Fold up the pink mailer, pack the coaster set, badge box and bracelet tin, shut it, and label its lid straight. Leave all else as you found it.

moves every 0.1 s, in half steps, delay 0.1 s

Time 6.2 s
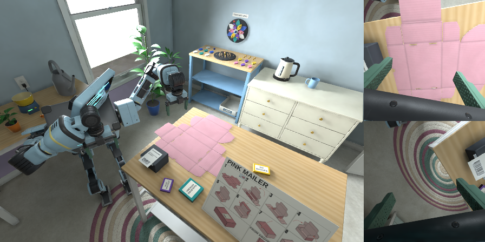C541 R413668387500600500585500552110e350649360 L497669466500600500586500552110e457633530

hold
R500496500 L500496500
R498486502e496486503 L498488502e513502506
R498476502e495472507 L498476502e520498511
R500466502e495464507 L500466502e520486509
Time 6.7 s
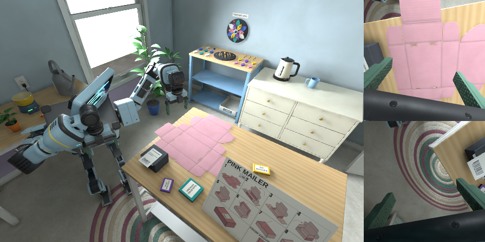C541 R412664388501600500585500552110e350645361 L497666466500600500586500552110e459632531

R500458500e496460509 L500458500e517476505
R500450500e496454513 L500450500500500500500e513470504
R500452500498500500500e498456513 L500452500e511468502
R500456500e498458511 L500456500e508466501
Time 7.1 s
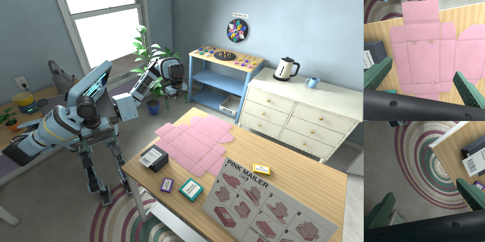C541 R412654388500600499585500552110e349636364 L497655466500600500586500552110e462626531

R500458500e495458507 L500458500e506466501
R500460500e495458507 L500460500e507466503
R500460500e495458507 L500460500e505466503
R500458500e495460507 L500458500e504464501
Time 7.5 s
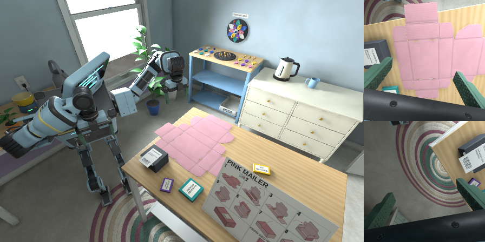C541 R412644388500600499585500552110e348626366 L497646466500600500586500552110e464618532

R500458500e497460507 L500458500e504464501
R502456500e496456509 L502456498e504464499
R502460500e495458507 L502460498e504466499
R500458500e497460507 L500460500e502466502
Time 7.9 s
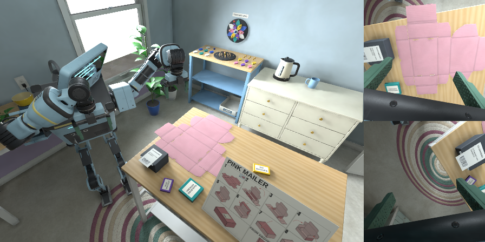C541 R412636388501600499585500552110e348619368 L497637466500600500586500552110e464612531

R500460500e497460505 L500460500e502464502
R500458500e497458505 L500458500500500498500e502464502
R500458498e495458507 L500458500e502464502
R500460498e497460507 L500460500e504464499
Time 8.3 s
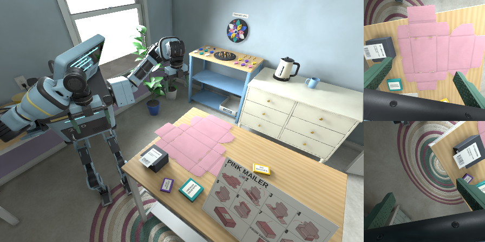C541 R412625388501600499585500552110e347607370 L497627466501600499586500552110e465602531

R500464500e497464505 L500464500e506466499
R502472500e496466503 L502470498e506468501
R502482498e496474499 L502480498500500502500e508476501
R502492498502500500500 Le508492501
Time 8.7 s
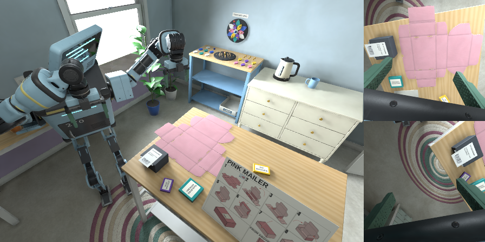C541 R412619388500600499585500552110e347600370 L497620466500600500586500552110e467595531

hold
R500500500 L500500500
hold
hold
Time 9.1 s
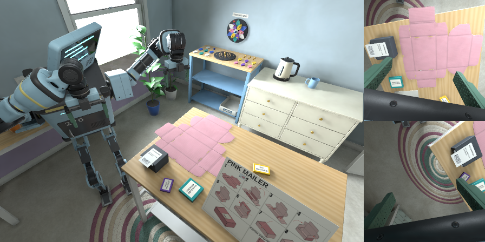C541 R413619388501600500585499552110e347600370 L497621466499600500586500552110e467595531

R467526476e454492472
R432556451e401484449
R416568442e392496444
R417568444e405520446
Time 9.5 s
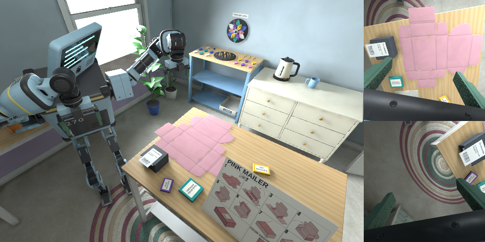C541 R401629379501600500585499552110e330599361 L497621466499600500586501552110e467595531

R423568445e413538449
R425566445e415544457
R423566445e414544465
R421566445500500502500
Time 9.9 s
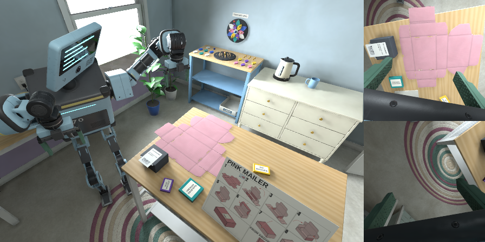C541 R384645367501600500585499552110e310608351 L497621466499600500586501552110e467595531

R421564445
R421568445
R421568445
R423566445e415540501
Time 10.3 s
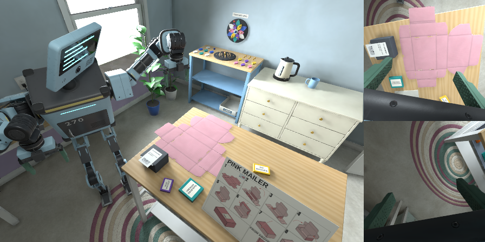C541 R368658356500600500585500552110e296617348 L497621466499600500586501552110e467595531

R423566447
R428562450
R454538470
R486512490
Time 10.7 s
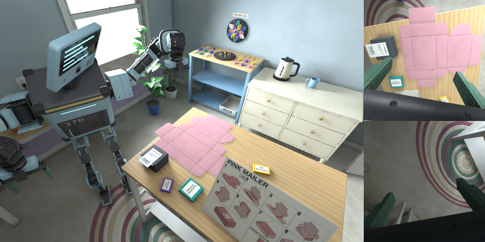C541 R351673345500600500585500552110e276628349 L497620466500600500586500552110e467595531

hold
hold
R500498500
hold
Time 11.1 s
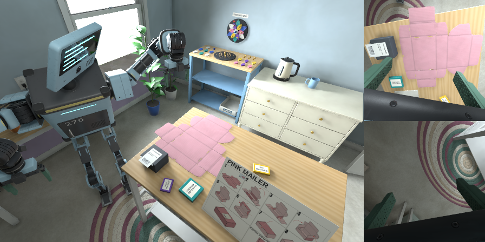C541 R352673345500600500585500552110e276628349 L497621466500600500586501552110e467595531

R500498498
hold
R500498500
hold
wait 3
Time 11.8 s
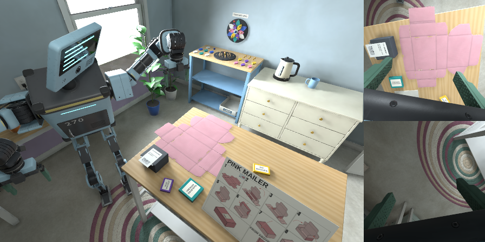C541 R351672345500600500585500552110e276628349 L497621466500600500586500552110e467595531

L502500500500500498500
L502502502
L505504505499502496500
L507506507501504494500
L509508506501504492500
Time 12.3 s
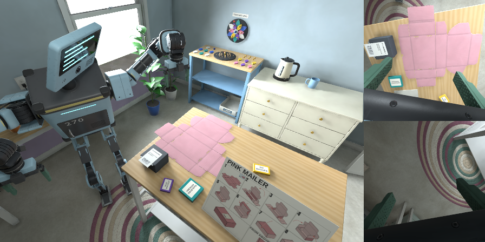C541 R351672345500600500585500552110e276628349 L498621467502600499586498551110e467596532

L510508508500506490500
L512508510500506488500e497510517
L514510510497508486500e495510517
L516512509499508486500
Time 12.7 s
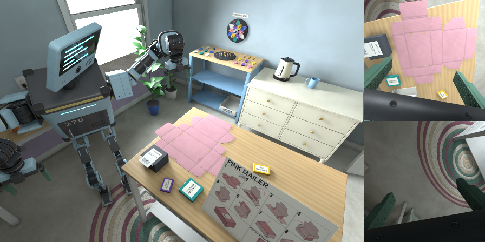C541 R351672345500600500585500552110e276627349 L500623469510599499588491547110e467599536

L516512509499510484500
L518510507498512480500
L520512507498514478500e500522520
L519512505500514478500
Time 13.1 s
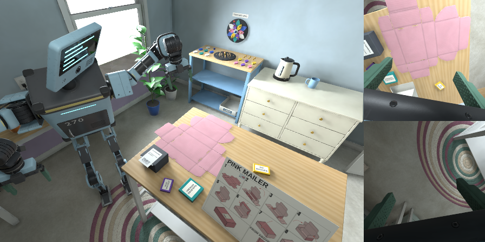C541 R351672345500600500585500552110e276627349 L504626470524597496590479539110e467604540

L518510501500516476500
L518508497499518474500
L517504495499520472500
L516502489501522469500
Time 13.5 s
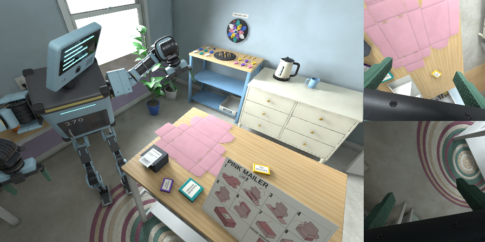C541 R351672345500600500585500552110e276627349 L508628470541591491588462527110e468610544

L513498481500524465500e506536513
L511494474497526462500e510542510
L510486464497530460500e511542506
L507478448496538456500e516542497
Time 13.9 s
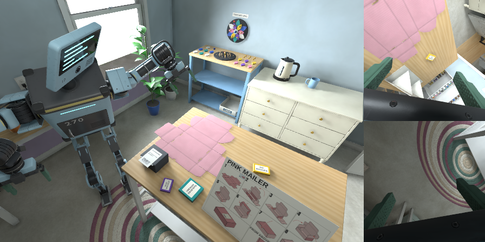C541 R351672345500600500585500552110e276627349 L511627466562576480579439511110e469619546

L501470425493546452500e521544492
L492460402489554449500e524542486
L484456391487558452500e527542479
L478454392488556455500e526532475
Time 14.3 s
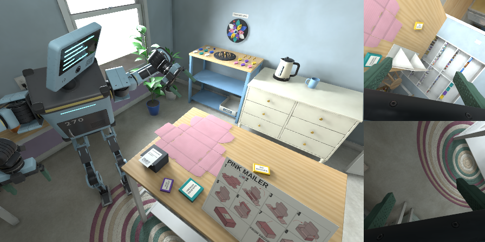C541 R351672345500600500585500552110e276627349 L510620447572549450552415491110e475629543

L475456397487554460500e522524476
L470458404485550462500e520522476
L465456411483548462500
L463456417483546462500
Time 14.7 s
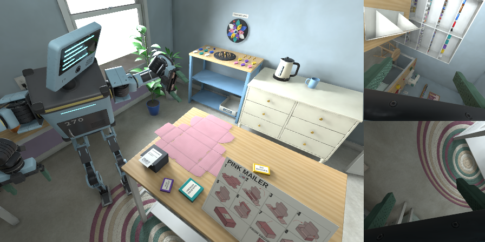C541 R351672345500600500585500552110e276627349 L504610425557521420518402487110e480634537

L462458426481542463500
L461462430479538463500
L460464436477536462500
L457470443475534462500
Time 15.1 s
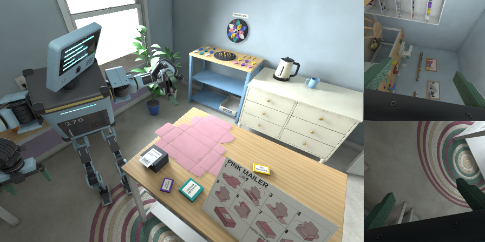C541 R351672345500600500585500552110e276627349 L495601409531495405486401501110e485638529

L452480448474534460500e518518466
L442490448476534458500e519516460
L432500451478532455500e517518450
L420510454479532451500
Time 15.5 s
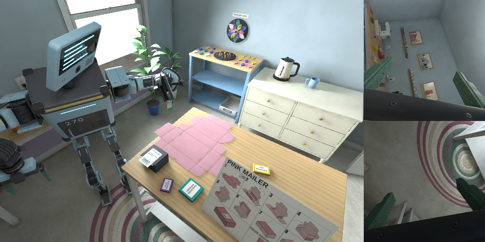C541 R351672345500600500585500552110e276627349 L483597397500472404460412526110e489643519

L407518458482534446500
L394526462483534442500e514510443
L381532471480534437500
L374544476480536433500
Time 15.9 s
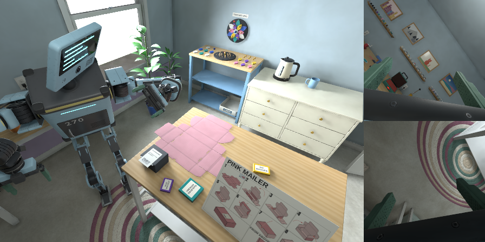C541 R351672345500600500585500552110e276627349 L461602388462466414437441551110e492646506

L369550485479538429500
L368560491476540425500
L372572499474542423500
L383580507474542423500e497476425
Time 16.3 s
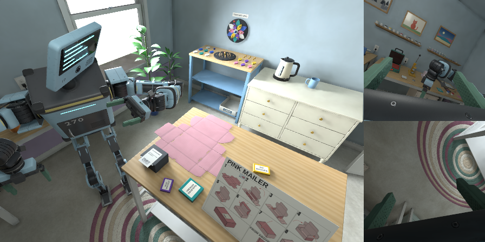C541 R351672345500600500585500552110e276627349 L432614385425484436437489577110e493645489

L397588513474542423500e493468430
L415594515476542425500e492470434
L435598514479542427500e488466435
L456594514479542431500e485466440
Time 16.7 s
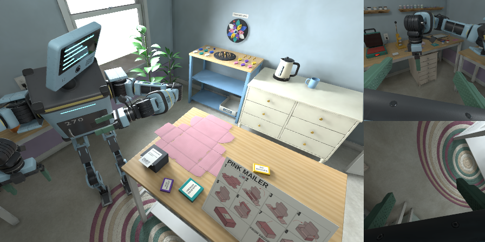C541 R351673345500600500585500552110e276628349 L411635388410524464473534590110e491639474

L472590513482542432500e481464440
L488590510486540433500e480464445
L501580508487538437500e479460453
L515570505489536441500
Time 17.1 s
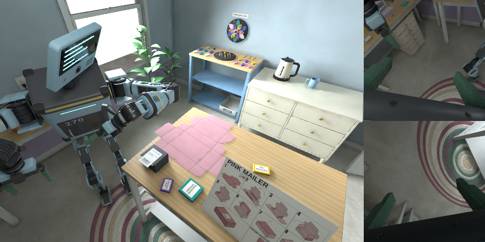C541 R351672345500600500585500552110e276627349 L406654391424564486524547585110e487631462

L525560502492532445500
L528548499493528448500
L532540498493526450500
L536532497496524454500
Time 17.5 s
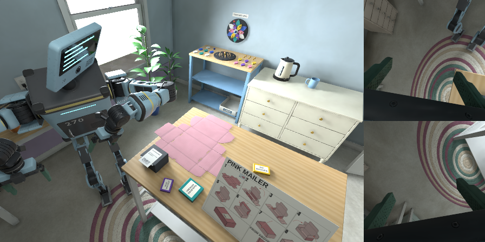C541 R351672345500600500585500552110e276628349 L411667391454589496561535571110e482624454

L536524496499522460500
L533518494499518464500
L531512494498516468500
L528506495499514474500e486478488
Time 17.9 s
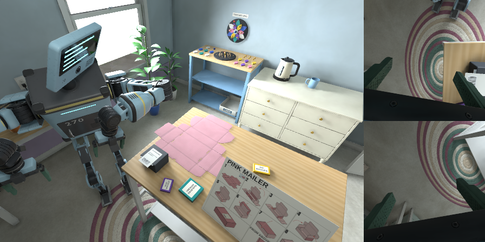C541 R351672345500600500585500552110e276628349 L419672390482598500579515559110e478620450

L524504496500510478500e486480488
L517502495499508482500e488482492
L513500496500506488500e493490495
L508500499501502492500
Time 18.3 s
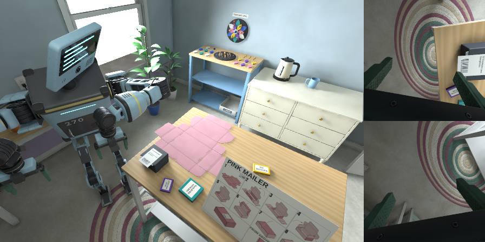C541 R351672345500600500585500552110e276627349 L424673389498600500585502552110e476616448

hold
hold
hold
B500501499
B498503496
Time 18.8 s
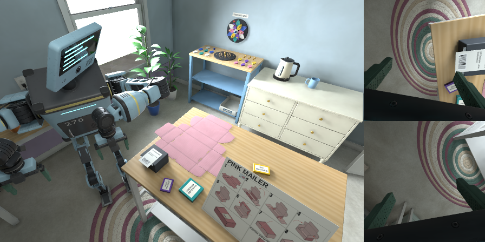C541 R351672345500600500586500552110e276628349 L425673389500600500585500552110e475616447

B494507489
B491512482
B488517476
B485521470
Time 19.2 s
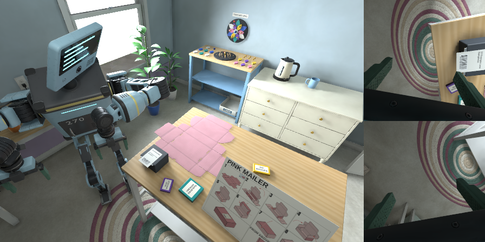C541 R348672349500600500588500548110e272628359 L423673390500600500587500549110e476616447

B483525465
B481528460
B479531455
B478533452
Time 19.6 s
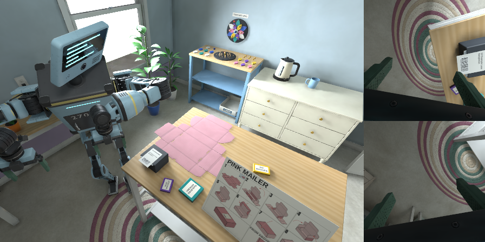C541 R340672362500600500593500538110e265628382 L419673395500600500592500538110e478616444

B476536449
B475537447
B475538446
B475538446
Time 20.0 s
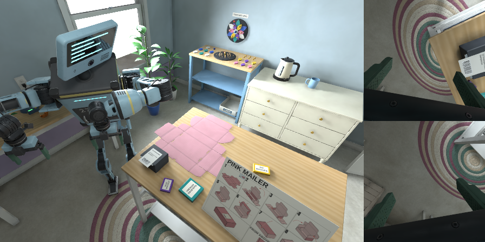C541 R331672382500600500597500523110e260628414 L414673402500600500597500523110e481616441

B475537447
B476536448
B477535450
B478533453
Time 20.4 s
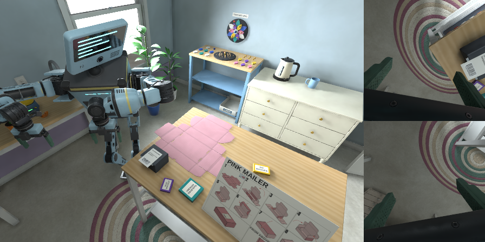C541 R325672404500600500600500506110e260628447 L411673410500600500600500507110e483616437

B480529457
B482526462
B484523467
B487519473
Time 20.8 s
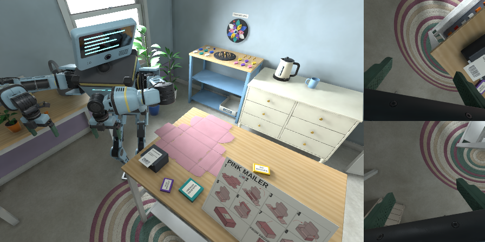C541 R323672421500600500600500494110e264628471 L409673416500600500600500494110e483616434

B490514479
B493510485
B496505492
B497502497
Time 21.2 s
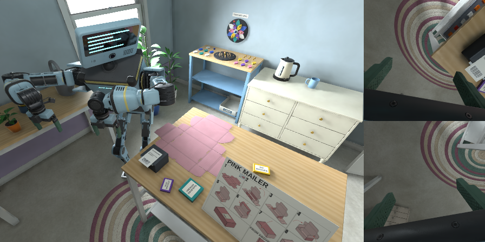C541 R323672429500600500599500488110e266628480 L408673419500600500599500488110e484616433

B495501496
L500500500 B490503492
B483505487
B477506482
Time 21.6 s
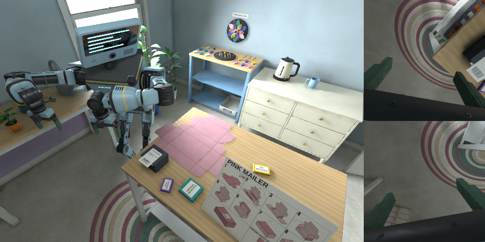C541 R322672433500600500599500486110e267628487 L407673421500600500599500486110e483616435

B472508477
B467510472
B462511468
B457512465
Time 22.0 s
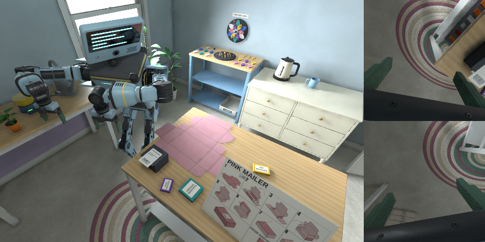C541 R320672452500600500598500478110e269628512 L404673434500600500598500479110e481616442

B452514462
B449516458
B445517455
B442518452
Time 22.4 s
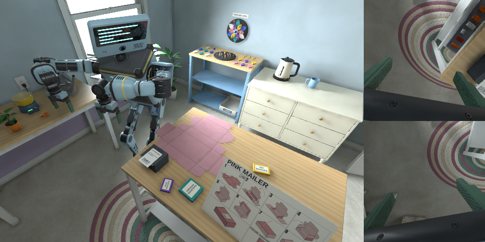C541 R321672483500600500594500467110e278628550 L402673455500600500594500467110e478616454

B439519450
B437520448
B435520446
B433521444
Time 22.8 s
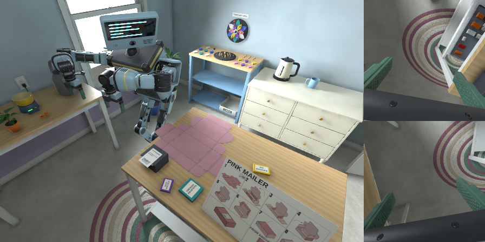C541 R327672522500600500588500452110e295628596 L402673481500600500588500452110e478616469

B432522444
B432522444
B431522444
B432521444
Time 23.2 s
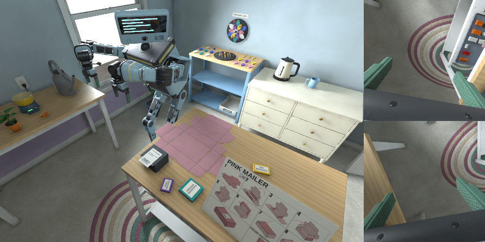C541 R340672564500600500578500438110e322628642 L407673510500600500578500438110e480616485

B433521444
B435521445
B436520447
B438519450
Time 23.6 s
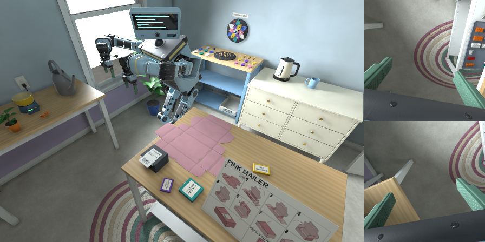C541 R360672602500600500566500425110e356628681 L417673537500600500566500425110e484616499

B441518452
B445517454
B449516457
B452514461
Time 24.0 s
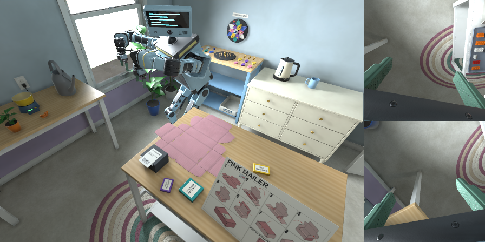C541 R383672631500600500554500416110e389628709 L430673559500600500555500416110e490616511

B456513465
B461511468
B466510471
B471508476
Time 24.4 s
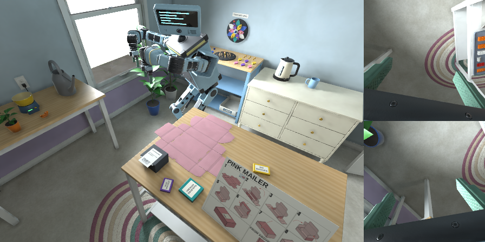C541 R402672650500600500545500411110e414628726 L441673573500600500546500411110e495616519

B476506481
B482505486
B488504490
B494502495
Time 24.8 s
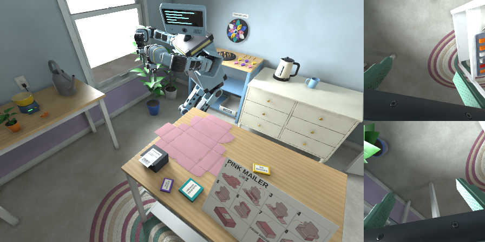C541 R412672659500600500540500408110e427628733 L447673580500600500541500409110e498616522

B498501498
B497503500
B494508500
B490513500
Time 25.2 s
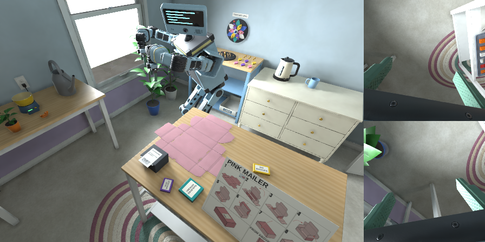C541 R413673659500600500540500408110e429628733 L447673580500600500540500408110e499616522

B487517500
B484521500
B481524500
B479527500
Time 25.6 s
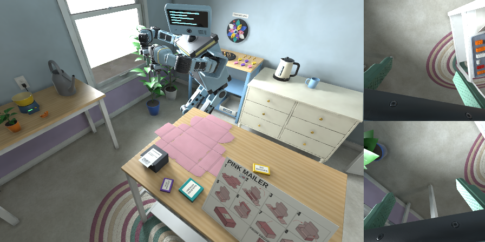C541 R423672654500600500540500408110e439628727 L457673575500600500540500408110e509616516

B477530500
B475532500
B473534500
B473536500
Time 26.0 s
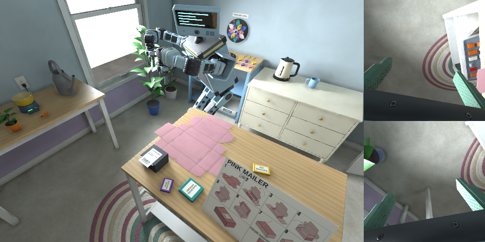C541 R438672645500600500540500408110e455628719 L472673567500600500540500408110e525616507

B472537500
B471537500
B471537500
B472536500
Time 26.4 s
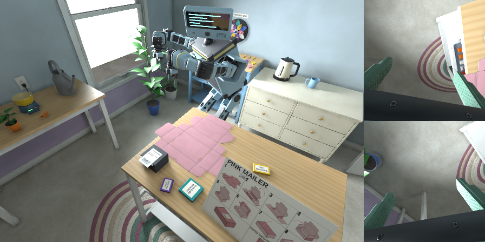C541 R456672635500600500540500408110e473628708 L490673556500600500540500408110e543616497

B473535500
B474534500
B476532500
B478529500
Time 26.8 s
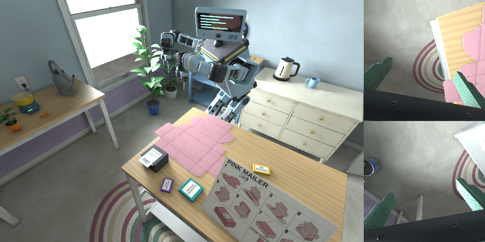C541 R473672626500600500540500408110e490628699 L507673547500600500540500408110e560616488

B480526500
B482523500
B485519500
B488515500
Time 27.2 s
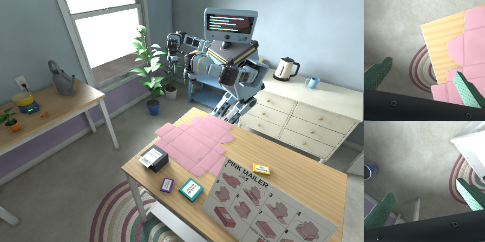C541 R486672619500600500540500408110e501628693 L520673540500600500540500408110e572616482

B491511500
B495507500
B498504501
B499503503
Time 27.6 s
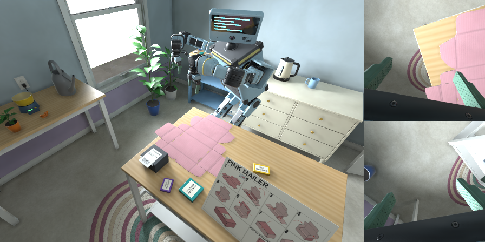C541 R491672616500600500540500408110e505627690 L525673537500600500540500408110e576616479

B500506508
B499512514
B499518520
B498523525
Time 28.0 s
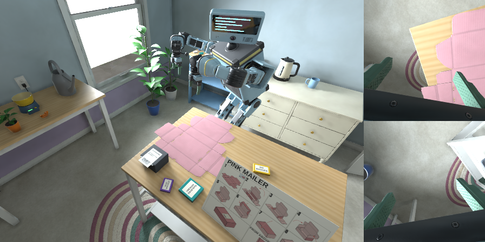C541 R492672609500600500543500410110e504628682 L528673532500600500543500410110e583616473

B498527530
B497530534
B497532537
B497534539
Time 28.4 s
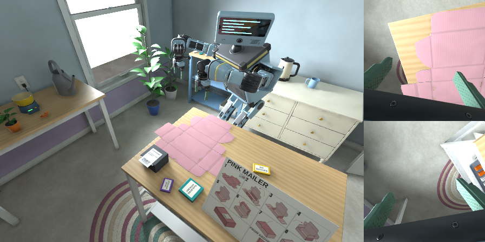C541 R498672586500600500551500414110e503628658 L542673512500600500552500414110e603616459

B497535540
B496535541
B496535541
B497534539
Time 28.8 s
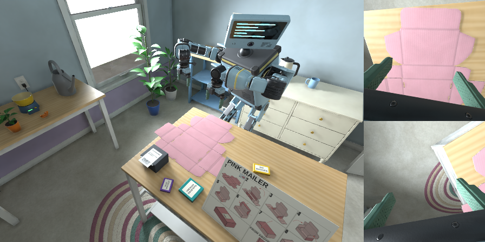C541 R509672557500600500562500421110e505628629 L562673489500600500562500421110e629616445

B497531536
B498528533
B498525529
B498521524
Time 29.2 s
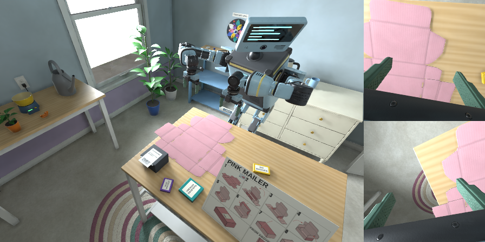C541 R521672533500600500570500428110e509627606 L581673472500600500570500429110e652616435

B499516519
B499512514
B500507508
hold
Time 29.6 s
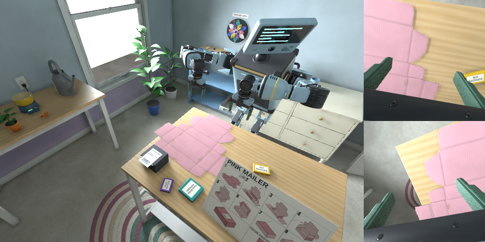C541 R528672522500600500574500432110e512627596 L592673464500600500574500433110e662616432

hold
hold
hold
hold
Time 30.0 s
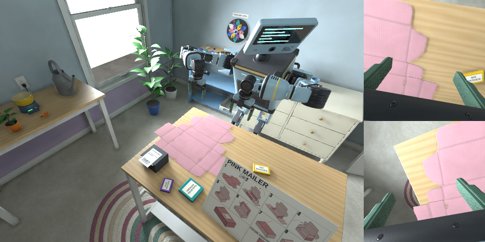C541 R528672522500600500574500432110e511628596 L591673464500600500574500433110e661616432

hold
hold
R484536479500498500500 L485534482500498500500
R467570455500496500500 L471568463
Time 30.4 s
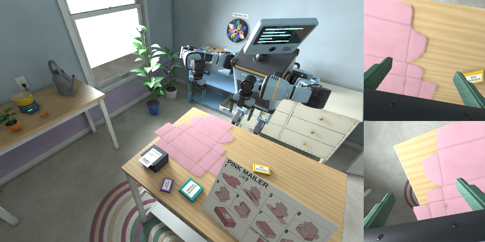C541 R528673522500600500574500433110e511629595 L591673464500600500574500433110e661617431

R460584446 L467582455500498500500
R463578452500496500500 L468572459500496500500
R479548471 L484544477
L495512495498500502500
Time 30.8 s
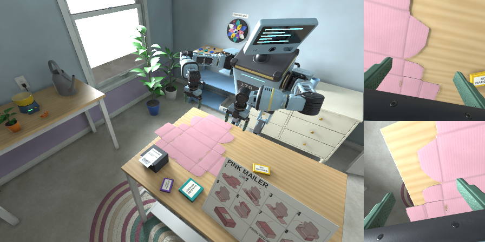C541 R521689512500600501576500434110e511635587 L585689455501600500576500434110e657625431

hold
hold
R486540492500500500460e499510494 L490542490500500500460e491516504
R475582484500500500460e499528486 L480582479500500500460e480538502
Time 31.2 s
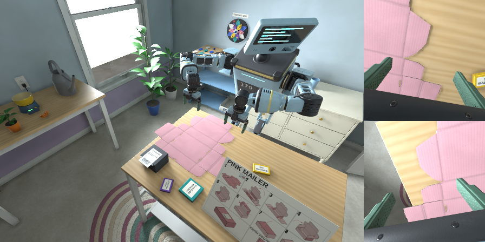C541 R520691510500600500576500435110e511636586 L584691454499600500576500434110e656627431

R472596481500500500460e501540482 L475598476500500500460e476550502
R472592481498500500460e502540479 L478594478500500500460
R479594487498500500460e503540481 L485594484500500500460
R486592492498500500460 L488592490500500500460
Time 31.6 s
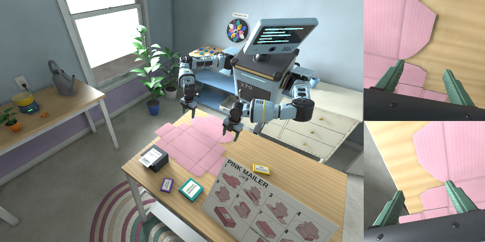C541 R513712506500600500576500435060e511645581 L580713450500600500576500435056e651639432

R495566495500500500460 L495566493500500500460
R498534498500500502462 L498534498498500502466
R500522500 L500520500
R500528502 L500518500
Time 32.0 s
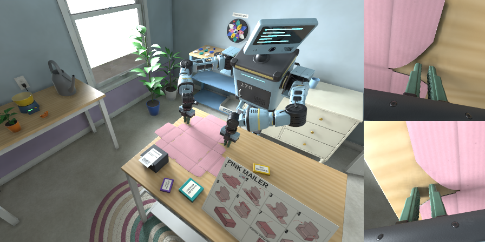C541 R512723505499600499576500435004e512649579 L579725449500600499576500434000e650644432

R499530504 L498518500
R499530506502500498500
hold
hold
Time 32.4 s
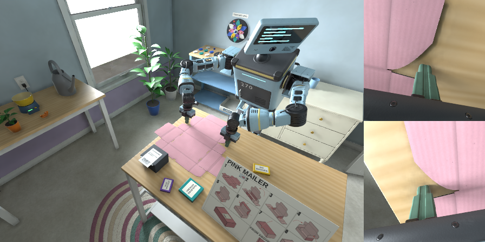C541 R512723505500600499576499435000e512649579 L579725449500600499576500435000e650645432

R508516499502502500500 L494510509502502500500
R517504495502504500500 L493502518502504500500
R531500501 L505500526
R543500511 L527500524
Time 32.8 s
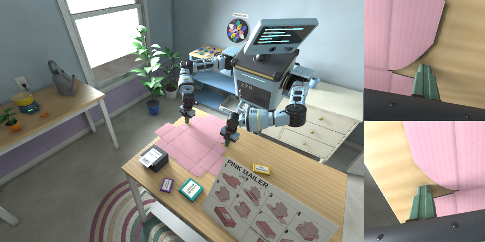C541 R514723505500600500574500433000e511649579 L578725451500600500574500433000e649644432

R546500520 L542500521
R549500524 L547500524
R552500527 L552502527
R556500528 L556502530e532488488
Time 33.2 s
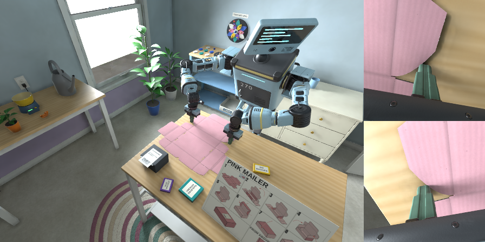C541 R524723509500600500575500433000e511649583 L587725456499600500574500433000e656643429

R561500532 L561502532
R563500533 L563502531
R565500533e499496506 L565504533
R565500533 L565504533
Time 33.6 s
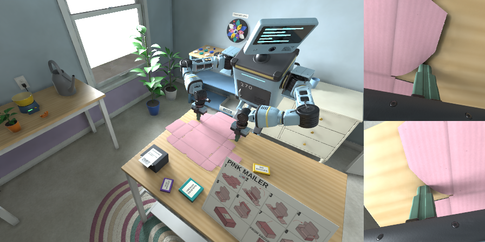C541 R538723516500600500575500433000e511649586 L600724463499600499574500433000e665641427

R565500533500502500500 L567504533502502498500
R565500533 L567504533
R563502531 L565504533
R558500530 L558504530e528500495
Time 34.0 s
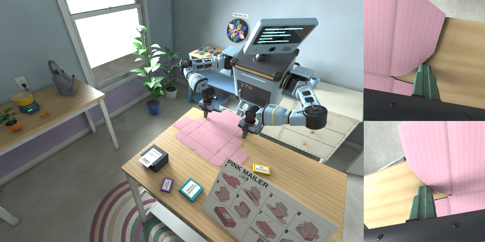C541 R552723523499600500574500433000e511651585 L614724469499600499574500432000e673642425

R554500529502500498500 L554506529e524500496
R549500526 L549506526
R542500521 L545506522
R536500518 L540506519
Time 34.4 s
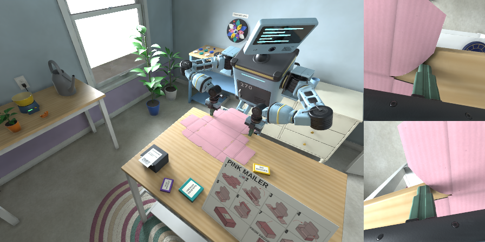C541 R562723529500600500574500433000e511652584 L624724474499600499574500432000e677642424

R520500511 L525506514
R507500503
L505506503
hold
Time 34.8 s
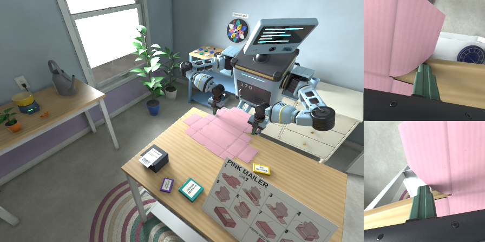C541 R567723531500600500574500433000e512654582 L629724477499600499574500432000e679643424

hold
hold
hold
R502502500
hold
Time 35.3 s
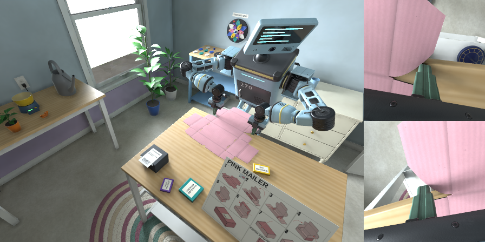C541 R567723531500600500574500433000e512654582 L629724477499600499574500432000e679643424

hold
hold
R502466489 L497468484
R504436475e498460478 L491436463
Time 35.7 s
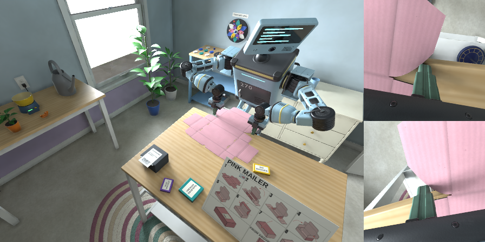C541 R567720530500600500574500433000e512652581 L629721476500600500574500432000e680641424

R507448448e504462453 L475448429
R510480423e513484428 L467486408
R512496410e520500421 L469522410
R511502413 L477544429
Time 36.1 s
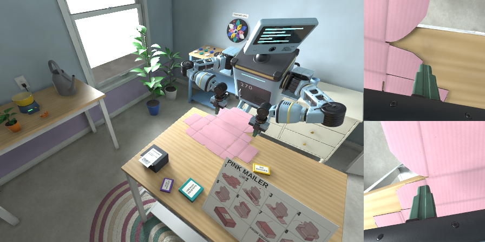C541 R569713515500600500574500433000e514648567 L623717459500600500574500433000e688637424

R509524429 L487542464
R508542446498500500500 L496530489
R503540471 L500522498
R501528492 L500518500
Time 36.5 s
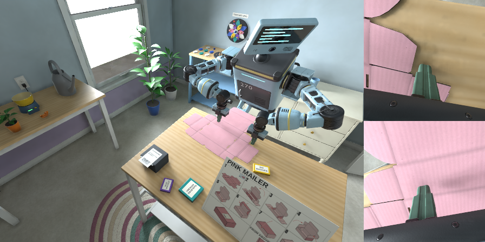C541 R571720503500600500574500433000e519652557 L622724454500600500574500433000e687640424

R500522500 L498512500
R500518500
R500512500
hold
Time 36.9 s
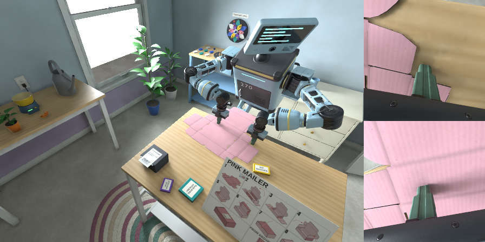C541 R571722503500600500574500433000e519653557 L622724454500600500574500432000e687640424

hold
L495508507
L492502514
L487502519
L486500515e480496502
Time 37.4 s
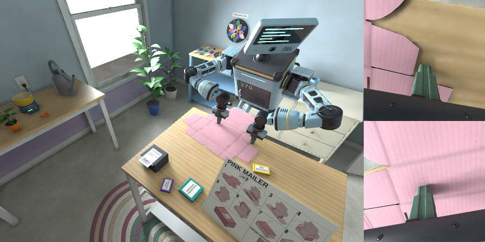C541 R571722503500600500574500433000e519653557 L621724455501600500574499433000e686641424

L491492508e492488499
L494482503
L493472505
L489464508
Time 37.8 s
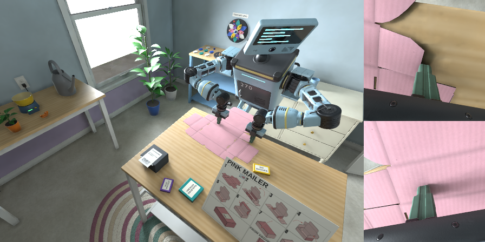C541 R571722503500600500574500433000e519654557 L620721457501600500574499433000e684638424

L486462513
L484464515
L496482503
L512506488
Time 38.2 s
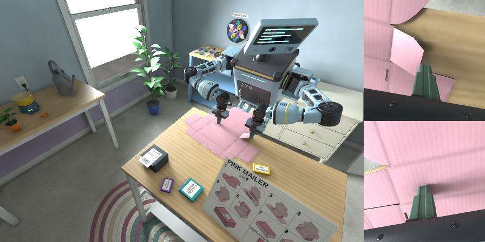C541 R571722503500600500574500433000e519654557 L618714458500600500574499432000e683635424

L519530480
L517544481
R498512500 L506540491
L498528500
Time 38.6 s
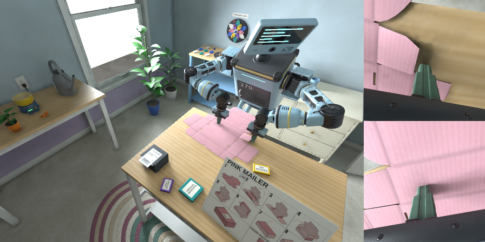C541 R571722503500600500574500433000e519654557 L622721455500600500574500432000e687638424

L491512506e484500501
L488498510
L488482510
L490470510
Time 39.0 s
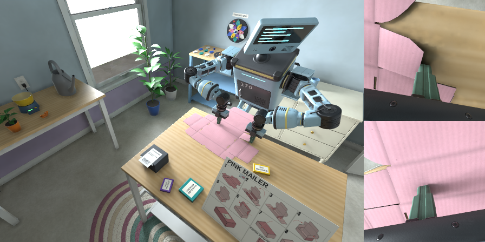C541 R571722503500600500574500433000e519653558 L620722457500600500574500433000e684639424

L486462515
L479460520
L472462527
L466468535
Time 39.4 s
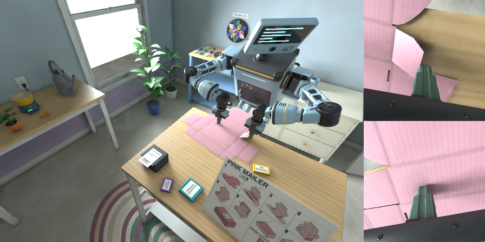C541 R571722503500600500574500433000e519653558 L616713461500600499574499433000e680635424

L459478542e445484508
L455490543e437488511
L455500543
L459512540
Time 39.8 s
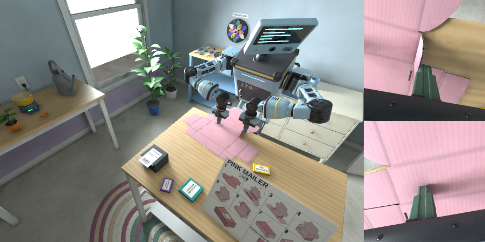C541 R571722503500600500574500433000e519653558 L607710470500600500574500432000e667632427

L467530530
L477540520
L487544508
L496542503
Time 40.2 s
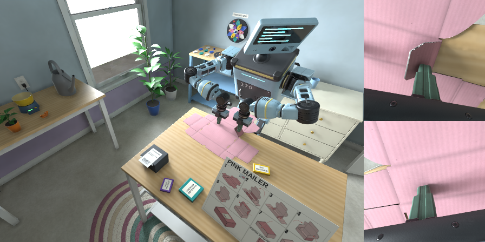C541 R571722503500600500574500433000e519653558 L602718475500600500574500433000e658638429

L500534498
L500520498
L498490500
L500460498e506470499
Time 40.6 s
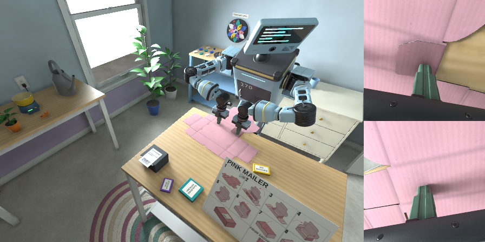C541 R571722503500600500574500433000e519653558 L602721475500600500574500433000e658640429

L508448490
L519450480
L531460470
L536464463
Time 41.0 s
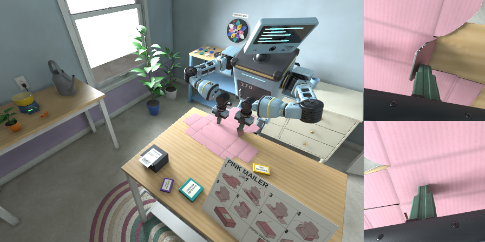C541 R571722503500600500574500433000e519653558 L606710471500600500574500433000e665633427

L529458468
L517452481
L507468493
hold
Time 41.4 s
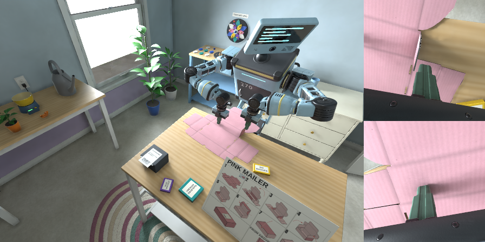C541 R571722503500600500574500433000e519653558 L610701467500600500574500432000e674629426

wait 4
L498502498
hold
hold
R487474508 L474512527e455498510
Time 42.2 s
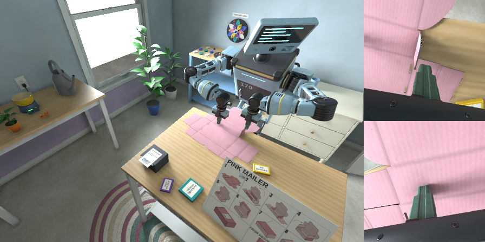C541 R571722503500600500574500433000e519653558 L610701467500600500574500432000e673629426

R474440523 L449526554e416502519
R449448546 L444538561
R431480565 L455550553
R421496571 L473570531
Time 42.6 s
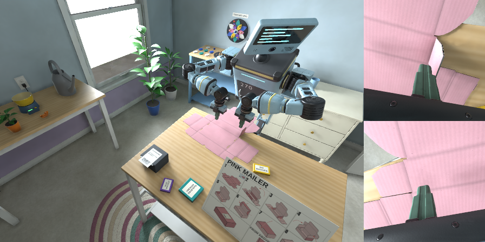C541 R563713510500600500574500433000e513648572 L600708477500600500574500432000e655632430

R423504569e481488607 L490580510
R437528558 L498560500
R453546545 L500534500
R472544525 L500522500
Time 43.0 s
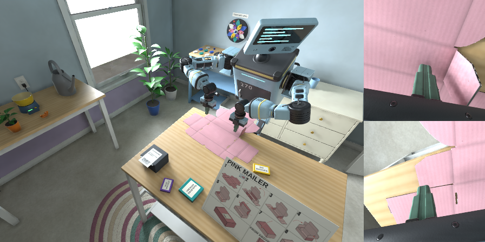C541 R548717524500600500574500433000e510648591 L598722480500600500574500433000e652640431

R491530508 L502518500
R500522500 L502512498
R500518498
R500512498
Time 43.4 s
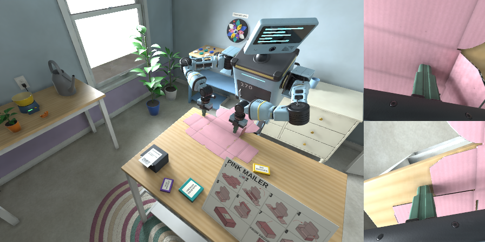C541 R545723526500600500574500433000e511650592 L598724480499600500574500432000e651641431

hold
hold
R504508499
R506504499
R511504496
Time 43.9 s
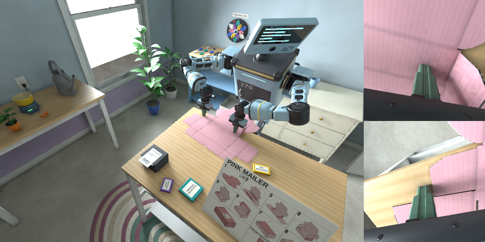C541 R545723526499600500574500433000e511650592 L598724480500600500574500432000e652641431

R515502491
R513494492
R507484493
R509472492
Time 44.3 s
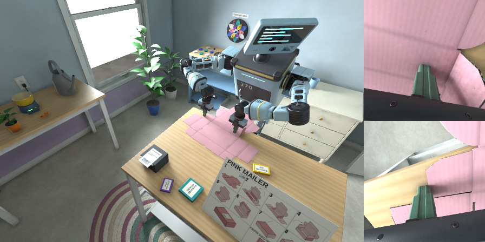C541 R547722526499600500574501432000e511650590 L598724480500600500574500432000e652641431

R510464488
R516460485
R515464483
R503484495
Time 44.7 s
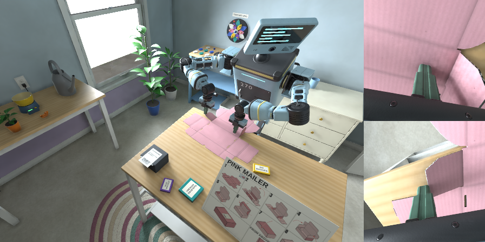C541 R549714524499600501574501432000e510647588 L598724480500600500574500432000e652641431

R488508510e500496520
R481530518
R482542515
R491540508
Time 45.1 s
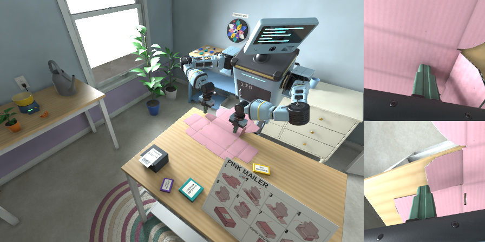C541 R547716526500600500574500433000e510647592 L598724480500600500574500432000e652641431

R502528498
R508512490
R510498488
R508482488
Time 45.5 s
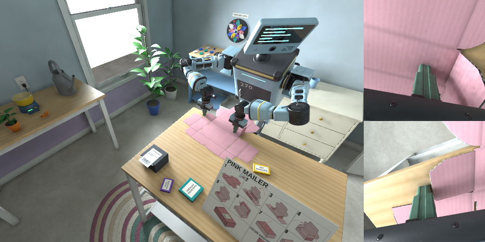C541 R547722526500600500574500433000e511650591 L598724480500600500574500432000e652641431

R510468488
R515460483
R520460478
R528464473
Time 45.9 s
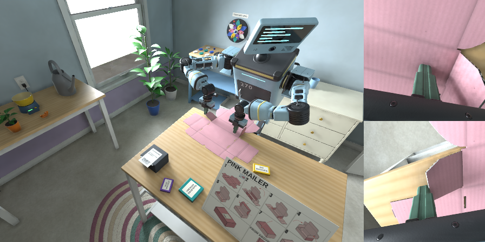C541 R549715524500600500574501432000e511647587 L598724480500600500574500432000e652641431

R532468466e504482453
R539478458e506484442
R543488456
R545500455
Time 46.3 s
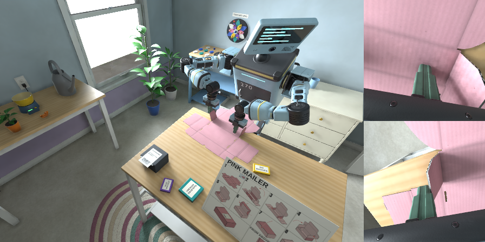C541 R557709516500600500574500433000e512644575 L598724480500600500574500432000e652641431

R543512458
R533528468
R520542478
R510544490
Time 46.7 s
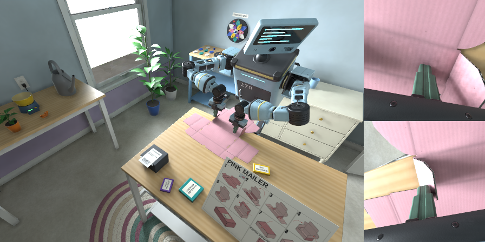C541 R565713508500600500574500433000e515648564 L598724480500600500574500432000e652641431

R501540496
R500534498
R500522500
R500490500
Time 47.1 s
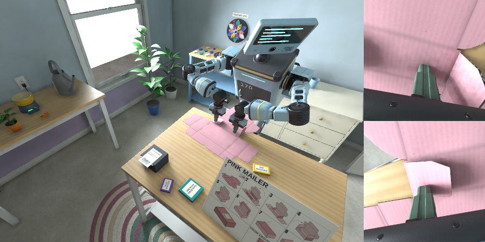C541 R566721507500600500574500433000e516652564 L598724480500600500574500432000e652641431

R496458501
R489446508
R481452518e489464526
R469460528
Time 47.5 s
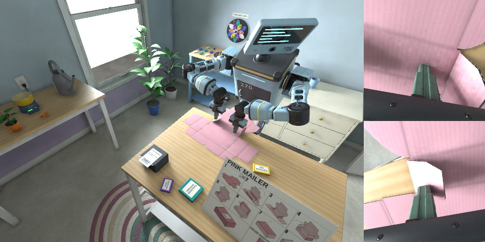C541 R565712509500600500574500433000e514646567 L598724480500600500574500432000e652641431

R464464535
R470458528
R481452516
R491468506
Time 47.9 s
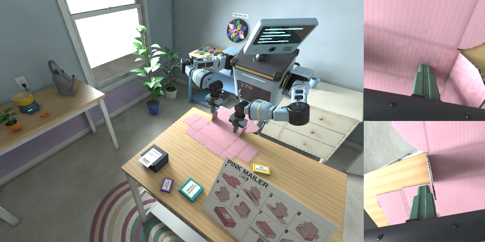C541 R558703515500600499574500433000e512641577 L598724480500600500574500432000e652641431

hold
hold
hold
hold
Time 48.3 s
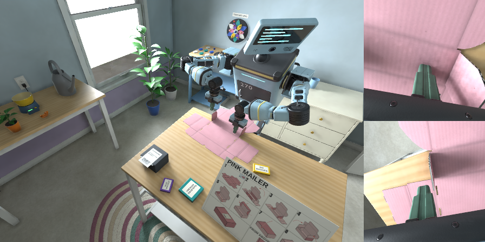C541 R557700516500600500574500433000e512640577 L598724480500600500574500432000e652641431

hold
R498502498
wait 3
R468496467500530500500 L502488498
R439494434498560502500 L498468498498500500500
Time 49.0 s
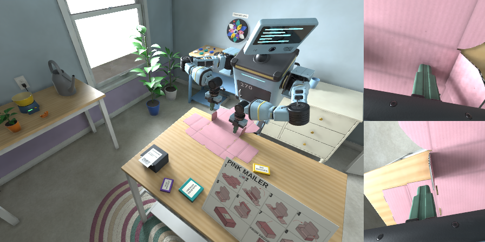C541 R554700513500600500567500426000e512640576 L598723480500600500574500433000e652641431

R431494423496570503500e508492468 L472468503488502512500
R435498422496572503500 L450484507478502522523
R448508416496572501500 L440494507472502527500
R461520408496570501500 L438496505470502528540
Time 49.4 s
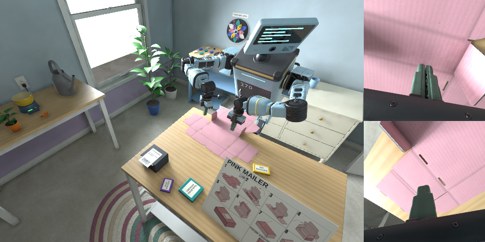C541 R541700495499600498519499402000e514640567 L589718481486598486573500431016e645637435

R470526404496570503500 L438496505470502528540e444492537
R476530403494570503500 L438496507472502527540
R479532404494570501500 L440494507472502527540
R479532404494570501500 L444498506472502525531
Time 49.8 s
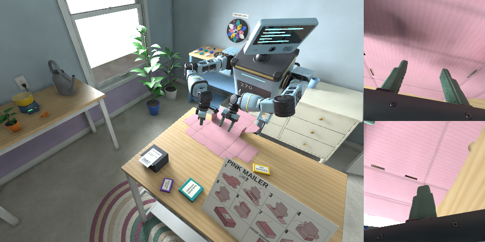C541 R535705477497600497473497404000e519643555 L577717482468589468572500430066e636636441

R478532402492568501500 L466516504482502515500
R479534406492564501500 L490532500
R484550422494540501500 L500532498
R490564443 L500524500
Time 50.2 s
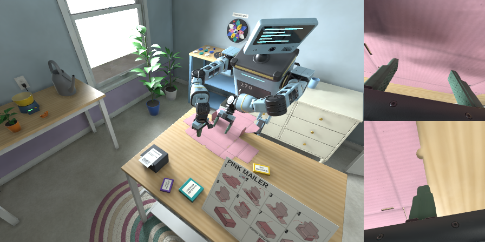C541 R530714455496600495430494429000e535650534 L571722482460582459571500430090e629641447

R493554471 L500514502
R498534488
R499524496
R498520498
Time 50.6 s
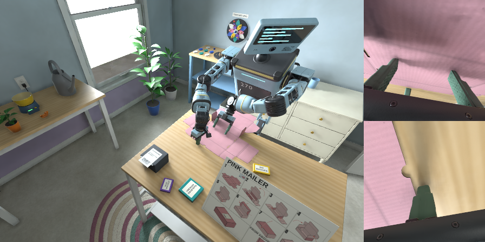C541 R529723451495600495430493429000e541655529 L571722482460581458571499430090e628641447

R498512500500500500500
hold
hold
R500508502
R503504504
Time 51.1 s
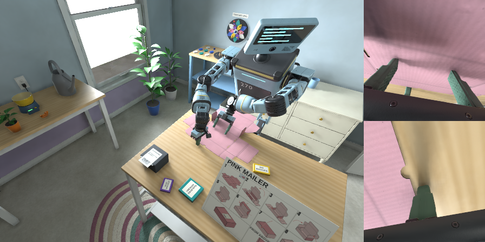C541 R529723451495600495430493429000e541655529 L571722482459581458571499430090e628641447

R508504509
R512502512
R510494508 L500514502
R503484504
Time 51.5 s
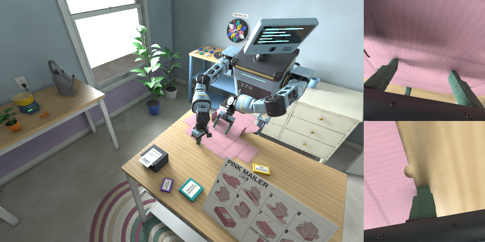C541 R531723453495600495430492429000e538655531 L571722482459581458571499430090e628641447

R505472505
R508466509
R512462512
R514464512
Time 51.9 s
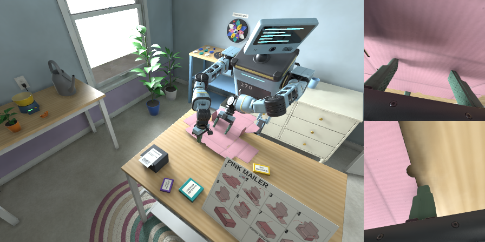C541 R532717454494600494430492429000e535651533 L571722483459581458571499430090e628641447

R504482501
R491504485 L500514498502500500500
R482526479
R482544481
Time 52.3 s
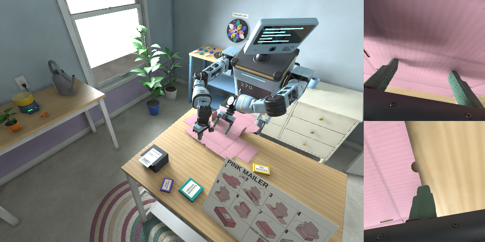C541 R531715453495600495430493429000e538651531 L571722483459581458571499430090e628641447

R490542492
R500528500
R505514507
R508500511
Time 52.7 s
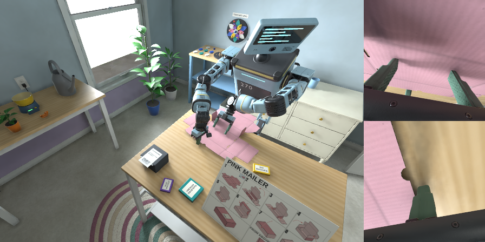C541 R530722452495600495430493429000e540655530 L571722483459581458571499430090e628641447

R508482509
R508468509
R513462514
R518462519
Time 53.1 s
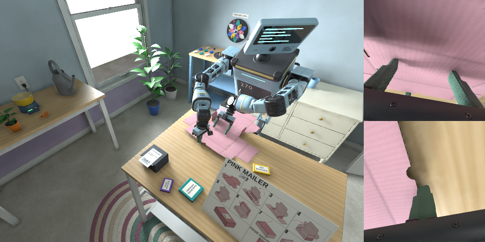C541 R532717454495600494430492429000e535651533 L571722483459581458571499430090e628641447

R525464526e475472521 L500514498
R533468535
R542480541
R547494546
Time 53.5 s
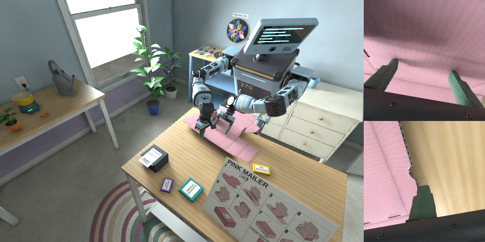C541 R537709459494600493430491429000e530646539 L571722483459581458571499430090e628641447

R550512550
R545526549
R535536536
R522548522
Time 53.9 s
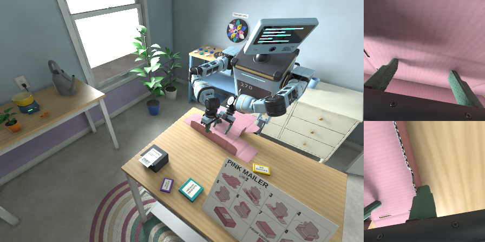C541 R547710469494600494430491429000e526647544 L571722483459581458571499430090e628641447

R510552512
R505550507
R501548504
R501550504
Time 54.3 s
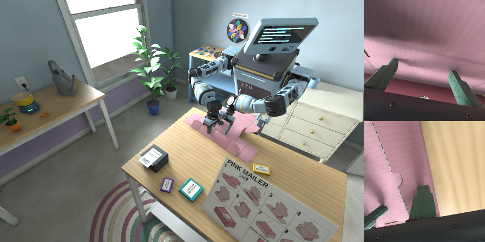C541 R549716471495600494430492429000e526650545 L571722483459581458571499430090e628641447

R498528502
R498498502
R488474492
R478456482 L503508495506498499493
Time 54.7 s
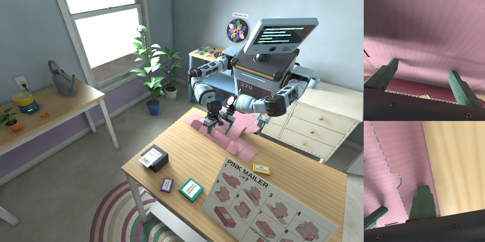C541 R549715471495600494430492429000e526649545 L571722483459581458571499429090e628641447

R465454466 L516474477514488499500
R457462453 L531438458526474499481
R459458453 L543426433542450496500
R462456470502500500529 L550438420556432494481
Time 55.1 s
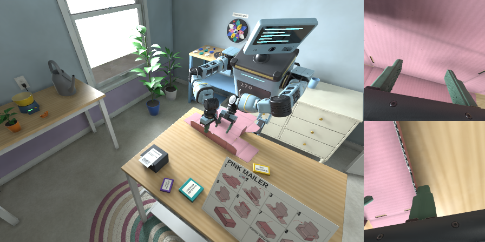C541 R541706463495600495430493429000e529645540 L575714476466587464581507441066e641635437

R451464519509500492500 L551446413557422490500
R437476564515500483540 L547452410552418482500e585486464
R426484587522500478534 L529460405547416477500
R430488586526500475500 L510468401540418472500
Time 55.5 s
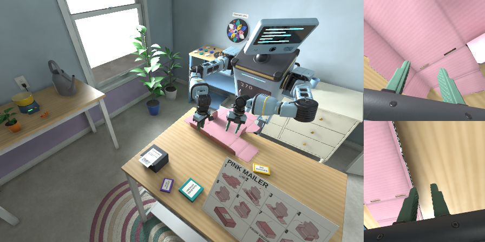C541 R529698470504600503430505429038e525642546 L586702456490599489599510503050e660633428

R449504566522500478500 L496482409530428472500
R462520548518500485500 L486490421522440474500
R469528540514500489500 L480492433518448474500
R480518526509500492500 L486494458509468484500
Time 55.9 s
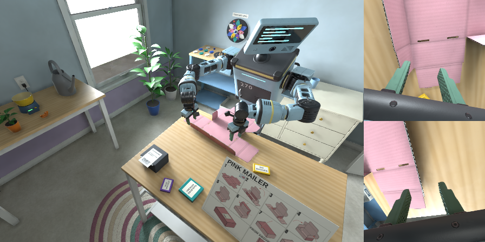C541 R519699482517597517432524431050e523644549 L585698439510599509587487548050e657635430

L495500485503488493500
R502500500 L502502498
hold
hold
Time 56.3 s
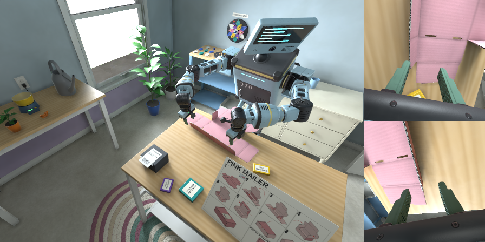C541 R517702486521596521433529432050e523645549 L584697434516597516577478560050e651636432

hold
L491518473501490494500
L484536446504478487500
L485532454506480487500
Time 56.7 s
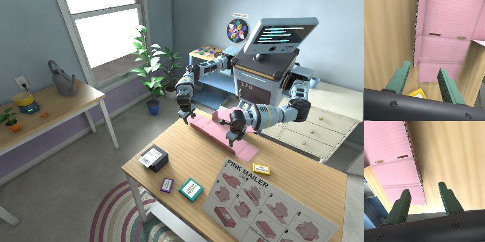C541 R517702486521596521433529432050e523645549 L582701428519596519571473566050e646639434

L492514481
hold
hold
hold
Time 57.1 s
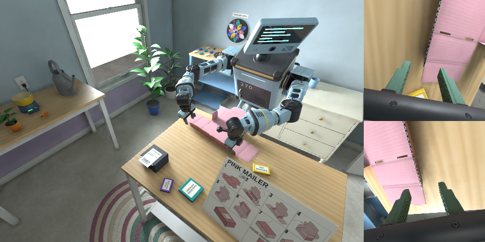C541 R517702486521596521433529432050e523645549 L581703426521596521567471568050e643640436

hold
R507526505500500500490 L499524508500500500490
R516548509500500500470 L503548518500500500470
R517548513 L507550517
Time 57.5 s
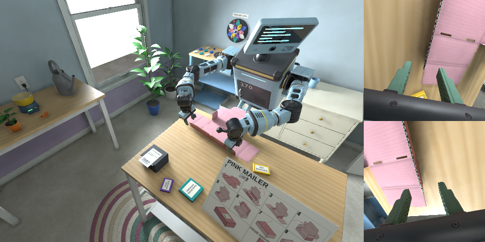C541 R518707487521596521433529432035e522648550 L581708428521596521567470568032e643643436

R512532512500500500465 L508534511500500500468
R508518509 L508516509
R505506505 L505504505
R500506502 L503502504
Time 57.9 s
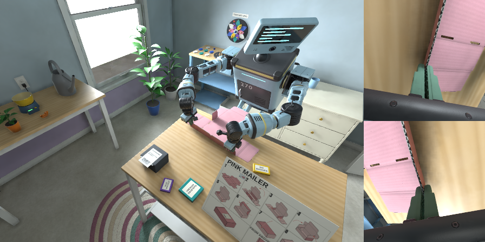C541 R521710489521596521433529431002e521650552 L583712430521595521567470568002e645645435

R502506502500508502500 L500502502498500502500
R514502512504538511500 L502502502497500505500
R528498521508568519500e479486538 L502502502495500505500
R538498519508582521500 L502502502493500507500
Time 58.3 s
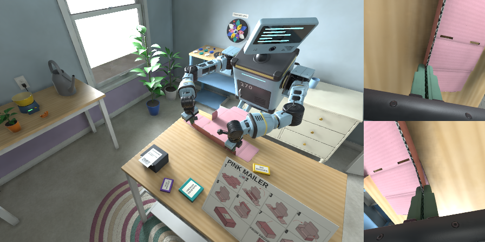C541 R524709491518597519416525452002e518648557 L583712430519596519568473568002e647644433

R543498514508586521500 L500502502493500507500
R546500508508588519500 L500502502493498507500e515488491
R549502501508588519500 L501502504493498507500
R550504493507590517500 L501502504493500507500
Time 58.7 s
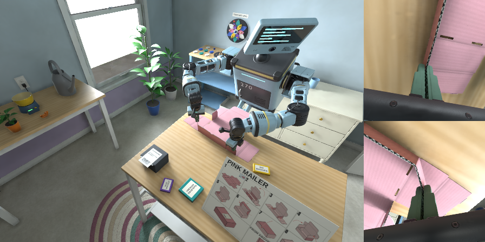C541 R533708494513598513402510517002e516646562 L584712431514598513569481570002e652642431

R548506485507592515500 L500502502493500507500
R547506477506592513500 L500502502495500507500
R541506470508592511500
R534506461510592508500e520496456 L504502509498478500500
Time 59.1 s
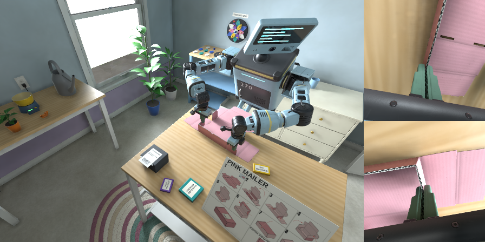C541 R541708490509599509430500572002e517645560 L585712431510599510570486570002e654641430

R527508457510594508500e522494455 L513500526495438495500
R520508452510594508500 L517498538495412493500
R513510449509592506500 L512498545495406493500
R505510450509590506500 L503498548495406493500
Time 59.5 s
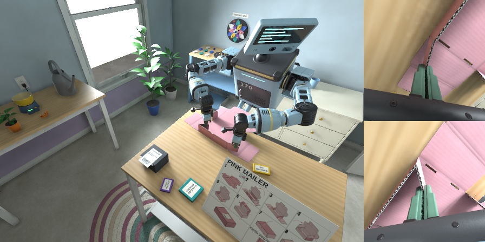C541 R544709480509599510506490599002e523644549 L589711438510599509519489598002e658639429

R497512452508590509500 L495500552495406493500e489486504
R499510470 L485500550495406493500e477480510
R510504500497474496500 L476500547495406493500e468486514
R514502522494424491500 L467502541495408493500
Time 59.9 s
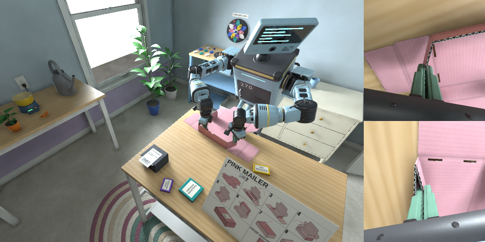C541 R543709476509599509536488593002e525644545 L587710447511599509448497585002e655635430

R510502531492406489500 L457502534493408493500
R498502531492402487500 L450504525493408495500
R487502529492400487500 L442506515493408495500
R476504525492400487500 L438506505493408493500
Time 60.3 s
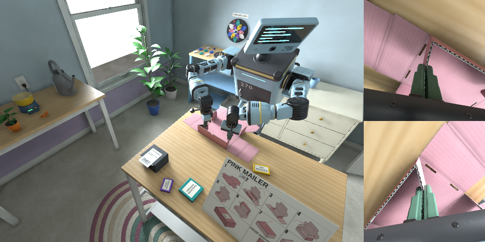C541 R542708483509599509466494594002e521645552 L578710452511599510404507529002e645635435

R467504520492402487500 L436506497491406494500
R471506509494424491500 L437508487491406494500
R480506493499462494500 L439508477491406494500
R487506482500486498500 L460506481
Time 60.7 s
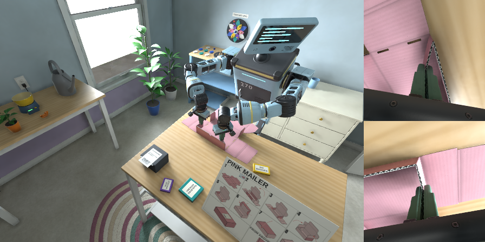C541 R536708487509599509425500566002e519645556 L567711449511599510407514465002e637636440

R490506479 L493502495501524506500
R492506481500494498500 L517498503506574509500
R494506481 L526498499508592511500e527490479
R493506483 L531498492508596511500e534492475
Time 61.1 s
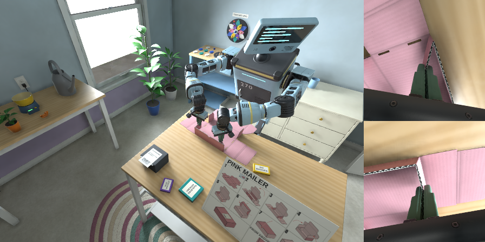C541 R533708483509599510423501564002e520646553 L568711447510599510401510494002e637636440

R495506485 L532500488508598511500
R496506489 L531500482508596509500
R498506490502496500500 L530502476508594509500
L523502480505574507500
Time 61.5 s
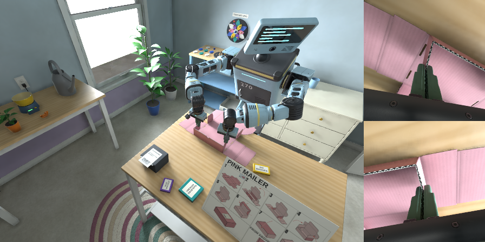C541 R531708481509599510423501564002e521646551 L576710443510599510420502560002e646637435

L508502490503536506500
R504506497500496498500 L498502500500510502500
hold
hold
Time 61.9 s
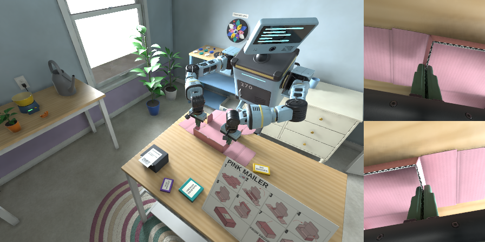C541 R531708481509599510423501563002e521646552 L578710441510599510430500571002e647637434

L496502503500504502533
hold
hold
hold
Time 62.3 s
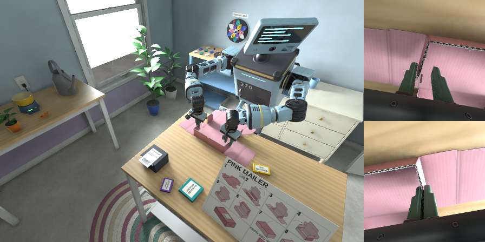C541 R531708481509599509422501563002e521646551 L577710442509599510431499572035e647637434

hold
L500500498
L507500507493500505500
L521500525482498515500
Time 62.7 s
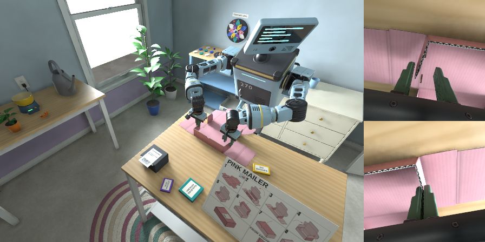C541 R531708481509599509422501563002e521646551 L578710442507599508431500573035e649637433

L533500539474496523500
L538502544470496528500
L542504549467496530500
L546506553465496533500e522478496
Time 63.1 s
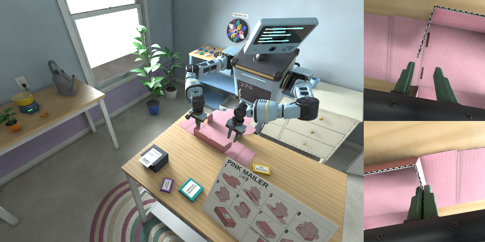C541 R531708481509599509422501563002e521646551 L586711452487598484429502570035e659630429

L549508558462496535500e504492499
L552512560460496538500e479518506
L552516560459496542500e452540513
L549514558461496542465e428566527
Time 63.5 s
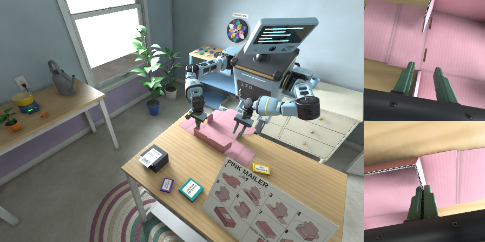C541 R531708481509599509422501563002e521646551 L598713464461580455426502568035e655633430

L530508541477496529500e443552523
L507502515492498512500e475520511
Re502494498 L500502500
hold
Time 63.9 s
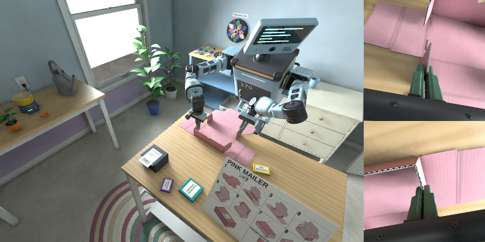C541 R531708480509599509422501563002e521645551 L602713470452569446425500566002e648640433

R504504499
hold
hold
R504504499502498498538
hold
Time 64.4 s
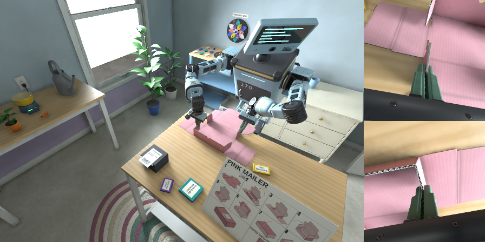C541 R531708480509599509422501563002e521645551 L602713470453569445425500566002e647640433

hold
hold
hold
hold
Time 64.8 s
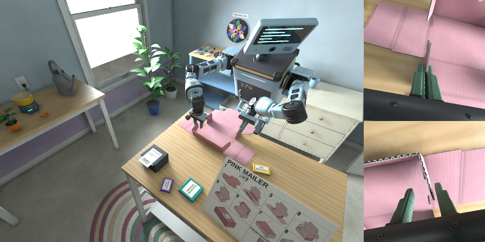C541 R532709480510599510422501562040e521645551 L601713470452569446425500566002e647640433

L500500498502500498500
R503504504504500497500 L497494494514500485500
R505508507509502494500 L492486491530500472500
R507508507511502492500 L490482490537500467500
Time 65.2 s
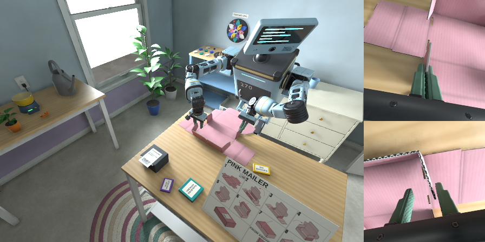C541 R532709481511599512422501562040e522646550 L601712469458576451425501566002e653635431

R507508507509502492500 L490482488539500467500e548456487
R507508507509502492500 L490486488541500466500e539466491
R507510507511502492500 L490490488541500466500e526480495
R507510507511500494500 L487494486539498467500
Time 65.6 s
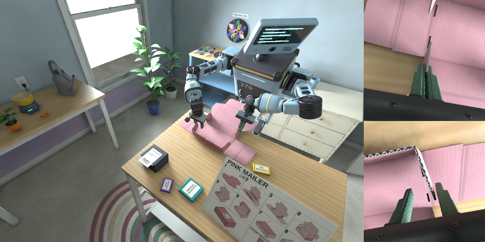C541 R533711482517597518423502564040e523648548 L599709467477593473425501566002e660628429

R507506505509500492500 L487498484538498465500
R508512509511502492500 L489506486540500464500
R505508507509502492500 L489506486538500465500
R507508507509502492500 L490508488538500465500
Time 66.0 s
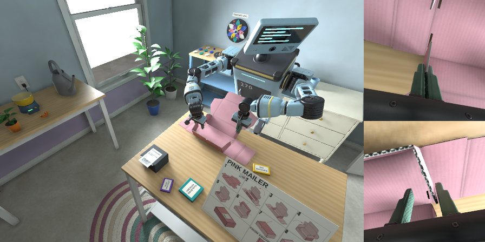C541 R535713484523594526424501565040e525650545 L596708463505600506425500566002e659632429

R507508507511502492500 L490512488538500465500
R507508507511502492500 L490516488538500465500
R505510507509502494500 L492520489538500465500
R505508507509500494500 L494526491537500467500
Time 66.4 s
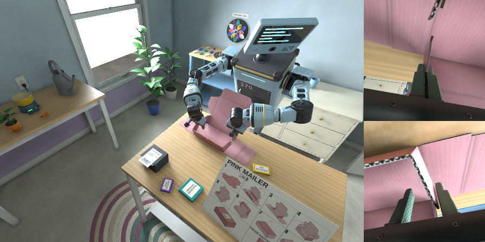C541 R537715486529590533425501566040e528652543 L593710460531589535425500566002e648642433

R507508507509500492500 L495530493533500470500
R505506505507500495500 L499528496521502480500
R502502502 L503522504507502493500
hold
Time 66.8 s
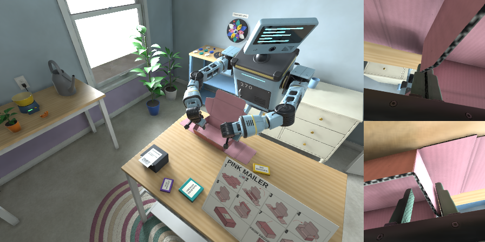C541 R538717487533587538425500566040e529654541 L591712458546571553425499566002e639650439

hold
hold
R493516493
R488528490
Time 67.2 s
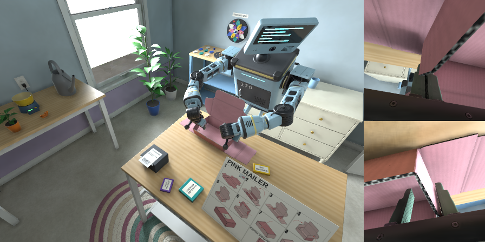C541 R538717487533587538425500566040e530655540 L591712458546571553425499566002e639650439

R498524498
R510510508
R515510516
R515512518
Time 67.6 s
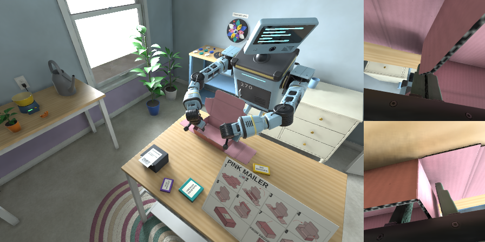C541 R538720487532587537425500566040e529656541 L591712458546572553425499566002e639650439

R515512518502500498500
R515512518
R516510519
R516510519
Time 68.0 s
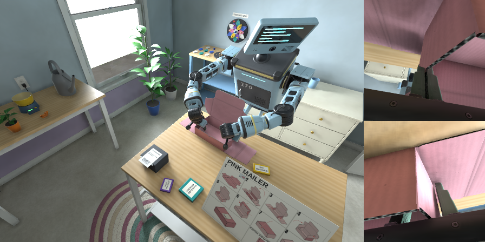C541 R541721490532588536425500566040e526656545 L591712458546572553425499566002e639650439

R516510519
R518510519504500497460
R515512514
R508512511
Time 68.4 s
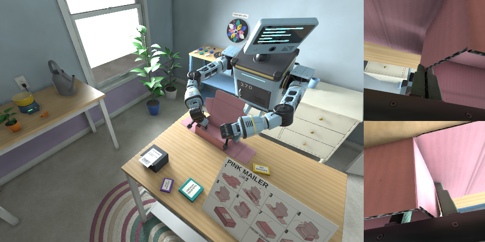C541 R543721492532588536425500567035e525656548 L591712458546571553425499566002e639650439

hold
hold
hold
hold
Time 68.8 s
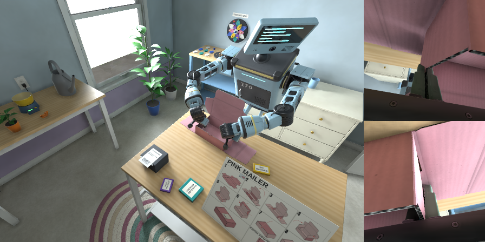C541 R544721494533587535426501567004e524656549 L591712458546572553425499566002e639650439

hold
R504514501 L505514503498500500533
R503518504 L502510500496500501500
L486478476491500508500
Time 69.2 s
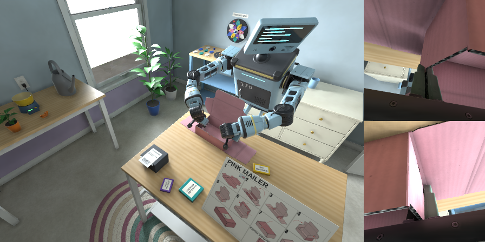C541 R543721494533587535426501567003e524656549 L592713459546572552425500566014e639650439

L470440448483500517500
L489436431472498527500
L520452421466498535519
L551482422464498539500
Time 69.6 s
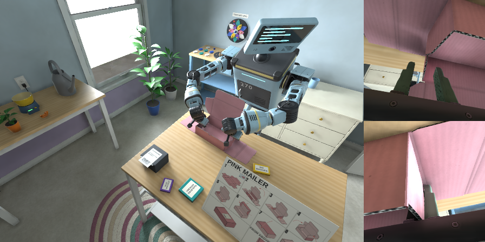C541 R543721494533587535426501567003e524656549 L589702447533586540425498566042e649638432

L571512430464498539531e644462451
L577538441464498539500
L569554455466500537500
L548576471476500525500
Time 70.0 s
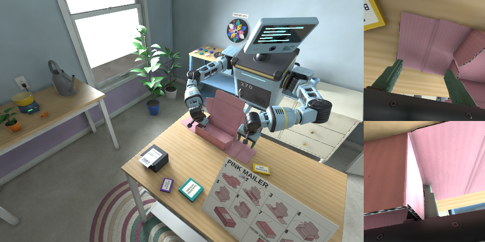C541 R543721494533587535426501567003e524656549 L603705434508598517425495565080e673633425

L523588484488500512500
L509570492495500505500
L501538496
L500522498
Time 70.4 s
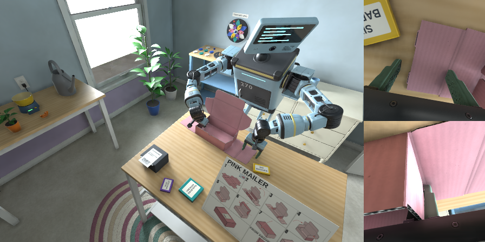C541 R543721494533587535426501567003e524656549 L610721430494600504425493566080e685640424

L498522498
L498514498
hold
hold
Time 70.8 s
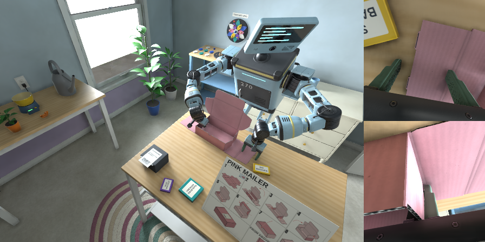C541 R543721494533587535426501567003e524656549 L610724430495600504425494566080e684641424

L484506503502502502500
L471502507
L466502512
L476500513502502502495e484496501
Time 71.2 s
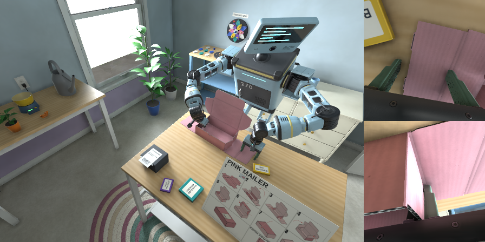C541 R543721494533587535426501567003e524656549 L606724431495600504426494567080e680641424

L489490506508502509500e508494499
L492476503515502518483
L496464501531502527500
L493454505547506536480
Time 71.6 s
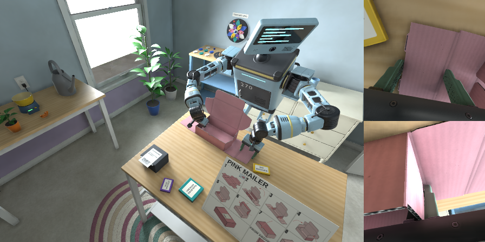C541 R543721494533587536426501567003e524656549 L607721431489599511427484566063e687641424

L492454503554508539500
L489460506556510539481
L489472506549510536500
L484488511540510529479
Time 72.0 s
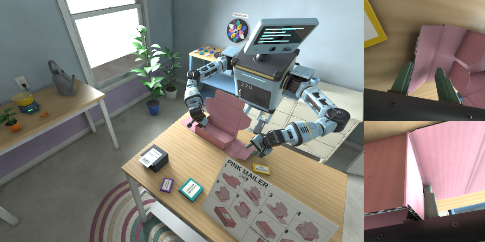C541 R543721494533587536426501567003e524656549 L607711430467582547439443555031e698648425

L484516511524506518500
L482540513509502506483
L482544513502502500500
L482542515499502496500
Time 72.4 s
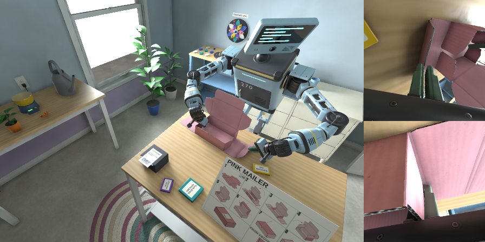C541 R543721494533587536426500568003e524656549 L607711430460571558447430548000e698652425

L481540518499502494500
hold
hold
L478532524
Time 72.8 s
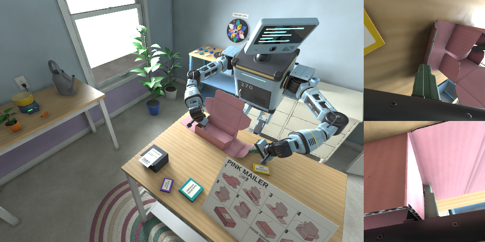C541 R543721495533587536426500568003e524656549 L608712429461572557446432549000e698652425

hold
hold
L492514512
L506496501502504498530
L515482491
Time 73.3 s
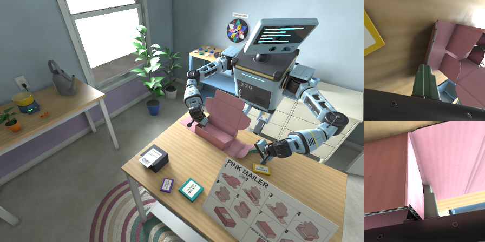C541 R543721495533587535426501568003e524656550 L608711429462573557446432550006e698652425

L519474482500500498540
L514478485492500491540e502472498
L503490495485500482540
L494512501482500479529
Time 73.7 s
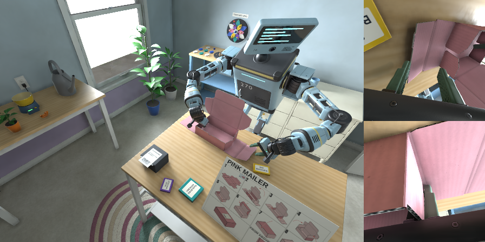C541 R543721494533587536426501567003e524656549 L611707427467578553441439554063e699647425

L493536505482500479516
L489548508482500481500
L489548506485500484500
L492530503492500489500
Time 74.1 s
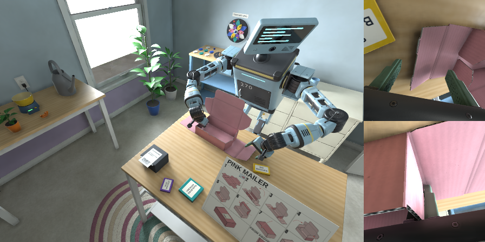C541 R543721494533587536426501567003e524656549 L609716428479589542434456561079e692646424

hold
L500502498
hold
L498502498503500504490
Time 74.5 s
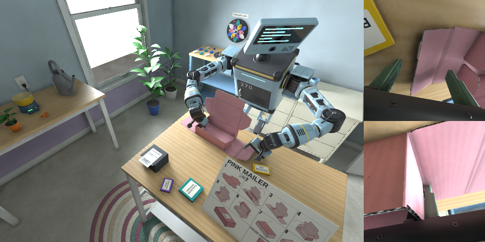C541 R543721494533587536426501567003e524656549 L609717429481589541433458561079e691646424

L489498508513500514500
L481492516525500526479
L482490513528500531500
L486488511526500530484
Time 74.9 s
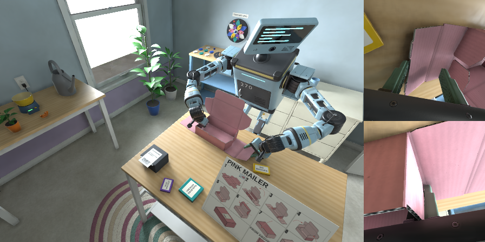C541 R543721494533587536426501567003e524656549 L606715431470580551440442555055e693649424

L486490511520500521500
L487494508512500510485
L493498505
L496504501500500500486
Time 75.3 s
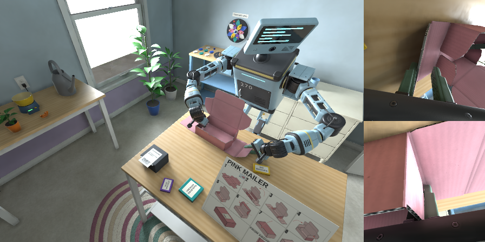C541 R543721494533587536426501567003e524656549 L604713433460569560448429547026e696654425

L501508496498500498500
L505512493498500498487
L505512493497500496500
L503512495497500494500
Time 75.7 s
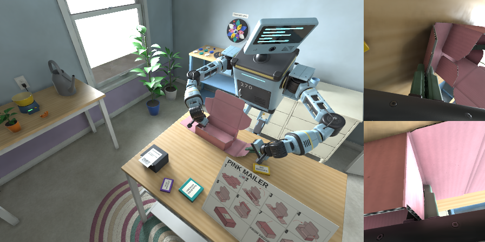C541 R543721494533587536426501567003e524656549 L604715433460570559447430548002e696654425

L503506495
L503504495498502498500
L503502495
hold
hold
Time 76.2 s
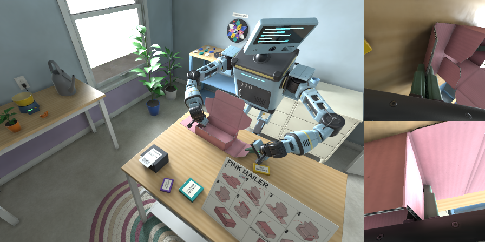C541 R543721494533587536426501567003e524656549 L605716433461571558446431549002e695654425

L491490508472502469500
L481476518446502439500e417410489
L472470525436502428500
L469478528436502430500
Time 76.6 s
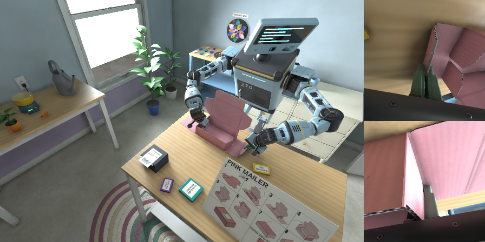C541 R543721494533587536425501567003e524656548 L602711435493595529428475565002e680639424

L467474530444500437500
L465460531455500451500
L461452533469500465500
L456450538482500481500
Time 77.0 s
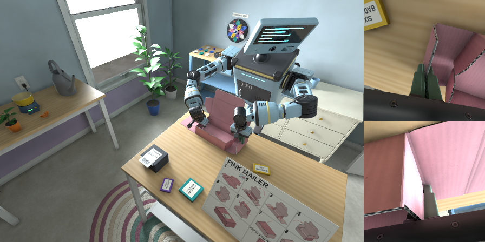C541 R543721494534587536425501567003e524656549 L595703441534594493429530564002e650628434

L457456540493502493500
L458468538
L459476540
L459486540
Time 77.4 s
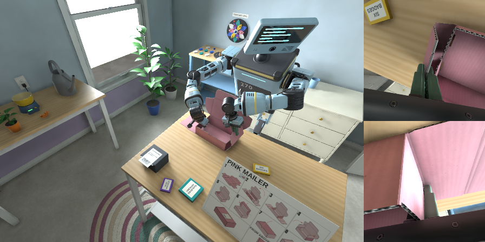C541 R543721494533587536425500566003e524656548 L586695449537592490430535563002e639625440

L465492531
L481498516
L503500495506502509512
L526502473518502523500
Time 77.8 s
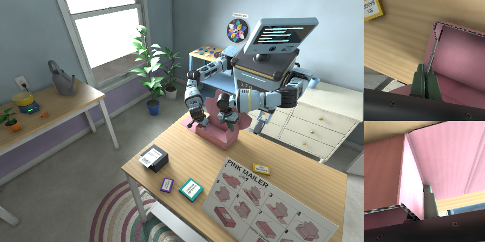C541 R543721494532587536425500566003e524656548 L583694452536593492430533563002e637625442

L545500455531502535534e621502425
L555496447541502545500e655512423
L559492445548502552527e673528436
L562488440553502557500e677546456
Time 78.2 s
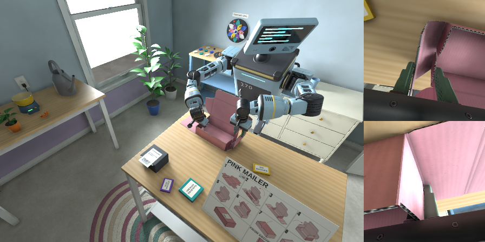C541 R543721494532588536425500566003e524656549 L593694444509598515426497567043e659626430

L565484435555502559500e669560477
L569512433555500559495e646576496
L571554432553500557500
L552582448545500549500
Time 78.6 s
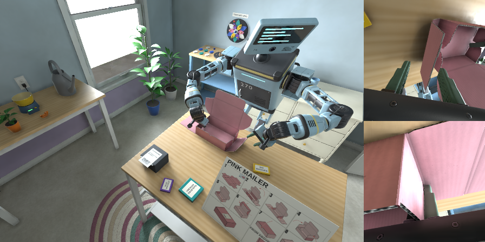C541 R543721494532588536425500566003e524656549 L610697428463574557445434551050e700644425

L518592478531500535508
L484574511518502519500
L461536533507500507513
L446504548
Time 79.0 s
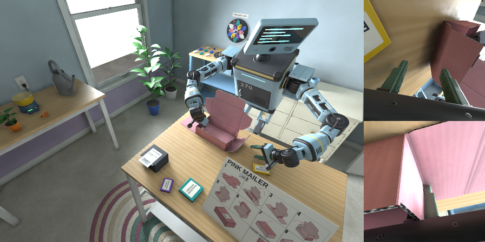C541 R543721494532588536425500566003e524656549 L609711429452556567458418538070e700656426

L435490559
L426484564e458490493
L425486567500500500496
L435488557497500496500
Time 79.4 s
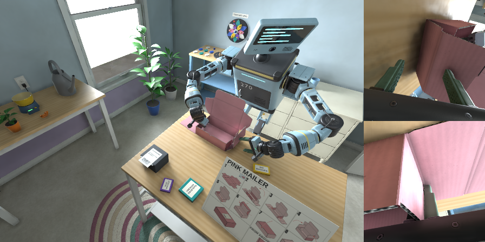C541 R543721494532588536425500566003e524656549 L596708441452556567458418538069e694655425

L455490541492500491492
L467490528487500486500
L474494525484500481494
L478496524481504473500
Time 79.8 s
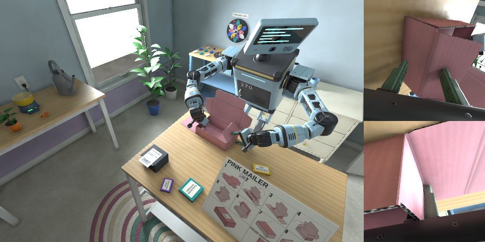C541 R543721494532588536425500566003e524656549 L585705450458566562450426545052e683649424

L482502524479508465500
L488510523480512455500
L498516521482514448500
L506524519487514441500
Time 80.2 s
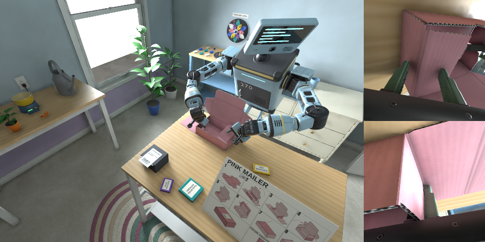C541 R543721494532588536425500566003e524656549 L583706455487584553435452559052e665640427

L511532518490514435497
L513538518492510432500e380502556
L515542518492506432488e386520566
L512542512495504450500
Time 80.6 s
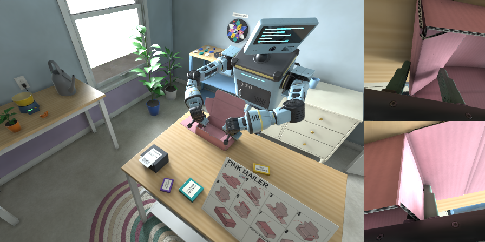C541 R543721494532588536425500566003e524656548 L586713458533582546426493566040e640640438

L508542509500502478490
L508532499501500496486
L508526499502502502490
L509516496502502500483
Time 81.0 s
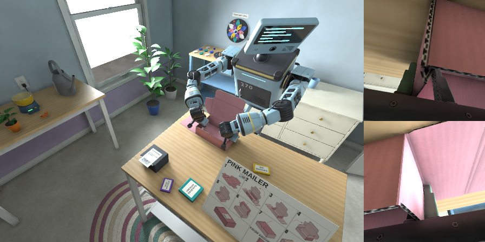C541 R543721494532588536425500566003e524656549 L588718458541580545426500567025e636644441

L511508494
L508504497
hold
hold
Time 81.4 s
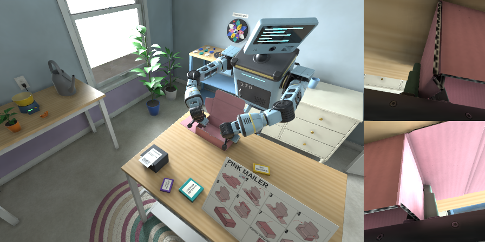C541 R543721494532588536425500566003e524656549 L589718457540580545426500567015e637644440

L504500499502502498492
L504494499502502498492
L502494500502502498494
L502498500502502500494
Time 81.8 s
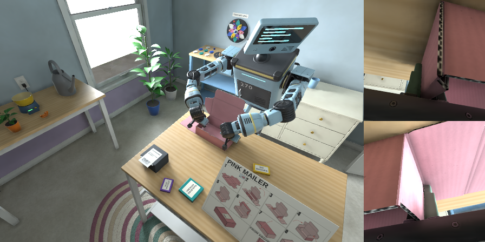C541 R543721494533588535425501566003e524656549 L589717457541580545426500567010e638644439

L500500500502502500495
L500500500502502498495
L500498500502502500495
hold
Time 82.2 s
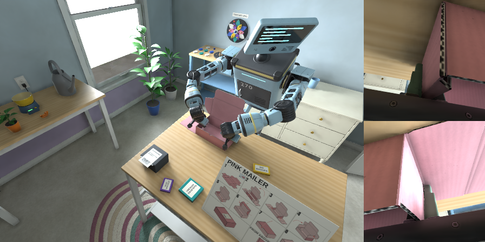C541 R543721494532588535425501566003e524656549 L590717457541580545425501566008e638643439

hold
hold
L498510500504502499508
L498520500
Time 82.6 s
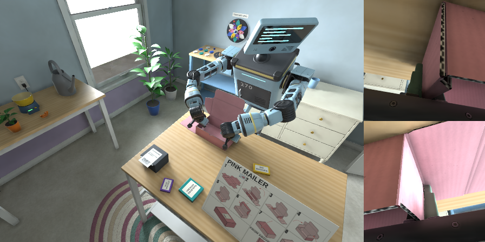C541 R543721494532588536425500566003e524656549 L590718457541580545425501566008e638644439

L498528502
L500536502500502500508
L500536502
L501534504
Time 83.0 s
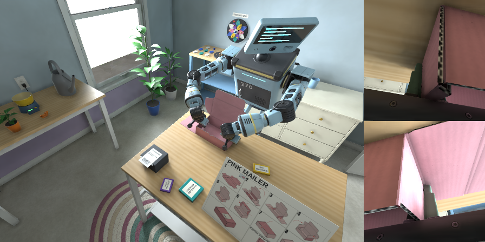C541 R543721494532588536425500566003e524656548 L589720456539581543426500567010e638644439

L503530504507500493508
hold
hold
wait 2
R502508502504500497532 L505526503506500489510
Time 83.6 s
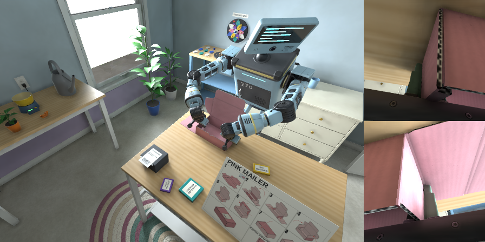C541 R543721494532588536425500566003e525656548 L589720456538582542426500567010e638644439

R499492496 L505526503503500485509
R484454481498500502500 L507526503503500483500
R465414466489500506500 L507524503503502485496
R448396471475502511500 L506520509511504492500
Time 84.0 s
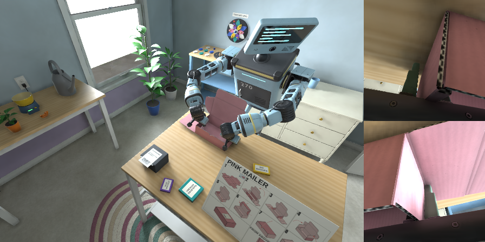C541 R540713491529589536424498565008e525651547 L589720455539583541424503565020e638644440

R432404494466504514540 L508516511515506493490
R428450540464504517534 L512516508511504494491
R427494570467504518540 L513518506509502492500
R431528580469502520530
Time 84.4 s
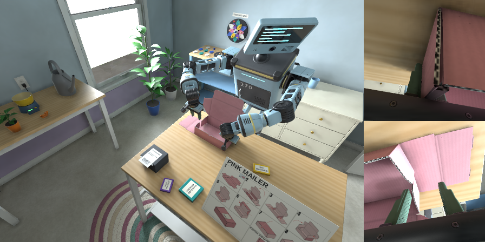C541 R525700498516598512426504567064e514643568 L588720456538582543426499567010e638645439

R439554576471500520500
R457582555480500512500e488524592 L513518504506502491497
R477594529489500506500
R490570510
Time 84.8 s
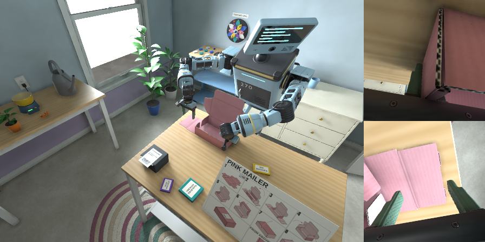C541 R515716511506600496425507566080e511648588 L588720456539581543426500567010e637645440

R496540503
R500524500
R502520498
R500514498
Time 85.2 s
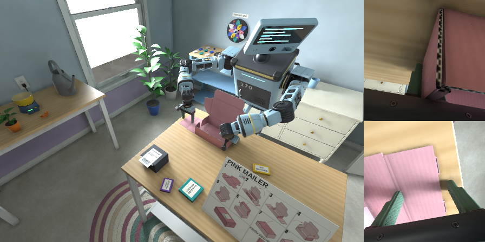C541 R514722511505600495425507566080e511651588 L588720456539581543426500567009e637645440

hold
hold
R505508495
R512504490
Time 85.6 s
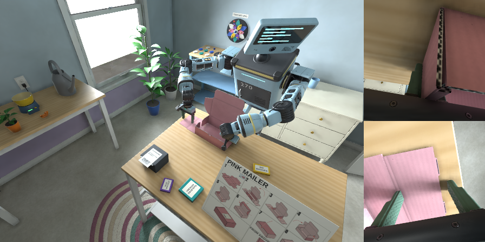C541 R515722511504600496425505566080e511651587 L588720456539581543426500567009e637645440

R518504485
R521502482497500496497
R514492487492500489500
R507478493484500481490
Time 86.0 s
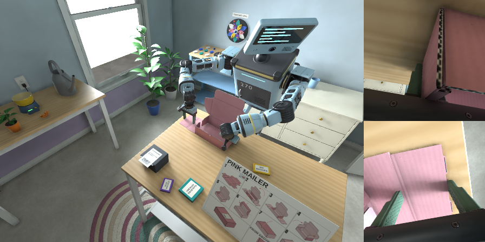C541 R517721509506600494425508566079e511651587 L588720456539581543426500567009e638645440

R505462493477498465500 L509518506507500495500
R506452491471496450488 L508518509507500495500
R505454493465494439500
R506460491463492433486 L504518509
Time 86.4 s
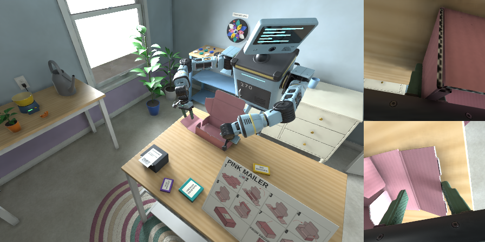C541 R517712509538589476433544559061e511653597 L589720456539581543426500567009e638645439

R505476493469490443500
R503490493476492458488
R505504493486496476500
R507512493494498491482
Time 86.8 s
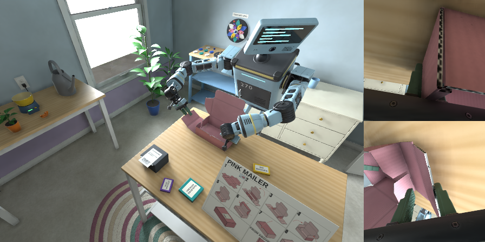C541 R517709509564569466448571546036e512658597 L589720456539581543426500567009e638645439

R503516493502500500500
R499518496505500505478
R496518501505500507500
R493516505505500507500
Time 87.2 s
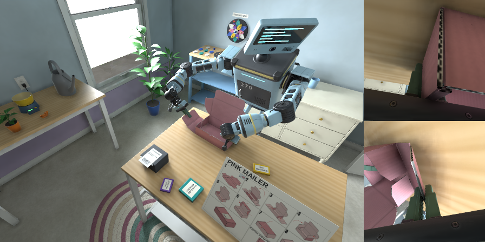C541 R518713508563570467446570547003e512660595 L589720456539581543426500567009e638645439

hold
R491506506
hold
hold
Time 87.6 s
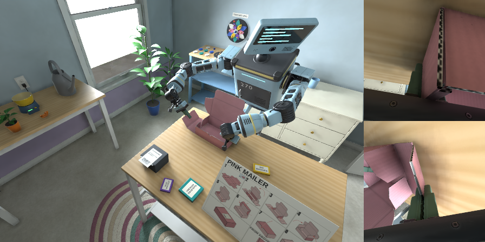C541 R518714508563570467446570547002e512661595 L589720456539581543426500567009e638645439

hold
R505490495535500536500e491452471
R518476485564500570500e487416429
R526468475574498582500
R529474470571498579500
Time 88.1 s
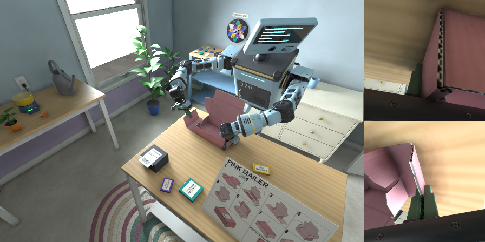C541 R520711507542590486432541560002e511651588 L588720457539581543426500567009e638645439

R531464468557500565500
R533454468541500547500
R534452465525500528500
R536454465513500516500e537460434
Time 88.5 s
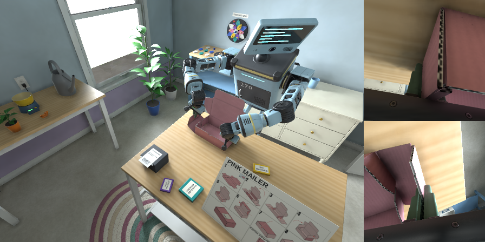C541 R528701500491594532428472563002e520637554 L588720457539581543426500567009e638645439

R538460463505500507500e535454447
R540470462e529468460
R538482463
R536488463
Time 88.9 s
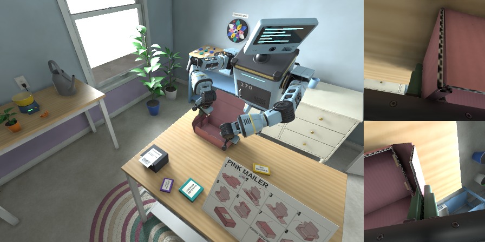C541 R537694492486592536430466562002e526630544 L588720456539581543426500567009e638645439

R522494476
R505498493498500498512
R480502514487500486500
R455504535475500472532
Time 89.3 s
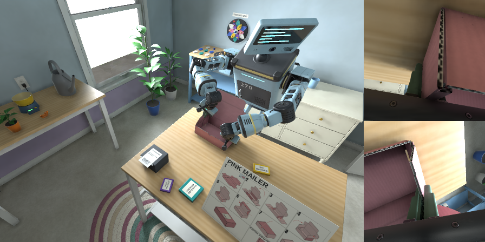C541 R540692489488593534429468562012e526631545 L589720456538581544426499567009e638645439

R440502550462500456500e425508638
R435496555453500445527
R432488559446502439500
R428486564443502433500
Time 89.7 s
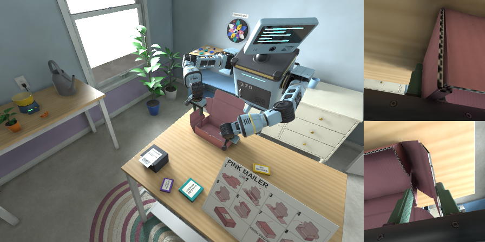C541 R527692500522598504425514565055e512636579 L588720456539581543426500567009e638645439

R422508565443500433495
R418552566443500435500
R443584547454500447500
R481594516469500465508
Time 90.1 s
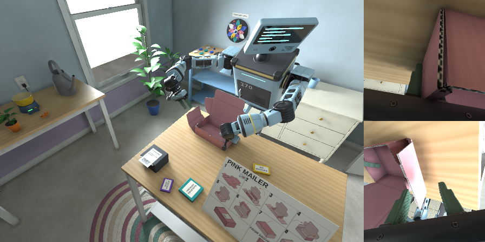C541 R512695513560574470444566549050e511649599 L588720456539581543426500567009e638645440

R515572483484500481500
R538534465494500491513e503518481
R554506452
R565492441
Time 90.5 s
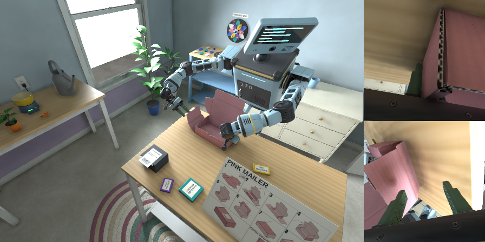C541 R515709511572556460457582538070e512659596 L588720456539581543426500567009e638645440

R572486436
R575486433500500502496
R565488441503500504500
R545488459507500507492
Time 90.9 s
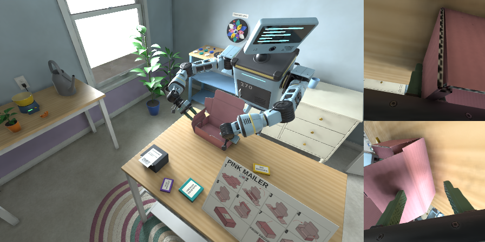C541 R531706497572557460456582538066e512659590 L588720456539581543426500567009e638645440

R531490470513500514500
R526492475516500519494
R525496479525498524500e498458454
R525504483533492524500e502452435
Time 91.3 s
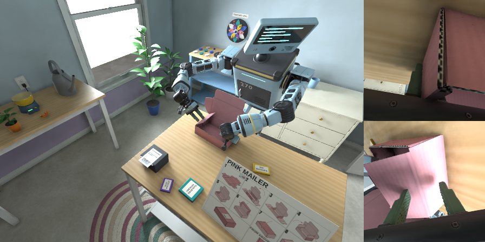C541 R537704491566566465449574544052e512655585 L589720456539581543426500567009e638645440

R525510491543488525500
R520516500551486521500
R518522509559484520500
R517530513564484517497
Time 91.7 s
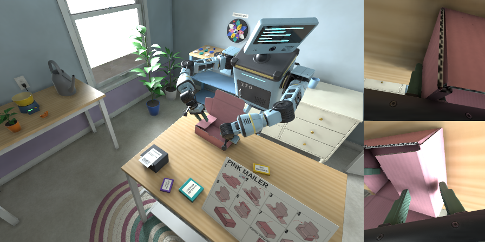C541 R543705490553585498433543560053e516645563 L589720456539581543426500567009e638645440

R517536515566488516500
R515540516566492516500
R509540515549496511491
R500536510521498506477
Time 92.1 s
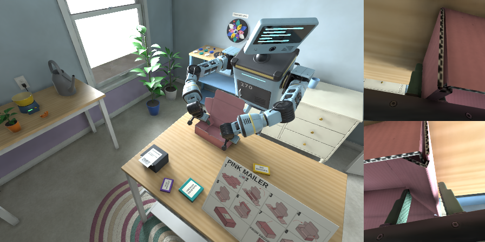C541 R546713493542581542425504566044e527648542 L589720456539581543426500567009e638645440

R494528509
R493520505502498498490
R491514508502498500490
R490508510502500500490
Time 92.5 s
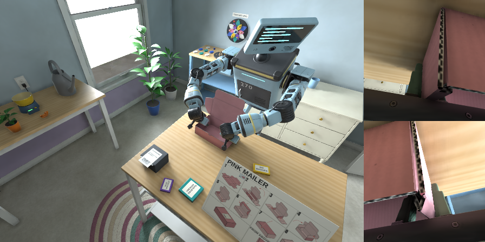C541 R545716495541579546425500566025e528649542 L589720456539581543426500567009e637645440

R490506510502500498490
R491504508
hold
R493504505504500499500
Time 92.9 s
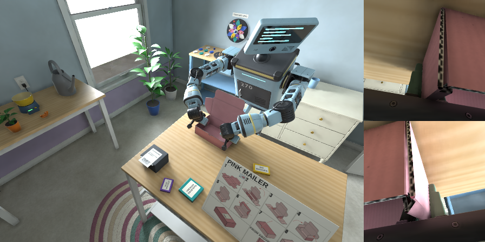C541 R544716495541580545425501566016e527649543 L589720456539581543426500567009e638645440

R495504505504500499496
hold
R495502505502500500490
R495498505
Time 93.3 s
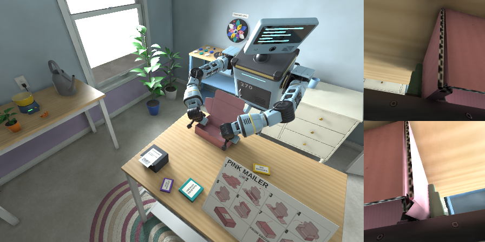C541 R544716495541579545425500566015e527649543 L589720456539581543426500567009e638645440

R496494503502500500495
R498496502504500499495
R498498502502500500495
hold
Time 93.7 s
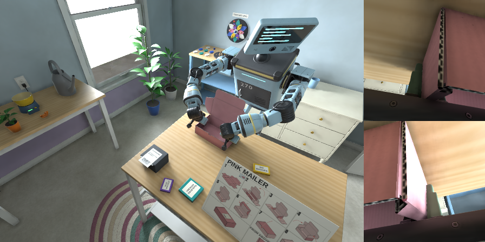C541 R544715496540579545425500567009e526649544 L589720456539581543426500567009e638645440

R496500501502498498500
hold
hold
hold
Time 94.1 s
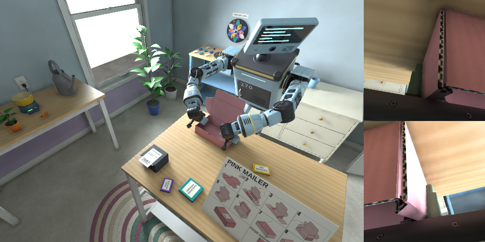C541 R544715496540579546425499566009e527649543 L589720456539581543426500567009e638645440

hold
R498510502500500498508
R498520502
R498528500
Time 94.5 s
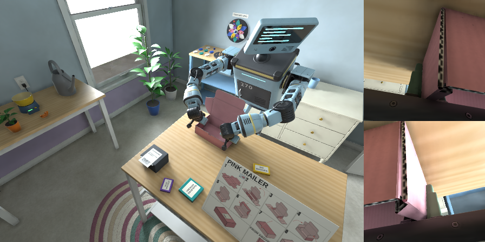C541 R544716496541579545425501567009e527649544 L589720456539581543426500567009e638645440

R498534500502498500508
R498536502
R501534504
R501530504
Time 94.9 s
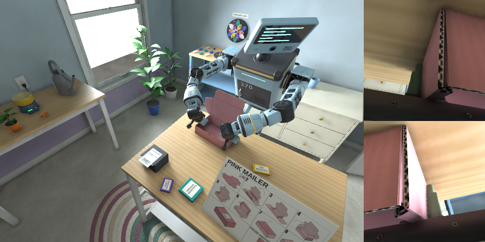C541 R543718496539581543425500566010e527650544 L589720456539581543426500567009e637645440

hold
hold
hold
hold
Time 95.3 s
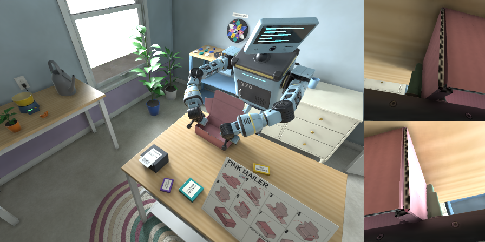C541 R543718495538582543425500566010e526650544 L589720456539581543426500567009e637645440

R501526506513500496510
R499526508516500497500 L507516503505500495526
R497526509516500499500 L505504503
R499522508516500499515 L502486500
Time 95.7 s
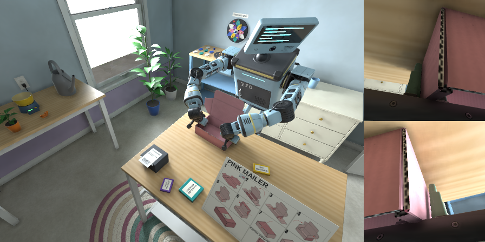C541 R543719495537582544425498566020e527649543 L589720456539581543426500567019e637645440

R503506504510500490500 L492454489505500495500
R506484497503498483500 L480424477502500500500
R496452489503498485500 L476414470488500512500
R484422481503500493500 L483416462472500525500
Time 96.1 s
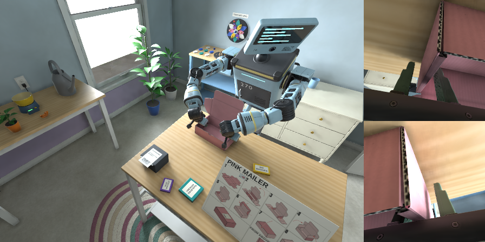C541 R543716495539581545425499566035e527648543 L586708453539581544426500567035e638637439

R475410476488500510500 L489424449463500533500e551410479
R464416478474500523500e477422533 L492428443462500535500e558414481
R448428481463500531500 L495410462474500523500e546428494
R440432482461500533500 L501388486488500512500e533434504
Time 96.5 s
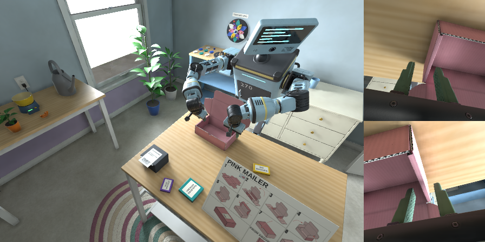C541 R536697490529590533425500566035e523633549 L584690442518596520426500567035e650618436

R460416491474500523500 L519386494491500508500
R486398501488500510500 L541392491489500508500
R497392515491502508500 L567404480490500510500
R494398534490502510500 L586420472490500510500
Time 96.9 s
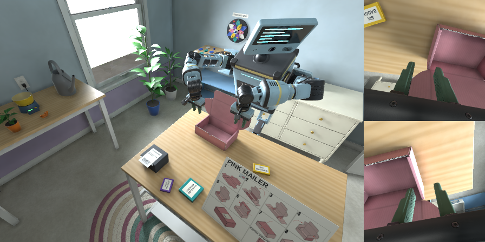C541 R529677489515598516425500566035e521620558 L590665440511599511426500567035e664605436

R488408557490500510500 L595430473490500510500
R483420574490500510500 L597434472490502510500e614492489
R479428585490502510500 L600434470489502508500e608504492
R479432587490502510500 L594440471491500506500e595512497
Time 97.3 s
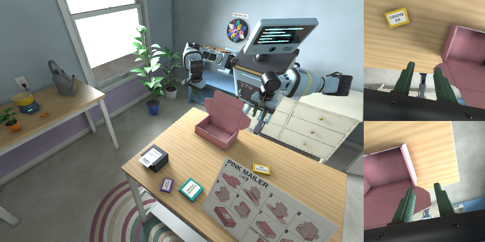C541 R526657503506600507426500567035e518610577 L611649433502600503427500568035e689602434

R480434589489502508500 L558466481e555514498
R481440583491500506500 L517490493500500500500e514506499
R485464552496500503500
hold
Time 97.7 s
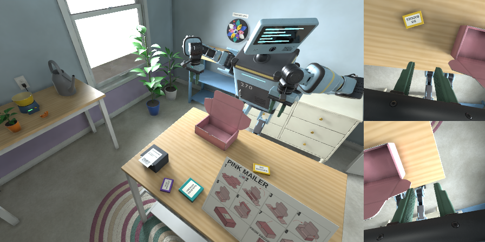C541 R522643521500600499426501568035e517609595 L621642430499600500427500568035e697604433

hold
R502502498
hold
L500500502
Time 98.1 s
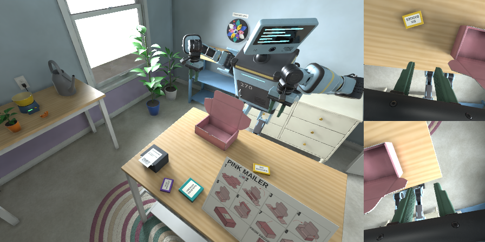C541 R522643521500600500426500568035e517608595 L621643430500600500426500568035e696604433

hold
R500500502
hold
hold
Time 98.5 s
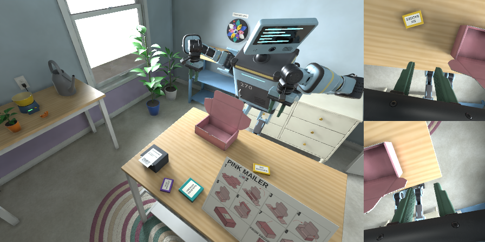C541 R522643522500600500426500568035e517609596 L621643430500600500427500568035e696604433

hold
hold
B499498502
B498496505
B497495508
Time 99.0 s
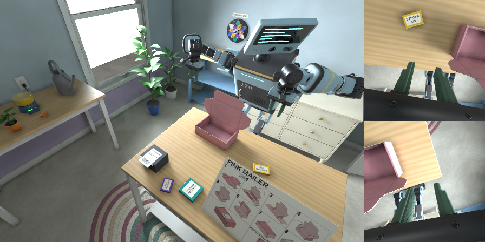C541 R522643522500600500426500567035e517609595 L621643430500600500426500567035e697604435

B495494510
B494492513
R500500500 B493490515
B493488518
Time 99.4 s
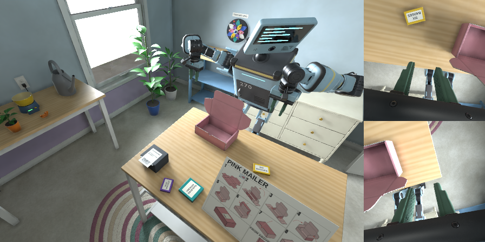C541 R522643521500600500424500565035e514609594 L625643433500600500424500565035e701604441

B492486520
B490484522
B489483525
B489482527
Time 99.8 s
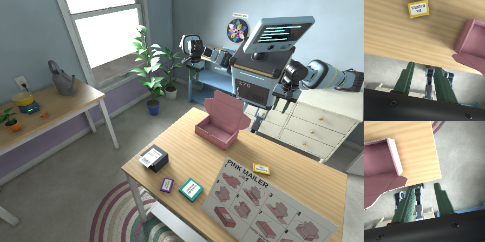C541 R523643520500600500420500560035e510609592 L631643439500600500420500560035e707604452

B488480529
B487479531
B486477534
B485476536
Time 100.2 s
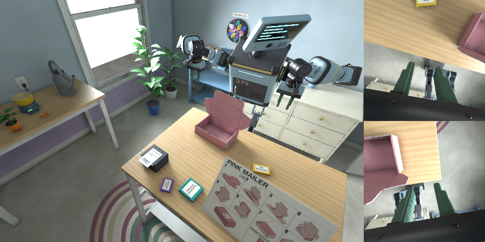C541 R524643518500600500415500552035e505609589 L640643448500600500415500552035e714604468

B484474538
B483473540
B482472542
B482470544
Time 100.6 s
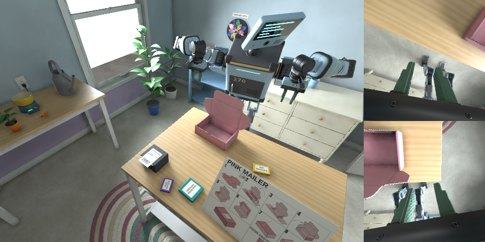C541 R526643517500600500409500541035e498609585 L649643461500600500409500541035e721604490

B482469546
B481468547
B480467548
B479465550
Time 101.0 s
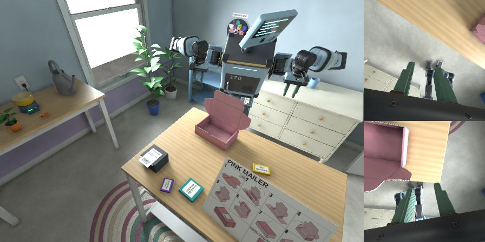C541 R529643515500600500404500528035e492609578 L659643477500600500404500528035e726604517

B479464552
B479464553
B478464554
B477463555
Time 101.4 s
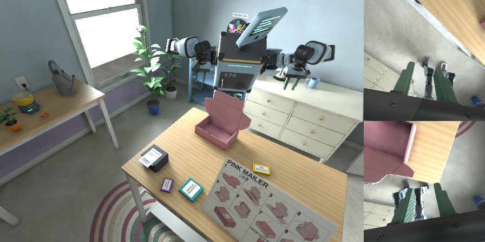C541 R532643514500600500401500514035e487609571 L666643494500600500401500514035e726604540

B477461556
B477461556
B477460558
B477460559
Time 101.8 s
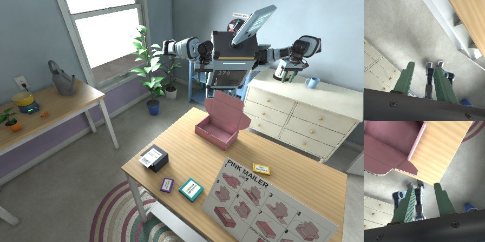C541 R536643512500600500400500495035e480609559 L671643520500600500400500495035e721604580

B476459559
B476459559
B476459560
B476459560
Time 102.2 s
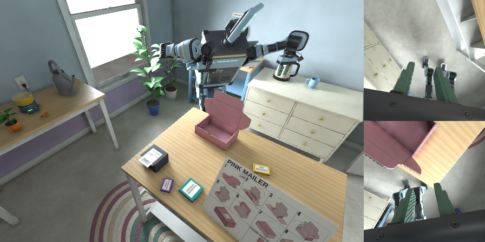C541 R541643512500600500403500476035e477609547 L672643544500600500403500476035e709604613

B475459560
B475458561
B476458561
B476459560
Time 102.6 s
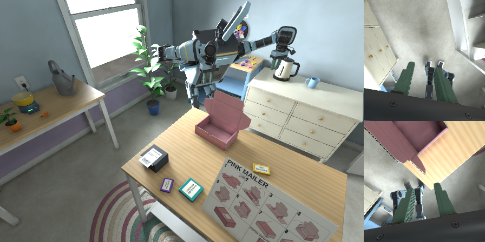C541 R545643513500600500409500459035e475609535 L668643569500600500409500459035e692604643

B476459560
B476459559
B476460559
B477460558
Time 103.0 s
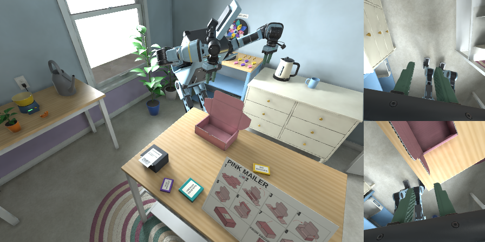C541 R549643514500600500418500442035e476609523 L659643592500600500418500442035e669604669

B477460557
B477461557
B477462556
L500500500 B478463555
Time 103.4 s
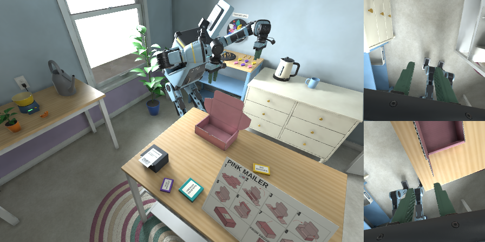C541 R553643515500600500430500429035e479609512 L647643612500600500430500429035e643604690

B478463554
B478464552
B479465551
B480466550
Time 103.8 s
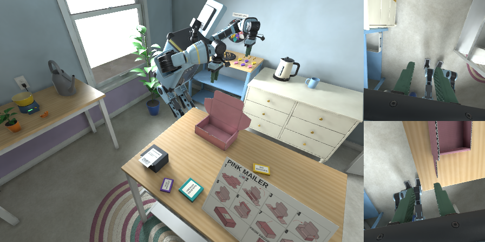C541 R555643518500600500443500418035e484609502 L633643628500600500443500418035e617604704

B480467549
B481468547
B482469545
B482471543
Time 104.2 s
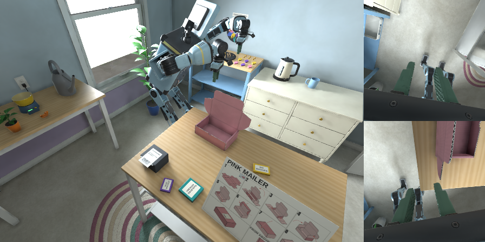C541 R558643520500600500455500410035e489609494 L618643641500600500455500411035e591604714

B482472541
B483473540
B485474538
B485476536
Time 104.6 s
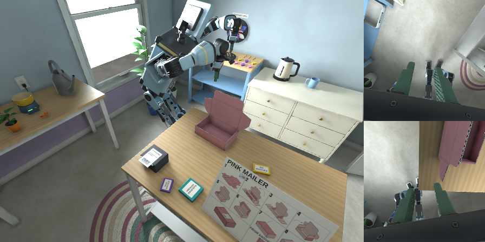C541 R559643523500600500467500406035e495609488 L604643650500600500467500406035e568604719

B486477533
B487479531
B488480529
B489482527
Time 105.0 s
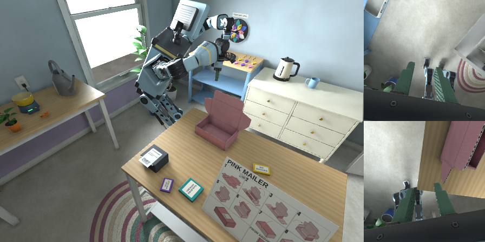C541 R561643524500600500477500403035e499609484 L592643656500600500477500403035e550604720

B489484524
B490485522
B492487520
B493489518
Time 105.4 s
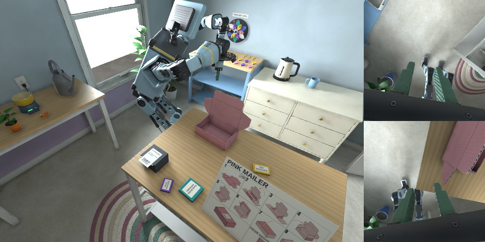C541 R561643526500600500483500401035e502609482 L584643659500600500483500401035e540604721

B494490515
B495492512
B495494509
B496495507
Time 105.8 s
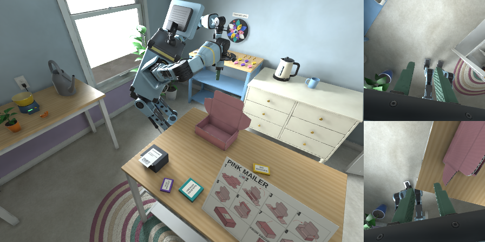C541 R562643527500600500488500401035e505609480 L578643661500600500488500401035e530604720

B498497505
hold
B500497500
B498492500
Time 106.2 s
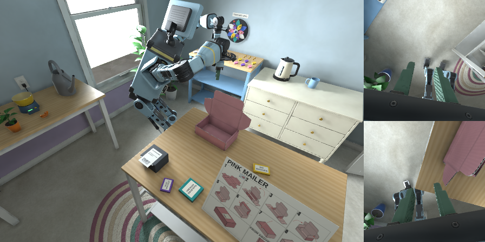C541 R562643527500600500490500401035e505609479 L576643662500600500490500401035e528604720

B497485500
B496479500
B495475500
B494471500
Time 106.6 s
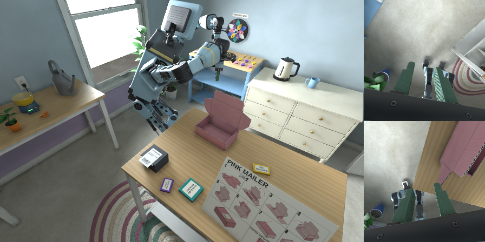C541 R560643520500600500490500401035e503609471 L574643655500600500490500401035e526604712

B493468500
B493466500
B493466500
B493468500
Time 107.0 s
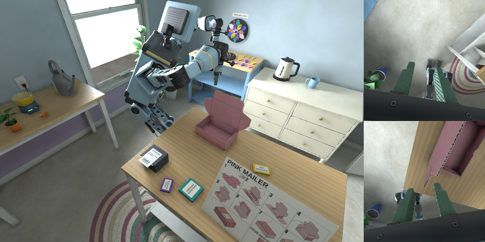C541 R555643506500600500490500401035e498609457 L569643640500600500490500401035e521604697

B494470501
B495473501
B495478500
B496484500
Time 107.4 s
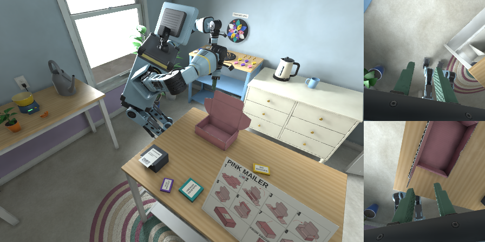C541 R551643494500600501490501401035e495609445 L565643628500600500490500401035e517604686

B498490500
B499495500
hold
hold
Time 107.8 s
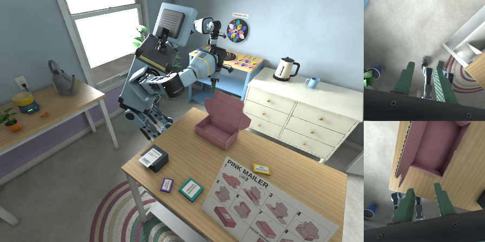C541 R550643490500600500490500401035e494609442 L564643624500600500490500401035e516604683

hold
hold
hold
R484520456
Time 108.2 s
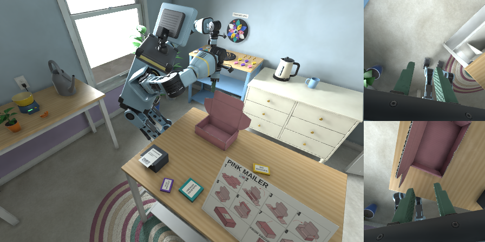C541 R550643490500600500490500401035e494609442 L564643624500600500490500401035e516604683

R466538413500498500500
R459546396500492502500
R459546398498486502500
R460544402496480503500e432540462
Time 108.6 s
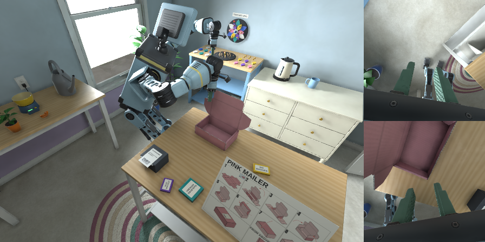C541 R543651472499600500494500400035e484616433 L564643624500600500490500401035e516604683

R460544402495478505500
R459544400495478505500
R461546397497478505505
R461544399497476505500
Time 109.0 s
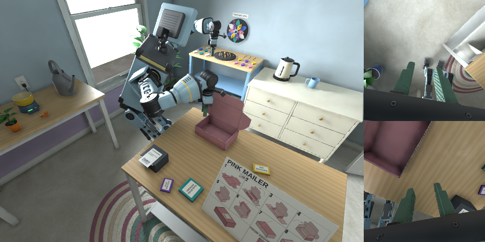C541 R533662447496600497512497401040e466629424 L564643624500600500490500401035e516604683

R459544400497476505520
R459544400497478505500
R461544399497478505527
R461546399497478507500
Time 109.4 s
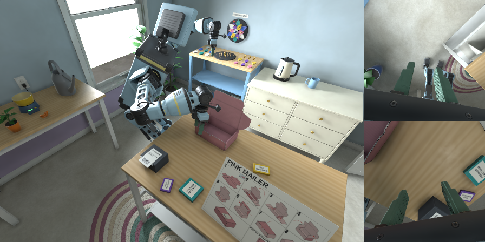C541 R524672424494600494530496405074e454637422 L564643624500600500490500401035e516604683

R461546399497478507528
R461544399497478505500
R461544399497476505516
R461544399497476505500
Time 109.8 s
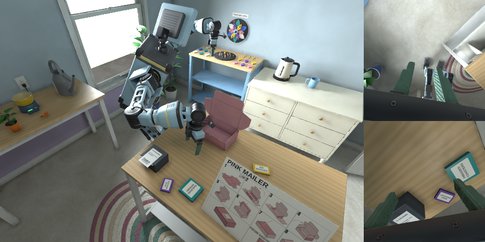C541 R515682402490599491546497411110e447642422 L564643624500600500490500401035e516604683

R461544399497478507500
R461544399497478507500
R464546401497478505500
R464554403497478505500
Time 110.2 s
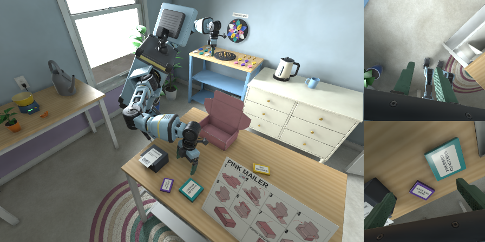C541 R507691382488599489559498419110e445643422 L564643624500600500490500401035e516604683

R467564410497478507500
R479582439499482504500
R492594469498488502500
R498562488
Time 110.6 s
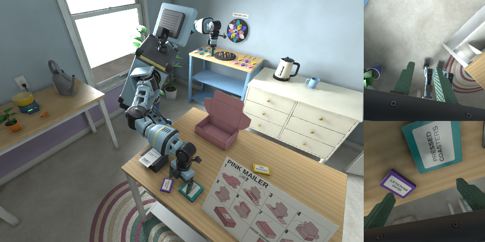C541 R500710366485598486570501429110e450643422 L564643624500600500490500401035e516604683

R502520498
hold
hold
hold
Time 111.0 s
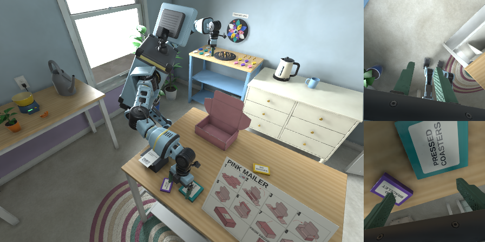C541 R500713365485598485571500429110e451644422 L564643624500600500490500401035e516604683

R502500500
R520500507500498500500
R552498517500494500500
R576496525500492500500
R582496526500492500500
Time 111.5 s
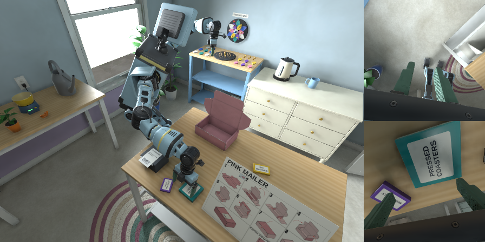C541 R508712368486598485573500431110e455643422 L564643624500600500490500401035e516604683

R562498519500494500500
R528500509
hold
hold
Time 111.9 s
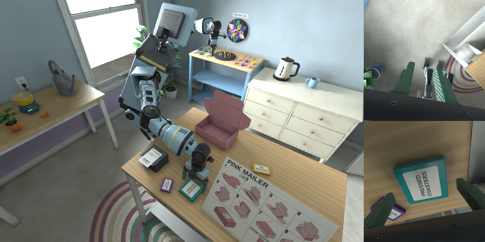C541 R518712371486598485575500434110e464643423 L564643624500600500490500401035e516604683

hold
hold
R502498502
hold
hold
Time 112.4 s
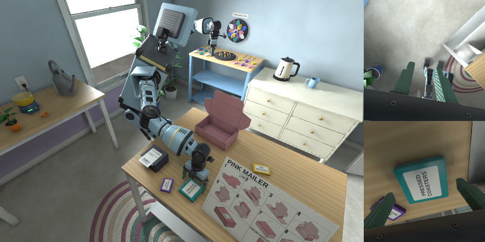C541 R518712371487598484575500434110e464643423 L564643624500600500490500401035e516604683

hold
R498514498
R497528496
R497532494
R495528497
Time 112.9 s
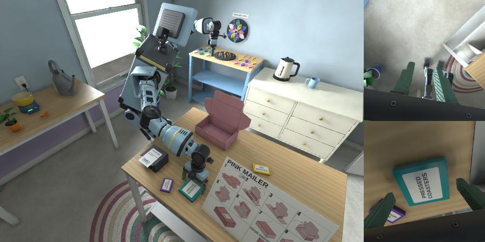C541 R518716371486598484575500434110e466644423 L564643624500600500490500401035e516604683

R495526497
R495526495
R497516496
hold
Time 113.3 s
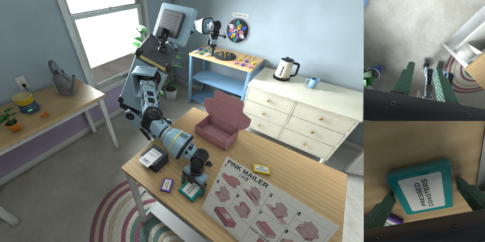C541 R517721370486598485575500434110e467646424 L564643624500600500490500401035e516604683

hold
R500498500500500500460
R500500500500500500460
R502500500500500500460
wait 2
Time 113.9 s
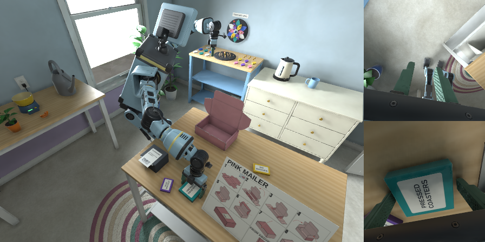C541 R517721370486598485575500434110e467646424 L564643624500600500490500401035e516604683

hold
R500500500500500500460
R500500500500500500490
R500500500500500500490
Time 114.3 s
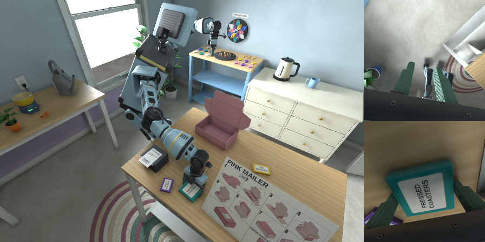C541 R517721370486598485575500434094e467646424 L564643624500600500490500401035e516604683

R500500500500500500490
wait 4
R500476500
R500448500
R500416500
R500392500
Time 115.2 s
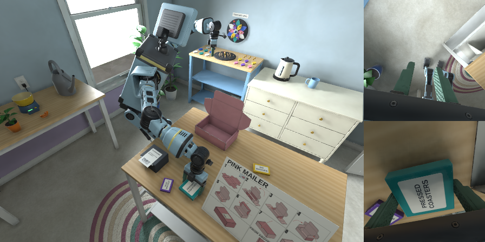C541 R517711369487598484575500434094e464643423 L564643624500600500490500401035e516604683

R500382502500506498500
R500382502500512498500
R501382506501518496500
R504384513501522494500e507468503 Le500500500
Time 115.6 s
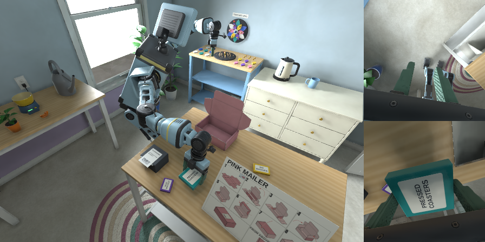C541 R517684370488598486569498428094e462638423 L564643624500600500490500401035e516604683

R511398539501522496500
R518412566501522496500
R524438587501522496500
R529460602501522496500
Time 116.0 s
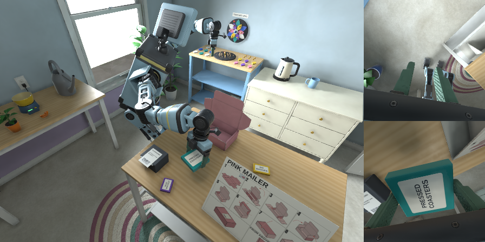C541 R521665383490599488556496417094e461634423 L564643624500600500490500401035e516604683

R530472610503522495500
R531478614503522493500
R531480614503522493500e507488503
R531480614505522495500e511482504
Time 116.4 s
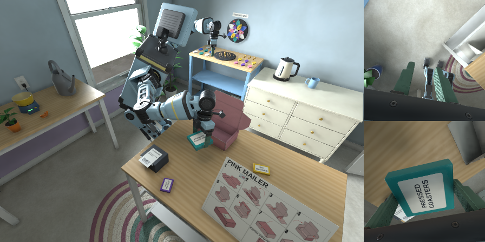C541 R528659408493599490541494409094e461633423 L564643624500600500490500401035e516604683

R531478614505522495500e521478506
R531480614506522497500
R531480616504522497500
R531480616503522495500
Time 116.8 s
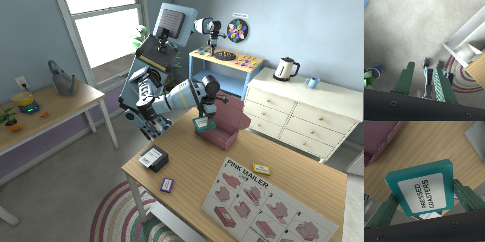C541 R534654432495600493525495403094e467628425 L564643624500600500490500401035e516604683

R531480614505522495500
R531480614506522497500e548470520
R531480614506522497500e551462525
R531478616505522495500e552462529
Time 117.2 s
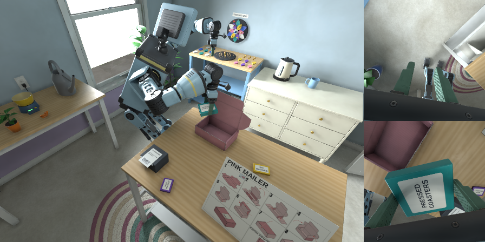C541 R541649457497600496508497400094e478621429 L564643624500600500490500401035e516604683

R531478616505522495500e555462535
R531478614504522497500
R531478612504516497500
R527480605504510497500
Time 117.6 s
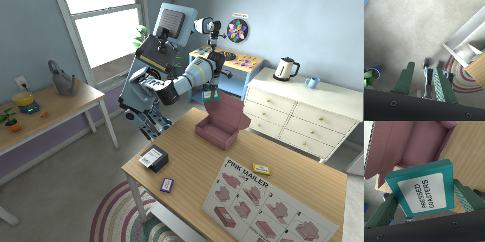C541 R548644482500600499492499400094e491613438 L564643624500600500490500401035e516604683

R516488564
R506498519
hold
R500500498
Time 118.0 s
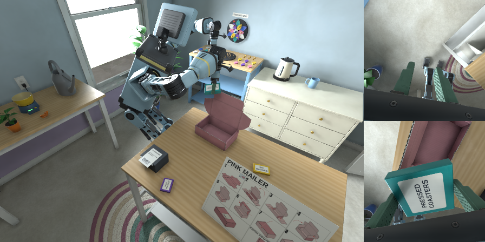C541 R550642490500600500490500400094e495611442 L564643624500600500490500401035e516604683

B500501499
B502505493
B505511482
B508519470
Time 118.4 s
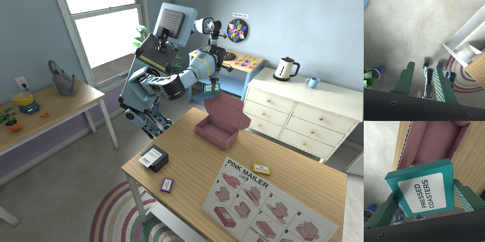C541 R549642490501600500488500401094e493611443 L566642623500600500487500401035e520604683

B510525461
B512529455
B513530453
B513529454
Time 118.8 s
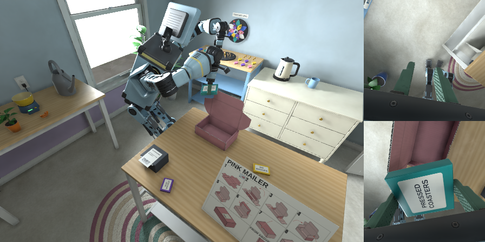C541 R544642488501600500475500403094e483611448 L579643618500600500474500403035e541604683

R500500498500500502500 B511526459
R500500498 B508520467
B505513478
B502505491
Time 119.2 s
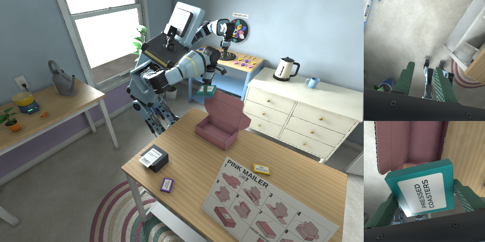C541 R541642486500600500465500406094e476611453 L588643612500600500465500406035e555604681

hold
hold
hold
hold
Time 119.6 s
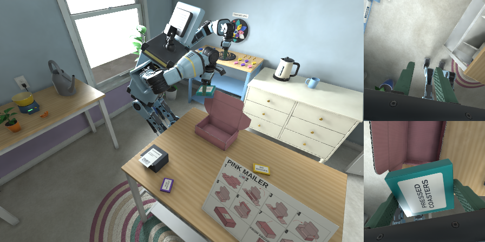C541 R540642486500600500465500406094e475611454 L588643611500600500464500407035e557604680

hold
hold
hold
R495530474502516500500
R493562448504538497500
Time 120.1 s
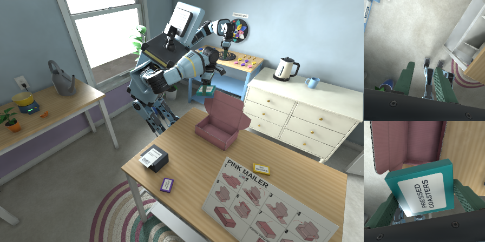C541 R540643485500600500463500407094e473612452 L588643612500600500464500407035e557604681

R491576437506564497500
R491576439508586497500
R499576447509596496500e456536480
R510580455512598498500e471528487
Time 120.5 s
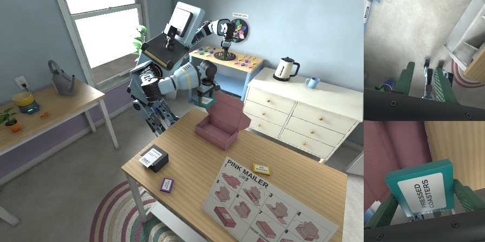C541 R538660472503600505420506440094e464622447 L588643611500600500464500407035e558604680

R523584469514596499500
R533584482514596501500
R544580496515596503500
R552578507515594503500
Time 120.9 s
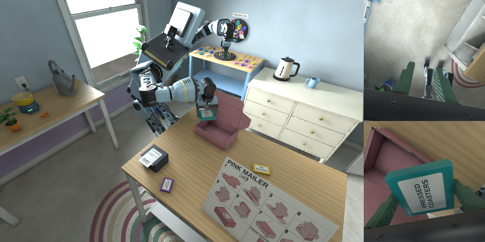C541 R544679466509599511401507511094e465628446 L588643611500600500464500407035e558604680

R555576512515584503500e540518507
R553570513513568504500e545514510
R532542508509540503500
R511512504
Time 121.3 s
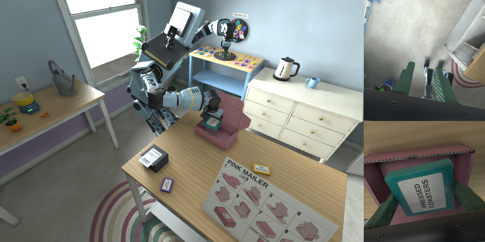C541 R555695468513598515423500564094e473632448 L588643611500600500464500407035e558604680

hold
R498498502500500500500
hold
hold
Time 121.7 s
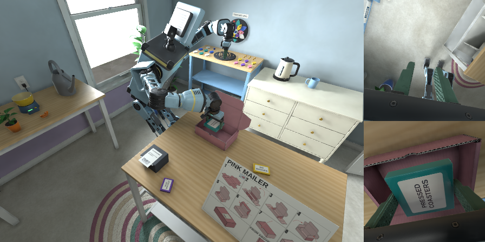C541 R556695469513598516425500566094e473632448 L588643611500600500464500407035e557604680

R518522511
R532548521500498500500
R528564517
R514568508
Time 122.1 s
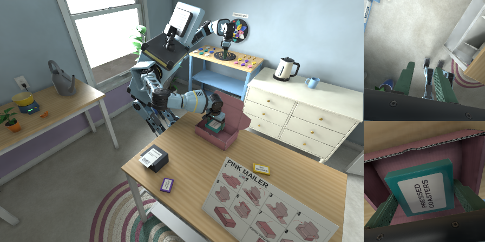C541 R559700471513598516424499565094e478634449 L588643611500600500464500407035e557604680

R502572502500498498500
R498568500
R498550500
R500528500
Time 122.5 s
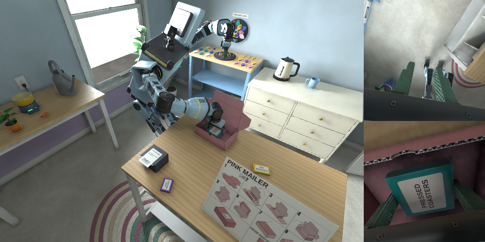C541 R561717472513598516423500564094e482641450 L588643611500600500464500407035e557604680

R500518500
R500516500
R500510498
hold
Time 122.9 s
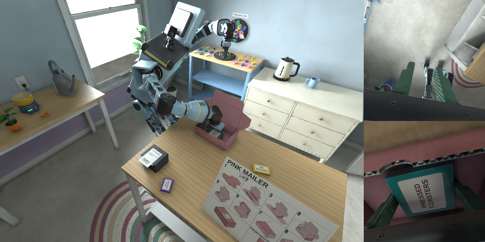C541 R561720472514598516423500564094e482643450 L588643612500600500464500407035e557604680

hold
R500508498500500500515
hold
hold
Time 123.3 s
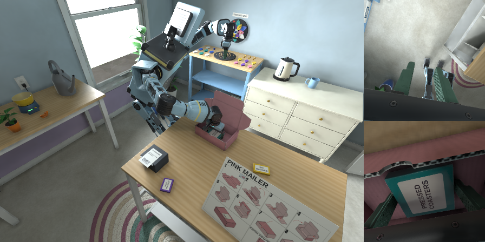C541 R561721472513598516423500564107e482643450 L588643612500600500464500407035e558604680

hold
R498492500
R498454498e493472497
R495412493
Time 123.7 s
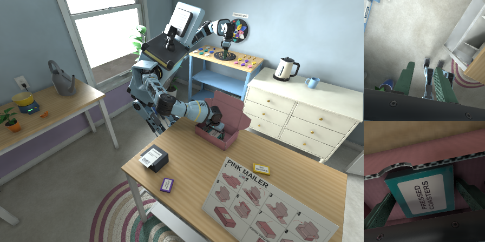C541 R561717471514598516423500564109e481640450 L588643611500600500464500407035e558604680

R489394486
R484394481
R482394477500500502500
R476400468498494500500
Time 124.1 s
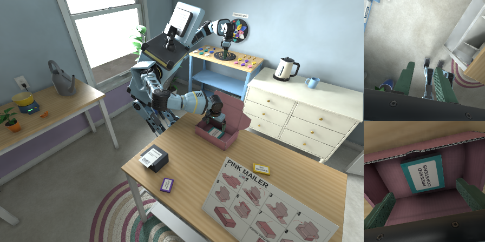C541 R557694467514598516423500564109e475632448 L588643611500600500464500407035e558604680

R457432443491462497500
R438466418485428495500e445496486
R430490407481412495500e441500486
R432498407481410495500
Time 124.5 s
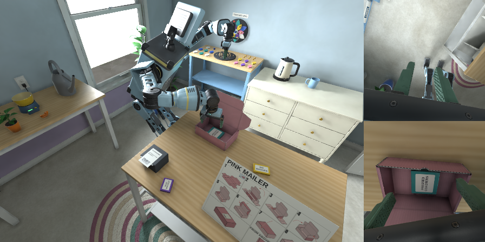C541 R547684454512599512406507532109e466630446 L588643612500600500464500407035e558604681

R435500412483410495500
R436500414483412497500
R436500414484412499496
R436500416484412501500
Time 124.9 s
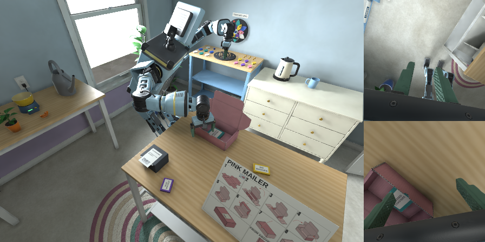C541 R532684434509599506407510464109e453632444 L588643612500600500464500407035e557604681

R436500416484412503494
R438500416485414505500
R438500418487416504494
R438500418487416506500
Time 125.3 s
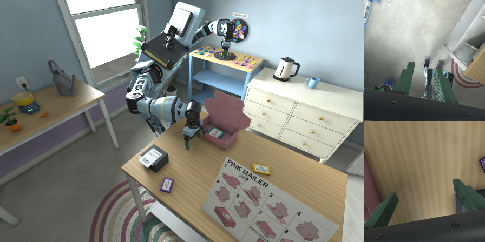C541 R518684416505600499449501414094e445635443 L588643612500600500464500407035e557604681

R438500418487416508500
R441500419490416510496e484498501 Le500502500
R441500419490416510500e488494502
R441500419490416512500
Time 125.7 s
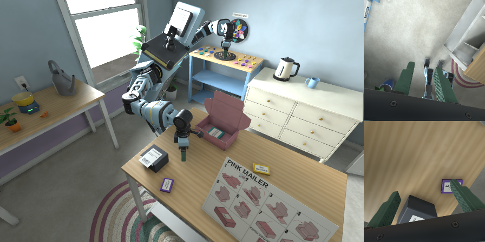C541 R503684395502600492519491402090e439636444 L588643612500600500464500407035e558604681

R439512420490416514500
R441524423491416516500
R452552436491412518500
R467588455493406520500
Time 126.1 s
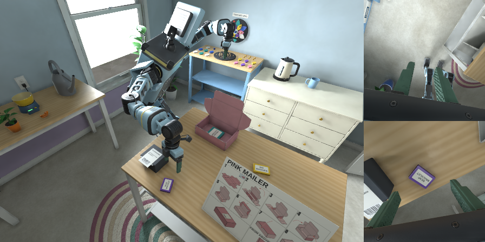C541 R491688381498599486569491428090e439637443 L588643611500600500464500407035e558604681

R483612475493416520500
R494620491495436515500
R500590502497462509500
R500540502
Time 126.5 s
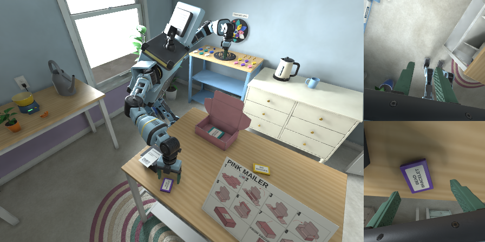C541 R488713376495598480598500478090e441643443 L588643611500600500464500407035e558604681

hold
R500500502
R500500502500500500489
R492508503
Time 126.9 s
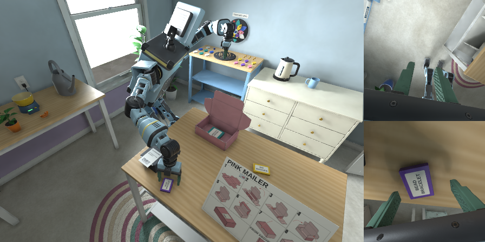C541 R488714376495598479598500479089e441643443 L588643612500600500464500407035e557604681

R481518506500502500500
R481524506500504500500
R490524500
R497522496
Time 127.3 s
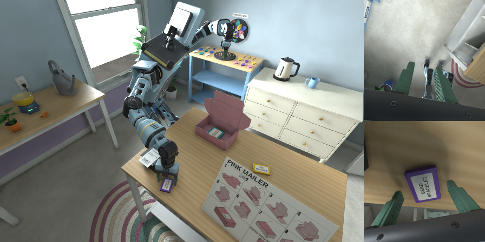C541 R485718377495598479597500478079e438644443 L588643612500600500464500407035e558604680

R499520496
R500514498
hold
hold
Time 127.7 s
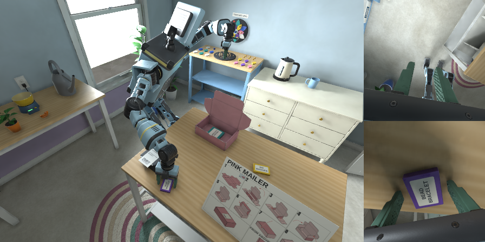C541 R484721376495598479597500478079e440645443 L588643611500600500464500407035e558604680

R500500500500500500460
R500500500500500500460
R500500500500500500460
R500500500500500500470
hold
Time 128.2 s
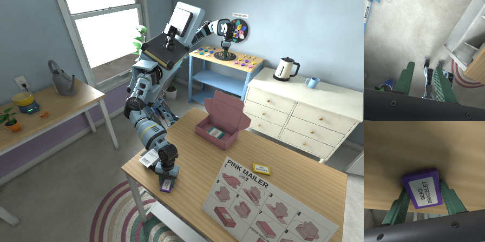C541 R484721376495598479597500478054e440645443 L588643611500600500464500407035e558604680

hold
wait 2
R500476500
R500448500
R500414500
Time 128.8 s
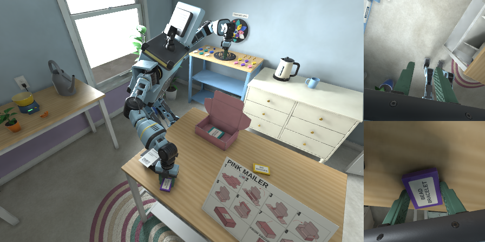C541 R484716376495598479597500478054e438643443 L588643611500600500464500407035e558604680

R502388502502506498500
R510380510503538491500
R518388523505572483500e500472500 Le500500500
R537418544507586480500
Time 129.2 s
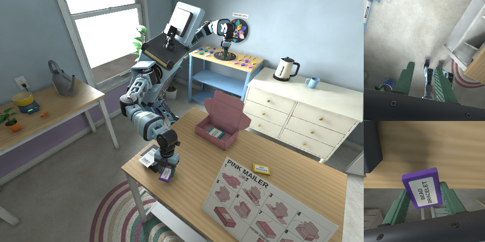C541 R486691379497598483587494451054e435639444 L588643611500600500464500407035e558604680

R553448566507586482500
R561474576507586484500
R563490578508584486500
R563500580510582486500
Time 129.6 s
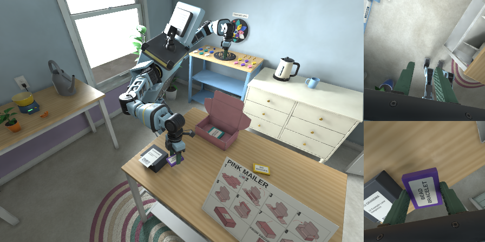C541 R499684394500599489538490408054e436637444 L588643612500600500464500407035e558604680

R564500582510584488500
R564500582510584490500
R565500580510584490500e526490499
R563502580513584492500e529488501
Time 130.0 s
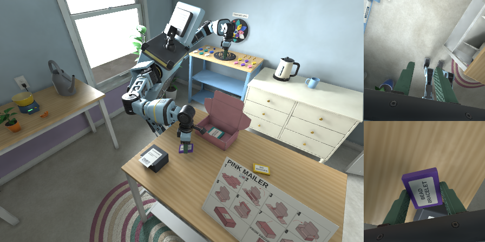C541 R513684412503600495475496403054e441636443 L588643611500600500464500407035e557604681

R564502582513584492500e533488500
R564502582513586494500e536490499
R566498582513588496500
R566500584514588497500
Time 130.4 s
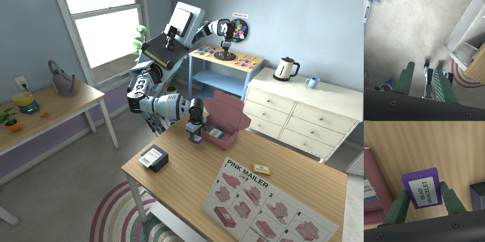C541 R528684430507600502421506439054e449633443 L588643612500600500464500407035e558604680

R566500585516588499500
R566500584516588501500
R568500585519590503500e557484510
R571502589519592503500e563482513
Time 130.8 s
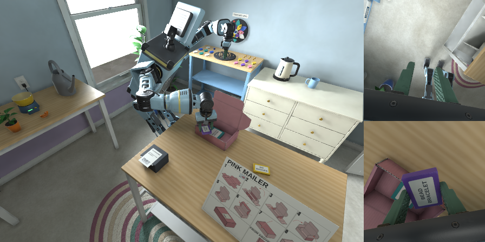C541 R543684449509599509400509503054e461631445 L588643611500600500464500407035e558604680

R571506589519594505500e562488515
R559532577518582507500
R545564557515560505500
R526560532509536503500
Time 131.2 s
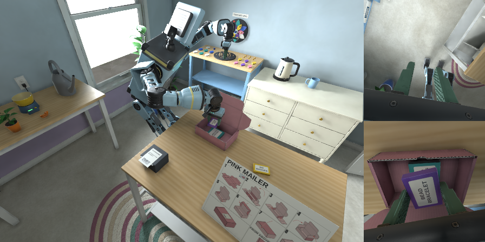C541 R556691466512598515419501559054e474631448 L588643612500600500464500407035e558604680

R508530511
hold
hold
hold
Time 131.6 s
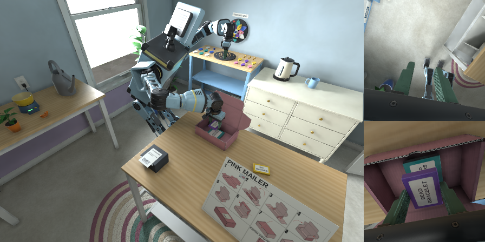C541 R557695468513598516423500564054e475633448 L588643611500600500464500407035e558604680

hold
hold
R500500498
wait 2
R502504502
R513530516
R525558528
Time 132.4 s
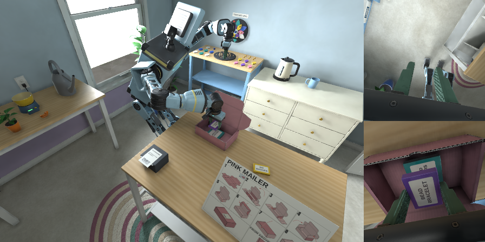C541 R558696468513598516423500564054e476634448 L588643611500600500464500407035e558604680

R520576521
R508578509e515524505
R500558502
R500530500
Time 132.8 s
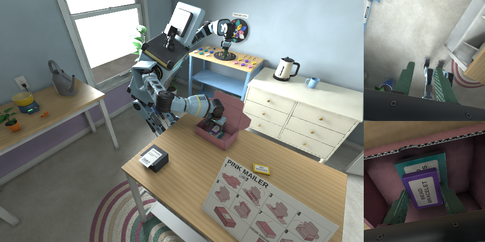C541 R561712472513598516423500564054e481639450 L589643611500600500464500407035e558604680

R498520500500502500500
R498516500
R500510500
hold
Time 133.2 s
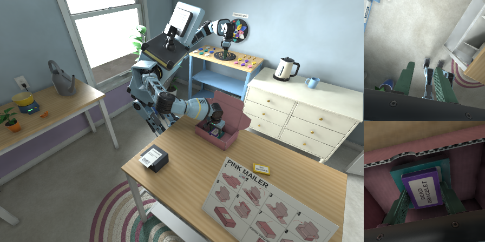C541 R561715472514598516424501565054e481640450 L588643612500600500464500407035e558604681

hold
R498508498500500502515
hold
hold
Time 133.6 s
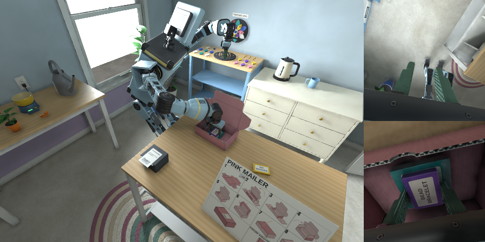C541 R561716471514598516424500565062e481640450 L588643612500600500464500407035e558604681

hold
R500494500
R500462498
R497428494
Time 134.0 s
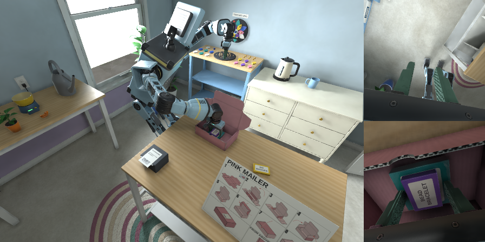C541 R561713471513598516424500565069e481639450 L589643611500600500464500407035e558604681

R490416488
R484418481500496500500
R487414486496482499500
R497406494491466497500
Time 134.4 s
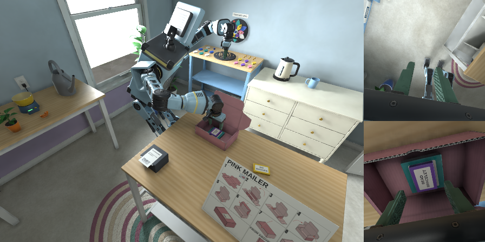C541 R558694468513598515420502560069e476633448 L588643611500600500464500407035e558604681

R500404500487440496500e508460509
R497404505485416497500e512458512
R488406512483406497500e506460511
R479410520483404497500e502462510
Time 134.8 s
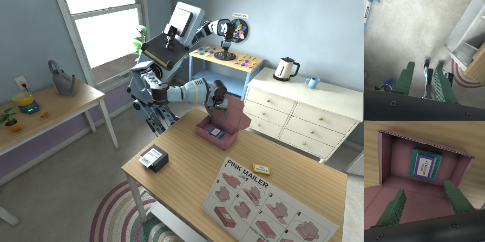C541 R557673469509599511401508506069e477624450 L588643612500600500464500407035e558604680

R469414530486404499500
R460422538486402501500
R455428541488404502500
R453430545491406504500
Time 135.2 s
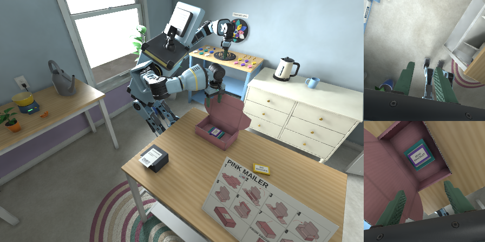C541 R549655477504600504423506436069e476617452 L588643611500600500464500407035e558604680

R452432547491416506500
R453440543493432505500e494470509
R470464528496460503500
hold
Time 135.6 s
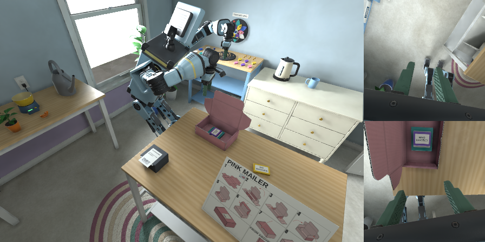C541 R539643486500600499464499407069e474612453 L588643612500600500464500407035e558604680

R500500500
hold
hold
B500502499
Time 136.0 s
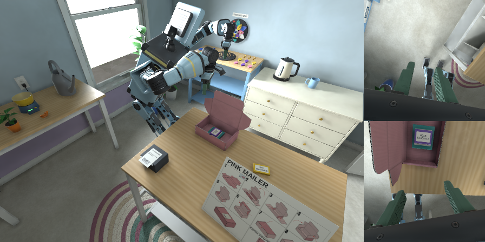C541 R539643486500600500464500407069e475612453 L588643611500600500464500407035e558604680

B501507496
B502513493
B503518490
B503522487
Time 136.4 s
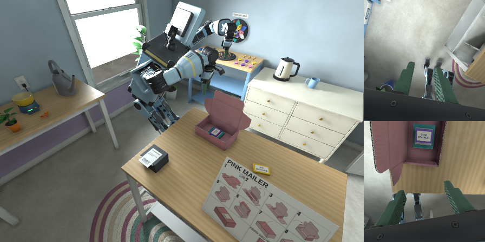C541 R540643488500600500462500407069e474612456 L590643613500600500463500407035e560604682

B504525485
B504528483
B505531482
B505534481
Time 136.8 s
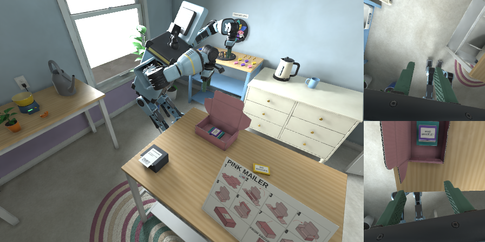C541 R541643495500600500457500410069e474612467 L598643617500600500458500409035e573604688

B506535480
B506536479
B506536479
B505535479
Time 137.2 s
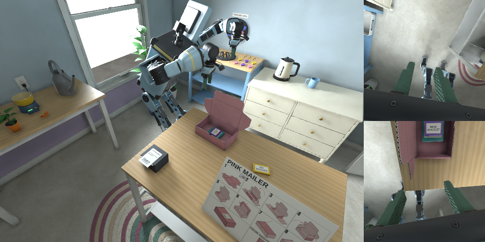C541 R543643504500600500452500413069e474612480 L608643622500600500452500412035e587604694

B505533480
B505532482
R500500498 B504529484
B504525485
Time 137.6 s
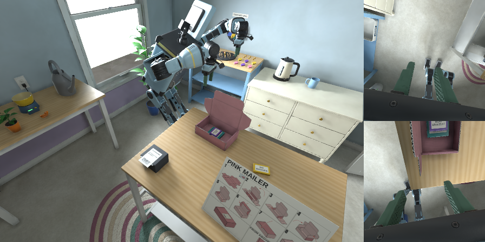C541 R545643511500600500447500415069e475612492 L617643625500600500447500415035e600604699

B503521487
B503517490
B502512493
B501508496
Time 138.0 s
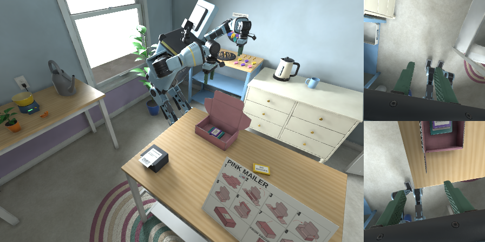C541 R546642515500600500444500417069e476612498 L622643627500600500444500417035e607604701

B500503498
B501502497
B504504494
B507508489
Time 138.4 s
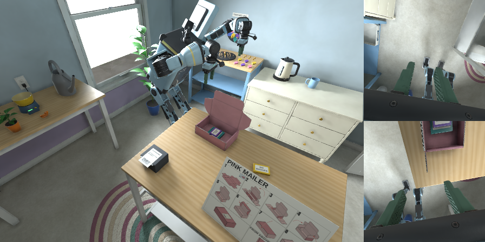C541 R546642515500600500443500418069e476612499 L623642626500600500443500418035e609604700

B510511484
B512514480
B514517476
B516520472
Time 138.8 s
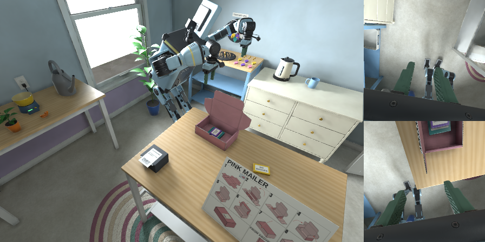C541 R546643514500600500438500421069e475612502 L630643620500600500438500421035e621604695

B519522469
B521524465
B523526462
B525529458
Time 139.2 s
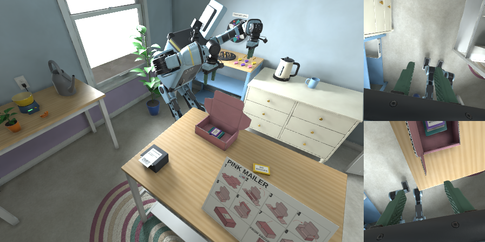C541 R546643512500600500430500428069e474612507 L641643608500600500430500428035e640604684

B527531456
B529532453
B530533451
B531534449
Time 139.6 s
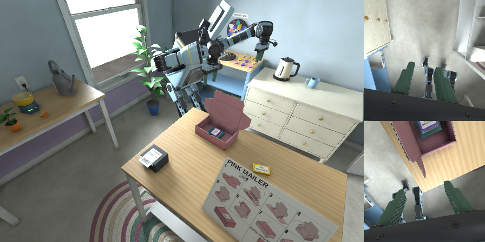C541 R546642509500600500421500439069e474612515 L654643591500600500421500439035e663604666

B531535448
B532536447
B533537447
B534537446
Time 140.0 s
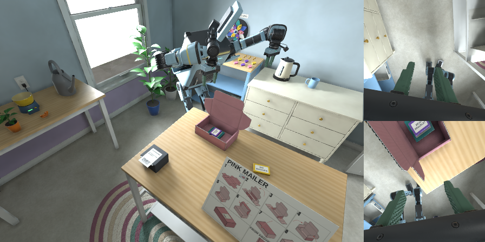C541 R546642506500600500412500453069e475612523 L665643569500600500412500453035e687604641

B534537445
B533537446
B532536447
B532535448
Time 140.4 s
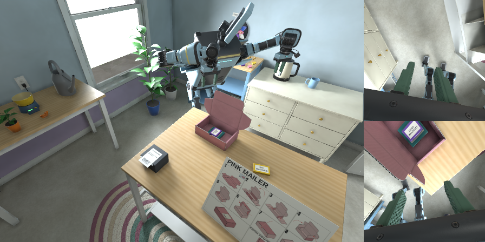C541 R544642502500600500405500469069e478612532 L673643545500600500405500468035e706604612

B531534449
B530534450
B529533452
B527530456
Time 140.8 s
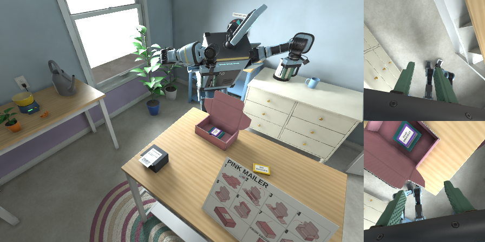C541 R543643499500600500401500484069e481612539 L676643521500600500401500483035e719604583

B525528458
B524527461
B522525464
B519522468
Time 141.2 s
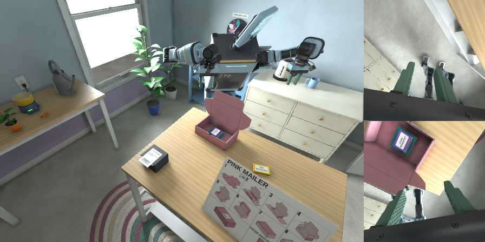C541 R541643497500600500400500495069e484612543 L676643505500600500400500494035e725604564

B517520471
B515517475
B512514479
B509512484
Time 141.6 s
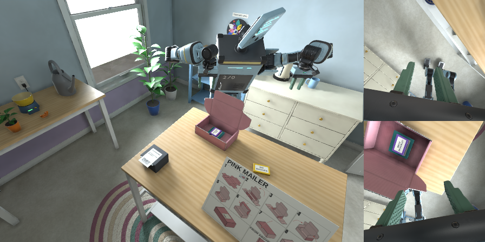C541 R540643496500600500400500504069e488612547 L674643491500600500400500503035e729604543

B507509488
B505506492
hold
B502503495
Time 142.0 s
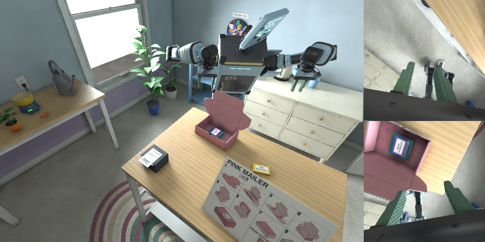C541 R539643496500600500400500506069e489612548 L674643487500600500400500506035e730604537

B504507486
B508513473
B512518462
B516523452
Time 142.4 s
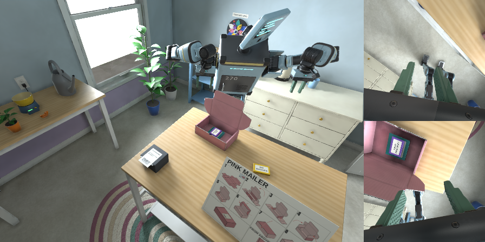C541 R536642498500600500401500514069e489612554 L669643480500600500401500514035e730604525

B518527444
B520530438
B522532433
B523533430
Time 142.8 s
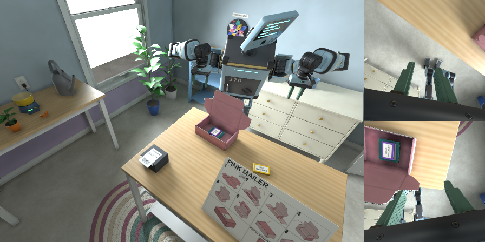C541 R529642505500600500405500532069e493612568 L656643461500600500405500532035e724604495

B523533430
B523533431
B521531434
B519528440
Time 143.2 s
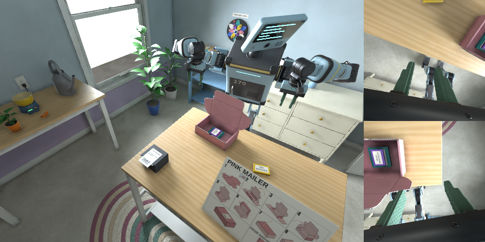C541 R522643514500600500414500552069e501612583 L638643444500600500414500551035e711604463

B517524448
B514520457
B510516467
B506511479
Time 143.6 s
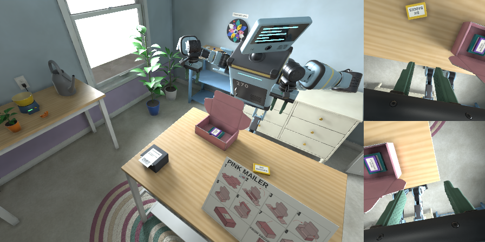C541 R519643520500600500422500563069e507612592 L623643435500600500422500563035e698604444

B503505491
hold
hold
hold
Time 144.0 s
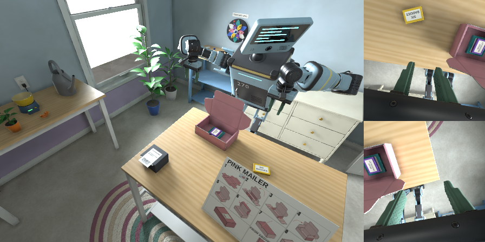C541 R518643521500600500423500564069e508612593 L622643434500600500423500564035e697604441

hold
L499544474502496500500
L497588448504492499500
L497606438508486497500
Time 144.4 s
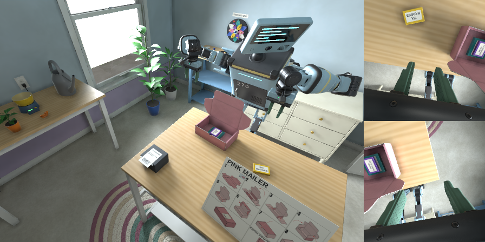C541 R518643521500600500423500564069e508612593 L622652429500600502421499561035e697609439

L497604440509480496525e489540482
L497604442509478496500e485538484
L497602442508478497540
L496604442509478496540
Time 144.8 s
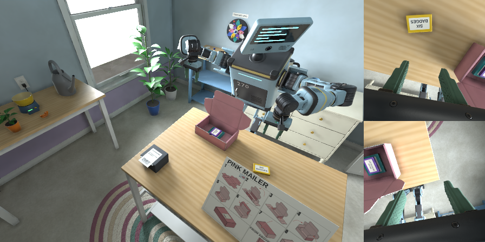C541 R518643521500600500423500564069e508612593 L621676416503600509412498548069e693618435

L496602442509480496540
L499606447507480495500
L498608456507478495500
L497612470508480497500e460552491
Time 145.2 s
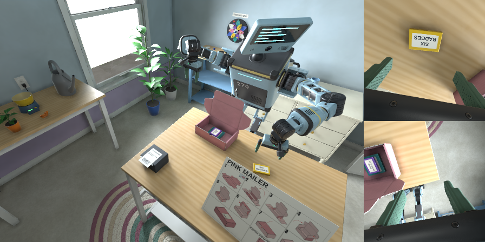C541 R518642521500600500423500564069e508612593 L621699405505598517406499533109e684630432

L497608484506486497500e467546496
L499568496502492498500
hold
hold
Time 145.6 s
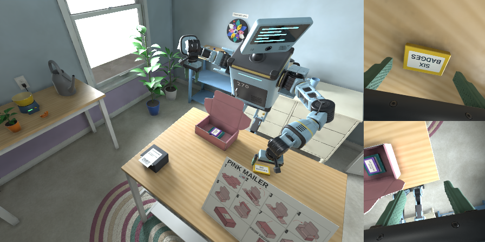C541 R518643521500600500423500564069e508612593 L621714403505598520403500526109e680636431

L500498500500500500500
hold
hold
hold
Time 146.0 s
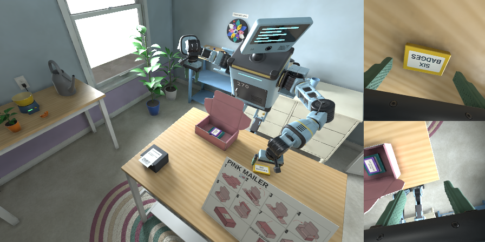C541 R518643521500600500423500564069e508612593 L621714403505598520403500526109e680637431

hold
hold
L500498502
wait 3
L500518498
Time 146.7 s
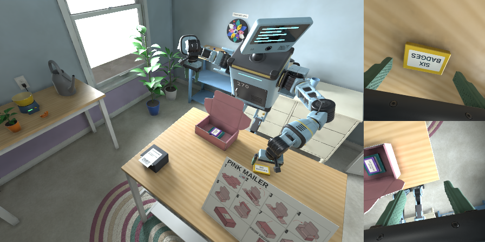C541 R518643521500600500423500564069e508612593 L621714403505598520403500526109e680636431

L499532496
L500532500
L500524502
L501520504
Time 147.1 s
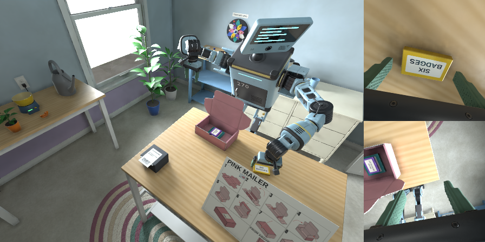C541 R518643521500600500423500564069e508612593 L621720403505598520403500526109e679640431

L501520504
hold
hold
L500500500500500500460
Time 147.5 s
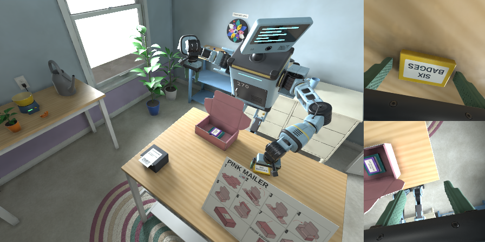C541 R518643521500600500423500564069e508612593 L621723404505598520403500526109e678641431

L500500500500500500460
L500500500500500500460
L500500500500500500460
L500500500500500500490
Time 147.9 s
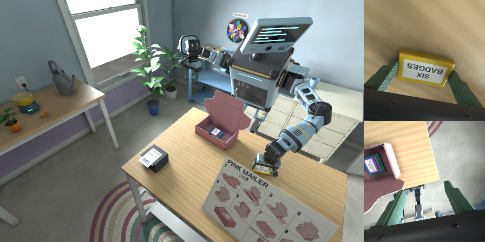C541 R518643521500600500423500564069e508612593 L621723404506598520403500526088e678641431

L500500500500500500490
L500500500500500500490
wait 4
L500476500
L500446500
L500412500
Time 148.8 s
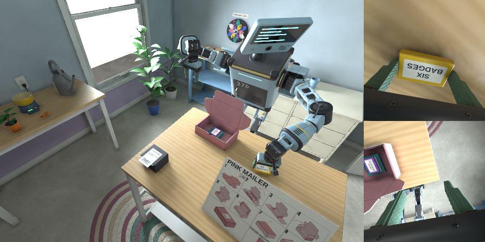C541 R518643521500600500423500564069e508612593 L621717403505598520403500526087e680638431

L501388504500502500500
L494378511500508500500
L482386524500514500500e497446509
L458410546500516500500e475450509
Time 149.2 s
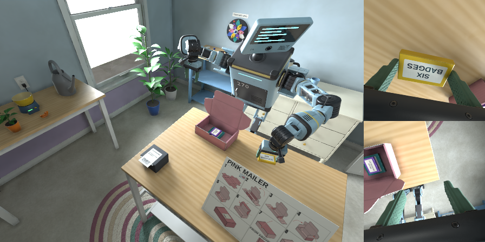C541 R518642521500600500423500564069e508612593 L619692406506598519405500531087e682627432

L436440571500516500500
L424470585500516498500
L419488590502516500500
L415500593502516500500
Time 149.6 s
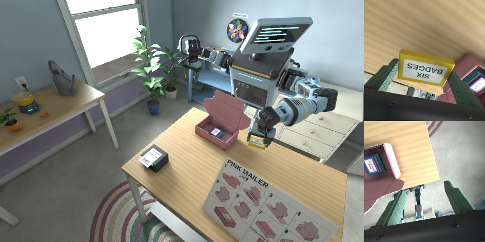C541 R518643521500600500423500564069e508612593 L603683423509598518410500543087e672621435

L415502593500516500500e424490518
L415500593500516502500e425486524
L417498592500514502500e420494527
L417500592500514500500e415498534
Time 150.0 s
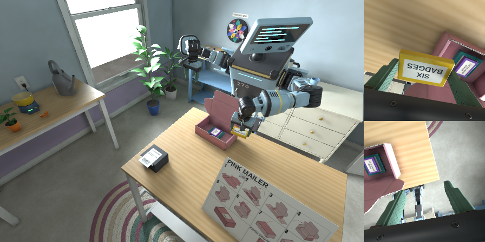C541 R518642521500600500423500564069e508612593 L584683444511598517415500553087e655619440

L417502592500516500500
L417506590500516500500
L422518585500516500500
L441552566502514500500
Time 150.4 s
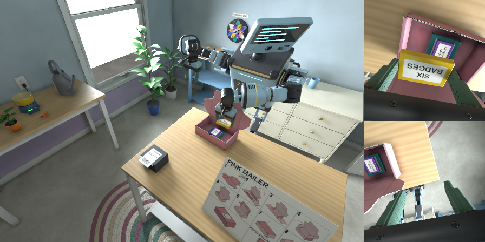C541 R518643521500600500423500564069e508612593 L566685464514598516423501564087e635621450

L462578539502510502500
L483556517500504502500
L494520503
hold
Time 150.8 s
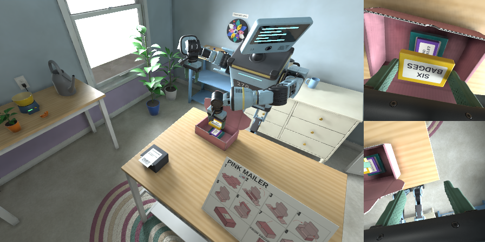C541 R518643521500600500423500564069e508612593 L561696469514598516426500567087e629628453

L502500500
L504502501
L513524506
L522548510
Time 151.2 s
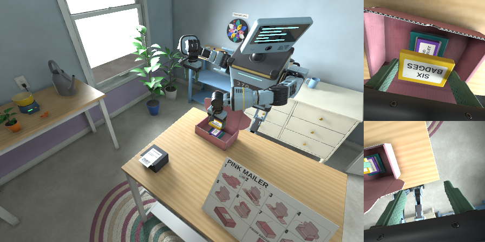C541 R518643521500600500423500564069e508612593 L562698470514598516426500567087e630628452

L520562509
L509562504
L502546500
L500526500
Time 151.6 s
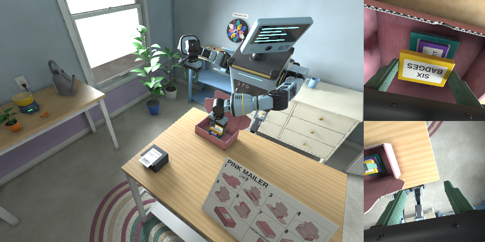C541 R518643521500600500423500564069e508612593 L565711471514598516426500567087e630634451

L500518500
L500518500
hold
hold
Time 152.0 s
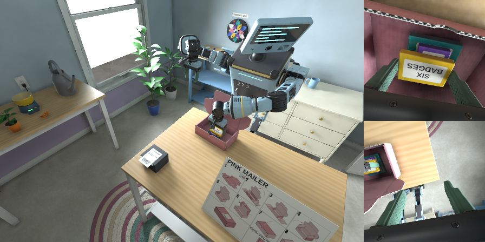C541 R519642521500600500423500564069e508612593 L565713471514598516426500567087e630636451

hold
R509506496497496496500 L500508500500500500516
R521512492490486490500 L500502500
R526516489476468478500 L498476498
R527516491461452466495 L495442497
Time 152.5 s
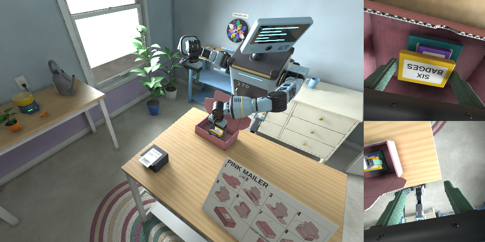C541 R522644520506600494418508557069e507616596 L565713471514598516426500567103e630635451

R525514493451446464500 L490430490
R525514493445446467487 L488438478500500500493e499468506
R527514491440448470500e498538535 L510456455e519472491
R526514489435452475494e502558565 L539472436500500500460
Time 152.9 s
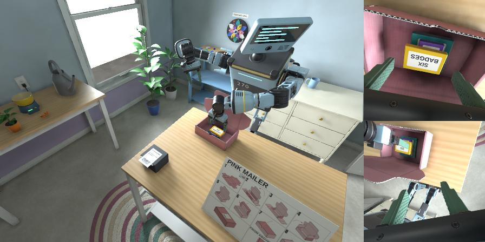C541 R527648518537587468410543511056e505628609 L563699467513598516426500567096e632628450

R527514491429458478500e508560564 L553480425500500500460
R527516493429462480500 L556484427500500498460
R525512491428468485500 L551480432500500500472
R523514492426474487500 L547484435
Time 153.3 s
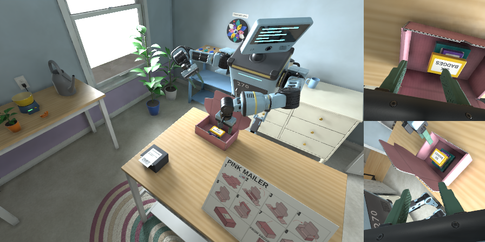C541 R533651516563556445422547459050e507640621 L574695451513598516426500567046e644626442

R521512492429480491500 L533490457
R519512494433486492500 L511496484
R521514494436490493500
R521514494442494496500
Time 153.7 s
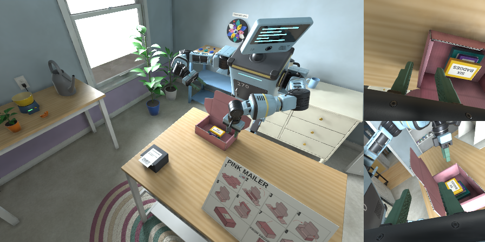C541 R538653514573523436432525431050e509646625 L580693444513598516426499567040e649625440

R521512492457496496500
R511506496477498498500
R504502499
hold
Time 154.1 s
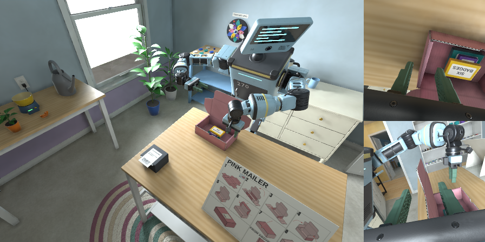C541 R541655513575500434434503425050e509652625 L580693444513598516426499567040e648625441

R500500500500500500500
R507500495 L500508502
R527500483 L501530506
R544500472e491502473 L499550508
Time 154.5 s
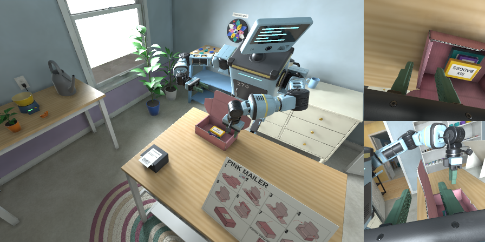C541 R544655512576500434434503425050e509652624 L580696445513598516426499567040e648627440

R547500465 L499556506
R545500465 L499554504
R542500464 L500554502
R535500469500500500470 L500546500500500500468
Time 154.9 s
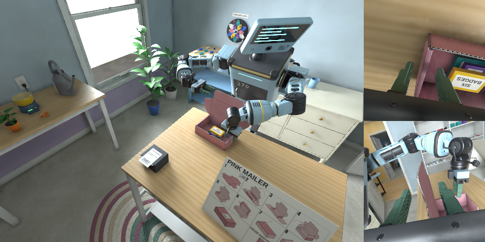C541 R554655504576500434435503424050e506654616 L580708446514598516426499567040e647633440

R519500484 L500524500
hold
hold
L500500500
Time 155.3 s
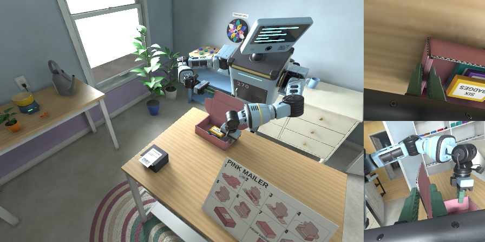C541 R557655502576500434435503424020e506655614 L580711446514598516425500567009e646635440

hold
R500500500500500500480 L500500500498500500497
hold
L500500500500500500500
hold
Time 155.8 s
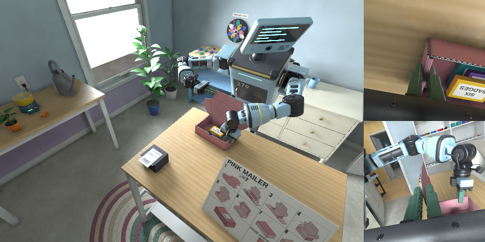C541 R557655502576500434435503424003e506655614 L580711446514598516425500567009e646635440

hold
hold
R495502495512500490500
R487506484542500464500
R479512475567498443500
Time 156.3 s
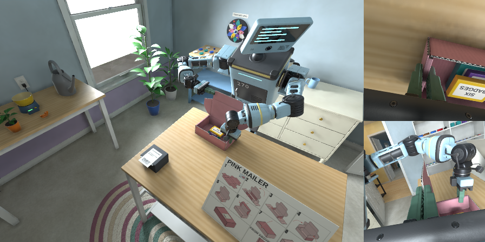C541 R556655501575500434435508425002e506655613 L580711446514598516425500567009e646635440

R477520474579498433500e492484469
R479528475583500432500e493480473
R484534481583500432500e494482477
R489540486583498432500 Le500492502
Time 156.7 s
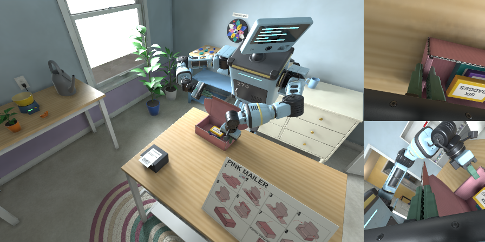C541 R551659495575499434460578453002e504651607 L580711446514598516425500567009e646635440

R494542491582498434500
R499542496578498437500
R505542503578498435500
R508540509578498435500
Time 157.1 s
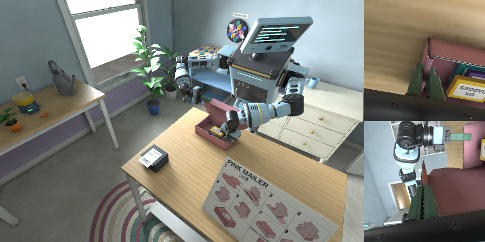C541 R549667493575499434502600501002e504650604 L580711446514598516425500567009e646634440

R512538512578498435500
R515534518578498435500e497484496
R520528523578498435500e498480500
R520520523567498445500
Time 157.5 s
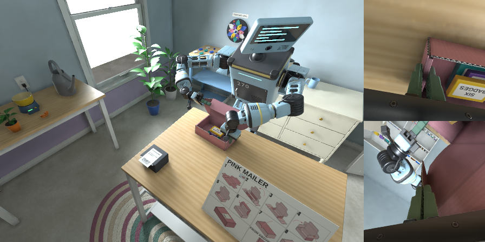C541 R552676496575499434552562559002e503648604 L580711446514598516425500567009e646634440

R510510512535498471500
R500500500498498502500
R487490486460498538500
R482480479432500559500
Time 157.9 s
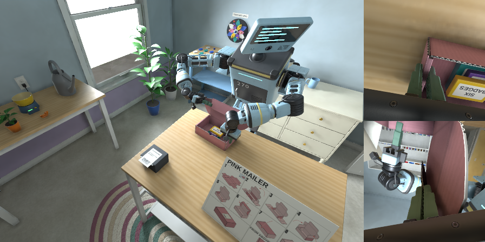C541 R554677498576500435558546567002e503648604 L580711446514598516425500567009e646634440

R482472479424500565500e499506496
R487468484424500565500
R490466488428498562500
R495472493442498549528
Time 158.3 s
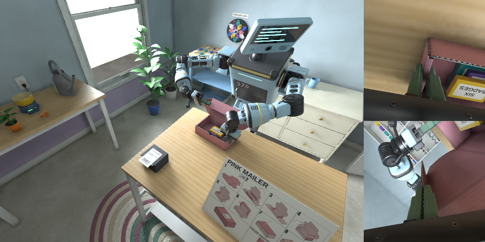C541 R550670494575501434521595525002e503650603 L580711446514598516425500567009e646634440

R497486496470498524500
R500496500
hold
R500500500500500500500
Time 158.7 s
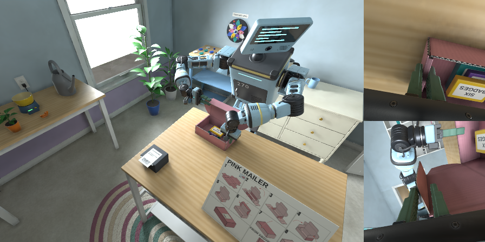C541 R549668493576500435504600506030e504650604 L580711446514598516425500567009e646634440

R500500500
R488498510
R456496537
R435500557493500507500
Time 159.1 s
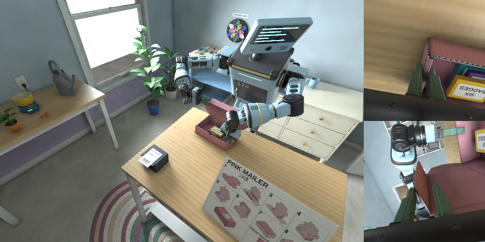C541 R547667495576500435504600506030e504650607 L580711446514598516425500567009e646634440

R443512557480500524500e509490551
R460524550467500543500e510494545
R468528548456498559500e513498547
R475530551449494568521e512496545
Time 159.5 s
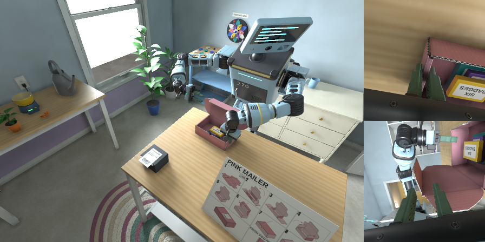C541 R536671507575506434480597487030e506649618 L580711446514598516425500567009e646634440

R488530555448490570500
R504530554450488570535
R520528551450486570500
R533526549450482570513
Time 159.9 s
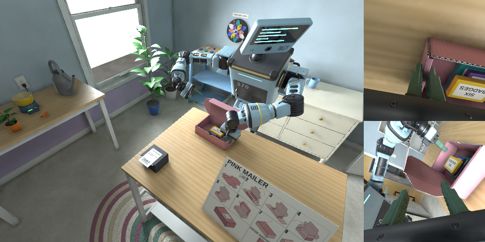C541 R534677519572521434438561451072e510648630 L580711446514598516425500567009e646634440

R541524547452480570500
R535520538458480559500
R518510519479488530500
hold
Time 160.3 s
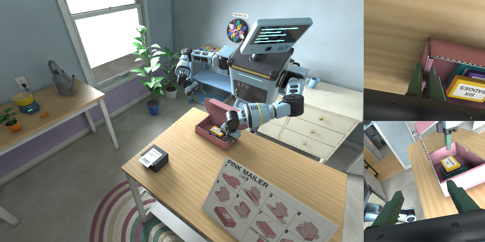C541 R542682528569532435429509430078e515646638 L580711446514598516425500567009e646634440

R502500498500500500500
hold
R500500500
R509502503498498502500
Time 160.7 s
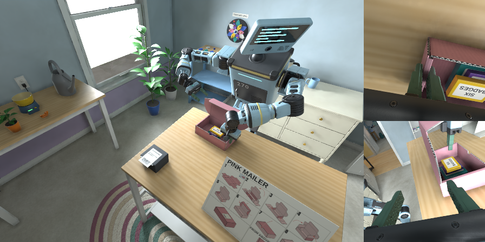C541 R542682528568533435429508430078e515646638 L580711446514598516425500567009e646634440

R534510506494496509500
R553516502492496512500
R559512487495498507500
R549508481
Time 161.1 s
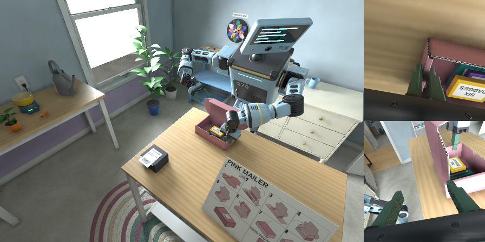C541 R550685528568534435431500428078e514647637 L580711446514598516425500567009e646634440

R524502487
R506500497
hold
hold
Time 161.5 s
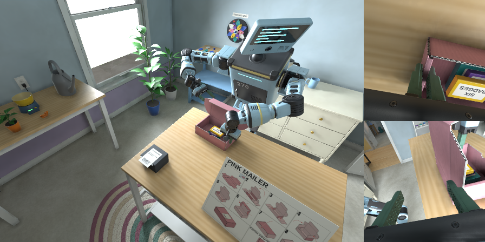C541 R555685526568534435431500428078e514647636 L580711446514598516425500567009e646634440

R477500465e482500467
R455498433
R455498429
R467500443500502500500
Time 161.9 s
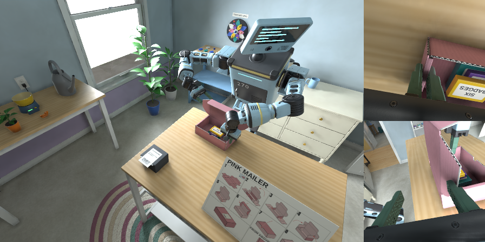C541 R548685515568534435431501428078e509649626 L580711445514598516425500566009e646634440

R485500452
R502500455
R519498462
R531498468
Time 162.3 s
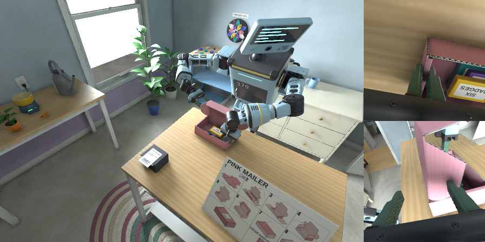C541 R548685506567534435430500428078e506650616 L580711446513598516425500566009e646634440

R535500471
R535500471500500500490
R534500475
R533500480500498500472
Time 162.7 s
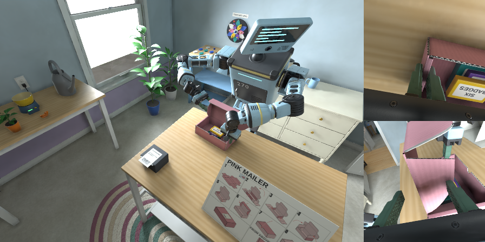C541 R555685499567534434430500429068e504651609 L580711446514598515426500567009e646634440

R528500485
R522500488500500500472
R516502489
R514502489500500500473
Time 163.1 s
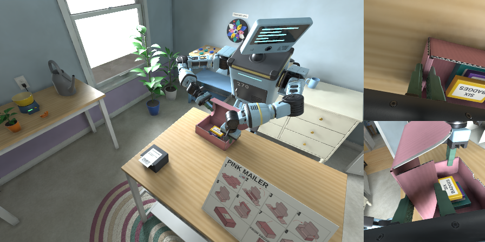C541 R560685496567534435430500428026e504651605 L580711446514598515426500567009e646634440

R511500492
R507500493500500500487
hold
hold
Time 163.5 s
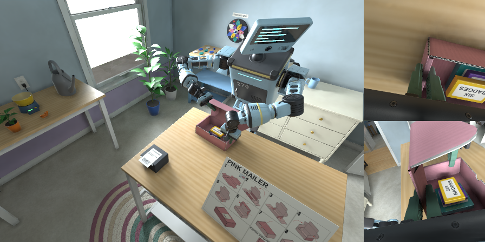C541 R561685496568534435430501428008e504651604 L580711445514598515426500567009e646634440

hold
L499500504502500502526
hold
L500500500500498500500
hold
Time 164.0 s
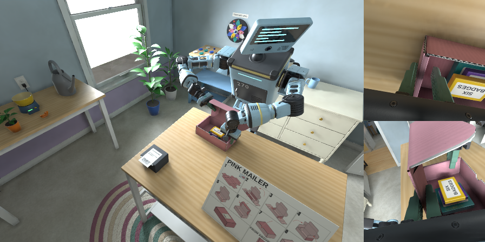C541 R562685495568534435430500428008e504651603 L580711446514598516426500567035e646634440

L500494498
L504468497
L511442496500502502500
L531442490506512509500
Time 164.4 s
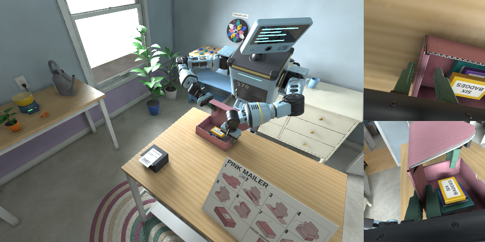C541 R562685495568534435430500428008e504651603 L580708446514598516425500566035e647633440

L552456482512522520500
L563468476518532533500
L567474476522542543514
L570478483519546547500e633526480
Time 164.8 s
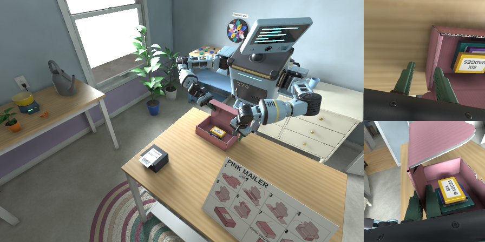C541 R562685495568534435430500428008e504651603 L590698442501597523438483576035e665629434

L570478491516546552522e637526493
L568476506512544555500
L564474519508542555515
L557472534504542558500
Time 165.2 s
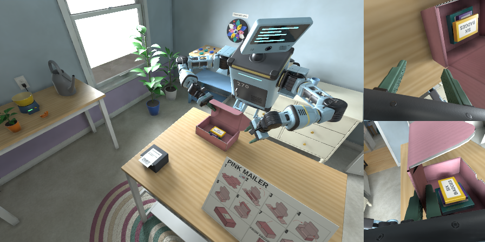C541 R562685495568534435430500428008e504651603 L607692441471587540485454588070e702638433

L553472545501538561500
L550472550497534562500
L546472553495532562500
L543474555491530565500
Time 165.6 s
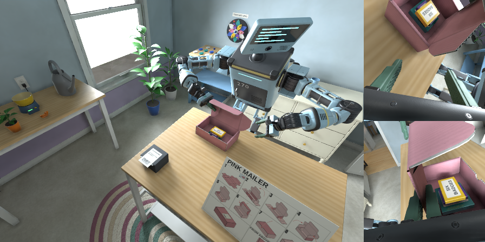C541 R562685495568534435430500428008e504651603 L617686450450570550526457586078e720643439

L537476556487526565500
L515478560486520566500
L491484565485516564500
L468492561491510540500
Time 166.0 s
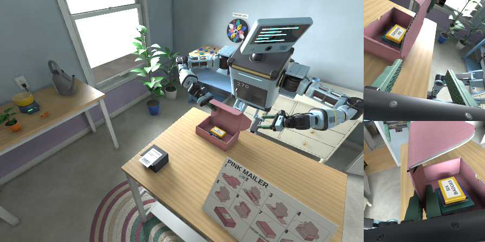C541 R562685495567534435430500428008e504651603 L624680464429541557559491580078e737646451

L454498549
L467498528
hold
hold
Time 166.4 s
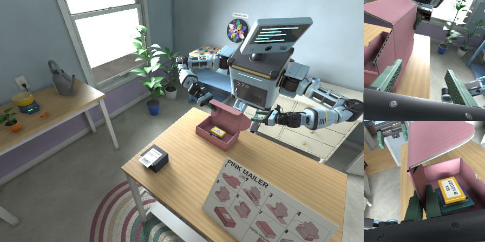C541 R562685495568534435430501428008e504651603 L617679473426534558562500579078e733647448

hold
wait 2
L500502498
hold
L500502500
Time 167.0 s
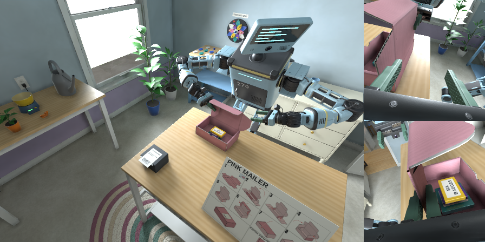C541 R562685495568534435430500428008e504651603 L617679473426534558562500579078e733648448

hold
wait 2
L480502469500502500500e474498482
L459502440500504500500
L450500440
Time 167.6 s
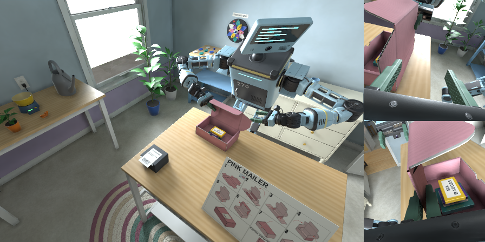C541 R562685495567534435430500428008e504651603 L614680468427534559563500578078e728648444

L451500456
L453500478
L456498494498498500500
L461498511
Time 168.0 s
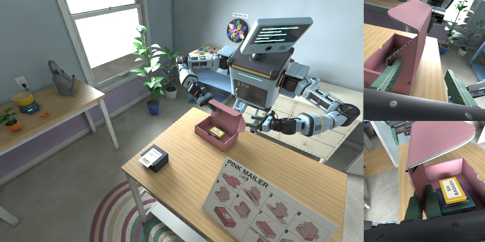C541 R561685495566534433428500430008e504651604 L604680461428534560564499577077e718650439

L464498525
L467498532
L468498534500500502490
L472500534e470494489
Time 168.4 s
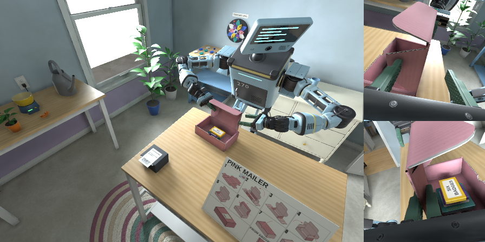C541 R561685495567534434430500429008e504651603 L596680466427534559563500578078e712650436

L475502531500502500470e476494490
L480500526e476498492
L486500521500500500472
L487500519
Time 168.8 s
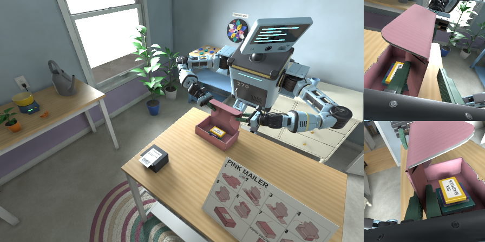C541 R561685495568534435430500428008e504651603 L591680471427534559563500578041e707649435

L488500514500502500474
L492502510
L495502507
L497502507
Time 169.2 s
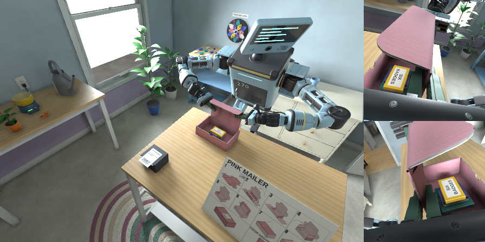C541 R561685495568534435431500428007e504651603 L589679473427534559563500578009e705649434

L497502507
hold
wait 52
R496500489510502490500 L489504496512500490500
R488502480525504479500 L477506484524500477500
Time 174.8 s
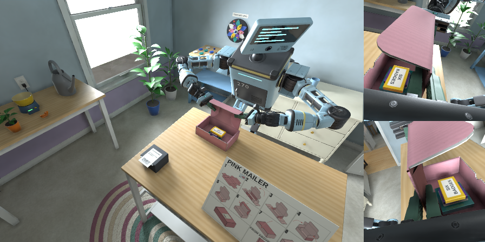C541 R561685495568534435431501428008e503651603 L588679474427534559563499578009e704649434

R481508473537504467500e497494460 L466512472537502467500
R478512467543504460500 L461518466544502462500
R476518468547502459500 L461526464547500459500
R478524469547500459500 L461532466547500457500
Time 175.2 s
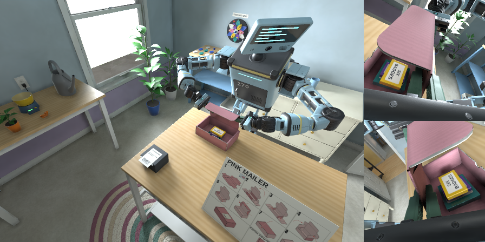C541 R557686491575534442433534433008e503651596 L583681467435534568559467573009e695650432

R480528471549502457500 L464540470547500457500e423516500
R483528475544502462511 L469540475543500460500e427518503
R487520484526502477500 L479528487528500475500e454514504
R487510496507500495510
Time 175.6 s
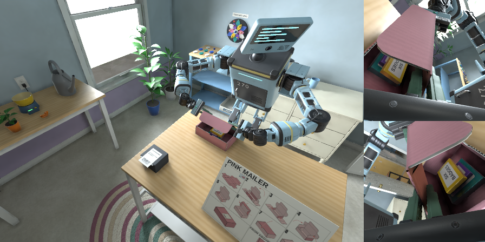C541 R552692485585526454452575454019e505655583 L575689460446526580541425552009e677654432

R471498509
R456494516498500500503
R448494518
R451492519
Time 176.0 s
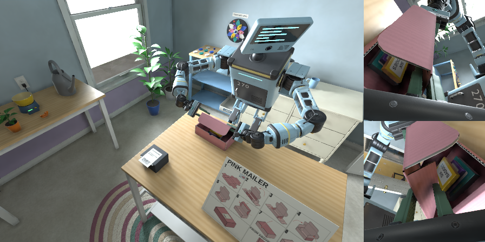C541 R545692487585526454453575455030e504655585 L575689460446525580540424551008e677654432

R449490523
R448484526501500504500
R455464522503498516500e493460518
R466444514503492530500e494436509
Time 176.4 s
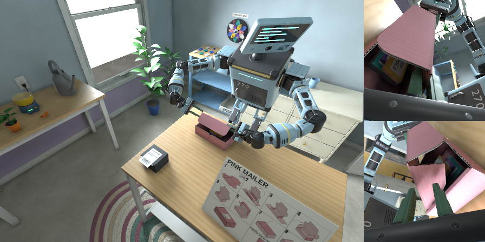C541 R535690492585527454452575455030e504653589 L575689459446525580540424551008e677654432

R477438506504488544500e497422496
R484438499506484554515e502420487
R505448481508480557500e509418458
R526466463511478559539e518420434
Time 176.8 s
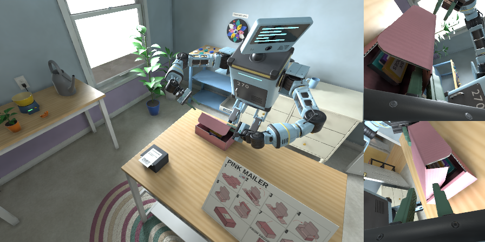C541 R529675493573558464432555452039e504633586 L575689459445525580539423551009e677654432

R540476450510476557500
R546492451514476554531
R548492449516474554500
R550494448518472552500
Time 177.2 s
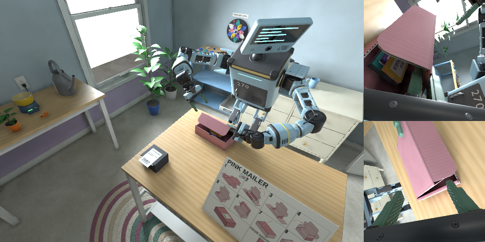C541 R538671483547587482424529442090e512617566 L575689460445525580539423551008e677654432

R550494448519472549500
R548494449519472547500
R548498449515476538500
R544508451511484525500
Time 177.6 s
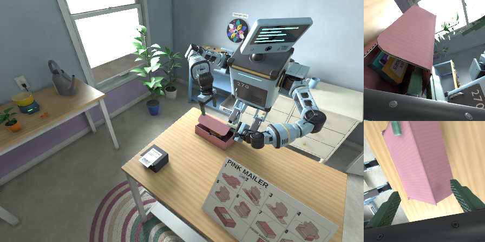C541 R549670471514599502431511429090e530609543 L575689460445525580539424551008e677654432

R530532466506494511500e546510449
R515550483e516520475
R505536493e503514491
hold
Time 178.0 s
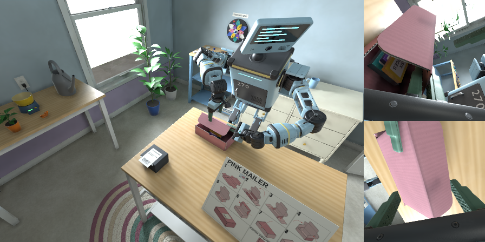C541 R555677465506600507433509426090e536612535 L575689460445525580539424551008e677654432

R502500500
hold
hold
hold
R508526499504498497497
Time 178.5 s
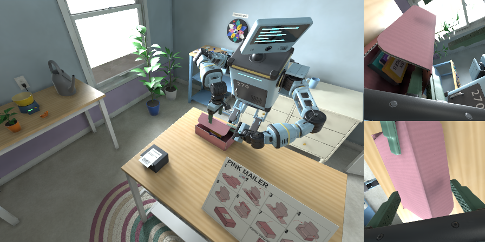C541 R555677465506600507433509426090e536612535 L575689460445525580539424551008e677654432

R516550499509496492490
R514548499512498490500 L499508496503500495500
R506530499512500488492 L497512494508500490500
R502524500514500487500 L497516492512502488500
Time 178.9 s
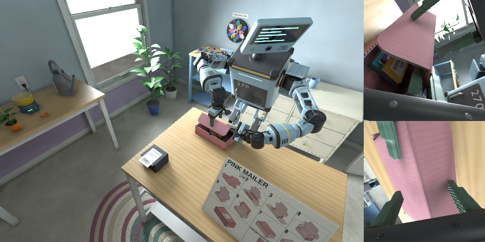C541 R557686464512598514435518426074e537620531 L574690459446525580538422549008e676655432

R502526502514498489494 L495518493514500487500
R500530502512498490500 L494522491516500485500
R500532500510500490500 L492524491517500483500
R497534496507500493500 L492526491519500482500
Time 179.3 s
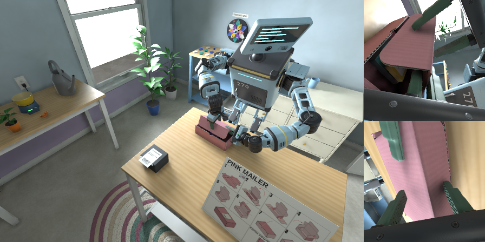C541 R557692464520595523437531428067e540628527 L573693458449521583529413539009e670658434

R497532494504500497495 L492526491519500482500
R495524495502500500500 L495524493517500483500
R495518495 L495522495516498485505
R497510494 L497514496510498490500
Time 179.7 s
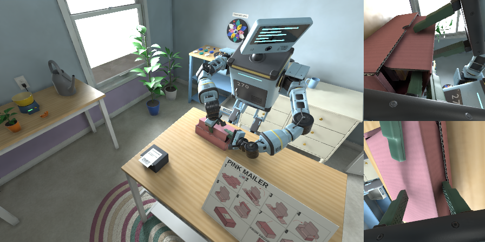C541 R556698463522594526438534429062e542633525 L572698456452515586518405526009e665662436

hold
hold
hold
L501502496498500500500
L506502489496500503500
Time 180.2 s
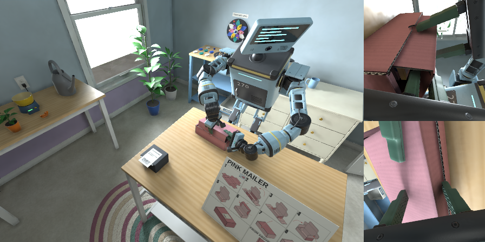C541 R556699463522594526438534429062e542634524 L572699456452514586515404523014e664663436

L515500473
L523496457
L526496451
L526496451e498490498
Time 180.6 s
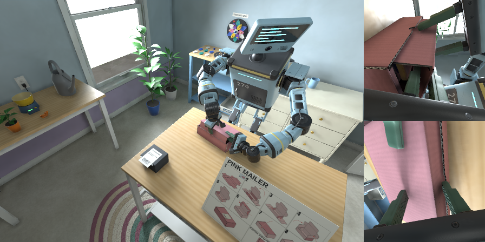C541 R556699463522594526438534429062e542634524 L575699450451514586516404525014e665663436

L527496448
R498502500500500500514 L531492446
R490506490496500503500 L541488448
R482510481491500508511 L550482452500500500503
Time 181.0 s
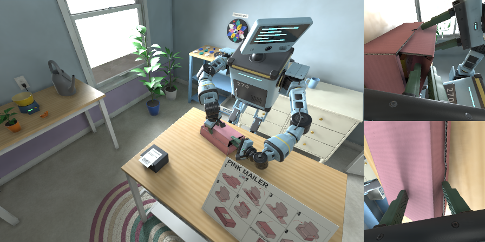C541 R555699463522594525438534429074e543634524 L582698438451514586516404525014e665661435

R487514482486500513500 L555480453
R492516489484500513500 L549482458
R493518493484500513500 L530490476
R495518495484500513500 L509498492
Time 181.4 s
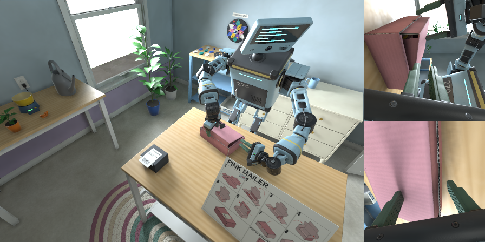C541 R553702459514598516435521427078e540632526 L593694429451514586516405525017e670660434

R495518497488500512500 L500500500
R498518498490500510500
R500512500
hold
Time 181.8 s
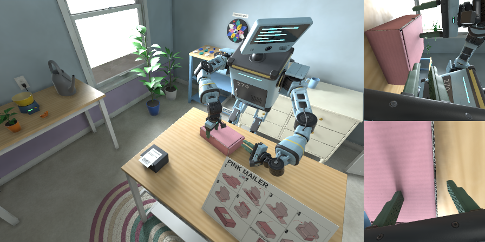C541 R552705459506600508434510425078e538630528 L593694428451514586516404525017e670660434

hold
R500464500e503470506 L500460500492500489500
R500424500 L500418500481498475500
R500396500498504502500 L506400501466492459500
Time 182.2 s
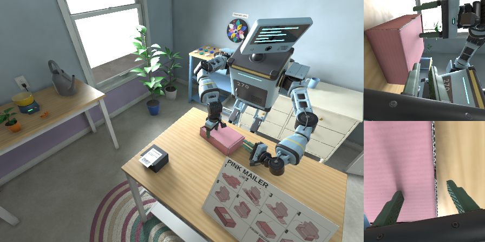C541 R552700458506600507434509425078e538624529 L593687428452521585510405529017e674651432

R499394504500514502500 L513408506458488447500e548366495
R494390509500532502500 L525410506453482443500
R488396523501550504500 L540418507451478442500
R476410545501558506500 L553424511447476445500
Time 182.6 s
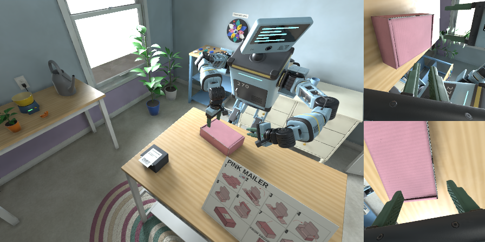C541 R551676460505600505422507438078e538611534 L597667429462564567470423557017e685622433

R463426566501558506500 L562428515446474449500
R454442582501558504500 L568434516446472451500e540430531
R451454588499558504500e452460592 L570438516447470455500e532464521
R449462589501560504500e446480595 L570438514450472462500e527480513
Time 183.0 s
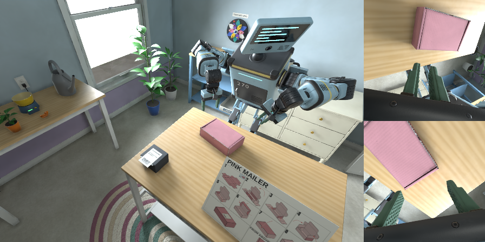C541 R543661476503600504402504478078e529599552 L611652432484595527435469570017e695606440

R449464591500558502500e442500594 L566442514458478471500e520488509
R447462591500558502500e448508595 L540464509474486482500e509494504
R447464591501558504500e456512593
R447464589499558504500e462516592
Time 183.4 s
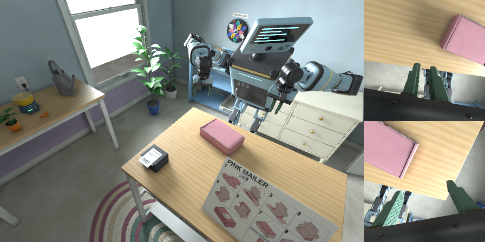C541 R532652496502600502403502523078e518600573 L622642435499600499423500563017e698604441

R447464591498558502500e470516591
R448462593500550502500e478516589
R452464584500536502500e481524577
R470480550500520502500e487520543
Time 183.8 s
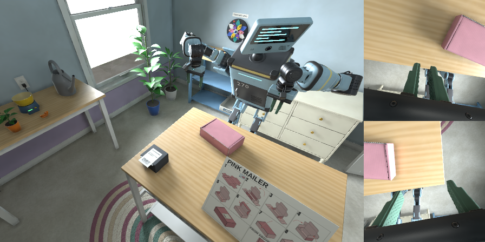C541 R521644516500600499420501559078e512604593 L622642435500600500423500564017e697604441

R489494516502506500500
hold
hold
hold
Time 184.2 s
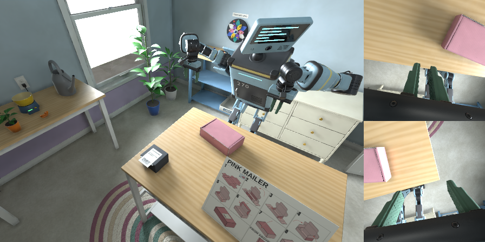C541 R518642520500600500423500564078e511605595 L622643434500600500423500564017e697604441

hold
L500498502
hold
hold
hold
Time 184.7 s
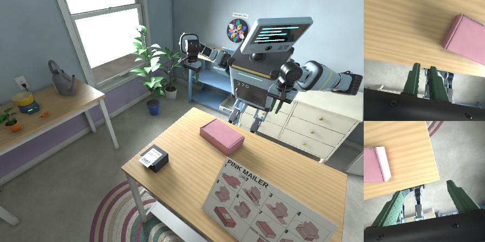C541 R518642521500600500423500564078e511605595 L622642435500600500423500564017e697604441

B500499500
B500497500
L500500502 B500495501
B500492501
B500490501
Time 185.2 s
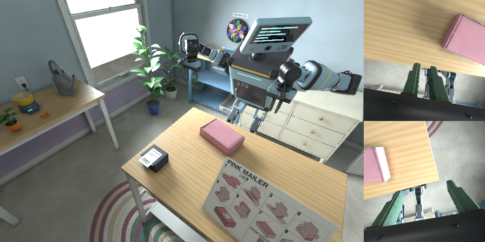C541 R517642522500600500423500564078e510605596 L621642436500600500423500563017e696604443

B501487501
B501485501
B501482501
B501480502
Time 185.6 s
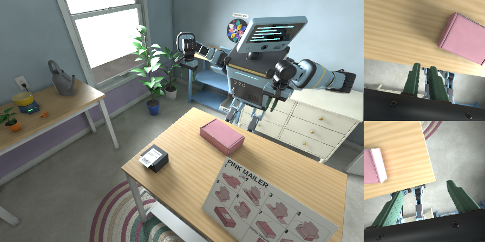C541 R512643524500600500423500563078e506605598 L617642439500600500423500563017e693604446

B501478502
B500476502
B500474502
B501472503
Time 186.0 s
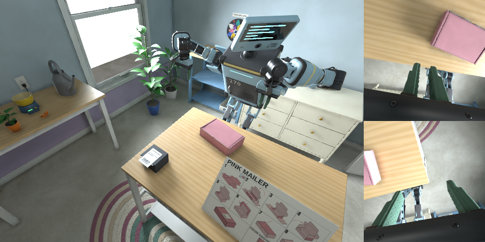C541 R503642531500600500422500563078e496605605 L609642446500600500422500563017e683604454

B502470503
B502468503
B501467502
B501466503
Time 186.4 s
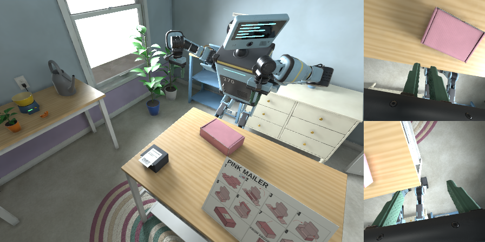C541 R492643538500600500422500562078e484605612 L598642454500600500422500562017e673604462

B501464503
B501463503
B501462503
B502462503
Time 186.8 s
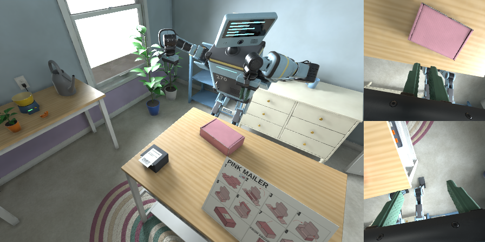C541 R480643547500600500421500561078e471605621 L586642464500600500421500561017e661604473

B502462503
B502461504
B501461504
B501461503
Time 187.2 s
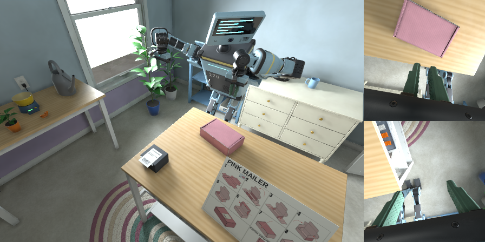C541 R468643554500600500420500561078e460605627 L575642473500600500420500560017e652604481

B501461503
B502462503
B502462503
L500500498 B501462503
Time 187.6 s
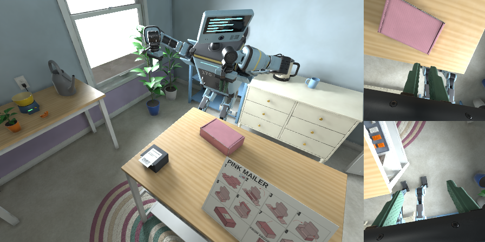C541 R452643564500600500420500560078e442605638 L561642484500600500420500560017e636604494

B501463504
R500500502 B501465503
B501466503
B502468503
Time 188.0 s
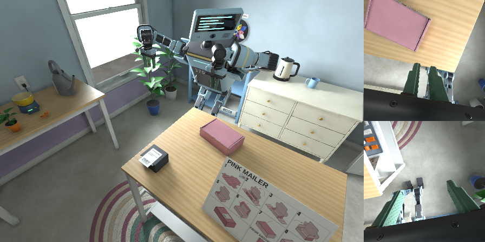C541 R440643572500600500419500559078e429605646 L549642493500600500419500559017e624604504

B502469503
B501470502
B501472502
B501475502
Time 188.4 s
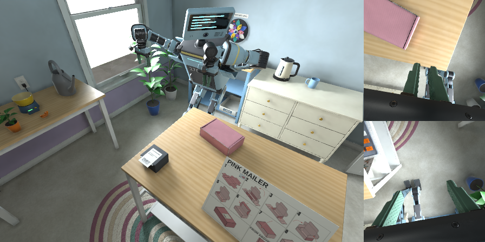C541 R429643578500600500419500558078e417605652 L539642500500600500419500558017e613604511

B501477502
B501478502
B500480502
B500483502
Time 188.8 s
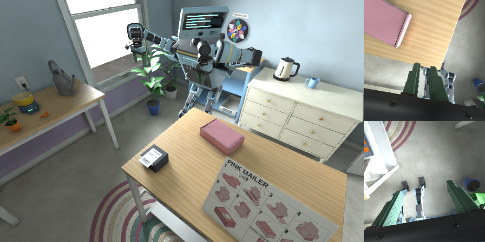C541 R421643583500600500418500558078e409605656 L531642505500600500418500558017e606604517

B501486501
B501488501
B500490501
B500493501
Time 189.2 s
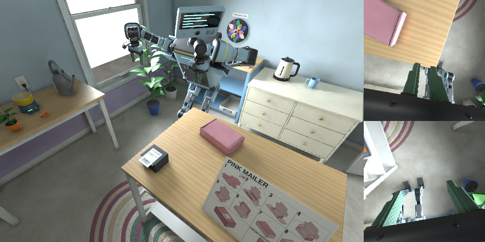C541 R417643585500600500418500557078e404605659 L527642508500600500418500557017e602604520

B500496500
hold
B501498502
B502497505
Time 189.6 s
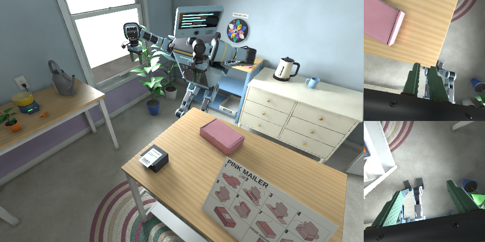C541 R416642586500600500418500557078e403605659 L527642509500600500418500557017e601604521

B504494509
B506492512
B508489516
B509487520
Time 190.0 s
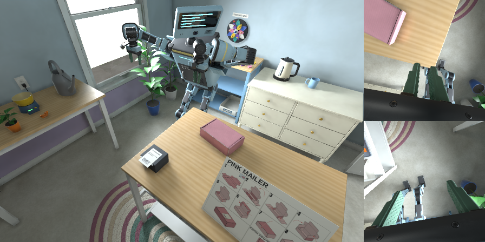C541 R414642581500600500416500554078e399605654 L527642508500600500416500554017e601604523

B511485524
B512483527
B514480530
B516478533
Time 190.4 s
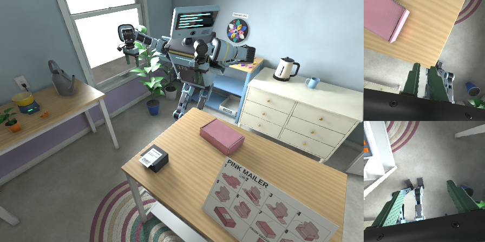C541 R410642571500600500412500547078e389605642 L529642508500600500412500547017e602604529

B517477536
B518475539
B520473542
B522472545
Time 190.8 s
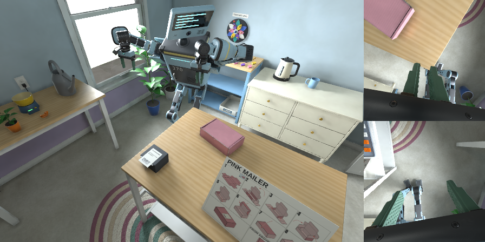C541 R406642556500600500407500536078e376605624 L532642507500600500407500536017e601604536

B523471547
B523469550
B524467552
B526466554
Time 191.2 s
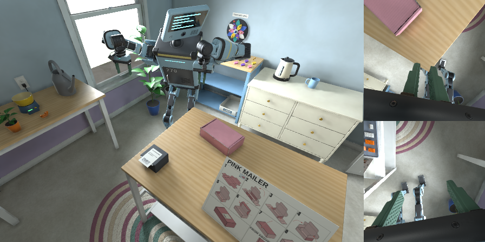C541 R404642535500600500402500521078e364605598 L536642506500600500402500521017e599604546

B527465555
B527465556
B528464558
B528463559
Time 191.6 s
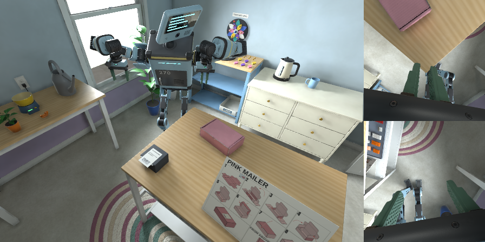C541 R405643511500600500400500504078e355605566 L540642506500600500400500504017e596604556

B529463559
B529463559
B529462560
B529462561
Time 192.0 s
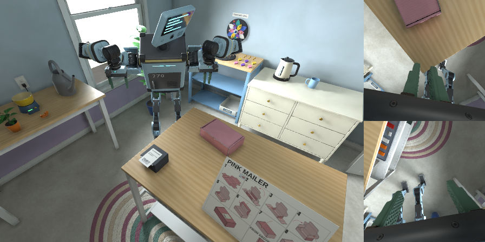C541 R410643487500600500401500486078e351605532 L544642506500600500401500486017e589604566

B529462560
B529463559
B528463559
B528464559
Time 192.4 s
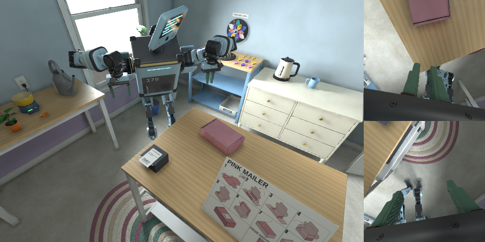C541 R419643467500600500405500470078e352605506 L547642508500600500405500470017e584604573

B527464557
B527465555
B526466554
B525467553
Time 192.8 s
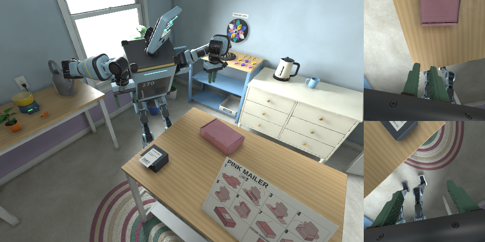C541 R433643445500600500412500452078e362605466 L551642510500600500412500452017e573604582

B524468550
B523470548
B522471546
B520473543
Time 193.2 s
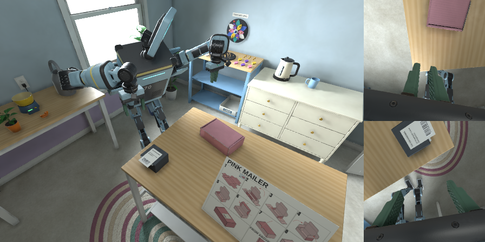C541 R447643430500600500421500439078e374605440 L554642512500600500421500439017e565604587

B519475540
B517476537
B516478534
B515480531
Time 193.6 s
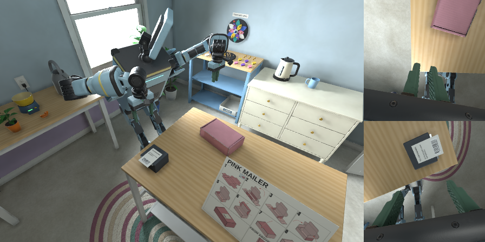C541 R460643420500600500428500430078e385605421 L556642514500600500429500430017e558604590

B513482528
B511484525
B509487521
B508489517
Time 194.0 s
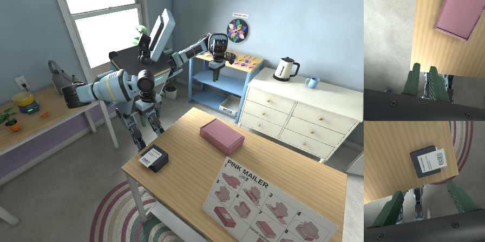C541 R468643414500600500434500425078e392605412 L557642516500600500434500425017e554604591

B507491514
B505493510
B503496506
hold
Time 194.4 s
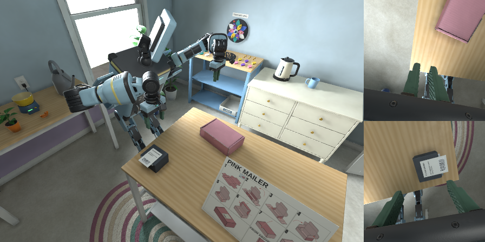C541 R472643411500600500437500423078e398605405 L558642516500600500437500423017e551604591

hold
hold
hold
hold
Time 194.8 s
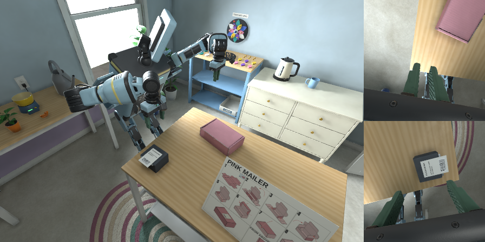C541 R473643412500600500437500423078e398605405 L558642516500600500437500423017e551604591

R483526485509500492500
R464552470521500484493
R457562463539500470500
R457560463552498460462
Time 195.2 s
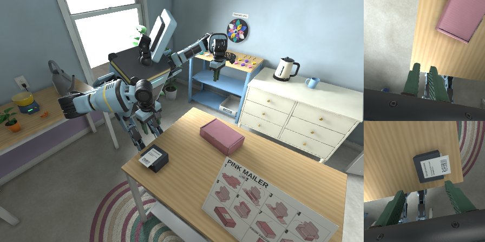C541 R467652407512598517438521424071e385616401 L558642516500600500437500423017e551604591

R457560465555498455500
R459558467557500455460
R461560466557500457469
R461560464557500455500
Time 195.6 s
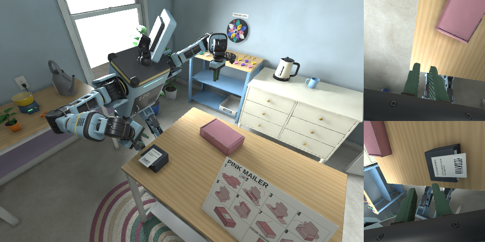C541 R458663400539577551452564440021e370631402 L558642516500600500437500423017e551604591

R459560465555500455500
R457560465553500456500e496528499
R459560465548502461500e519526491
R463554466539502467500
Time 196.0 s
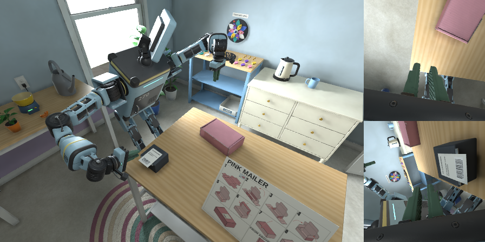C541 R448678391559529575482596478012e365642403 L558642516500600500437500423017e551604591

R478534482523500480500
R495510495
hold
hold
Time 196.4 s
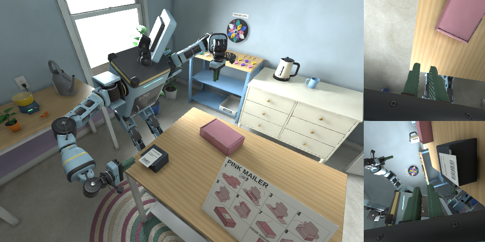C541 R445683388561515578491599488012e368645402 L558642516500600500437500423017e551604591

hold
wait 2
R500498502
hold
hold
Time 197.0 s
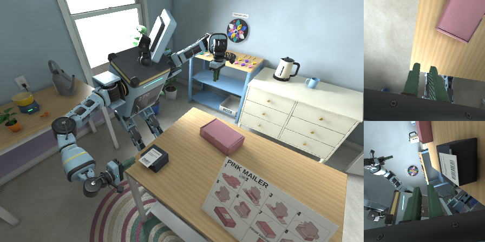C541 R445682389561516578491599487012e368645402 L558642516500600500437500423017e551604591

hold
R503524506504500499518
R506546511506500497500
R508554511505500495500
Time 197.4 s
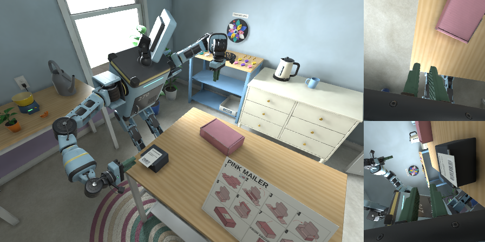C541 R446687390561513578492599490030e369647401 L558642516500600500437500423017e551604591

R508552511505500495500
R509552515506500497500
R509550517506502497500
R516544521504502497500
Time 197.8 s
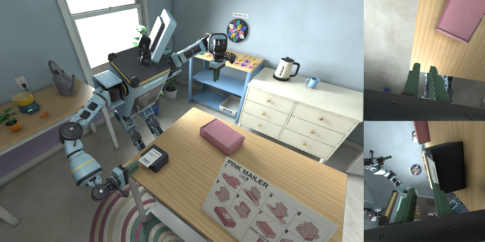C541 R448699393562508578495600494030e374652400 L558642516500600500437500423017e551604591

R521534529
R529518537
R530508539
R518502523e504494497
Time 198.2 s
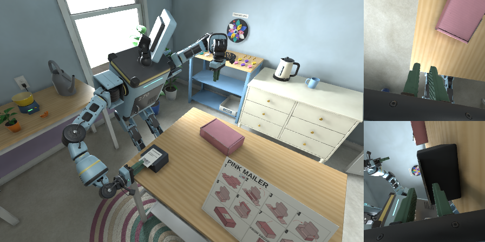C541 R454704400562507578496600495030e375654400 L558642516500600500437500423017e551604591

R505500507500500500500
hold
R498500498500500500470
hold
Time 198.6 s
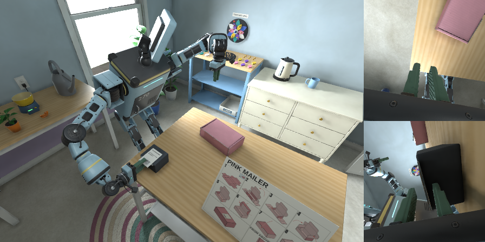C541 R454704401562507578496600495020e376653400 L558642516500600500437500423017e551604591

R500500500
hold
hold
hold
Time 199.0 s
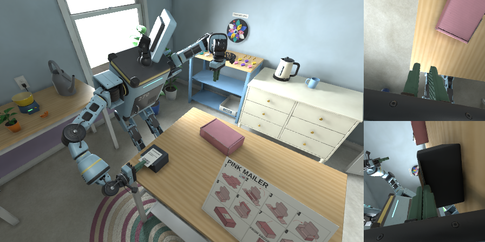C541 R454703401562507578496600495000e376653400 L558642516500600500437500423017e551604591

R502494502484500513500
R502486502468500526500
R503476506463500531500
R505470507459500532500
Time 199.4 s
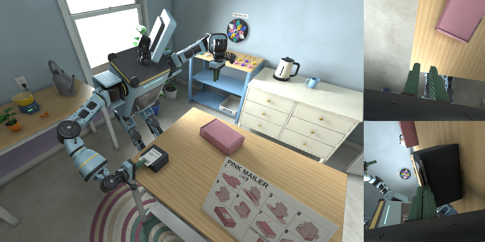C541 R454701401559531574480595476000e369647402 L558642516500600500437500423017e551604591

R508466511461498531500
R510464510465500529500
R512462512470500524500
R513460516479500516500
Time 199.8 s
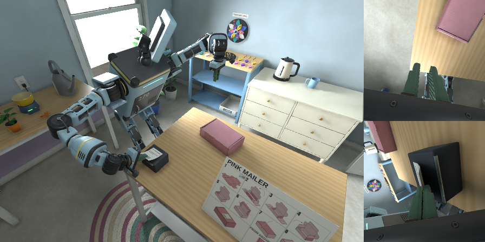C541 R456694404550559563463581454000e364642403 L558642516500600500437500423017e551604591

R513456516
R511450514505500495500
R506442509532500476500
R503434504556500459500
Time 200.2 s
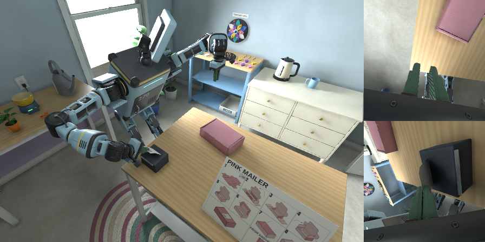C541 R459682407552556565465583456000e362640404 L558642516500600500437500423017e551604591

R500430498564500450500e504510497
R502434498560500450500
R502460498537502469500
R502488498514502489500
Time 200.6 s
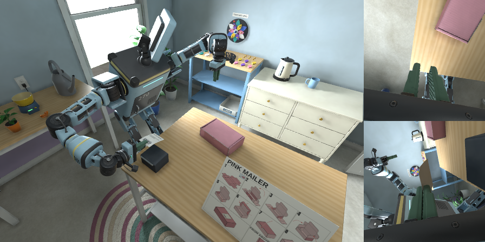C541 R459670407562511578493599491000e363642404 L558642516500600500437500423017e551604591

R500498498504500497500
hold
R507502503 L503504493500500500483
R547506524 L516526465500502500500
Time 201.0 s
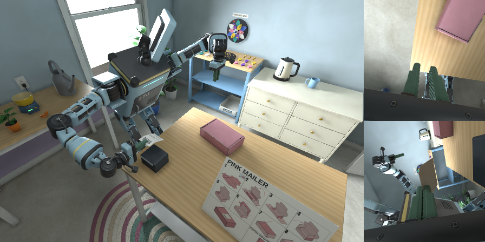C541 R459669407562507578495600494000e364643404 L558642516500600500437500423016e551604591

R589508545 L531550433500504500500
R607512554500502500500e569498475 L538560420500508500500
R610512555500506500500e569500479 L538560418500510500500
R608510556500508500500e572502483 L534560421500510498500
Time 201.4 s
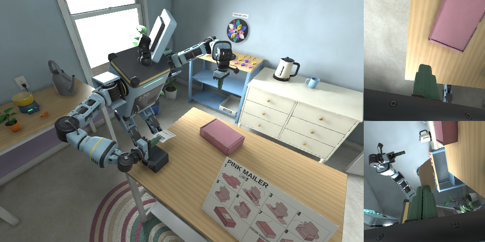C541 R481671418563507577496600494000e378643399 L565655500499600500433500426000e554608576

R608510556500508500500e581504485 L534558419500510498500
R608512556500508500500e583506489 L538560418500512498500
R609512553500506500500 L538562418500512498500
R607512554500506500500 L538560418498510498500
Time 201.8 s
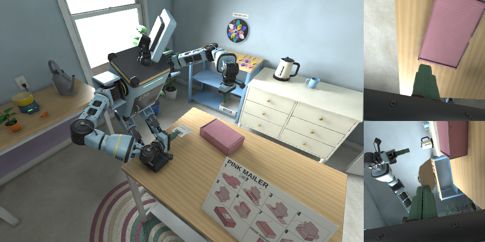C541 R505673430566507575495600495000e397644396 L573668482500600501427500432000e554615556

R610510555498508500500 L533554423498508498500
R608512556498508500500 L520534454
R610510555500508500500e601516520 L507512484
R608510556500508500500
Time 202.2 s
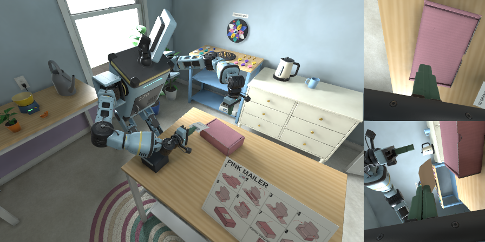C541 R529676442570507571495600495000e418648399 L578676471500600500424500435000e552621544

R608512558500508500500 L500498502500500500500
R609514553500508500500
R607518550500508500500
R589542545
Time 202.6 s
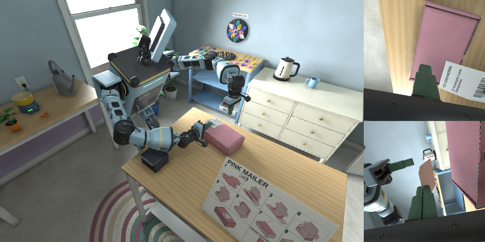C541 R553679454573507568495600495000e440654408 L578676472500600500424500435000e551620544

R565562535500504500500
R535546516500504500500
hold
R500500498
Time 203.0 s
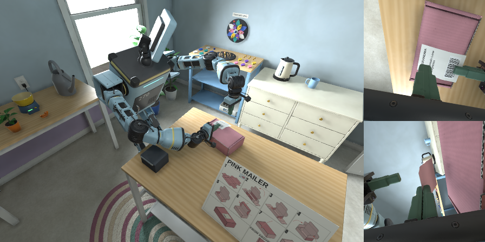C541 R562687459574507567495600496000e448661416 L578676472500600500424500435000e552620544

hold
hold
hold
L502502500
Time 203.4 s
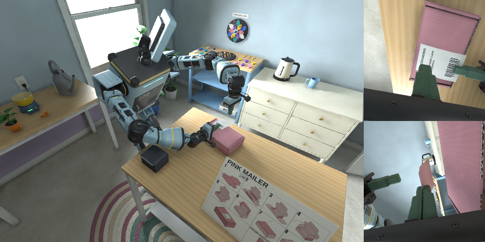C541 R562687459574507566495600495000e448661416 L578676472500600500424500435000e552620544

L504502501
hold
L500500500
hold
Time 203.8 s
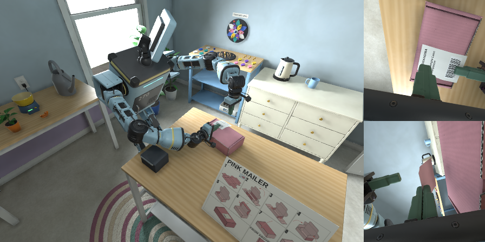C541 R562687459574507566495600495000e448661416 L578676472500600500424500435000e552621544

hold
R506516489500504500500 L499528496
R510532478500508500500 L499558494
R507538482 L499570492
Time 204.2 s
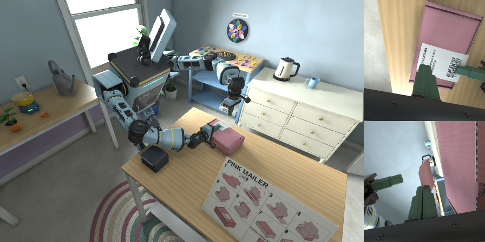C541 R563691457576507564495600496000e448663417 L578682471500600500424500435000e552624544

R501532492e503512508 L499566492
R496526499 L497568492500502500500
R496520499 L499566492
R498512498 L501554496
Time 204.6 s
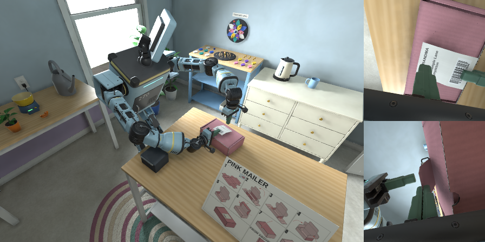C541 R562696455577507564495600496000e449665418 L577696470500600501424500435000e553629542

L500540498
L500530500
L500524500
L500522500e499506496
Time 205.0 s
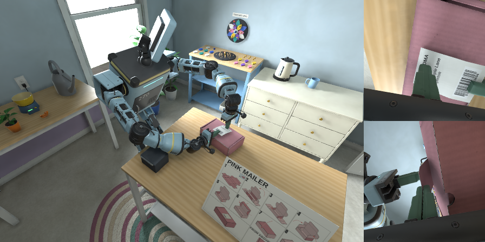C541 R562697455577507564495600496000e449666418 L577705469500600501424500435000e553635541

L500518500e500504498
L502510502e500502500
L502510502
hold
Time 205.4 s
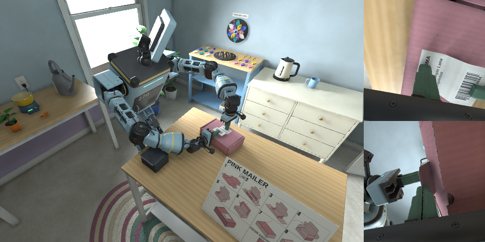C541 R562698455577507564495600495000e449666418 L577706469500600500424500435000e552635540

hold
R500492498502500500518
R500486500
hold
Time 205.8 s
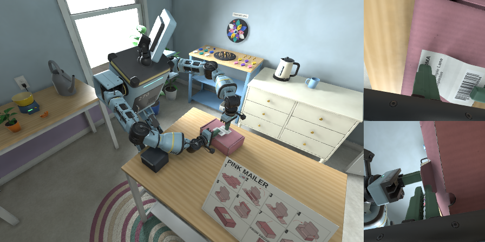C541 R562696455577507563495600496018e448666418 L577706469500600500424500435000e552635540

R500496500
R495498493
R488498488
R481498483
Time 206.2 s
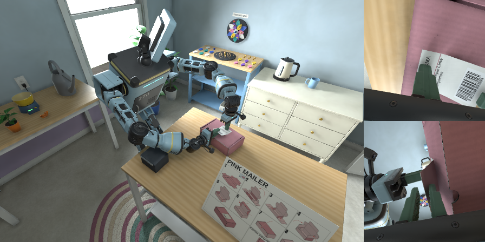C541 R561696454577507564495600496018e448665417 L577706469500600500424500435000e552635540

R478500480
R478502480
R473498476 L500510500500500500522
R454478460 L493510495
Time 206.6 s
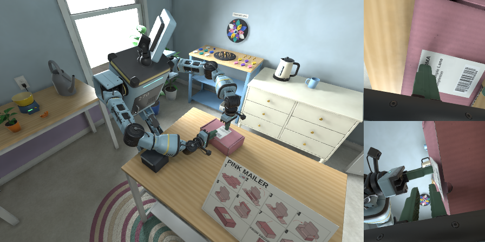C541 R555695449577507563495600496018e441665412 L577706469500600500424500435003e552635540

R435458443500500500532 L486510488500500498540
R427450434 L483510487502500498527
R432452441e432452462 L483510487502500500535
R459470465e462466479 L483510487
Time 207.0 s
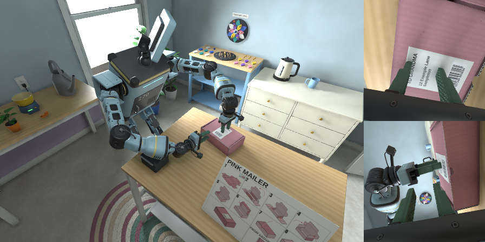C541 R540685436577507563495600496047e425656402 L573706466501600501424502435057e551635538

R488490490e489488494 L483510487500500500531
L483510485
L483510487
L488508492
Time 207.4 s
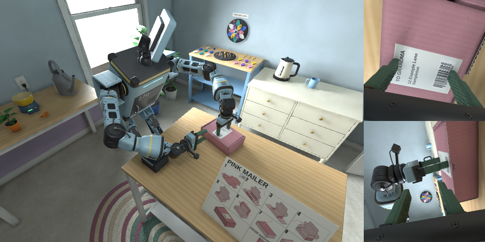C541 R538684435577507564495600496050e424654401 L570706463502600502424503435089e549635535

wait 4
R500502498
L495508497
hold
hold
L495460497
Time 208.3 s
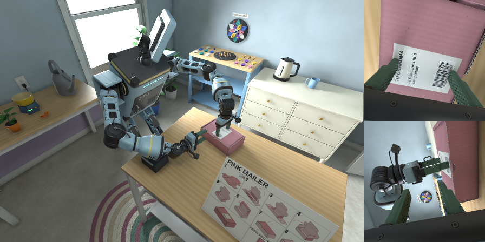C541 R538684435577507564495600496050e424655401 L569706463502600502424503435089e549635535

L495410497
L500384500
R500500500 L498396502
L500436500
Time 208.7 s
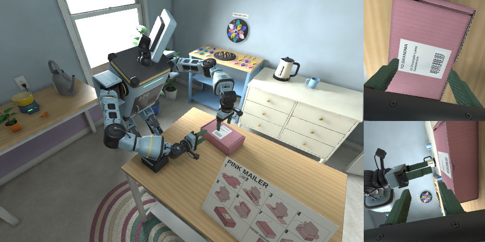C541 R538684435577507564495600496050e424655401 L569688462502600501424502435088e549625536

L500480500
hold
hold
hold
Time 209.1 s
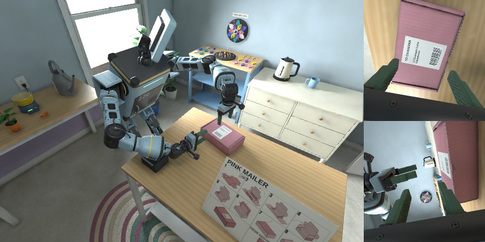C541 R539684435577507564495600496050e424655401 L569682462501600501424501435088e548623536

hold
hold
hold
hold
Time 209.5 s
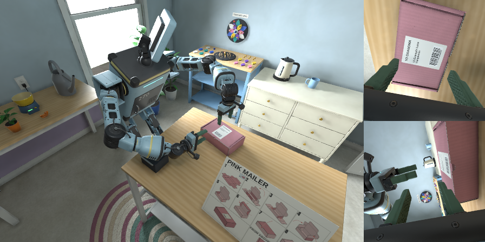C541 R538684435577507564495600496050e424655401 L569682462501600501424501435088e548623536

hold
hold
hold
hold
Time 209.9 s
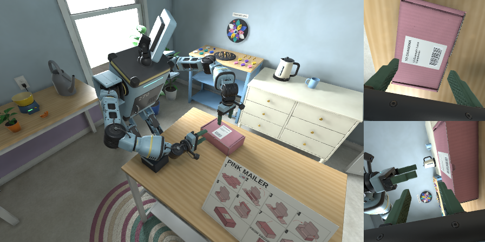C541 R538684435577507564495600496050e424655401 L569682462501600501424501435088e548623536

done
